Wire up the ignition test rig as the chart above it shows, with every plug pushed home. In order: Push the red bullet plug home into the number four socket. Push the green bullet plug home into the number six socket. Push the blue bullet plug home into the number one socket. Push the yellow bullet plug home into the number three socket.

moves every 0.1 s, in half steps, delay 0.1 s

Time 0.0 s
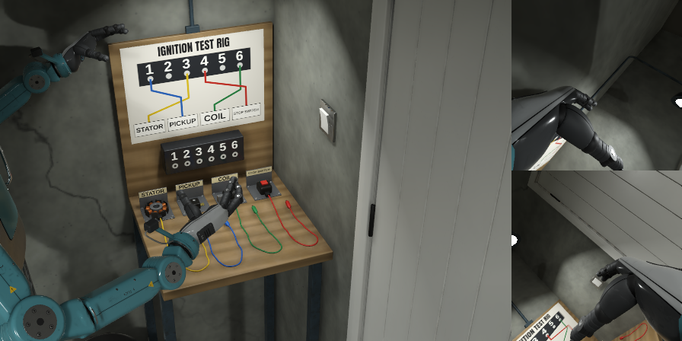C532 R473704560488482598598482509096t515488623i521606624m504606625e405709462 L407663669594484469476533409096t515512623i521394624m504394625e299717637

hold
Lm500502500
Li498500500m500519499
Li496500500m500544485
Li495500500m501555462
Lm502541456
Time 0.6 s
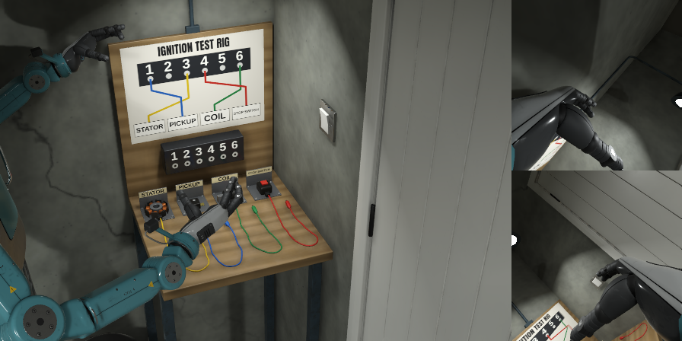C532 R473704560488482598598482509096t515488623i521606624m504606625e405709462 L407663669594484469476533409086t515512623i518395624m504428617e299717637

Li498500500m502518469
Lm501504487
Lm500501494
Lm500500495
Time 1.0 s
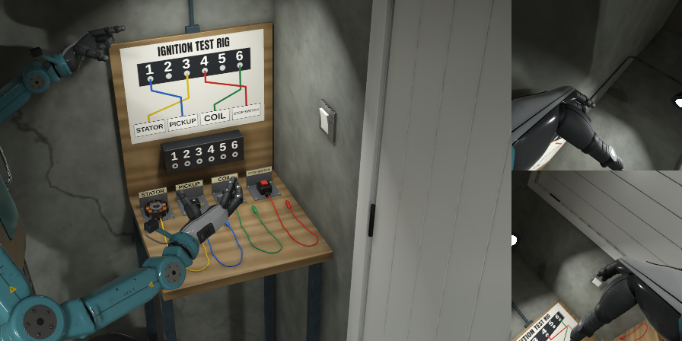C532 R473704560488482598598482509096t515488623i521606624m504606625e405709462 L407663669594484469476533409072t515512623i516395624m506456579e299717637

L501502501501500501500
L506508503504498504500
L516520506511494512500
L527534511518488522500e524508497
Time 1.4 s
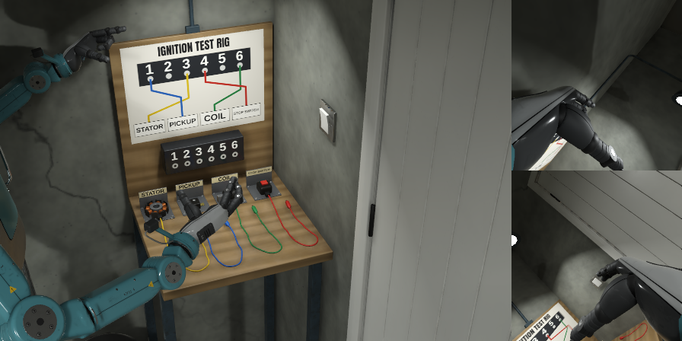C532 R473704560488482598598482509096t515488623i521606624m504606625e405709462 L408665670594487470476535409072t515512623i516395624m506456574e299716638

L536548517527486530500e532512497
L542560519535486539500e537512498
L546572520541486547500e543510501
L549582520545488554500e548508500
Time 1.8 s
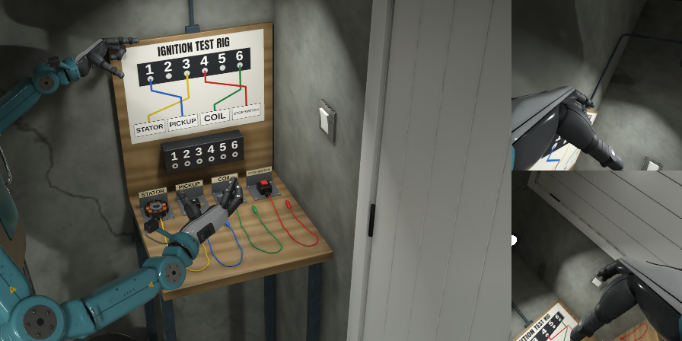C532 R473704560488482598598482509096t515488623i521606624m504606625e405709462 L416677673597515479475548416072t515512623i516395624m506456574e305718637

L549590520551490560500e554508503
L548592519556496566500e560506503
L542592516557502571500e562502502
L535588512557508571500e564498501
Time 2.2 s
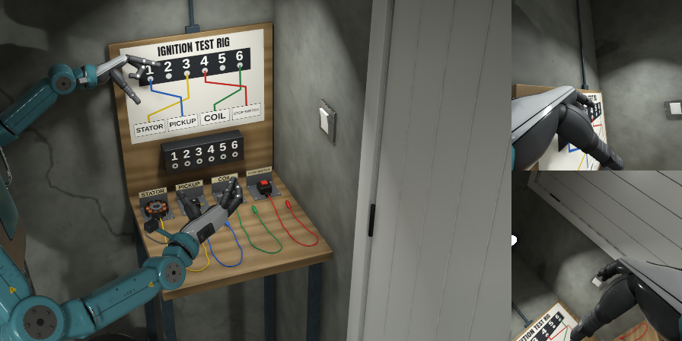C532 R473704560488482598598482509096t515488623i521606624m504606625e405709462 L425697678580560498454560435072t515512623i516395624m506456574e316720638

L527582508556514572500e562496502
L520572505555520571500e564494504
L513562504552526568500e561492501
L509550502544528564500e558488501
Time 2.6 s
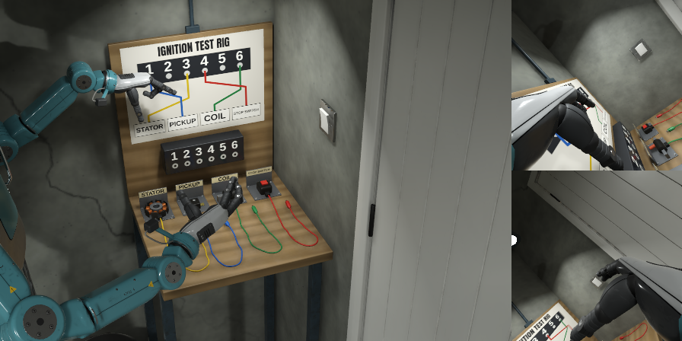C532 R473704560488482598598482509096t515488623i521606624m504606625e405709462 L429715681543588522419548466072t515512623i516394624m506456574e329719638

L506536500540528557500e552486502
L501526499534528549500e544488502
L499518499526526543500e538488502
L499512499520522534500e531490501
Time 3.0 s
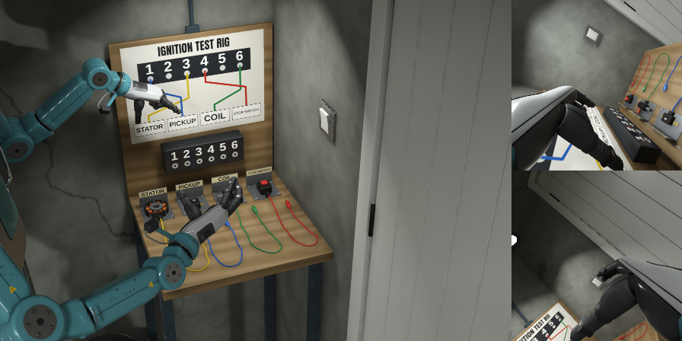C532 R473704560488482598598482509096t515488623i521606624m504606625e405709462 L429723681513590541402518494072t515512623i516394624m506456574e340717638

L499506499515516525500e524492500
L499504499508508515500
hold
hold
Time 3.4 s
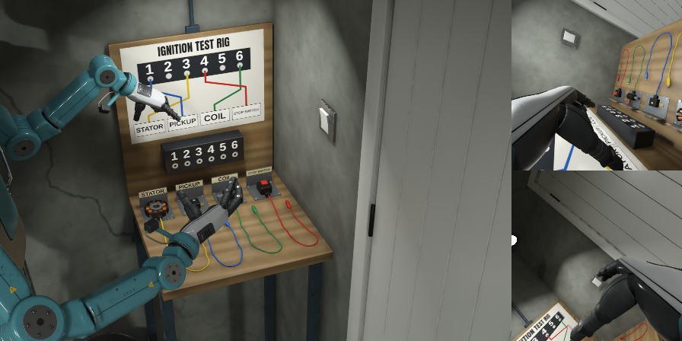C532 R473704560488482598598482509096t515488623i521606624m504606625e405709462 L428724681503588548400502504072t515512623i516394624m506456574e345715638

L500498500500500500500
hold
hold
E507499
E530495
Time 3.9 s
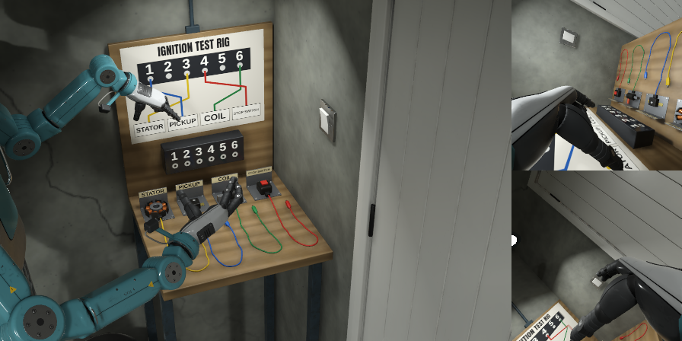C532 R473704560488482598598482509096t515488623i521606624m504606625e405709462 L428724681503588548400501504072t515512623i516394624m506456574e345715639

E561489
E587484
E595483
E580485
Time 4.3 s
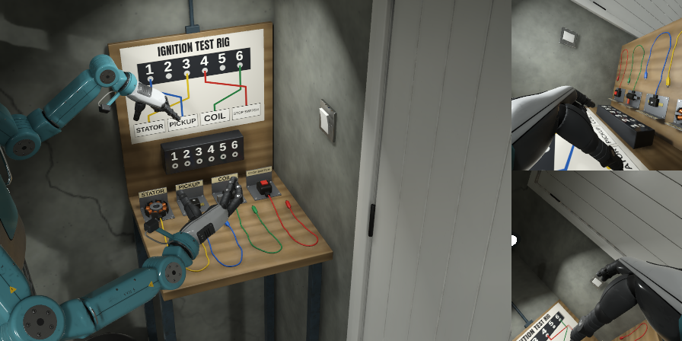C532 R473704560488482598598482509096t515488623i521606624m504606625e405709462 L428724681503588548400501504072t515512623i516394624m506456574e345715639

hold
hold
hold
hold
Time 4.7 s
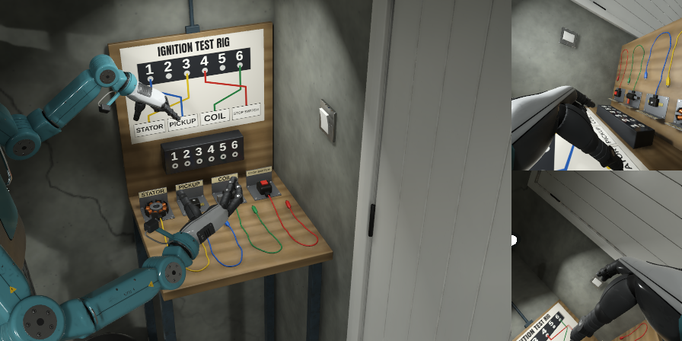C532 R473704560488482598598482509096t515488623i521606624m504606625e405709462 L428724682503588548400501504072t515512623i516394624m506456574e345715639

hold
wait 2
B501499500
B505495501
B513488502
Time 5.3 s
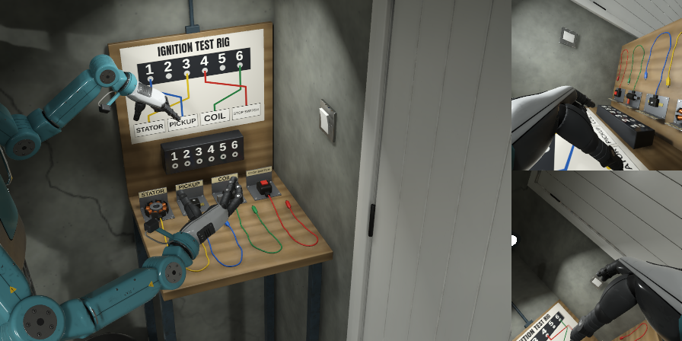C532 R474704560488482598598482509096t515488623i521606624m504606625e406709462 L428724681503588548400502504072t515512623i516394624m506456574e345715639

B522480503
L508502497 B530473503
B536467504
B541462505
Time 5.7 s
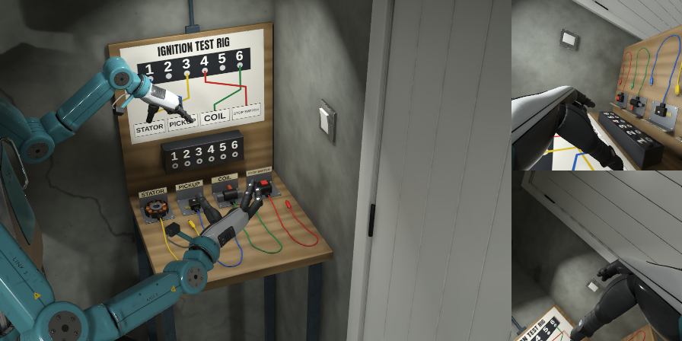C532 R486704556487482598598482510096t515488623i521606624m504606625e417709459 L440724677503588548400502503072t515512623i516394624m506456574e355715634

B545459506
B547456506
B548455506
B548456506
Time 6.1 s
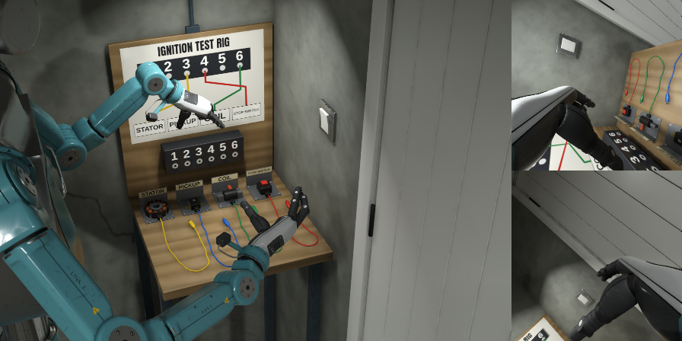C532 R511704549485482597598482512096t515488623i521606624m504606625e442709450 L463724669502588548400502501072t515512623i516394624m506456574e378715625

B546458506
B543461505
B538465504
B532471504
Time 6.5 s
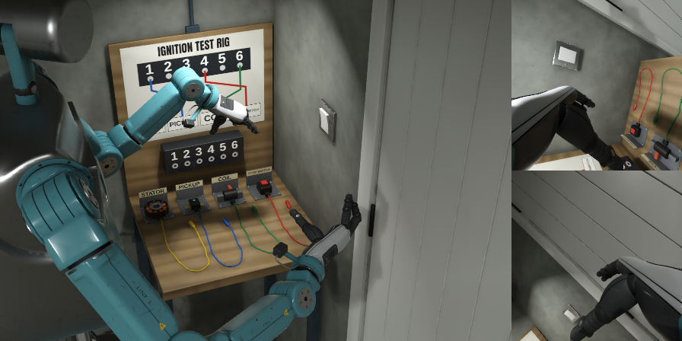C532 R536704541484482597597482513096t515488623i521606624m504606625e470709442 L486724661501588548400501500072t515512623i516394624m506456574e402715615

B525477503
B517484502
B509491501
hold
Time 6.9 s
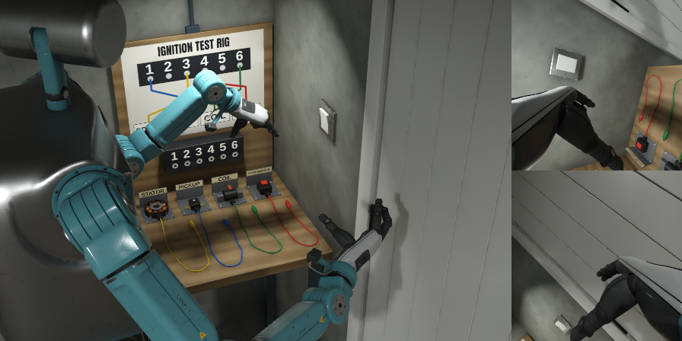C532 R549704538483482597597482514096t515488623i521606624m504606625e485709437 L498724657501588548400501499072t515512623i516394624m506456574e416715610

hold
hold
hold
hold
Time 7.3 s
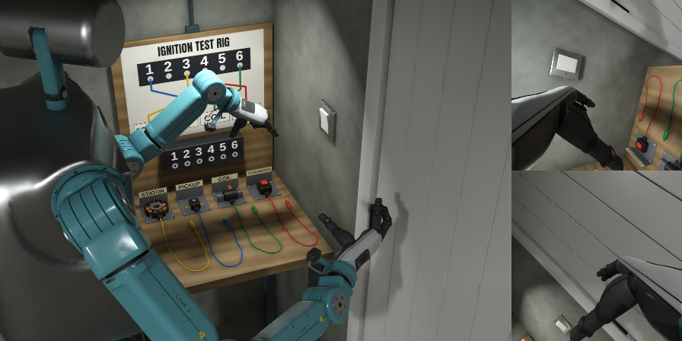C532 R548704538483483597597482514096t515488623i521606624m504606625e486709437 L497724657501588548400502499072t515512623i516394624m506456574e416715610

hold
hold
hold
hold
hold
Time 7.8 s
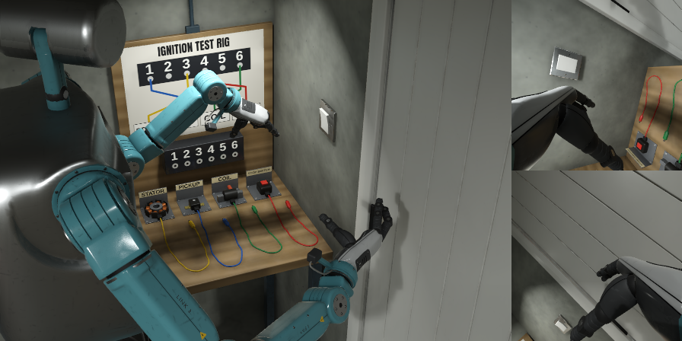C532 R549704538483482597597482514096t515488623i521606624m504606625e486709437 L497724657501588548400501499072t515512623i516394624m506456574e416715610

R500506500e502504499 L500506500e495504506
R500518500e505514496 L500518500e492514513
R500532500e507526496 L500532500e490528516
R500542500e505536496 L500544500e490538516
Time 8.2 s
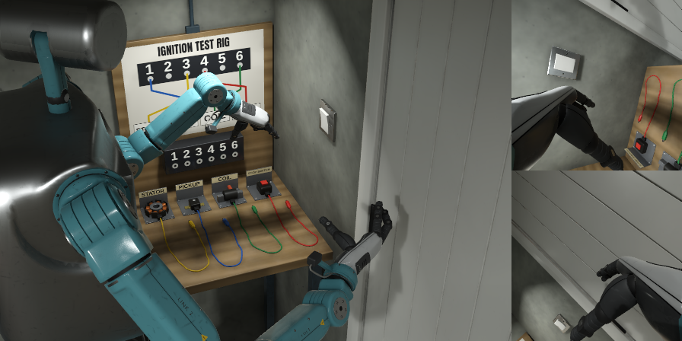C532 R549707538483482597597482514096t515488623i521606624m504606625e486710437 L497727657501588548400501499072t515512623i516394624m506456574e416716611

R500552500e506542498 L500552500e490542514
R500558500e504544501 L500558500e489544512
R502552499e504544499 L500552500e493542511
R502544499e503542497 L500546500e495542510
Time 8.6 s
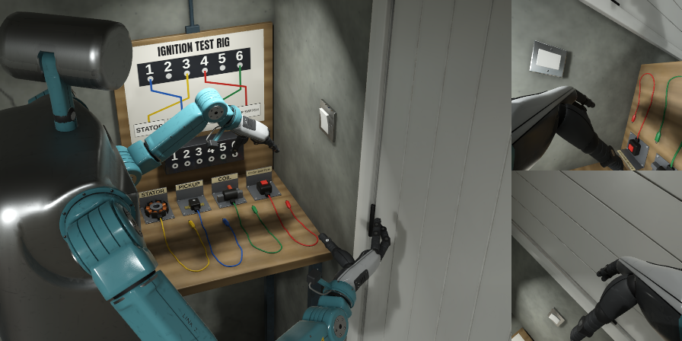C532 R549718538483482597597482514096t515488623i521606624m504606625e487719436 L497738657501588548400501499072t515512623i516394624m506456574e413725614

R500542500e505542496 L500542500e497542509
R500544500e503542497 L500544500e497542509
R501542502e503542497 L500542500e499540509
R500540500e503542497 L500542500e499540509
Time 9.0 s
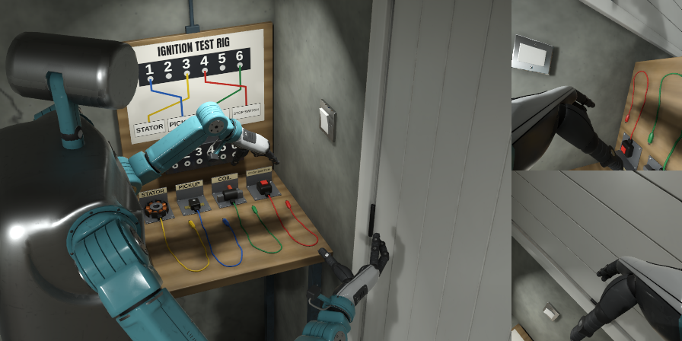C532 R549727538483482597597482514096t515488623i521606624m504606625e488728436 L497747657501588548400501499072t515512623i516394624m506456574e412734615

R500542500e505542496 L500542500e497540511
R500544500e505542496 L500544500e497540511
R500542500e505542496 L500542500e497540511
R500542500e503542497 L500542500e497540511
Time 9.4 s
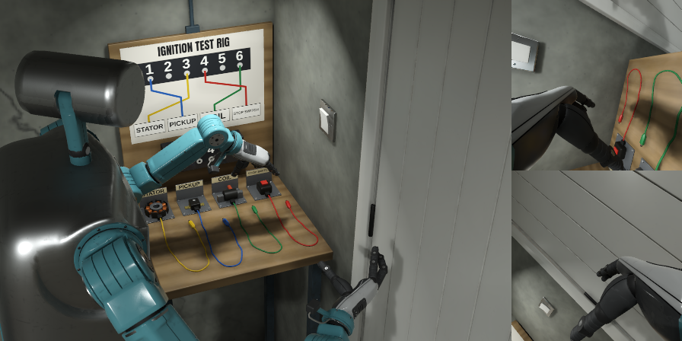C532 R549736538483482597597482514096t515488623i521606624m504606625e489736435 L497756657501588548400501499072t515512623i516394624m506456574e411742617

R500542500e505542496 L500540500e497540511
R500540500e505542494 L500540500e496538514
R500534500e505540494 L500534500e497536518
R500522500e506534492 L500524500e499528517
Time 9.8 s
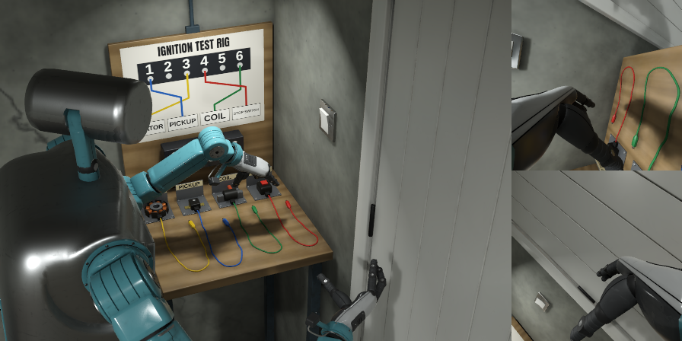C532 R549744538483483597597482514096t515488623i521606624m504606625e490745434 L497764657501588548400501499072t515512623i516394624m506456574e410751620

Re505516494 Le498512515
hold
R497500499
hold
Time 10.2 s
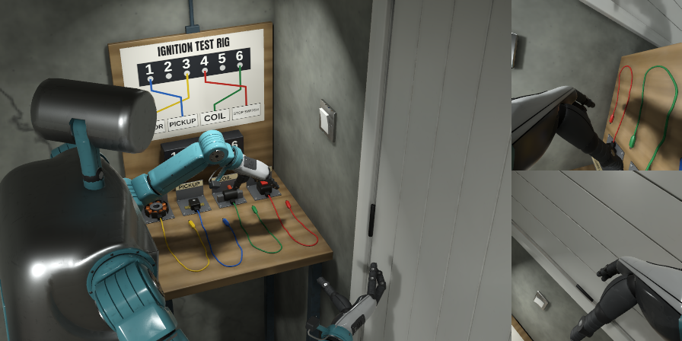C532 R549746538483482597597482514096t515488623i521606624m504606625e491749433 L497766657501587548400502499072t515512623i516394624m506456574e410754623

L500502500
hold
L501502502t500496501i500504501
L507508508t500490501i500509501
L512514513t500489501i500511501
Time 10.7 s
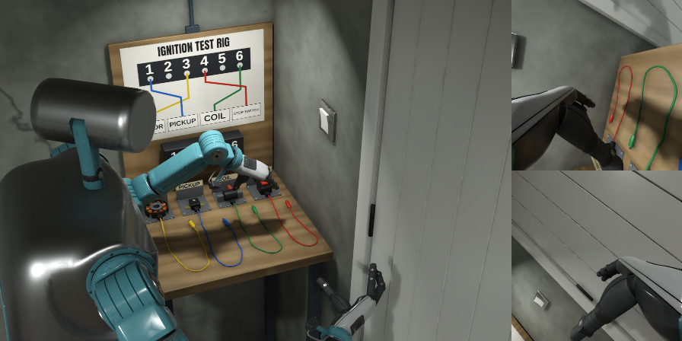C532 R549746538483482597597482514096t515488623i521606624m504606625e491749433 L497766657501588548400502499070t515511623i516396624m506456574e410754623

L515516514500498500500t500488500i499513497
L515514514t500489495i499513490
L515516516t500488488i501514483
L515516516t500489483i501511486
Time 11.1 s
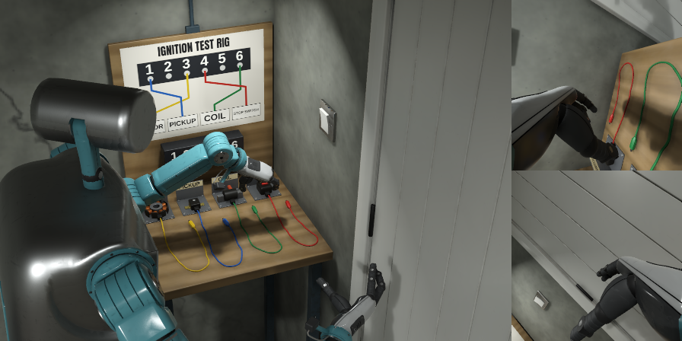C532 R549746538483482597597482514096t515488623i521606624m504606625e491750433 L500769660500588548400501498046t515496624i515414622m506456574e412754623

L513514515t500491487i501510493
L513514515t501490493i501510498
L515516514500498500500t501490497i501506499
L515516514t501495499i501505500
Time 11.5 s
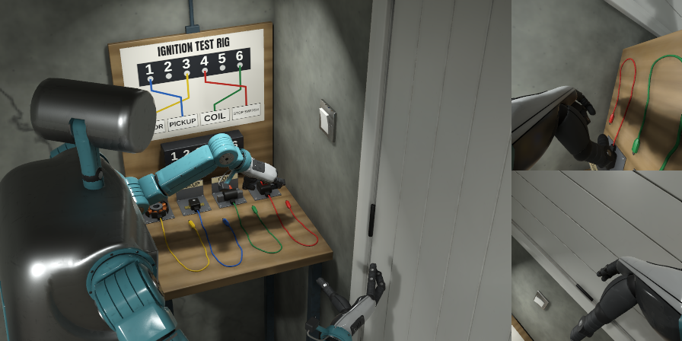C532 R549746538483482597597482514096t515488623i521606624m504606625e491750433 L503772663500588548400501498025t516483607i517428608m506456574e414753623

L515514514
L514514517i500502500
L514514517t500499500
L515514514502498499500t500497500
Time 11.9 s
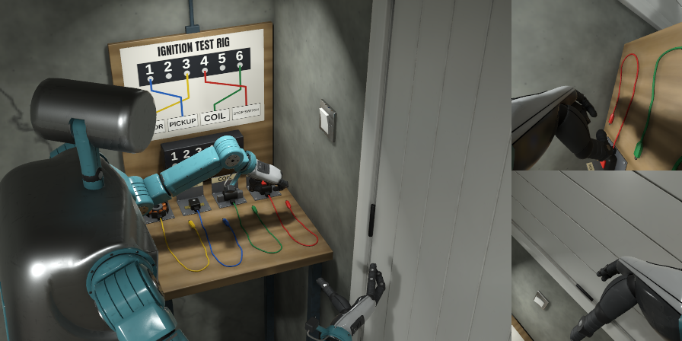C532 R549746538483482597597482514096t515488623i521606624m504606625e491750433 L506775666500588548400501497018t517477606i517433608m506456574e417752623

L515516514
L515516514t500498499i500504499m500500499
L513514515t500499500i500501500m500500501
L515514514t500498499i500502499m500501500
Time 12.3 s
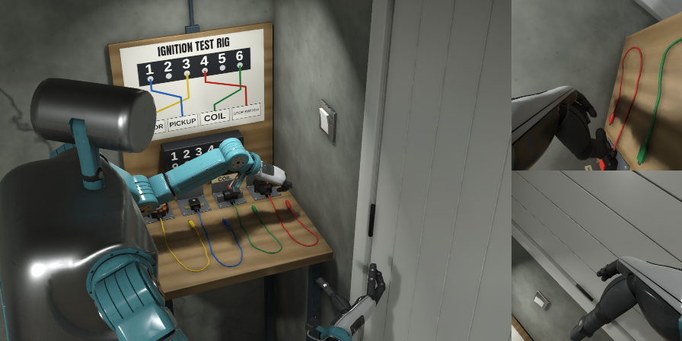C532 R549746538483482597597482514096t515488623i521606624m504606625e491750433 L509779669499587549400501496014t517474606i517434608m506456574e420751623

L515514514500498500500t501499500i500498500m500500501
L515514514
L513516515t500500501
L514514517
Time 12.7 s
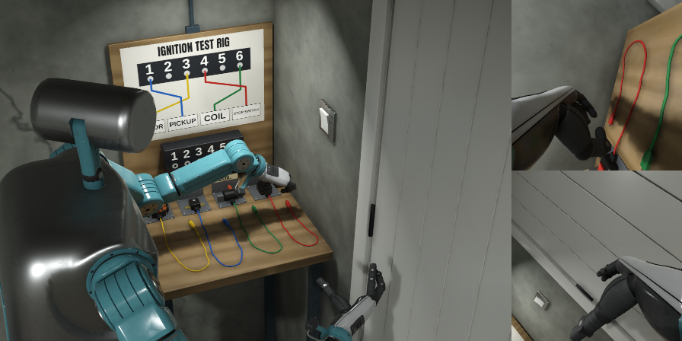C532 R549746538483482597597482514096t515488623i521606624m504606625e491750433 L512782672499587549400501495013t518473606i518434607m506457574e424750622

L513516515
L515514514
L515514514
L515514514499498498500
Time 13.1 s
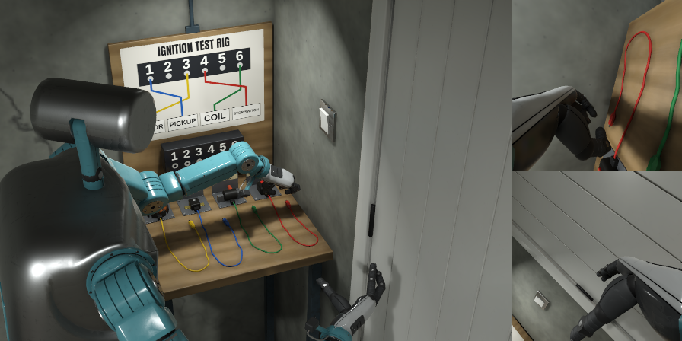C532 R549746538483482597597482514096t515488623i521606624m504606625e491750433 L515785676499587549400501495013t517473607i518433607m506457575e427748623

L512514513
L510510512
L507506508
hold
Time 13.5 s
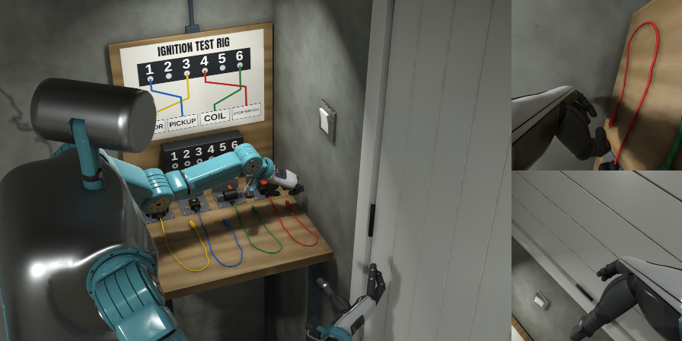C532 R549746538483482597597482514096t515488623i521606624m504606625e491750433 L518787678499588548400502494013t517473607i518433607m506457575e431746623

hold
hold
hold
L505510503501508502500
L509522503501516502500
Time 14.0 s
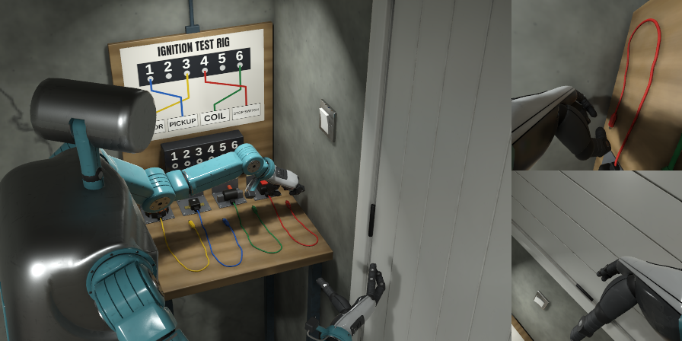C532 R549746538483482597597482514096t515488623i521606624m504606625e491750433 L518788679499587548400502494013t517473607i518433607m506457575e432746623

L512532505500524500500
L510540505500526500500t500498500i500502501
L506538505500516500500t500497499i500502500m500500499
L503534501500506500500t501491497i501508497m500500497
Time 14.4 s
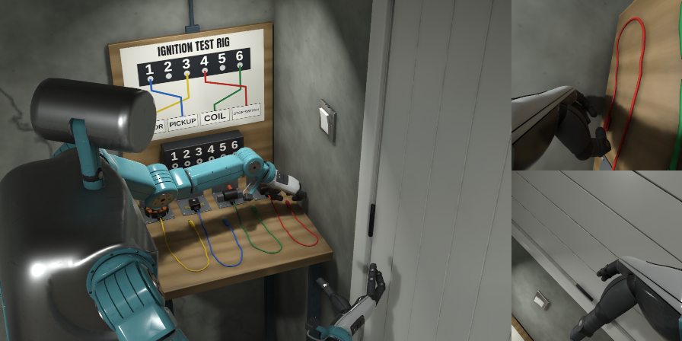C532 R549746538483482597597482514096t515488623i521606624m504606625e491750433 L521794680505587548400501509013t517473607i518433608m506457575e434743624

L502526499t500498499i500503499m500500499
L500518500t501494497i501507497m500500498
Lt500503502i500497502m500500502
Lt500504502i499497502
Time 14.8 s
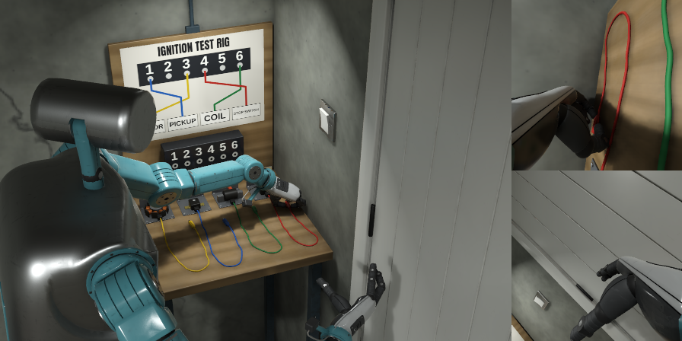C532 R549746538483482597597482514096t515488623i521606624m504606625e491750433 L521800680507587548401501512004t518467605i518439606m506457573e436742623

Li499495503
L498504501500500500500t500504502
Lt500503501
Lt500497501i500504501
Lt500496500
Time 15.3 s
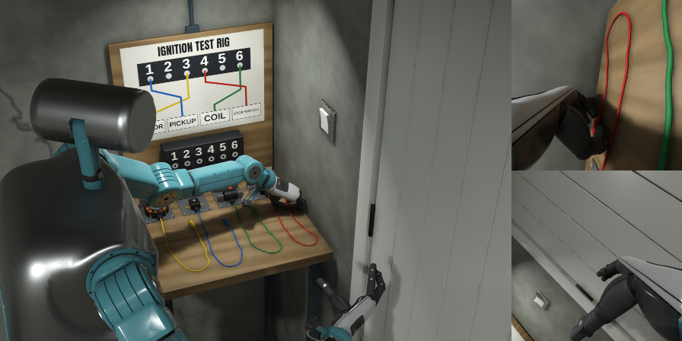C532 R549746538483482597597482514096t515488623i521606624m504606625e491750433 L521799680507587548401502512009t517470606i518436608m506457574e436742623

Li501505500
Lt501497500i501506500
hold
Lt500499498i500503498
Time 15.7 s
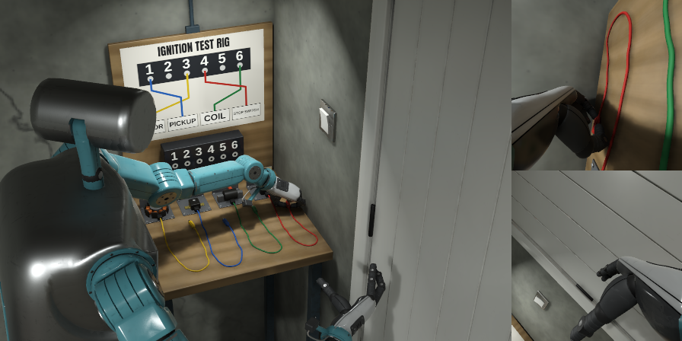C532 R549746538483482597597482514096t515488623i521606624m504606625e491750433 L521799680507587548401502512003t517466607i518440608m506457574e436742623

Lt501491494i502509494m500500497
Lt502484490i503515489
Lt503482490i504516490m500500497
Lt503481489i503518490m500500497
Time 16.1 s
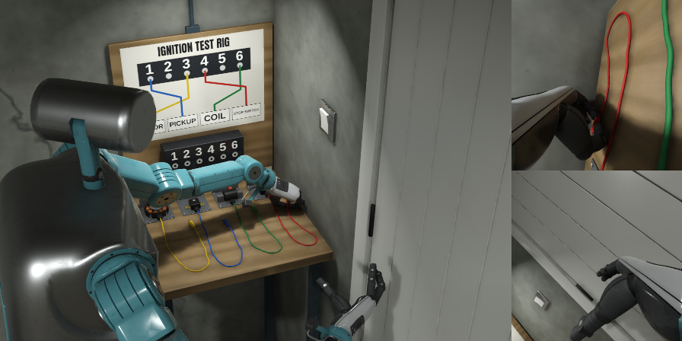C532 R549746538483482597597482514096t515488623i521606624m504606625e491750433 L521799680507587548401502512001t517465605i519443606m506457572e436742623

Lm500500497
Lm500500497
Lt503481488m500500497
L498504501
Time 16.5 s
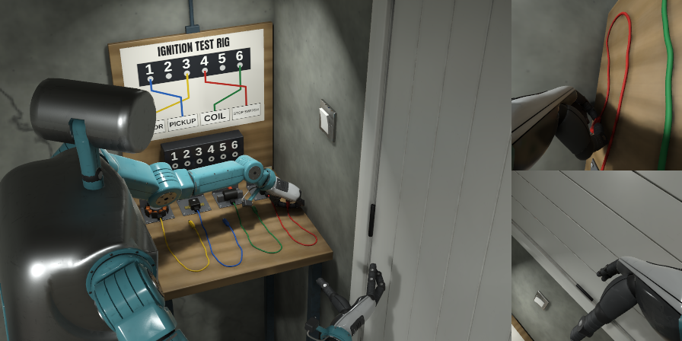C532 R549746538483482597597482514096t515488623i521606624m504606625e491750433 L521799680507587548401502512000t517465606i519443607m506456568e436742623

L496492501m500500497
L493476504
L490452507t503482489i504516490m500500497
L484432509t502486491i502513492m500499497
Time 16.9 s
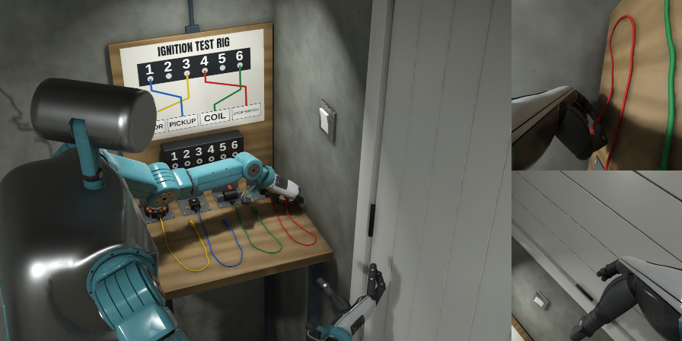C532 R549746538483482597597482514096t515488623i521606624m504606625e491750433 L520796680507587548401501512000t517465606i519443607m506456565e435743624

L479414513499494496500t502490494i502509495
L478406515496486495500
L476404522496482493500t502488493i501512493m500499499
L470410532494480494500t503485492i502513492m500499500
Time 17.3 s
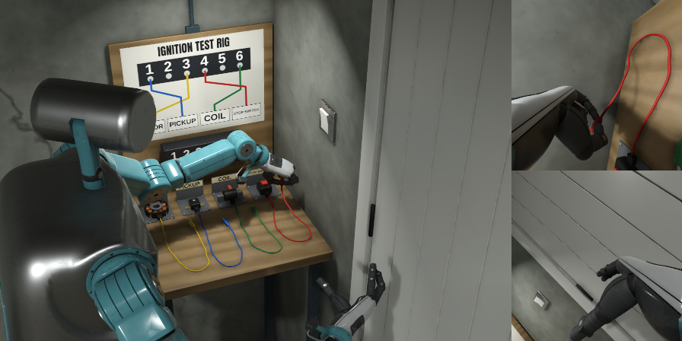C532 R549746538483482597597482514096t515488623i521606624m504606625e491750433 L516778683506588548400504506001t517465606i519443608m506455562e428743628

L464426553494480494500t503483490i504515490
L456446566493480492500t502487493i503512493
L436472556495478491500t501491495i501508495m500500499
L413490531496478493500i501507496
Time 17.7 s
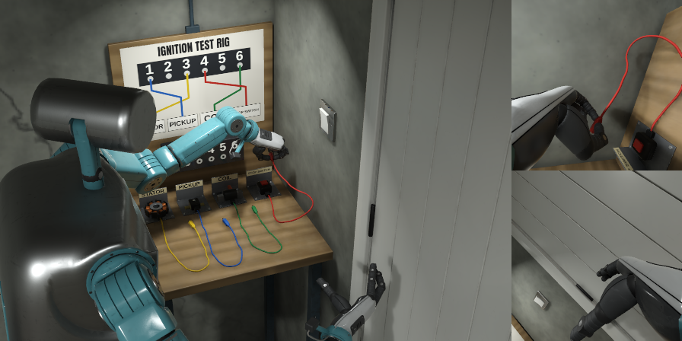C532 R549746538483482597597482514096t515488623i521606624m504606625e491749433 L507764694505589544401510491001t518465606i518443607m506455562e425738633

L404500501496480493500i502508495m500501500
L402506480494480494500m500500501e409542484
L402514474493480492500t502488494i502511494
L403520478494480494500t502486492i502512492
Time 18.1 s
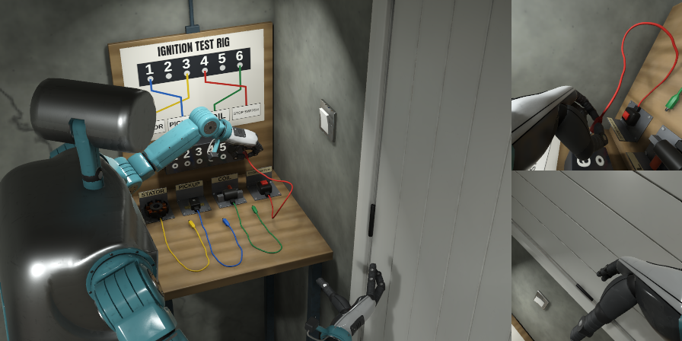C532 R549746538483482597597482514096t515488623i521606624m504606625e491750433 L487764693503591542404515476001t518465606i519443607m506455562e408744633

L412528492496484495500t502484491i503514491
L424536505497490497500t502482489i503516489
L447532510t503481488i503518488
L469524510t502484491i502515491
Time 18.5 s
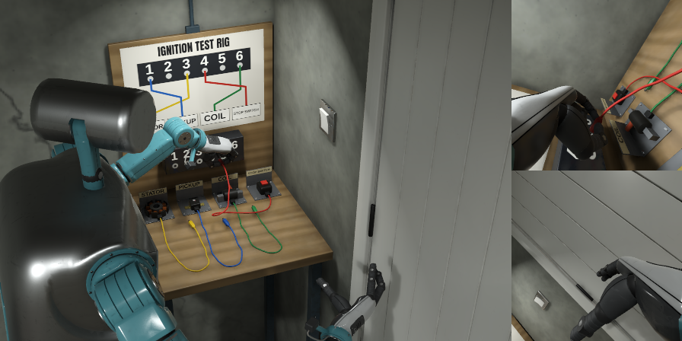C532 R549746538483482597597482514096t515488623i521606624m504606625e491750433 L470770692503592540408518466001t517465606i519443607m506455563e391750627

L487514506t502488494i501511494m500500499
L495506504t502492496i501508496
hold
hold
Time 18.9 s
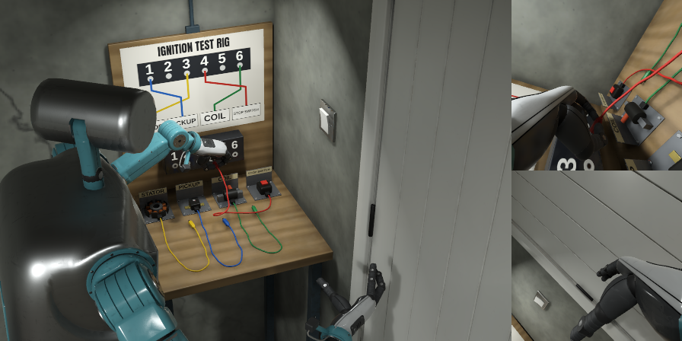C532 R549746538483482597597482514096t515488623i521606624m504606625e491750433 L467772694503592540408518466001t518465606i519444608m506455562e388750626

hold
hold
hold
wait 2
L496500508493506498500
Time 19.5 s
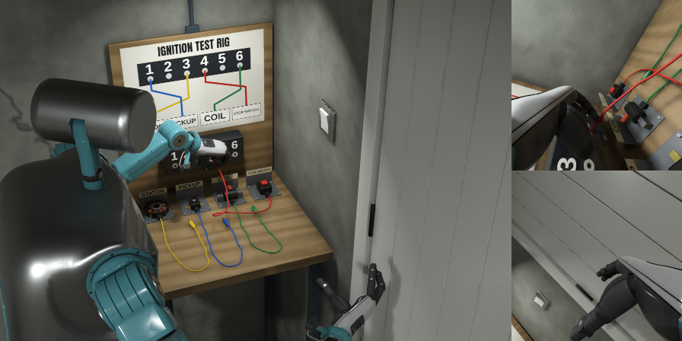C532 R549746538483482597597482514096t515488623i521606624m504606625e491750433 L467772694503592540408517466001t518465606i519444608m506455562e388750626

L492500513489512497500
L491500518488514495500
L491500518488512495500
L492498515492508496500
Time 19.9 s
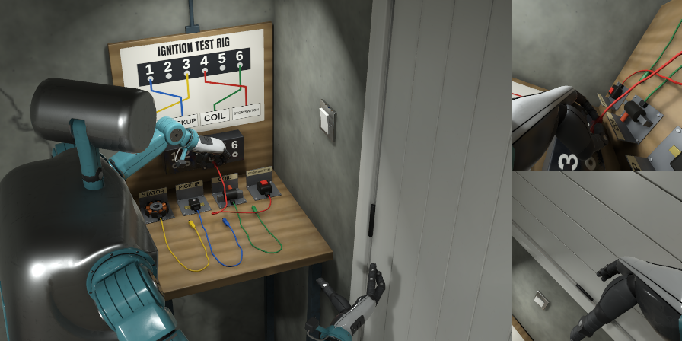C532 R549746538483482597597482514096t515488623i521606624m504606625e491750433 L466773696507594533406517471001t518465606i519444608m506455562e387747629

L494498514
L497500511
L497500509
hold
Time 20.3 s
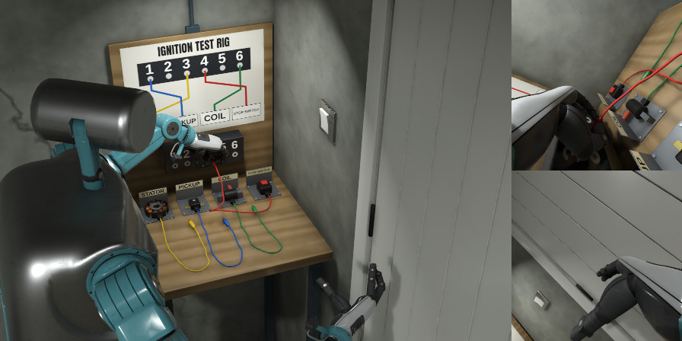C532 R549746538483482597597482514096t515488623i521606624m504606625e491750433 L465773698510595530405518474001t518465606i519443608m506455562e387745631

Lt501490495i502509495m500500501
Lt501488493i502511493
Lt501486492i502512492
Lt501484491i502514491
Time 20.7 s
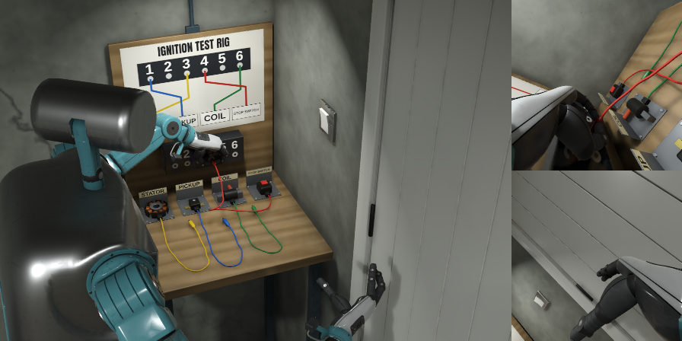C532 R549746538483482597597482514096t515488623i521606624m504606625e491750433 L465772699510595530405518474001t519465606i520444608m506455562e387745631

Lt502482489i503516489
Lt502480488i504517488
hold
hold
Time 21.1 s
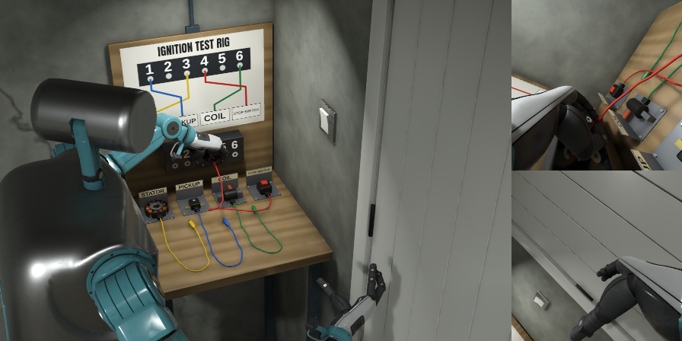C532 R549746538483482597597482514096t515488623i521606624m504606625e491750433 L465772699510595530405518474001t518465606i519443608m506455562e387745631

L497500503509498503500
L495500506518498505500
L495498510516500503500
L494498514
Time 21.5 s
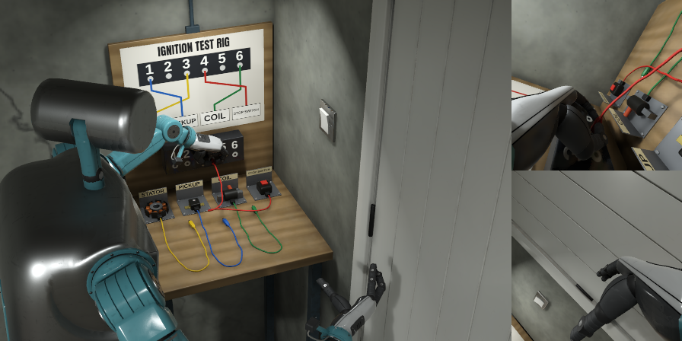C532 R549746538483482597597482514096t515488623i521606624m504606625e491750433 L465773699508593537405518475001t518465606i519443608m506455562e387746630

L493496517503502501500
L491496518502502499500
L489498518502502499500
L490498516
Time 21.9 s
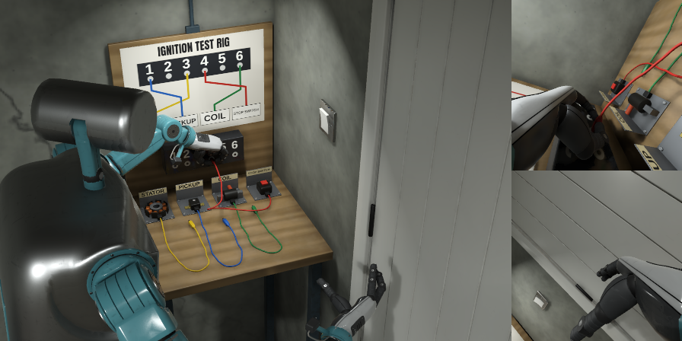C532 R549746538483482597597482514096t515488623i521606624m504606625e491750433 L464773701508592538404518477001t519465606i519443608m506455562e386745631

hold
hold
hold
L495498506
L498498501
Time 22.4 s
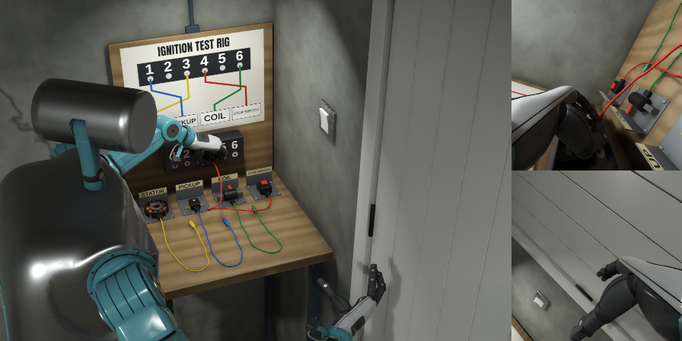C532 R549746538483482597597482514096t515488623i521606624m504606625e491750433 L464773701508592538404518478001t520464606i519443608m506455562e386745631

L499500498
L500500494
R500500500
L501500496
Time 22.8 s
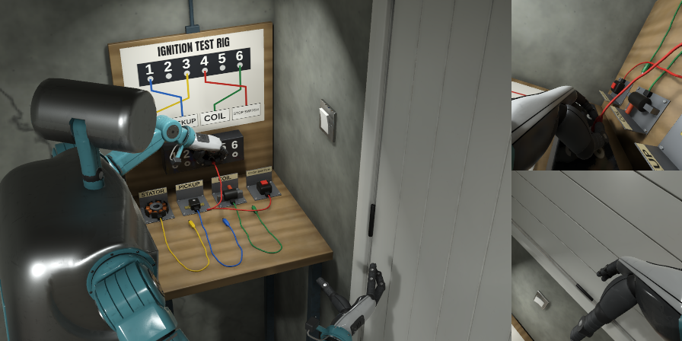C532 R549746538483482597597482514096t515488623i521606624m504606625e491750433 L464773701508592539404518477001t519465607i518443608m506455562e386746630

hold
hold
L499500498t500490494i502510494
L499498498t501500500i500501500
L496480495t500501500i500499500
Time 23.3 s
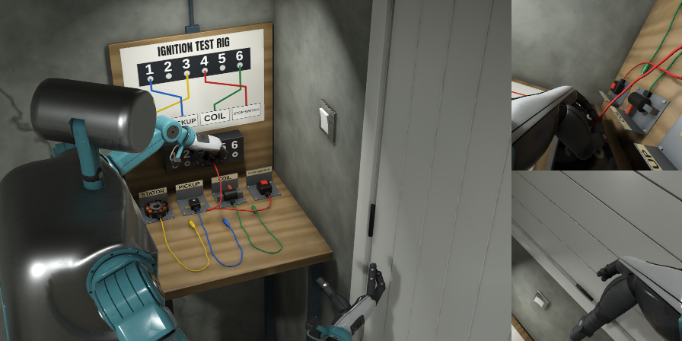C532 R549746538483482597597482514096t515488623i521606624m504606625e491750433 L464773701508592539404518477001t518465607i518443608m506455562e386746630

L499460490501498502500t500502500i500498500
L522452470502498506500t500502499i500498499
L550458451503496510500t499507501i499492500m500501505
L571476438505494511500t499506500i499492500m500501506e549510502
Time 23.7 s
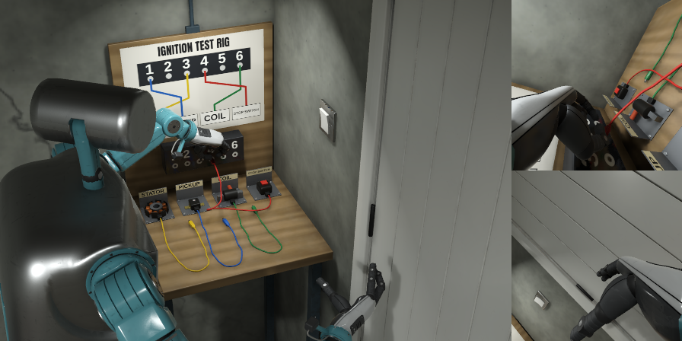C532 R549746538483482597597482514096t515488623i521606624m504606625e491750433 L467765696505592539404516476004t519467606i518441608m506455563e386744632

L582492435505494511500m500500506e565518494
L586508433505496509500m500500506
L584520434505496511500m500501505
L576544441505494511500m500501504
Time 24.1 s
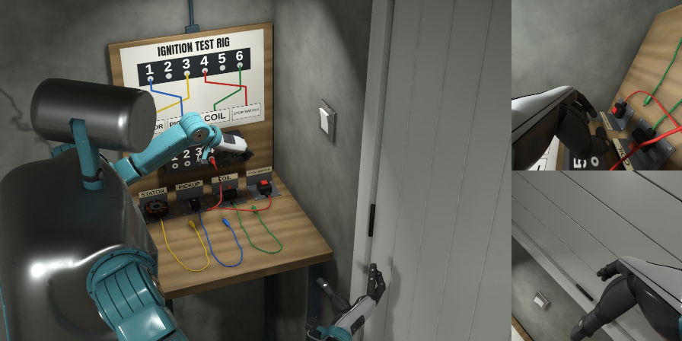C532 R549746538483482597597482514096t515488623i521606624m504606625e491750433 L483764683497590543404509473013t518472607i517434608m506456571e398747631

L564564451505494511500
L546584465505496509500
L528592477505496509500m500500501
L511582488502498506500
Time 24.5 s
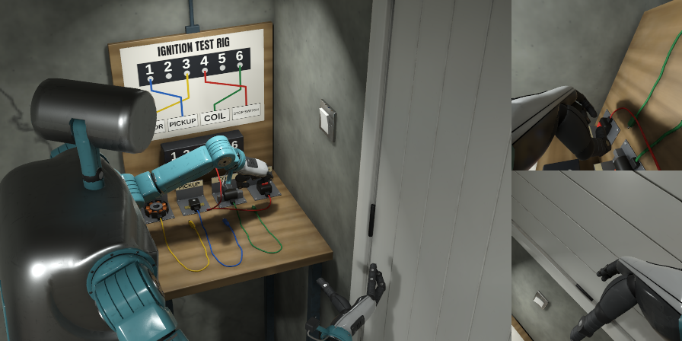C532 R549746538483482597597482514096t515488623i521606624m504606625e491750433 L495779674488588546405503469012t518472606i517433608m506457574e411752625

L503558497
L500532500
hold
L500502500
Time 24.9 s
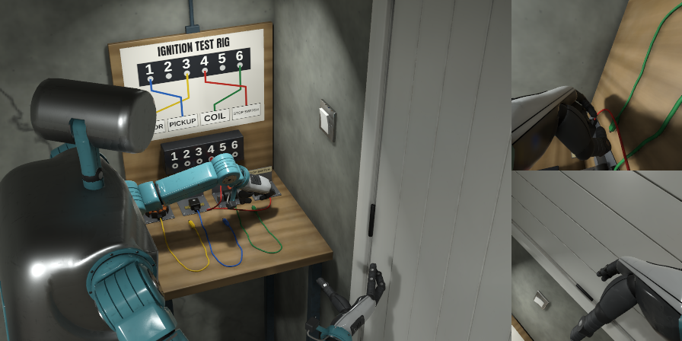C532 R549746538483482597597482514096t515488623i521606624m504606625e491750433 L496789673486588546405501469012t518472606i517433608m506457574e412755621

hold
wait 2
L502508487
L507518475
L509532468
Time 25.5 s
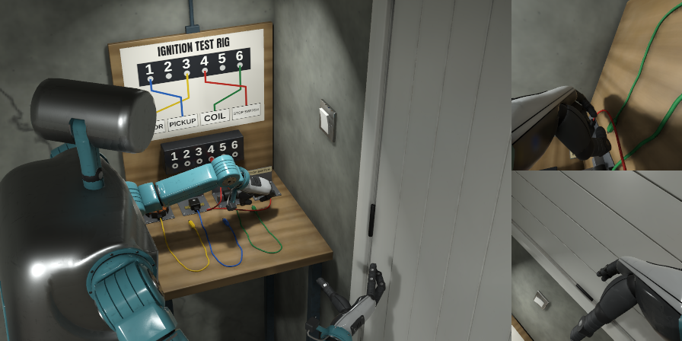C532 R549746538483482597597482514096t515488623i521606624m504606625e491750433 L496790671486588546405501469012t518472606i517433608m506457574e412755621

L508538472
L505538482
L501528496t500498500i500502500
L498514507t500496499i501504499m500500499
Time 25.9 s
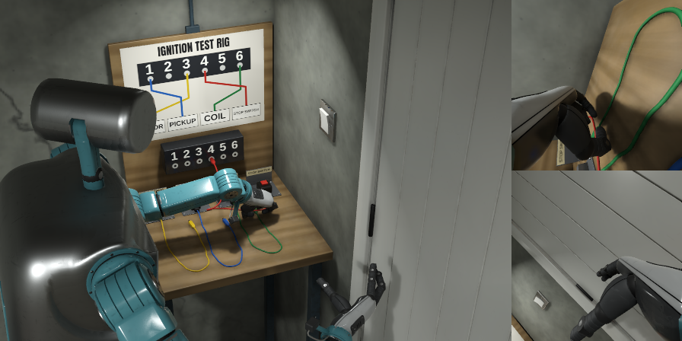C532 R549746538483482597597482514096t515488623i521606624m504606625e491750433 L498798667486588546405501469012t518472606i517433608m506457574e413758617

L494504514t500498500i500502500m499500500
L493498519t500496498i501504498m500500499
L493498519t500501500i499500500m500500501
L494498521
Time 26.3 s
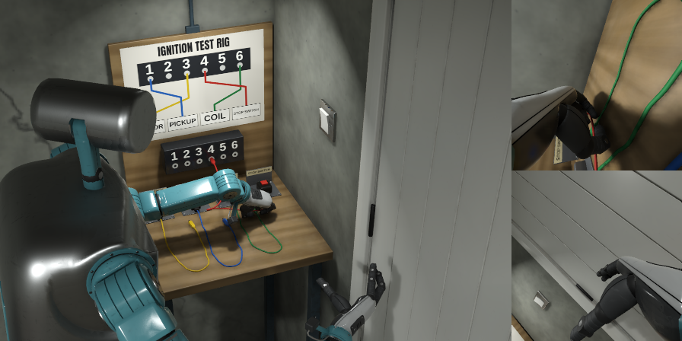C532 R549746538483482597597482514096t515488623i521606624m504606625e491750433 L497799669486588546405501469006t518469605i518437607m506457574e412758617

L494500521t500502501
L497506516i500499501
L497510509
L497510505
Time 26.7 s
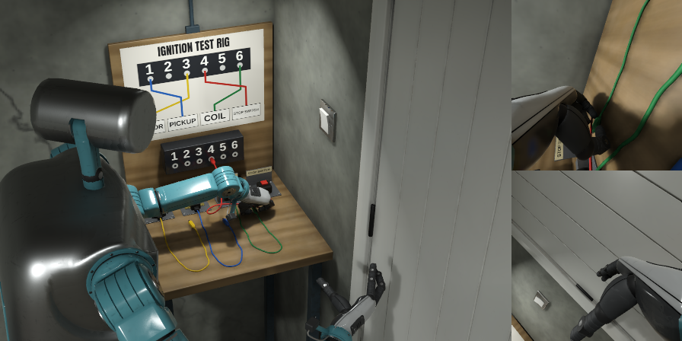C532 R549746538483482597597482514096t515488623i521606624m504606625e491750433 L496799673486588546405501469009t518470606i518436608m506457575e412757619

hold
L498506501
hold
Lt500500501
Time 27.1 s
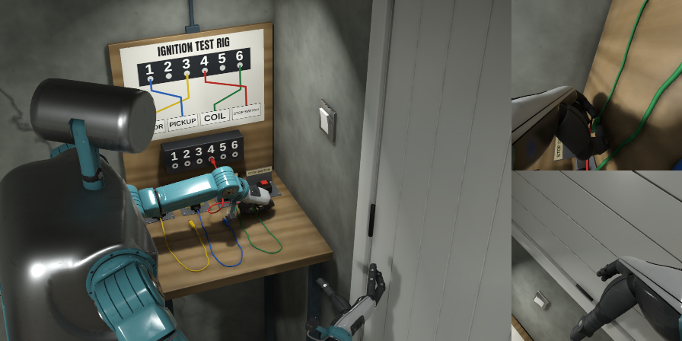C532 R549746538483482597597482514096t515488623i521606624m504606625e491750433 L496799673487588546405502469009t518470606i518436607m506457575e412756619

Li499499501
hold
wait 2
Lt500495501i500504501
hold
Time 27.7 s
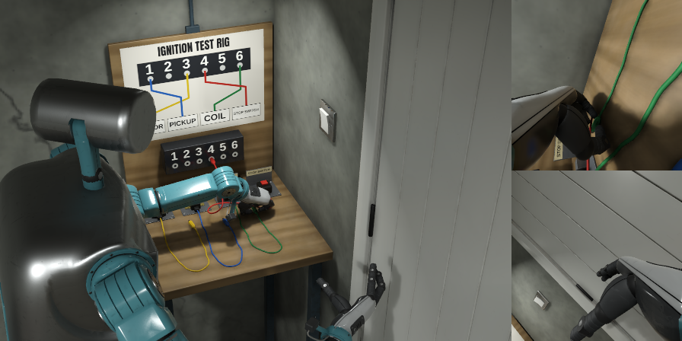C532 R549746538483482597597482514096t515488623i521606624m504606625e491750433 L496799673486588546405502469008t518470606i518436608m506457575e412756619

Lt500496500i500505500
Li501505500
Li500505500
Lt501499498i501504498m500500499
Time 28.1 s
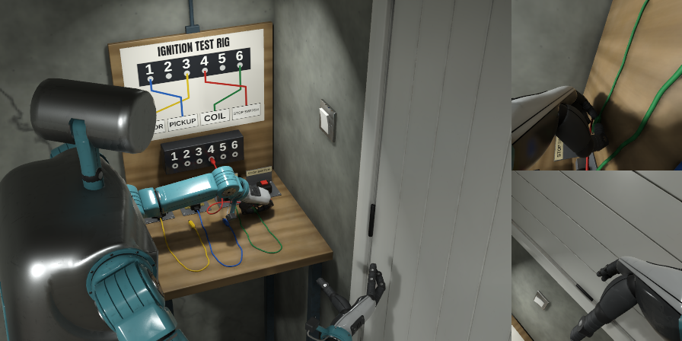C532 R549746538483482597597482514096t515488623i521606624m504606625e491750433 L496799674487588546405502469002t517466606i518440608m506457575e412756619

Lt501490494i502511494m500500497
Lt503482490i504517489
Lt503480488i504518488m500500497
Li504518488m500500497
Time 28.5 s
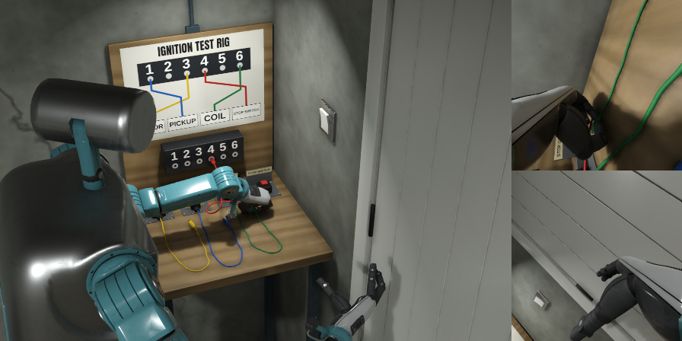C532 R549746538483482597597482514096t515488623i521606624m504606625e491750433 L496799674486588546405502469000t518465605i519443607m506457572e412756619

Lm500500497
Li504519488m500500497
Lm500500497
L499506498
L501502489t502480488m500500497
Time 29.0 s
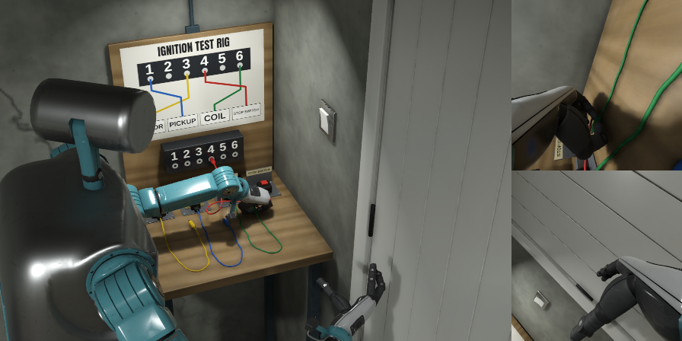C532 R549746538483482597597482514096t515488623i521606624m504606625e491750433 L495799674486588546405502469000t518465606i519443607m506457568e412756619

L506498477
L512490458
L517476448t503481488i504518488m500499498
L512446463499498496500t502485491i503515491m500499498
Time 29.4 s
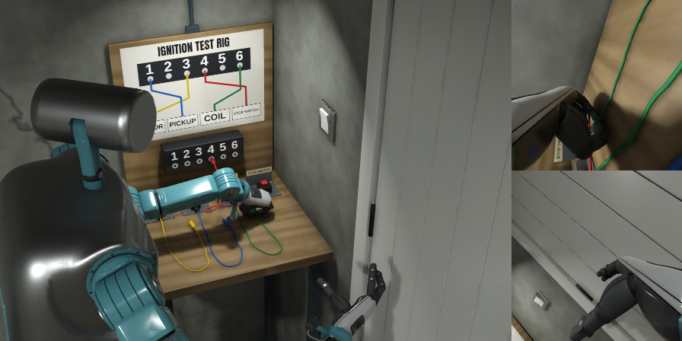C532 R549746538483482597597482514096t515488623i521606624m504606625e491750433 L497798669486588546405501469000t517465606i519443608m506457565e412758618

L504420486498498492500t501489494i502511494m500499497
L497406505497498490500m500499498
L495406516497500490500t502487493i503513493m500499499
L486416536495498491500t502485491i503514491
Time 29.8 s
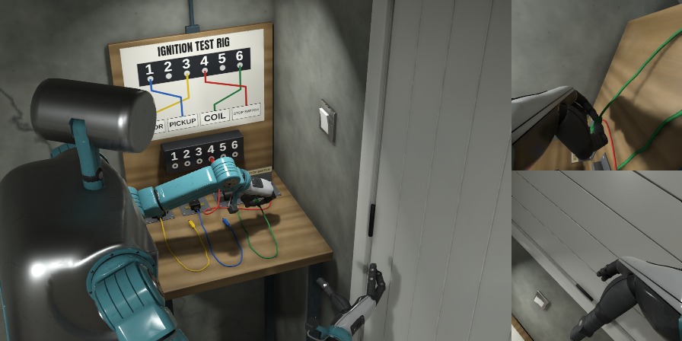C532 R549746538483482597597482514096t515488623i521606624m504606625e491750433 L498784665490589545405505468001t517465606i518443608m506455562e412757618

L477434555495498491500t502486492
L471460574495498489500t501490495i502510495
L466486586495500491500
L463504591497498490500
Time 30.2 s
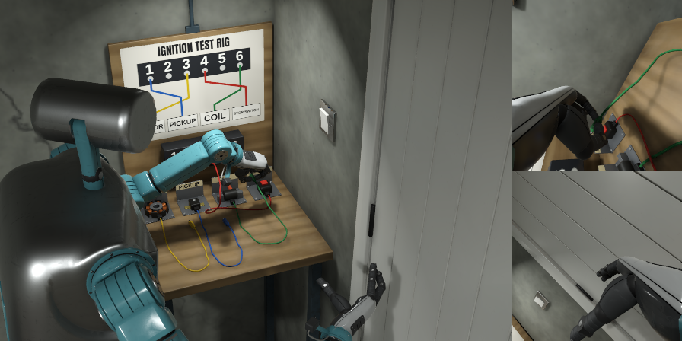C532 R549746538483482597597482514096t515488623i521606624m504606625e491750433 L494770675496591542406511467001t518465606i519443608m506455562e410752625

L463510591497498490500t501488494i502512493m500500501
L467512583498498492500t502486492i503514491
L473510573498500494500t502488494i501512493
L479508553t503487492i500513491
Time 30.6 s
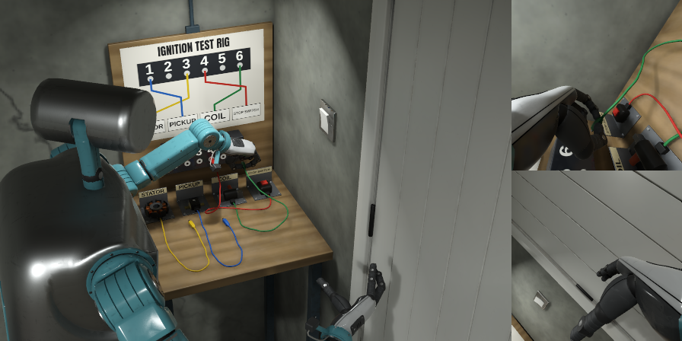C532 R549746538483482597597482514096t515488623i521606624m504606625e491750433 L487771694501592540408516465000t517464606i522444608m506455562e405747631

L485506534t502490495i501510494
L493504517t502490495
hold
L501500502
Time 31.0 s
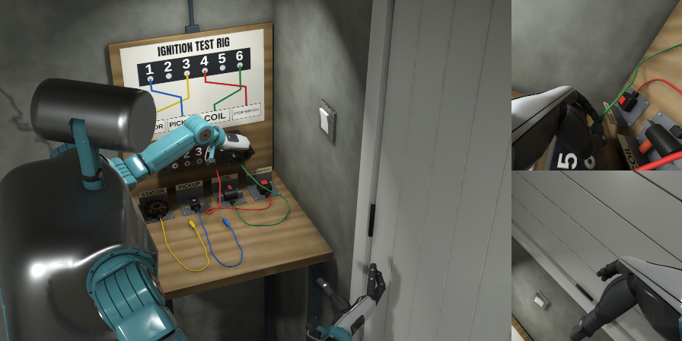C532 R549746538483482597597482514096t515488623i521606624m504606625e491750433 L484773702502592539408517466001t517465606i519443608m506455563e404745633

hold
hold
hold
L498498507490502495500
L494496514481504491500
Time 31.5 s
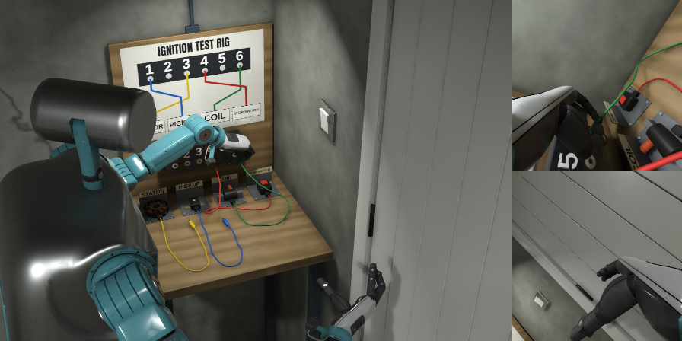C532 R549746538483482597597482514096t515488623i521606624m504606625e491750433 L484773702503592539408517466001t517465606i519443608m506455563e405745633

L493496517484502495500
L494500514
L497500511
L497500509
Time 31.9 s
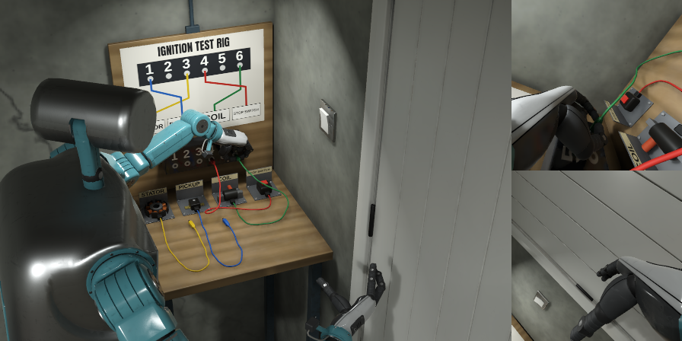C532 R549746538483482597597482514096t515488623i521606624m504606625e491750433 L483773705506595530408517465001t517465606i519443608m506455563e406742635

hold
Lt502488494i502511493
Lt502486492i503513491
Lt502484491i503515490
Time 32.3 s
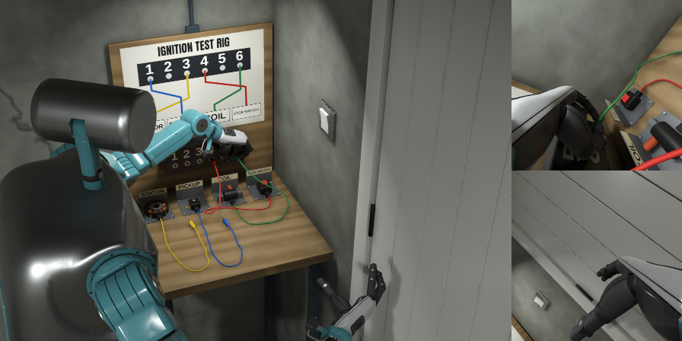C532 R549746538483482597597482514096t515488623i521606624m504606625e491750433 L483772705506595530408517465001t518465606i520444608m506455563e406741636

Lt502482489i503517488
Lt502480488i504518487
Lt503479487i505519486
Li504519486
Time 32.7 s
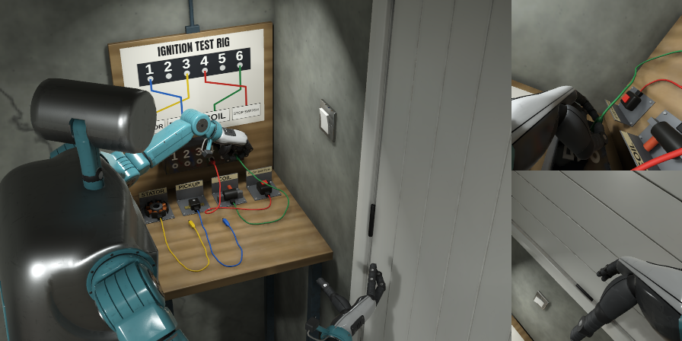C532 R549746538483482597597482514096t515488623i521606624m504606625e491750433 L483772706506595530408517465001t518465606i519443608m506455563e406741636

hold
hold
L497500503509502503500
L495498506516502505500
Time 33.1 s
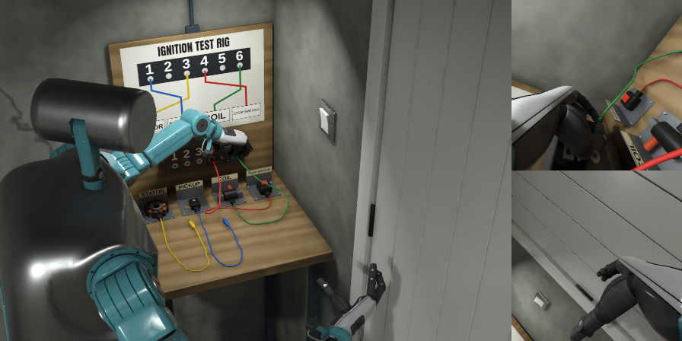C532 R549746538483482597597482514096t515488623i521606624m504606625e491750433 L483772706506595531408517465001t518465606i519443608m506455563e406741636

L493498511514502504500
L492498513507502502500
L490498516503504501500
L489498518
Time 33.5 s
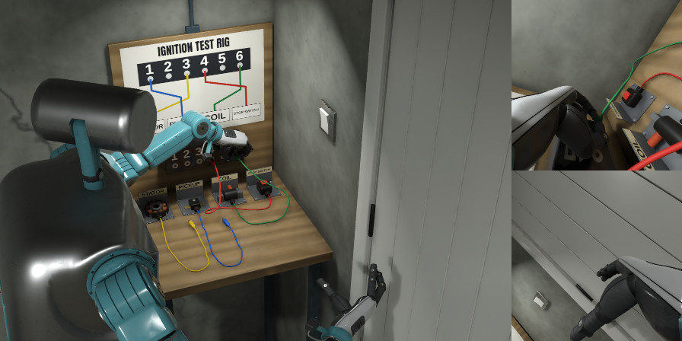C532 R549746538483482597597482514096t515488623i521606624m504606625e491750433 L483772707505593537407517469000t520464606i519443608m506455563e405742635

L489498518
L487498519502500499500
hold
hold
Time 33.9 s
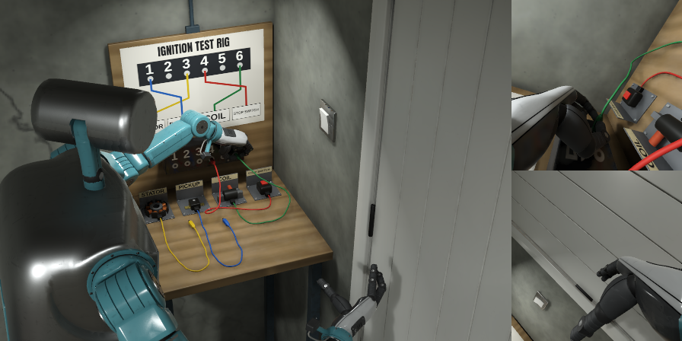C532 R549746537483482597597482514096t515488623i521606624m504606625e491750433 L483772707506593537406518471000t522464606i519443608m506455563e405741636

L488500514
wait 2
L487500512505508503500
L488500510508516504500
L487500512507514502500
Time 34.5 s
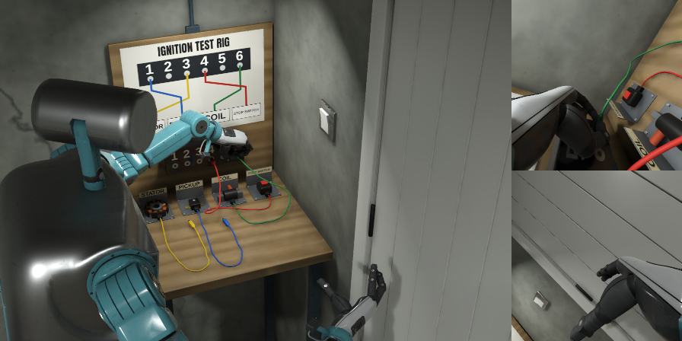C532 R549746538483482597597482514096t515488623i521606624m504606625e491750433 L482772707506592538405518473000t522464606i519443608m506455563e405741636

L486500515
L487500519
L488500521
L487498519
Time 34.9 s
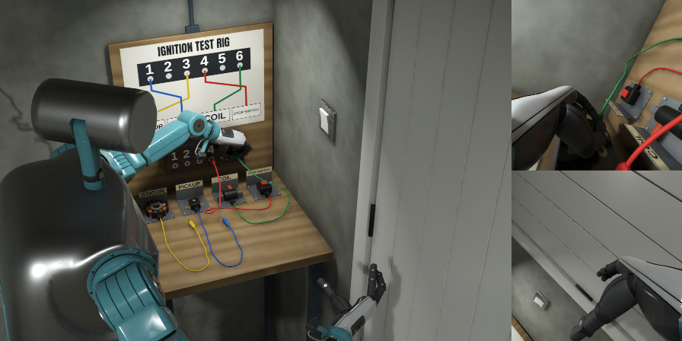C532 R549746538483482597597482514096t515488623i521606624m504606625e491750433 L482772708508591540404517480000t523464606i519443608m506455563e404740637

hold
hold
L493498511
L497500503
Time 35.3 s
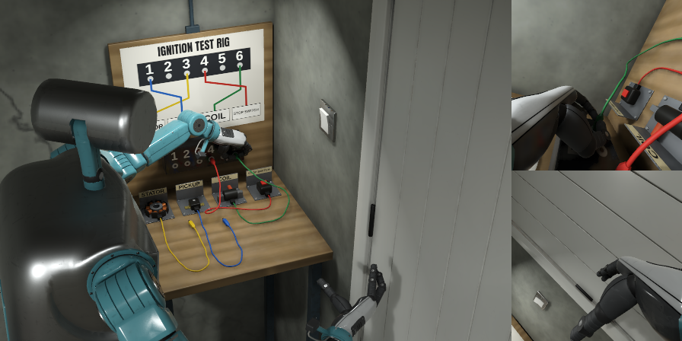C532 R549746537483482597597482514096t515488623i521606624m504606625e491750433 L482772708508591540404517480000t523464606i519443608m506455563e404740637

L499500498
L501500496
L501500496
hold
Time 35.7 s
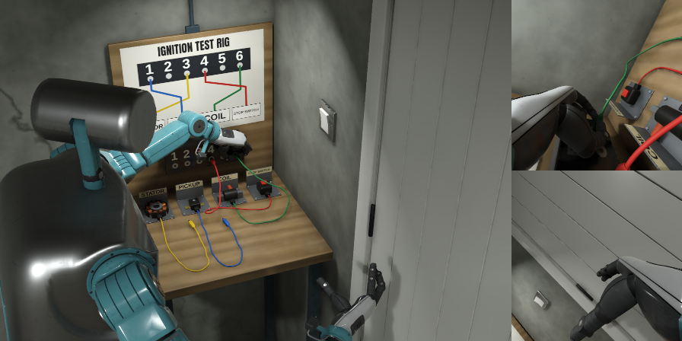C532 R549746538483482597597482514096t515488623i521606624m504606625e491750433 L482772708508591541404517480000t522464607i519443608m506455563e403740637

hold
L500500500t499489494i502511494
L498496501t501500500i500501500
L497480497t500501500i500499500
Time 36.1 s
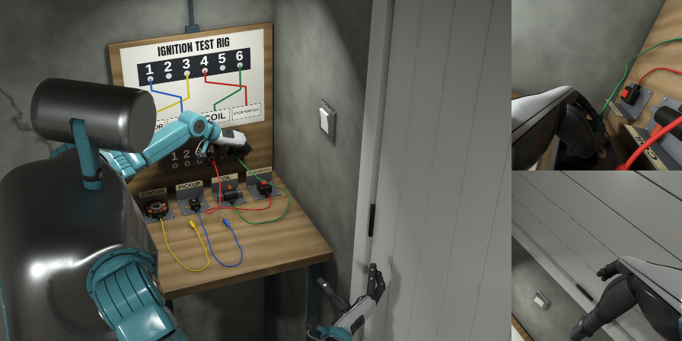C532 R549746538483482597597482514096t515488623i521606624m504606625e491750433 L482772708508591541404517480000t521464607i518443608m506455563e404740637

L493462490502498499500t500501500i500498500
L491452463501494502500t500502500i500498500
L490456434502490506500t498506501i499493500m500501504
L489474411502488508500t497508500i499492499m500502507e470526478
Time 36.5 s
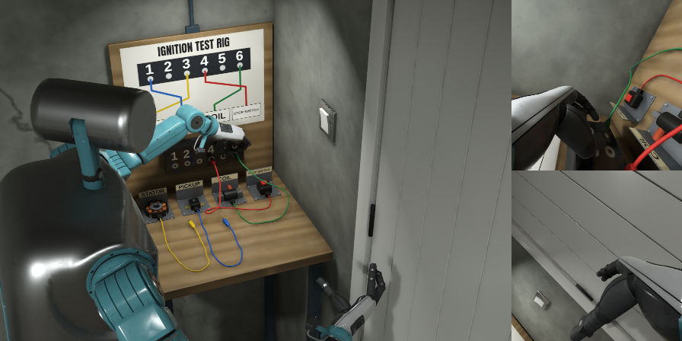C532 R549746538483482597597482514096t515488623i521606624m504606625e491750433 L481765703506591541404517477003t522466607i518441608m506455563e400740637

L490492400501486510500t497506500m500502507e478534471
L491500396501486510500t498503499m500500506e486536469
L493504395501486510500i500499500m500500505
L493514395501484510500t499500499
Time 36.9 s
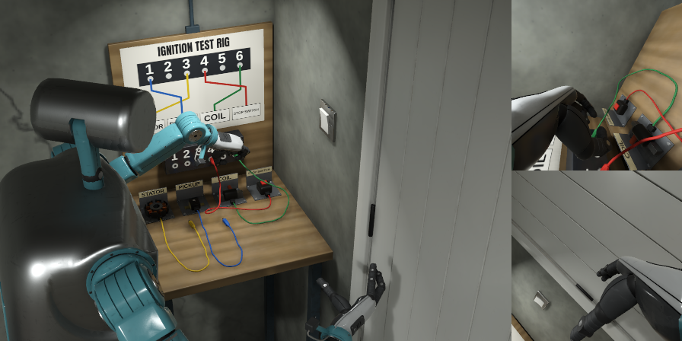C532 R549746538483482597597482514096t515488623i521606624m504606625e491750433 L478762682496590543406511468013t519473607i517434607m506457571e395746632

L492526400501484510500
L493550410501484510500t499500500
L494570426501486510500
L497586451503488510500
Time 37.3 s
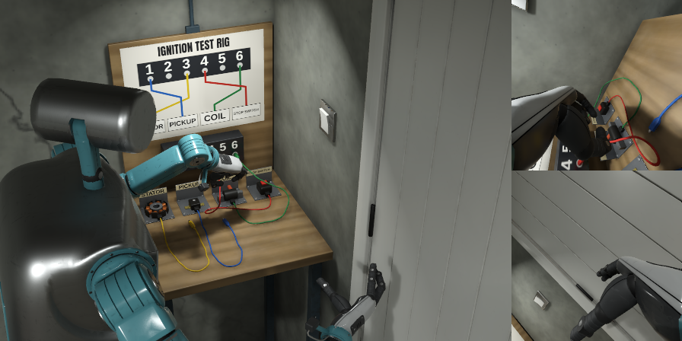C532 R549746538483482597597482514096t515488623i521606624m504606625e491750433 L476770663485589544409506458013t518473606i518434607m506457574e395753624

L499592471502488508500
L500578487
L501556496
L500530500
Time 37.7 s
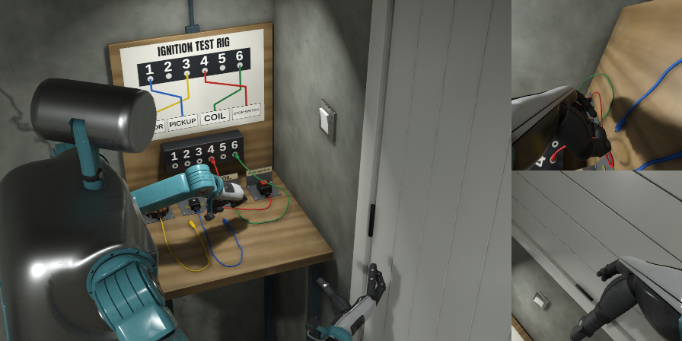C532 R549746538483482597597482514096t515488623i521606624m504606625e491750433 L476786657479587544412502452013t517473606i518434607m506457574e395759616

L500512500
hold
hold
L498520501t500497500i500502501
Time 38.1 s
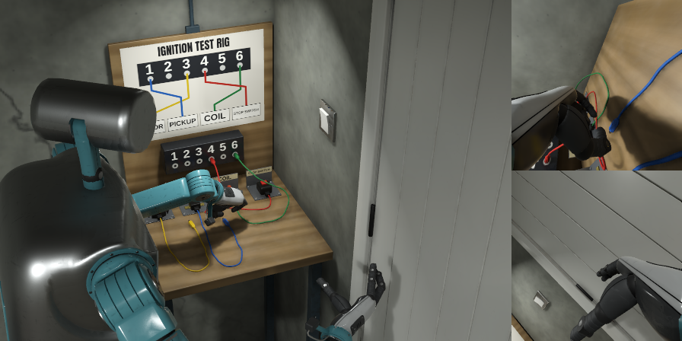C532 R549746538483482597597482514096t515488623i521606624m504606625e491750433 L476789657479587544412502452013t517473606i518434607m506457574e394760615

L496538499499502503500t500495499i500504499
L496546499t500498500i500502500
L498540501t501496498i501504498
L500530500t501491496i502509496m500500497
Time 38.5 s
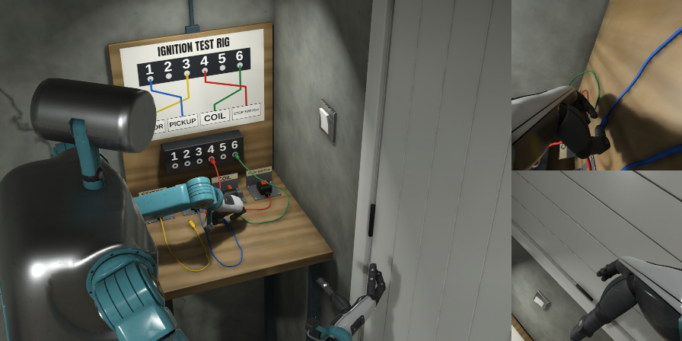C532 R549746538483482597597482514096t515488623i521606624m504606625e491750433 L475796657478587543412501453008t517470606i518436607m506457574e393761613

L499520498t500501500i500501500m500500501
Li499496502
Lt500506503
Lt500505502i499495502
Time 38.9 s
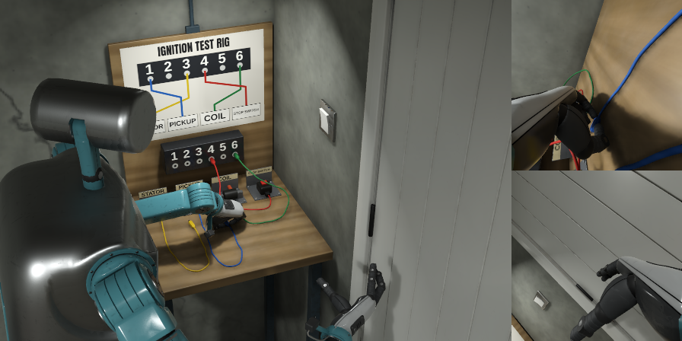C532 R549746538483482597597482514096t515488623i521606624m504606625e491750433 L475799657478587543412501453005t517468605i518438606m506457574e393761612

Lt500504502i499496502
Li499496502
Lt500497501i500503501
hold
Li501505500
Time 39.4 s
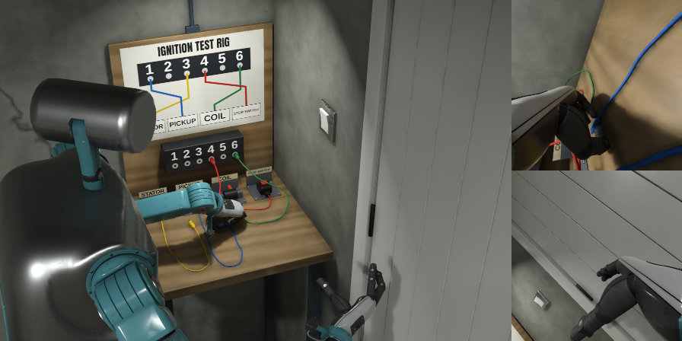C532 R549746538483482597597482514096t515488623i521606624m504606625e491750433 L475799657479588543412502453008t517469606i518436608m506457575e393761612

Lt501497500i501505500
Li501505500
L498506501t501498500i500504501
Lt501499499i500502499m500500499
Lt502491495i502509495m500500497
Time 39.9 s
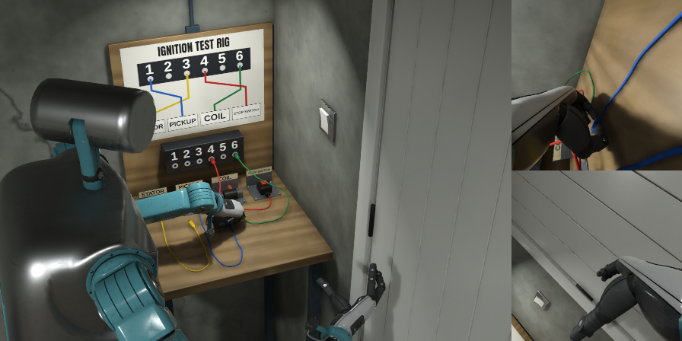C532 R549746538483482597597482514096t515488623i521606624m504606625e491750433 L475799657479588543412502453002t517466606i519442608m506457575e393761612

Lt502484490i503515490
Lt502482489i503517489m500500497
Lt502481490i503518489m500500497
Lm500500497
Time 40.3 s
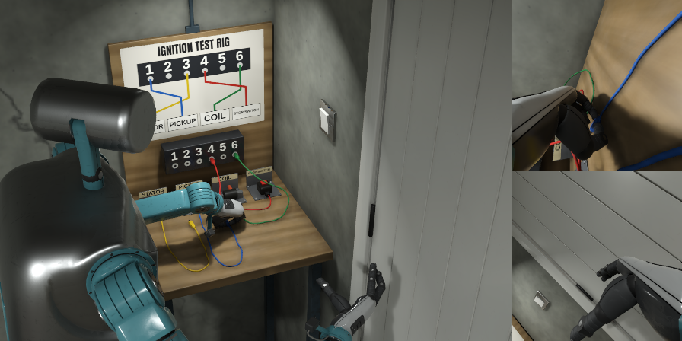C532 R549746538483482597597482514096t515488623i521606624m504606625e491750433 L475799657479588543412502453000t517465605i520442607m506457572e393761612

Li503519488m500500497
Lt503481489m500500497
hold
L497504499m500500497
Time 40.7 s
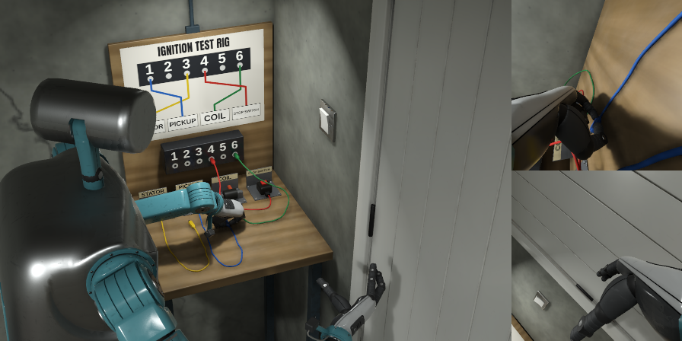C532 R549746538483482597597482514096t515488623i521606624m504606625e491750433 L475799657479588543412502453000t517465606i519443607m507457567e393761612

L502494493
L507480487
L511456482t502483490i503517488m500499498
L511436480t502487493i502514491m500499498
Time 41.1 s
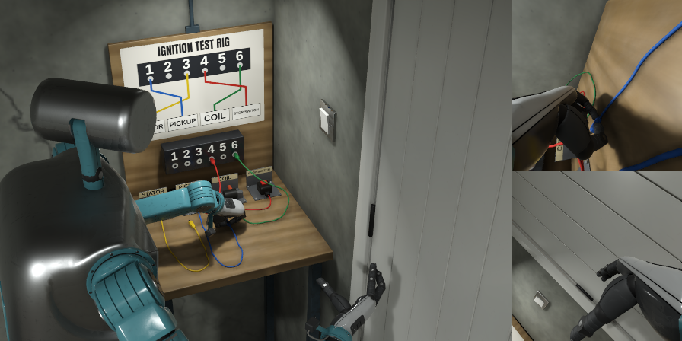C532 R549746538483482597597482514096t515488623i521606624m504606625e491750433 L476796655478588543412501453000t517465606i519443608m507457565e394762612

L505418488499502496500t501491495i501510494m500499497
L492408502498506492500t501493496i501509494m500499498
L474410518497508490500t502490495i502511493m500499499
L456424533497506490500t502488493i503512492
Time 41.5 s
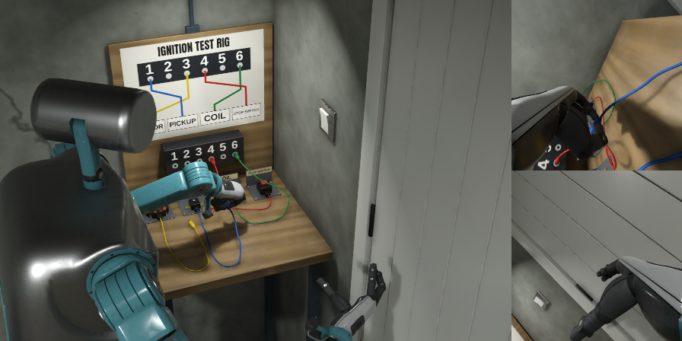C532 R549746538483482597597482514096t515488623i521606624m504606625e491750433 L476779654483589543410504456001t518465606i519443608m507455562e395760615

L436448545497506490500t502486492i502514491m500500501
L424470551497506490500t502484491i502516489
L416488553496508489500t502482489i504517488
L415500556497508490500t502481488i504518487
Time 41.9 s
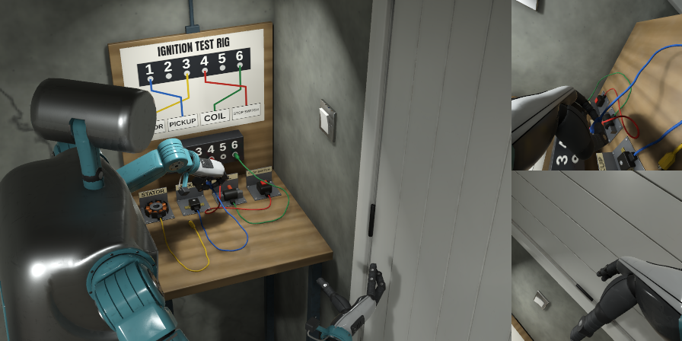C532 R549746538483482597597482514096t515488623i521606624m504606625e491750433 L463769663492591542409510460001t518465606i519443607m507455562e381754620

L416508560497506490500
L421510562497506490500t502481489
L432510563498504492500
L448510562499502496500
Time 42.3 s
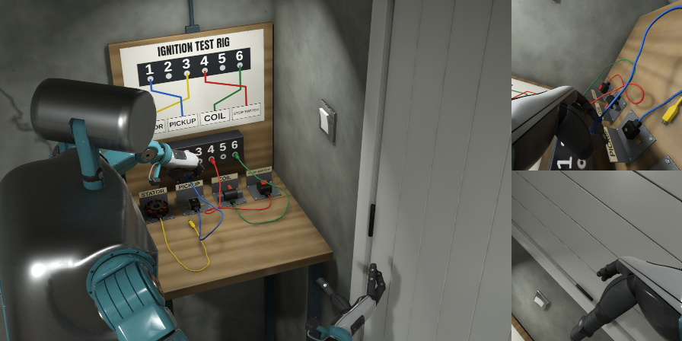C532 R549746538483482597597482514096t515488623i521606624m504606625e491750433 L446771676501592540408516465001t518465606i519443607m507455563e364748616

L467510550
L482508535500500500500
L491506519
Lt501485492i503515490
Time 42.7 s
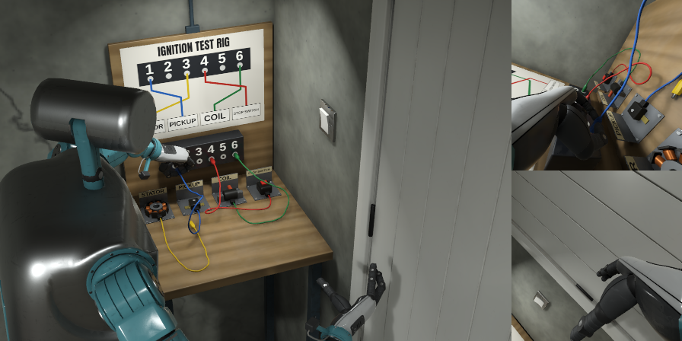C532 R549746538483482597597482514096t515488623i521606624m504606625e491750433 L440773685502592539408517465001t518465606i519443607m507455563e360744617

Lt500489494i502512492m500499499
Lt500493497i502509495
Lm500500499
Li499509494m500501500
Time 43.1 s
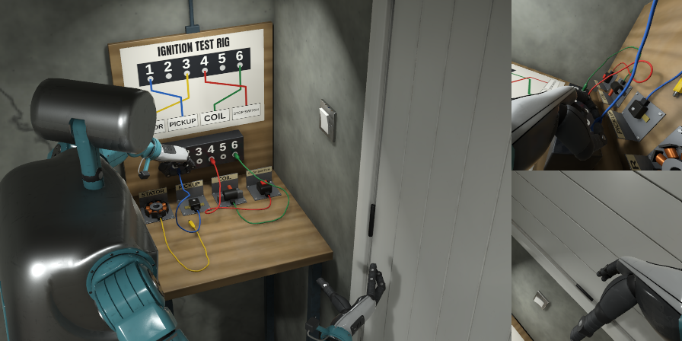C532 R549746538483482597597482514096t515488623i521606624m504606625e491750433 L440773685502592539408517465001t517465606i521443608m507454562e360744617

hold
hold
hold
hold
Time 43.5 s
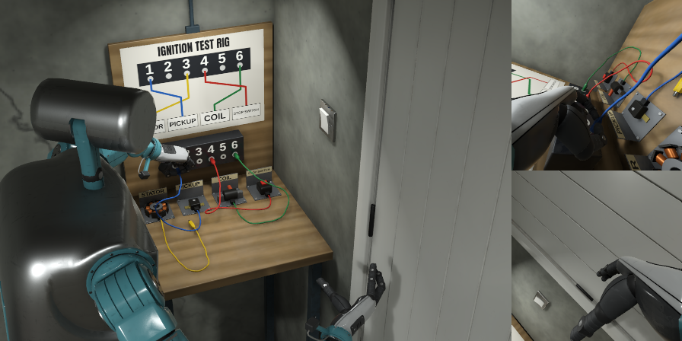C532 R549746538483482597597482514096t515488623i521606624m504606625e491750433 L440773685502592539408517465001t517465606i520443608m507455562e360744617

hold
hold
hold
hold
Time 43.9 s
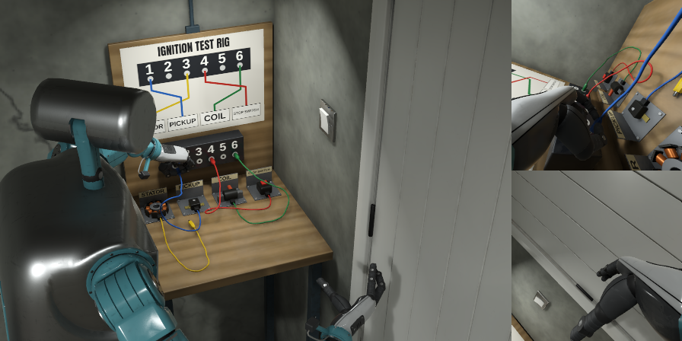C532 R549746538483482597597482514096t515488623i521606624m504606625e491750433 L440773685502592539408517465001t517465606i520443608m507455562e360744617

hold
L498498507495496497500
L496498514490492495500
L495498516491494497500
L494500514
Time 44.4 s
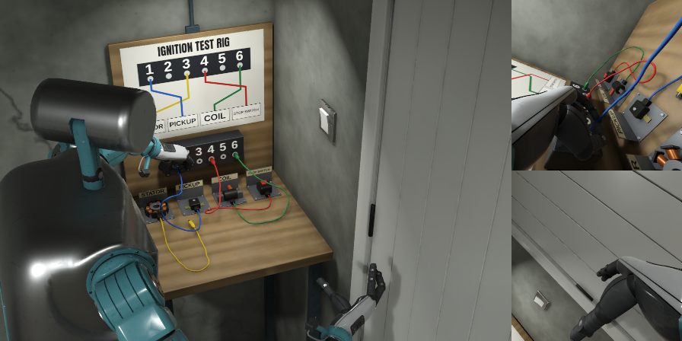C532 R549746538483482597597482514096t515488623i521606624m504606625e491750433 L439773687503593536409517462001t517465606i520443608m507455562e361744618

L495500510
L496500508
L498500507
Lt502490495i501511493m500500501
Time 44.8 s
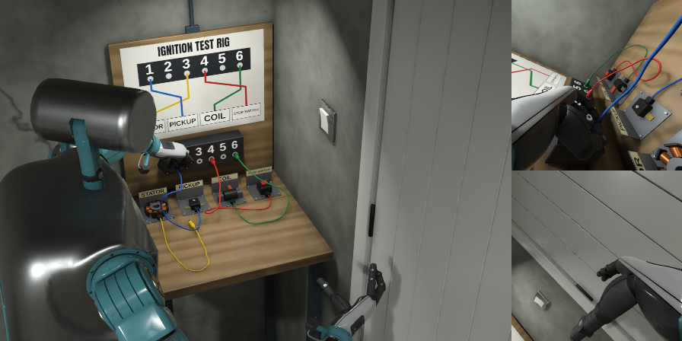C532 R549746538483482597597482514096t515488623i521606624m504606625e491750433 L438773689503594534410517461001t517465606i520443608m507455562e361743619

L499502503t502488494i501512492
Lt502486492i502514490
Lt502484491i502516489
Lt501488494i500512492m500500499
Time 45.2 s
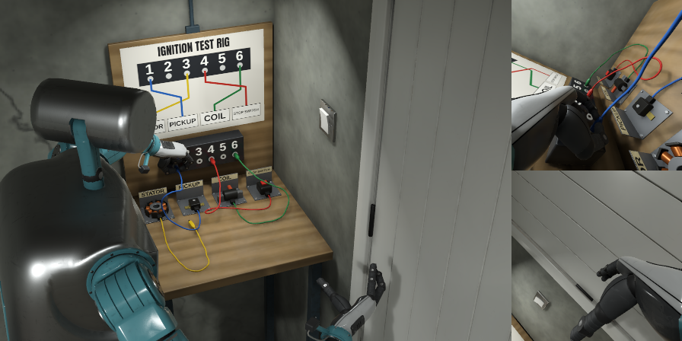C532 R549746538483482597597482514096t515488623i521606624m504606625e491750433 L438773689502594534410517461001t518465606i521444607m507455563e361743619

hold
Lt502486493i502514490
Lt501488494i499512492
Lt502486493i501514490m500500501
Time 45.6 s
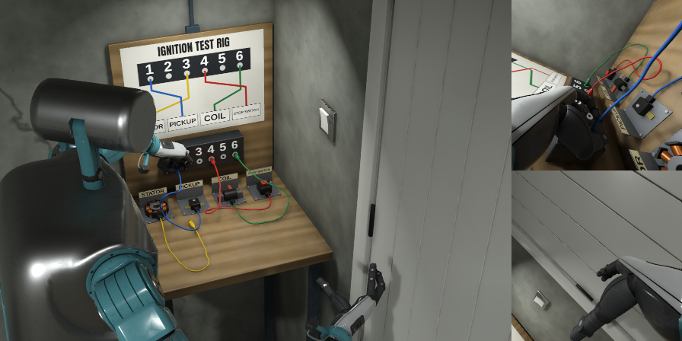C532 R549746538483482597597482514096t515488623i521606624m504606625e491750433 L438773689503594534410517461001t518465606i521444607m507455562e361743619

Lt503483491i503517488
L497500503504504501500t501486493i501514490
L494500506507508502500t502487493i502513491
L492498509505508503500t502485492i503515490
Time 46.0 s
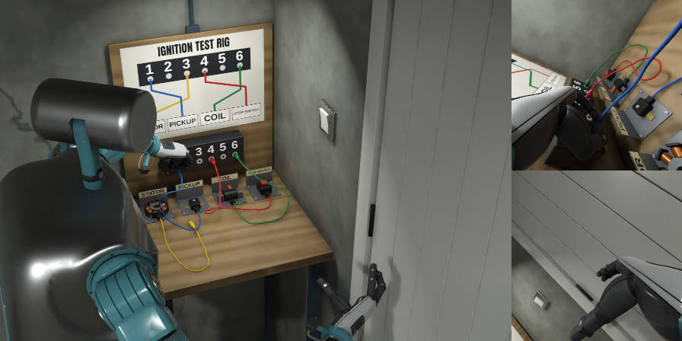C532 R549746538483482597597482514096t515488623i521606624m504606625e491750433 L439773689503594535409517462001t518465606i519443608m507455563e361743619

L492498513503506501500t502483490i503516488
L492498515t502481489i503518486
L491500518502502499500
L490500516500502500500
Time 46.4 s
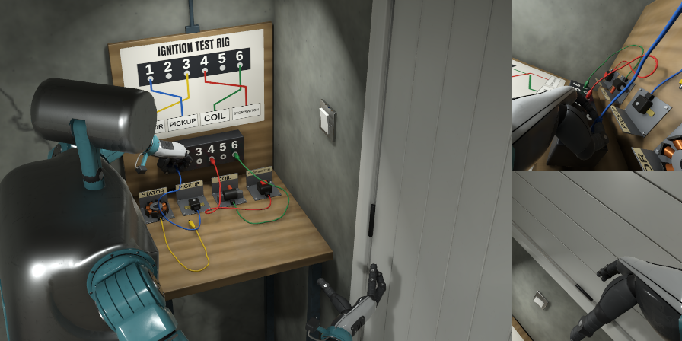C532 R549746538483482597597482514096t515488623i521606624m504606625e491750433 L438773690504593537407517467001t519465606i519443607m507455563e360741620

L490500514500502500500
hold
hold
hold
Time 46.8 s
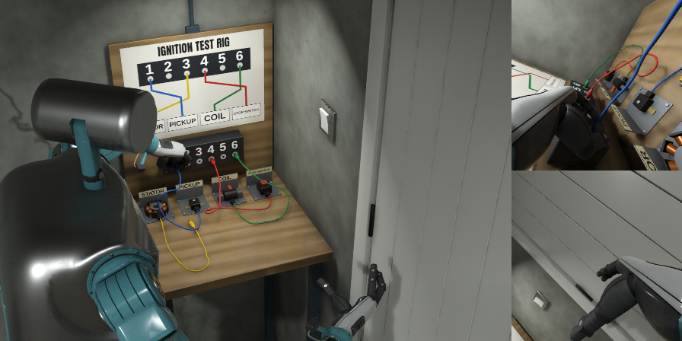C532 R549746538483482597597482514096t515488623i521606624m504606625e491750433 L438773691505593537406517469001t520465606i519443607m507455563e360741620

hold
L495500506
L498500501
L499500498
L501500496
L501500496
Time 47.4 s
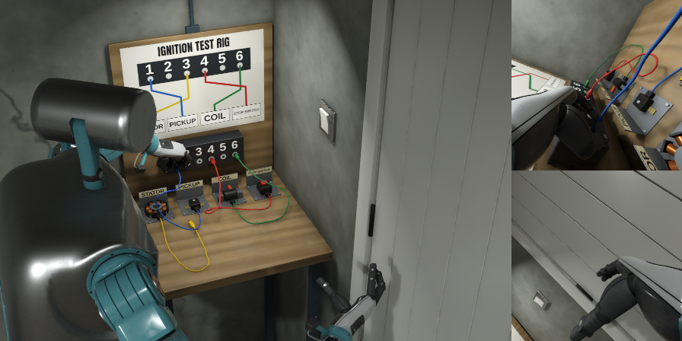C532 R549746538483482597597482514096t515488623i521606624m504606625e491750433 L438773691504593537407517469001t520465606i519443607m507455563e360741620

hold
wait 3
L499500498t500490495i502510493
L500496500t501500500i500501500
L497480497t500501500i500499500
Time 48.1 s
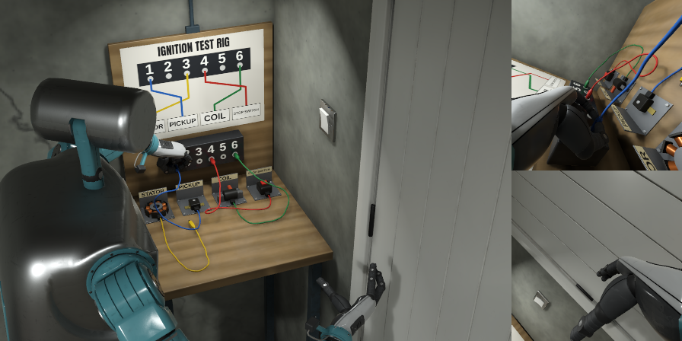C532 R549746538483482597597482514096t515488623i521606624m504606625e491750433 L438773691504593537407517468001t519465606i518443608m507455563e360741620

L497462490t500502500i500498500
L506454467503498503500t500502500i500498500
L517456440504496507500t499507500i499492500m500501505
L529472420505492511500t498506500i499492500m500501506
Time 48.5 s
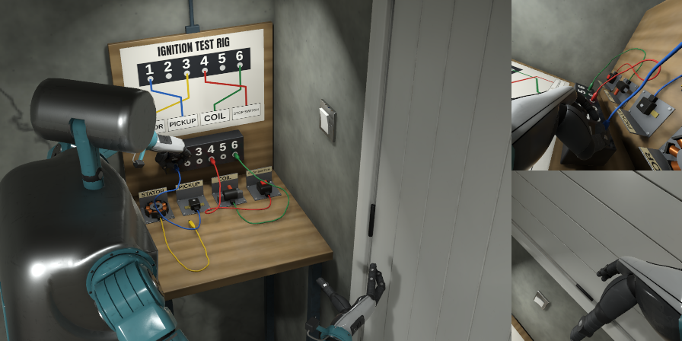C532 R549746538483482597597482514096t515488623i521606624m504606625e491750433 L438766688503593538407516468003t519467606i518441608m507455563e359740620

L537494409504490511500m500500506
L540512408504490511500m500500506
L539526410504492511500m500500505
L536548420506492513500m500501504
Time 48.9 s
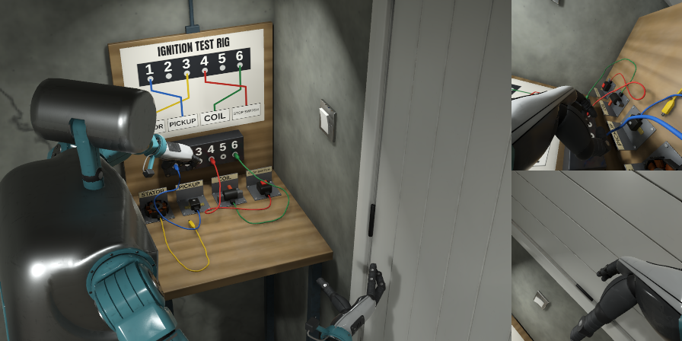C532 R549746538483482597597482514096t515488623i521606624m504606625e491750433 L444764670494591541408510463013t518472606i517434608m507456570e360743619

L530568434505492511500
L520584456504492511500
L511590476503494510500
L507576487502496506500
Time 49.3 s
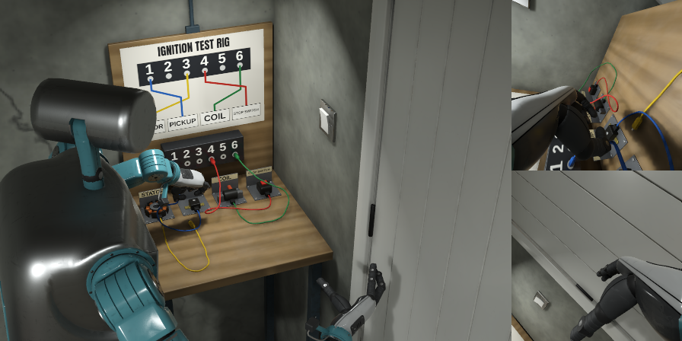C532 R549746538483482597597482514096t515488623i521606624m504606625e491750433 L450777656483588544410504457012t517472606i517433608m507457574e366750615

L503554495
L500528500
L500512500
hold
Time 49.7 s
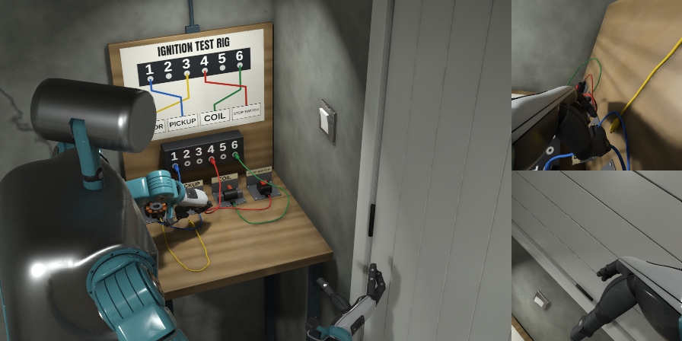C532 R549746538483482597597482514096t515488623i521606624m504606625e491750433 L451789655480588544410502455012t517473606i517433608m507457574e368754611

L500500500
hold
hold
hold
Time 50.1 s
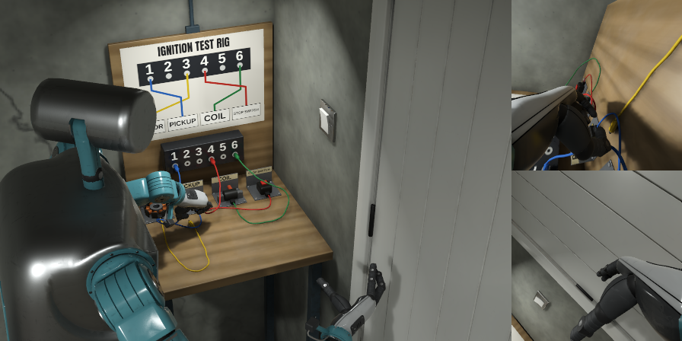C532 R549746538483482597597482514096t515488623i521606624m504606625e491750433 L451789655480588544410502456012t517473606i517433608m507457574e368754611

L508504479
L514508458
L521518445501498502500
L519530446501496502500
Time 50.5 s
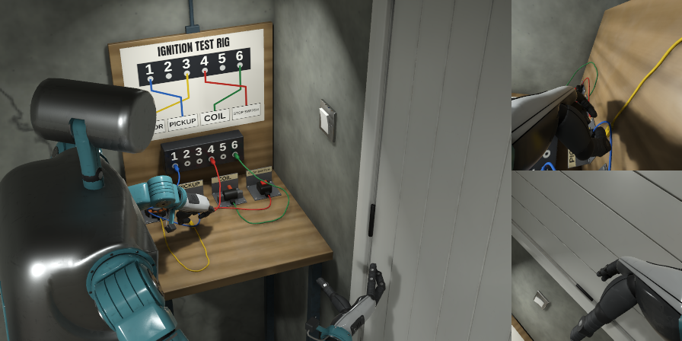C532 R549746538483482597597482514096t515488623i521606624m504606625e491750433 L453790649480588544410502456012t517473606i517433608m507457574e369756609

L513540467
L503542491t500498500i500502500
L495530510t500496499i500504499m500500499
L491514519t500498500i500502500m500499500
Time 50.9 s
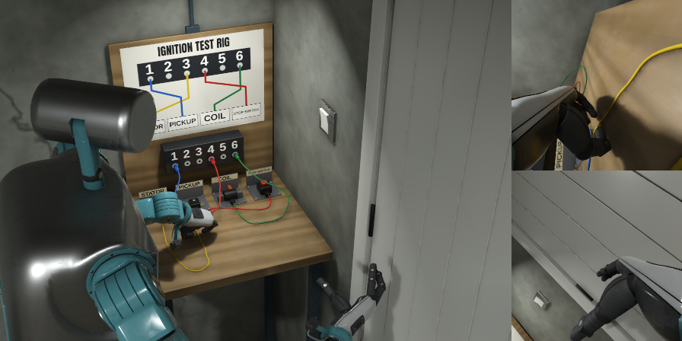C532 R549746538483482597597482514096t515488623i521606624m504606625e491750433 L455798644479587544411501454011t517472606i517434608m507457574e372760603

L491502524t501496498i501504498m500500499
L491500526t500500501i500500501m500500501
L491500524t500501501i500499501
L491500524
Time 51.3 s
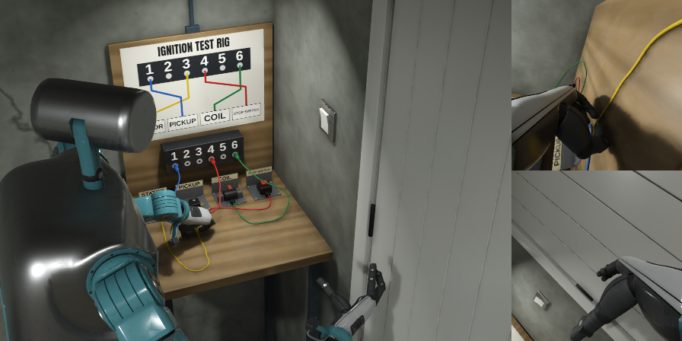C532 R549746538483482597597482514096t515488623i521606624m504606625e491750433 L453799649479587544411502454007t518469606i518437607m507457574e370758605

L488500523t500501500
L488500523
L489504520
L493506517
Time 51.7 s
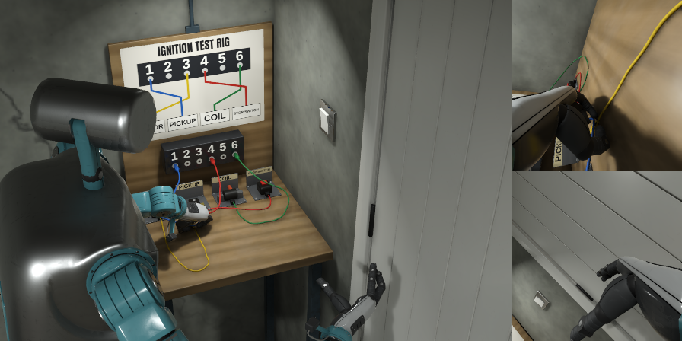C532 R549746538483482597597482514096t515488623i521606624m504606625e491750433 L451799653479587544411502454009t518470606i518436608m507457574e368756607

L495506510
hold
hold
L498506501
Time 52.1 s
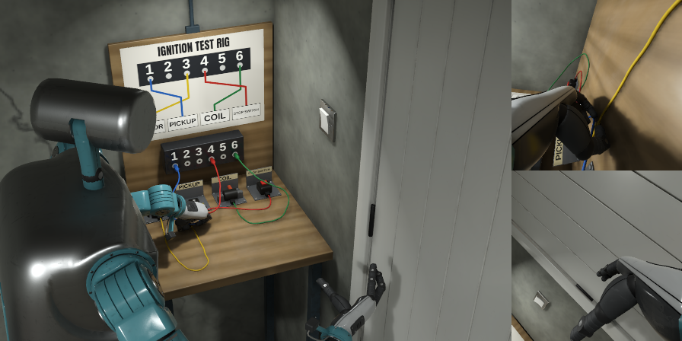C532 R549746538483482597597482514096t515488623i521606624m504606625e491750433 L450799655479587544411502454008t518470606i518436607m507457574e368756608

Lt500501501
Li499499501
hold
L496504499
L491500499
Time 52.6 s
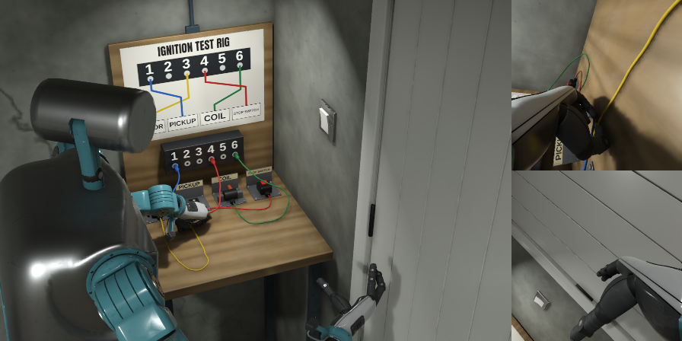C532 R549746538483482597597482514096t515488623i521606624m504606625e491750433 L450799655479587544411502454008t517470606i518436607m507457574e368756608

L488500502
L489500505t500501501
L492502509
L495506506t500501501
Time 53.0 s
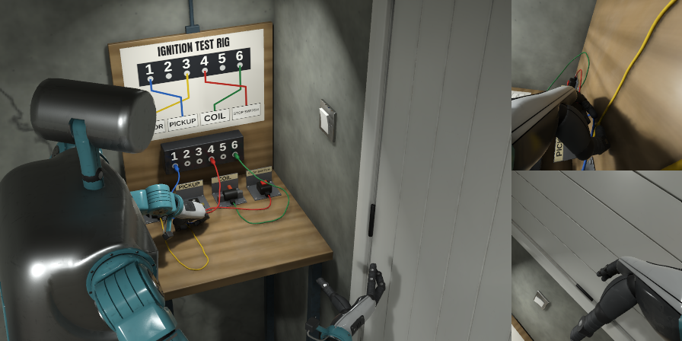C532 R549746538483482597597482514096t515488623i521606624m504606625e491750433 L448799655479587544411502454009t517470607i518436608m507457574e366755607

L497508503
hold
hold
hold
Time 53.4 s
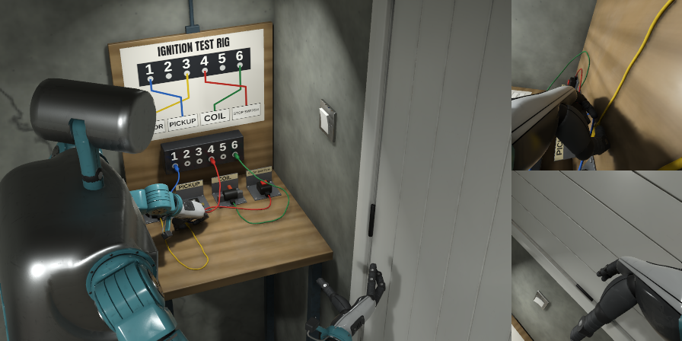C532 R549746538483482597597482514096t515488623i521606624m504606625e491750433 L448799656479587544411502454009t517470606i518436608m507457574e366754608

hold
hold
hold
Lt500496500i500504500
Lt500495500i500505500
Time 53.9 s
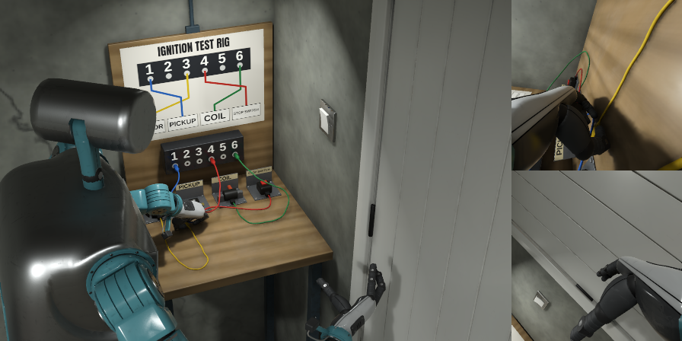C532 R549746538483482597597482514096t515488623i521606624m504606625e491750433 L448799656479587544411502454009t517470606i518436608m507457574e366754608

Li501505500
Lt501501500i501505500
Lt501503500i501505500
hold
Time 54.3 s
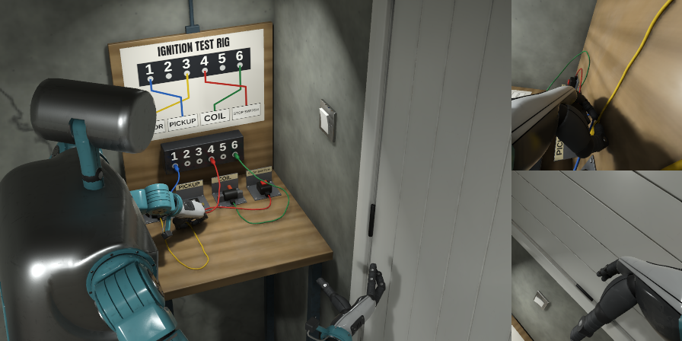C532 R549746538483482597597482514096t515488623i521606624m504606625e491750433 L448799656479587544411502454003t517466606i518440607m507457574e366754608

Li500504501
Li500504501
Li500504501
Li501504500
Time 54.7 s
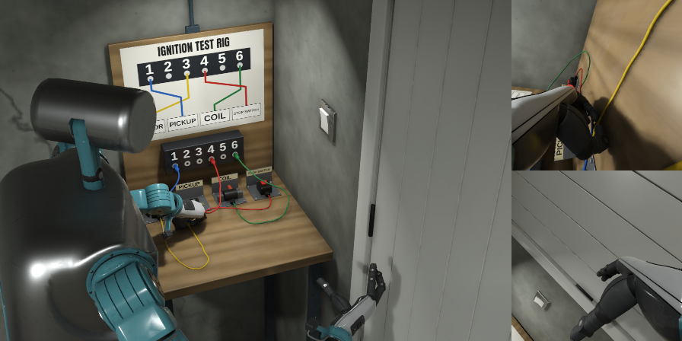C532 R549746538483482597597482514096t515488623i521606624m504606625e491750433 L448799656480587544411502454003t518469606i519445607m507457574e366754608

Lt500497499i500502499
Lt500493498i501505497m500500497
Lt500490496i501508495
Lt501491496m500500497
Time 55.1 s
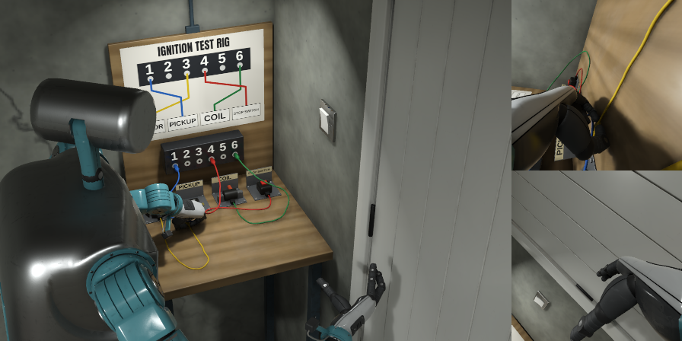C532 R549746538483482597597482514096t515488623i521606624m504606625e491750433 L448799656479587544411502454002t518468606i519445608m507457574e366754608

Lm500500497
Li502510495m500500497
hold
Lt501491495m500500497
hold
L500508500m500500497
L508504485
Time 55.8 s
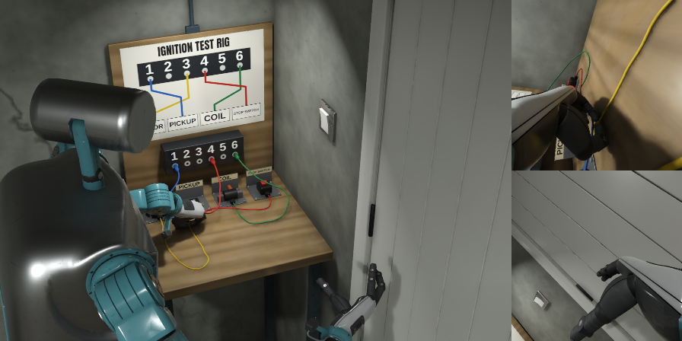C532 R549746538483482597597482514096t515488623i521606624m504606625e491750433 L448799656479587544411502454002t518467607i519445608m507456567e365754608

L519500467m500500497
L526498450
L529498445
L528500449t501493496i502509495m500499499
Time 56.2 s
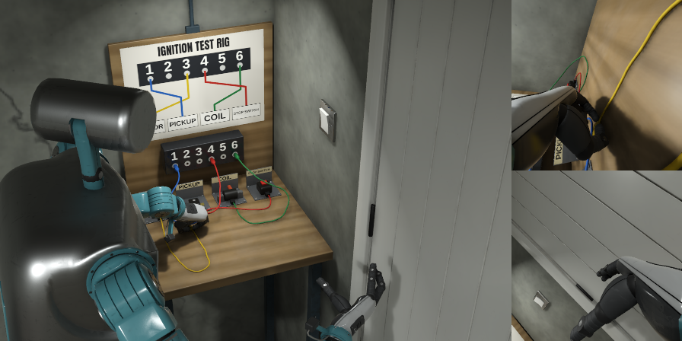C532 R549746538483482597597482514096t515488623i521606624m504606625e491750433 L451799650479587544411502454001t518467607i519445609m507456564e368757605

L524500457t500496497i501506497
L516500472
hold
L501500497
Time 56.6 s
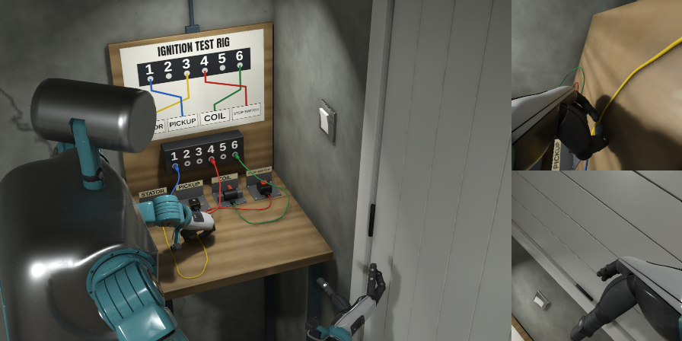C532 R549746538483482597597482514096t515488623i521606624m504606625e491750433 L456799641479587544411502454002t518467607i518445609m507456563e372761601

hold
hold
hold
hold
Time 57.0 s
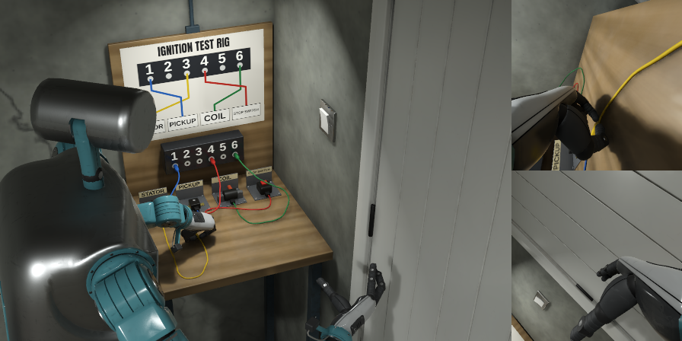C532 R549746538483482597597482514096t515488623i521606624m504606625e491750433 L456799641479587544411502454002t518467607i518445609m507456563e372761601

hold
Lt500497498i501505498
Lt500499499i500501499
Lt500501500i500499500
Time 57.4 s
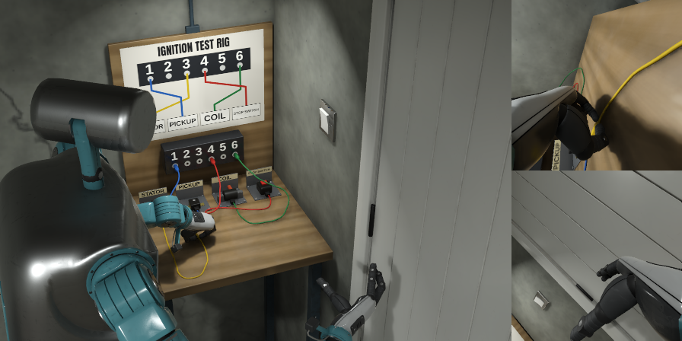C532 R549746538483482597597482514096t515488623i521606624m504606625e491750433 L456799641479587544411502454002t518467607i518445609m507456563e372761601

Lt500502500i500498500
Lt500503500i500498500
Lt500505501i499492500m500501503
Lt499506501i499491499m500501506
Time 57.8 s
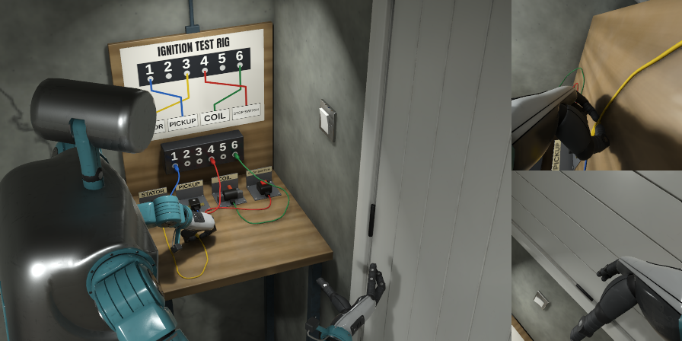C532 R549746538483482597597482514096t515488623i521606624m504606625e491750433 L456799641479587544411502454004t518469607i518443609m507456563e372761601

Lt499502499
Lm499500506
Lt500498499m499500506
hold
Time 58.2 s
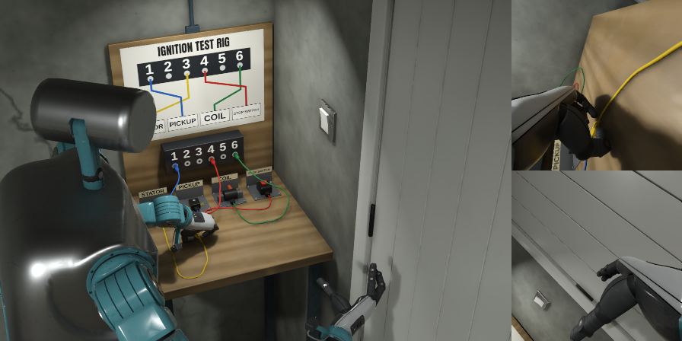C532 R549746538483482597597482514096t515488623i521606624m504606625e491750433 L456799641479587544411502454012t517473607i517434608m507457569e372761601

hold
L495502506500494500500
L493502511500490500500i500501500e502502499
L493506511500490500500t500498499i500503499e502500499
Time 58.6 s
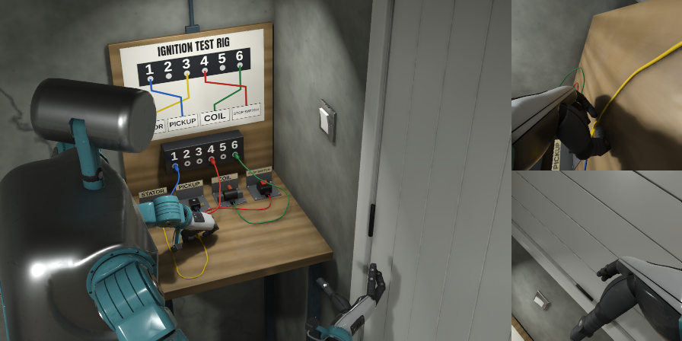C532 R549746538483482597597482514096t515488623i521606624m504606625e491750433 L455799641478587544412502453011t518472607i517434608m506457574e372761600

L496508508t500499500i500502500
L499508503t500497499i500503499
L498506501500500500500t501494498i501506498m500500497
Lt501492497i501508497
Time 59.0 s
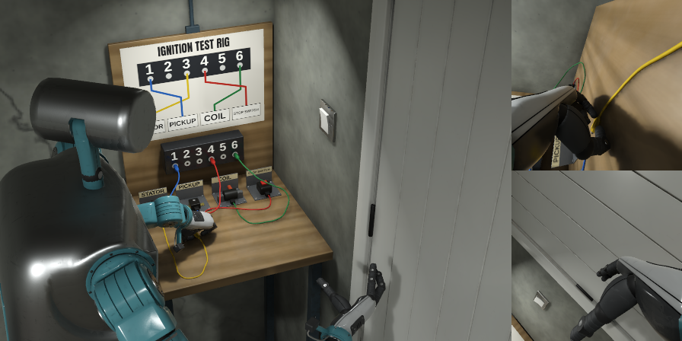C532 R549746538483482597597482514096t515488623i521606624m504606625e491749433 L455799643477587543414502449009t517470606i518436607m506457574e373761600

Lt501494498i501506498m500500497
Lt500498500i500502500m500500497
L499504498t500503502i500498502m500500497
L499506498t500504502i500497502
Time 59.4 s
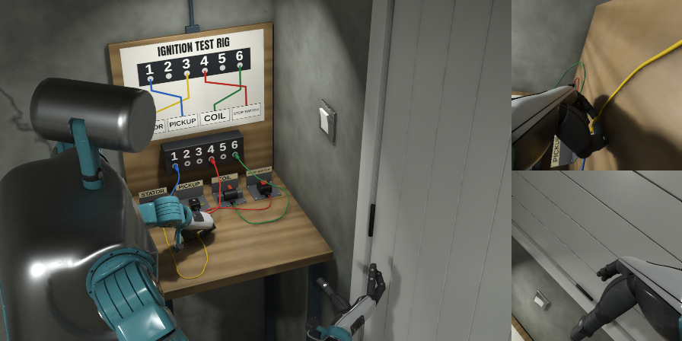C532 R549746538483482597597482514096t515488623i521606624m504606625e491749433 L454800643477587543414502449001t518465604i518441606m506457570e373761600

L500508500t500499500i500501500m500499500
Lt501491496i501508496
Lt502484492i502514492m500499499
Lt502484491i503515491m500500497
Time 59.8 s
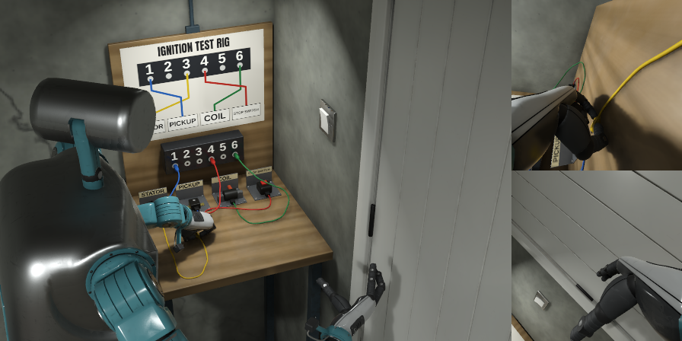C532 R549746538483482597597482514096t515488623i521606624m504606625e491749433 L455800643477587543414502449001t517465604i518441606m506456568e373761600

Lt502483491i501517491
Lt503484492i498516492m500500497
hold
Lt505484492m500499498
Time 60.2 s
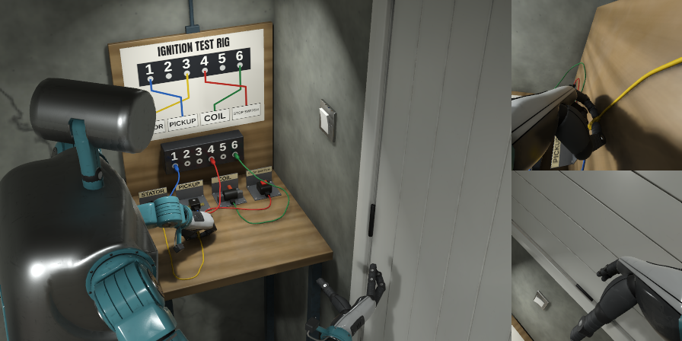C532 R549746538483482597597482514096t515488623i521606624m504606625e491749433 L455799643478588543414503449000t515463604i520442606m506456565e373761600

hold
L496508501
L498494501i502516489
L500474500500500500500
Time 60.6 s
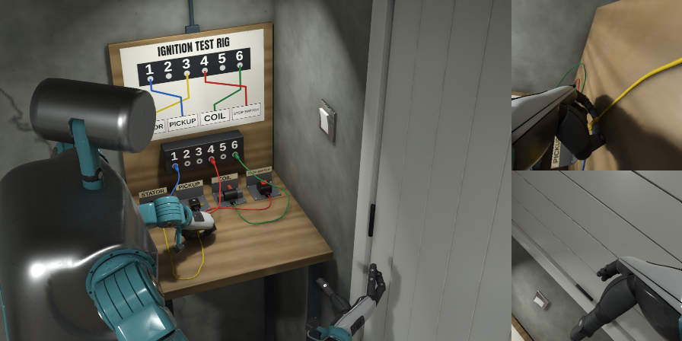C532 R549746538483482597597482514096t515488623i521606624m504606625e491749433 L455799643478588543414503449000t515463604i520442607m506455563e373761600

L502446499501500497500t505485492i502516490
L500426500501500497500t505489495i501512493m500499498
L500410506502504493500t505493497i501509495
L498404515502508487500
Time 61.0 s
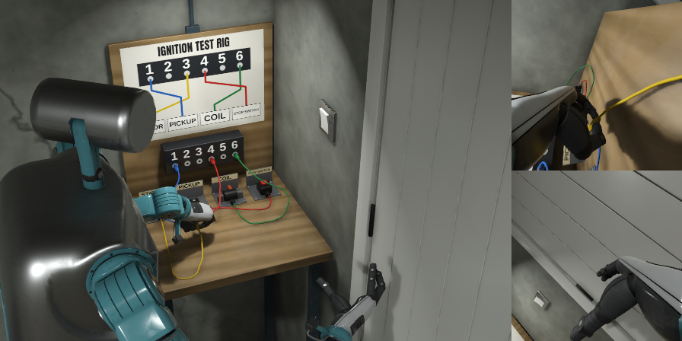C532 R549746538483482597597482514096t515488623i521606624m504606625e491749433 L455790643479588543414504449000t516463605i518442607m506455563e373761602

L498408534501510483500i502508495
L500418554500510481500i502509494m500500501
L505438576500510481500t502490495i502511493
L505460591502510480500t501488494i502513492
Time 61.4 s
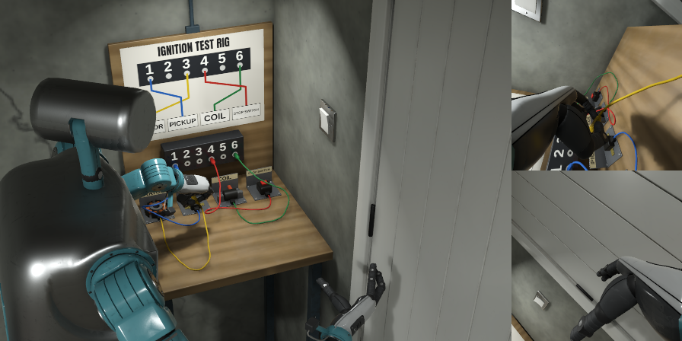C532 R549746538483482597597482514096t515488623i521606624m504606625e491749433 L455771649492589545412514455001t519464605i519442607m506454561e370756610

L504480599502510480500t501486492i502514490
L505492603502510480500t502484491i503516489m500501500
L505500605502510480500t502483490i502517488
L505504603502510480500t503482490i503518488
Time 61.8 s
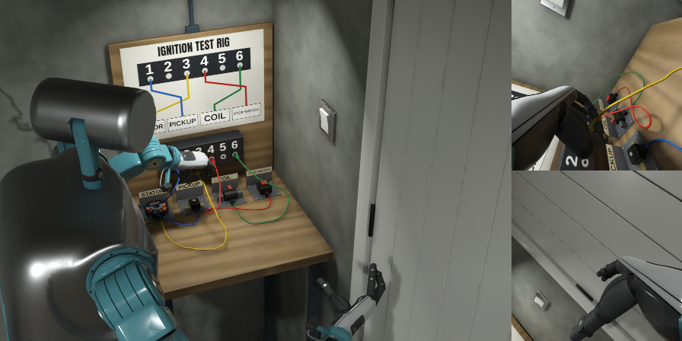C532 R549746538483482597597482514096t515488623i521606624m504606625e491749433 L457765669507589546412527462000t518463605i519442607m506454562e367750616

L501518592502508485500
L498532576503504489500
L496536549
L496532526
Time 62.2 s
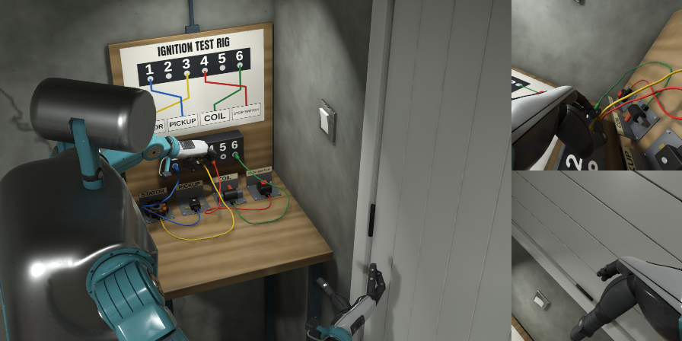C532 R549746538483482597597482514096t515488623i521606624m504606625e491749433 L458768689520587546413537467000t519463605i519442607m506455562e367744622

L499520509t502484491i504517489
L499510503t502488494i503514492
Lt501492497i502510495m500499499
Lt501493498i502509496
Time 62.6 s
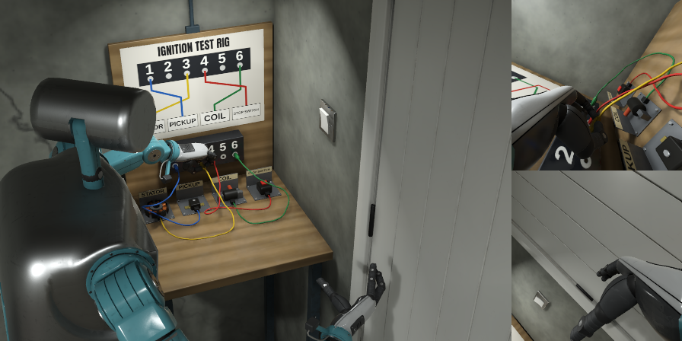C532 R549746538483482597597482514096t515488623i521606624m504606625e491749433 L458772692520586546413538467000t519463605i518442607m506455562e367744623

Li502509495
Lm500500501
hold
L500500500497504499500
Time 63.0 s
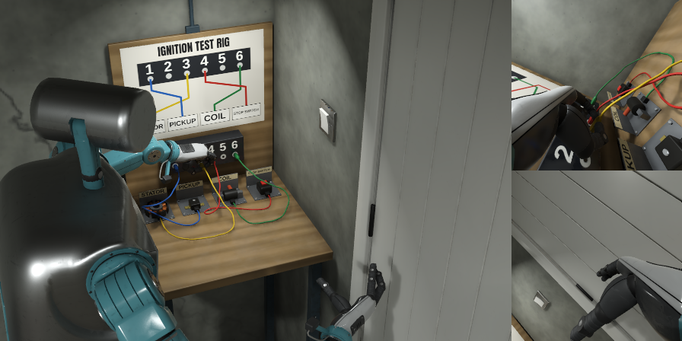C532 R549746538483482597597482514096t515488623i521606624m504606625e491749433 L457773692520586546413538467001t519464606i519442608m506454561e367744623

L497500503493512498500
L495502506489518497500
L494502508488518495500
L495500510492514496500
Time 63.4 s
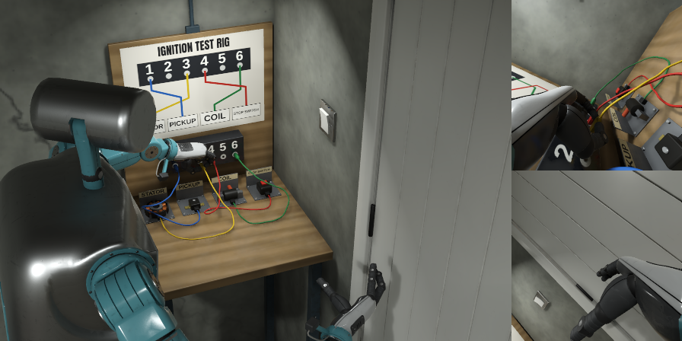C532 R549746538483482597597482514096t515488623i521606624m504606625e491749433 L457773692524588541412538472001t519464606i519442608m506454562e365738627

L495498512495506497500
L495500512
L497500509
L498500507
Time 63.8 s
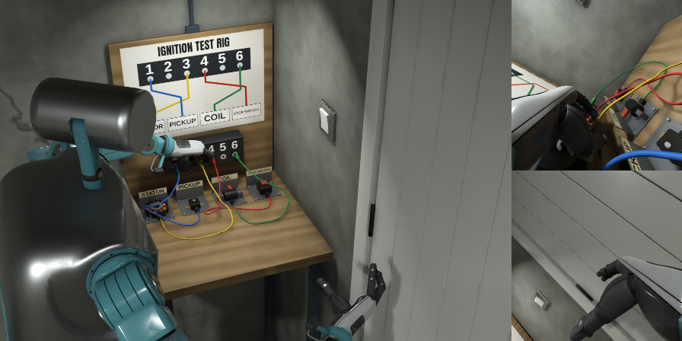C532 R549746538483482597597482514096t515488623i521606624m504606625e491749433 L456773694528589535411538476001t519464606i519442608m506454562e363731631

Lt500492496
Lt500491495i501510493
Lt501488494i502512492
Lt501486493i503514491
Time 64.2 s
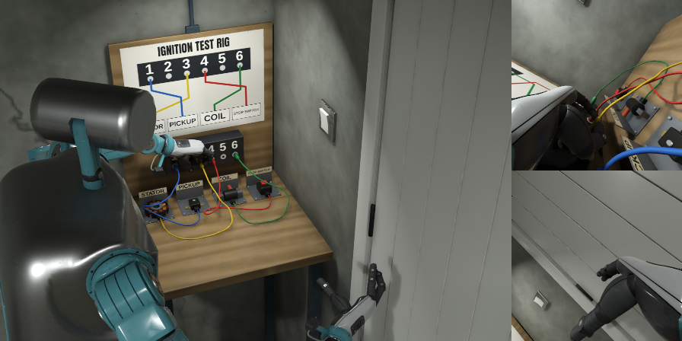C532 R549746538483482597597482514096t515488623i521606624m504606625e491749433 L456773695529589535411538476001t518464606i518442607m506454562e364730631

L499500503503500501500t502484491i504516489
L497500503513500502500t502482489i504518487
L495500506520500504500t502481488
L494500508516500503500i504519487
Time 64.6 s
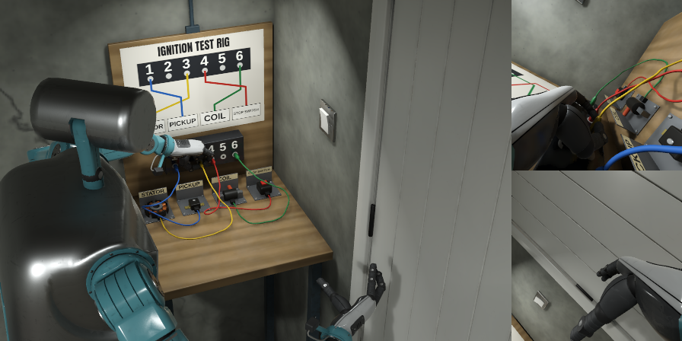C532 R549746538483482597597482514096t515488623i521606624m504606625e491749433 L456773695528588539410538477000t519463606i518442607m506454562e363731631

L492498513509502501500t501482489
L492498515503504501500
L493496517
L491496518
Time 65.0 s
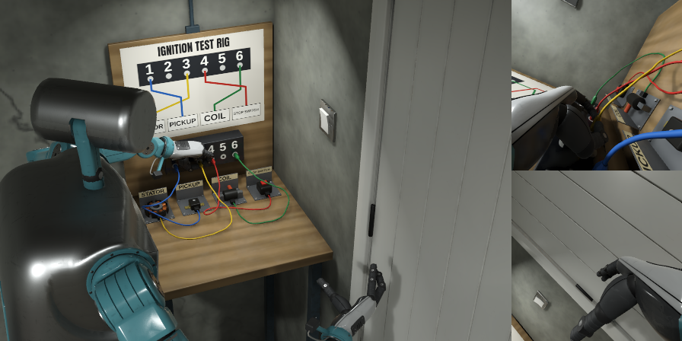C532 R549746538483482597597482514096t515488623i521606624m504606625e491749433 L455773696527586544409538482000t519463605i519442607m506454562e363730631

L491498518502500499500e497480511
Le499482511
Li503518488
Lt500482489
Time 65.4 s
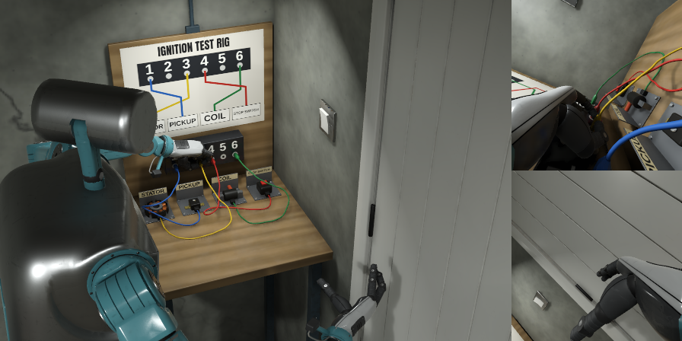C532 R549747538483482597597482514096t515488623i521606624m504606625e491750433 L455773697527586544409538483000t520463605i519442607m506454562e363728632

hold
hold
L495498506
L498498501
L501498497
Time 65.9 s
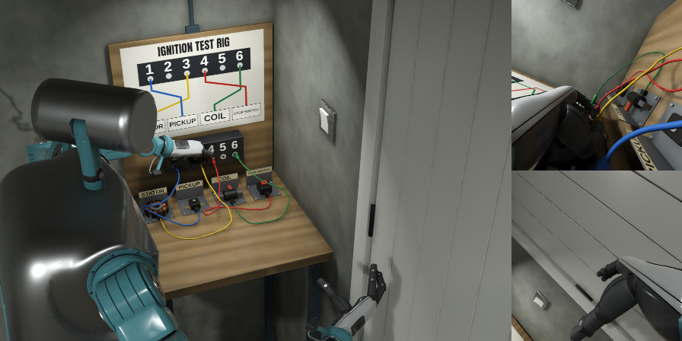C532 R549746538483482597597482514096t515488623i521606624m504606625e491750433 L455773697527585544409538482000t520462605i519442608m506454562e363728632

L503500495
hold
hold
hold
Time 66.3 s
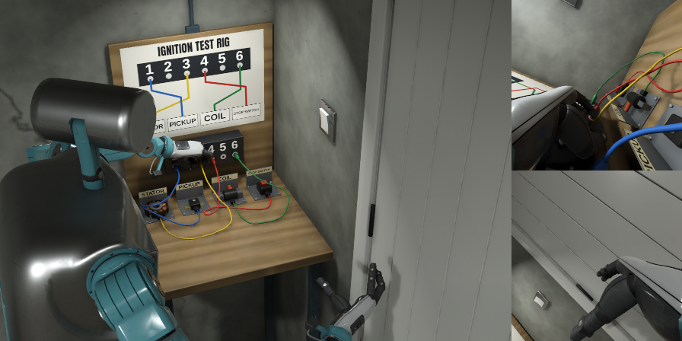C532 R549746538483482597597482514096t515488623i521606624m504606625e491750433 L455773697527585544409538482000t518463605i519442608m506454562e363729632

Lt501490495i501510495
L499496498t501500500i500501500
L494484495t500501500i500499500
L489466491t500501499i501499499
L490446476499498504500t500502499i501498499
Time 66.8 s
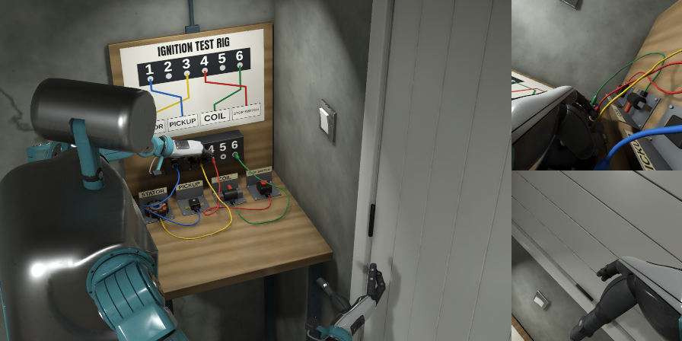C532 R549746538483482597597482514096t515488623i521606624m504606625e491750433 L455772697527585544409538482002t518464606i518441609m506454562e362729631

L498434461500496508500t500503500i500498500m500501504
L514432445502492512500t499508502i498493500m500502507
L526436435501488516500t499513501i498488500m500502507
L533436431502486520500t497517502i498484500m500501507
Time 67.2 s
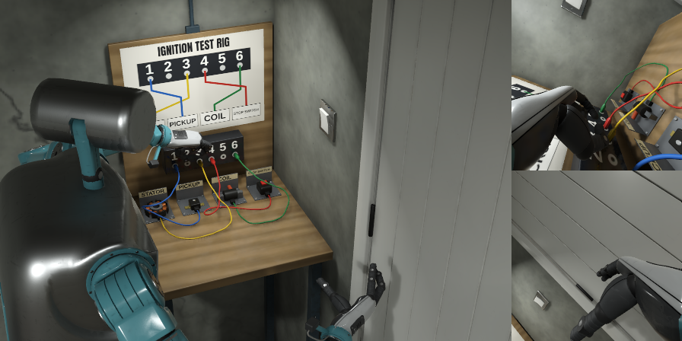C532 R549746538483482597597482514096t515488623i521606624m504606625e491750433 L455759689521586545408533480006t518468606i518438608m506456566e359730629

L533438431504486520500t498512503i498486504m500500505
L533440431504486520500t498509503
L530444434502486518500t499505502m500500502
L524456449500490515500
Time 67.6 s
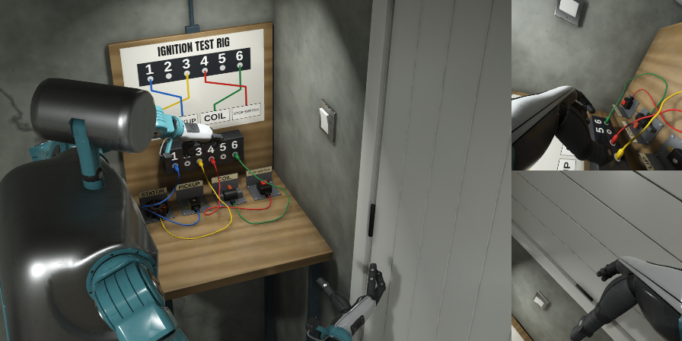C532 R549746538483482597597482514096t515488623i521606624m504606625e491750433 L461746674505587549407521471030t516484609i516420611m506456573e366726635

L517470466501492510500
L507484481500496506500
L502494493
hold
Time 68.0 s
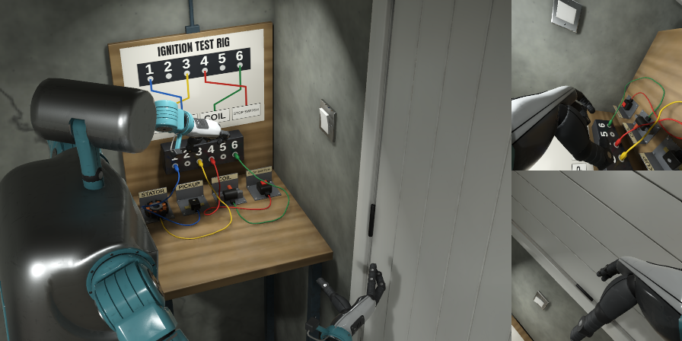C532 R549746538483482597597482514096t515488623i521606624m504606625e491750433 L464739666495586550407514465034t515487610i515420612m506457574e373714644

hold
hold
hold
hold
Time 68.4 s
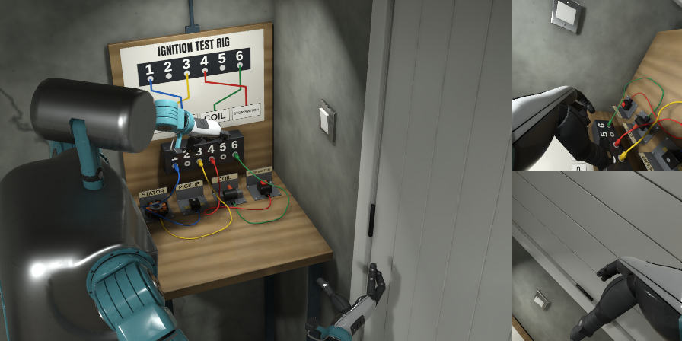C532 R549746538483482597597482514096t515488623i521606624m504606625e491750433 L464739666495587550407514466034t515487610i515420612m506457574e373713644

hold
hold
hold
hold
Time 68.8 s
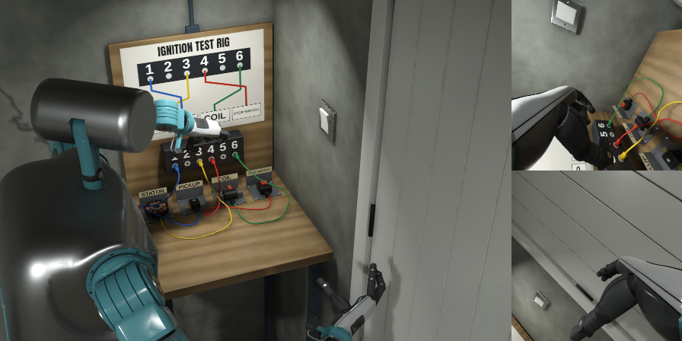C532 R549746538483482597597482514096t515488623i521606624m504606625e491750433 L464739666495587550407514466034t515487610i515420612m506457574e373713644

done
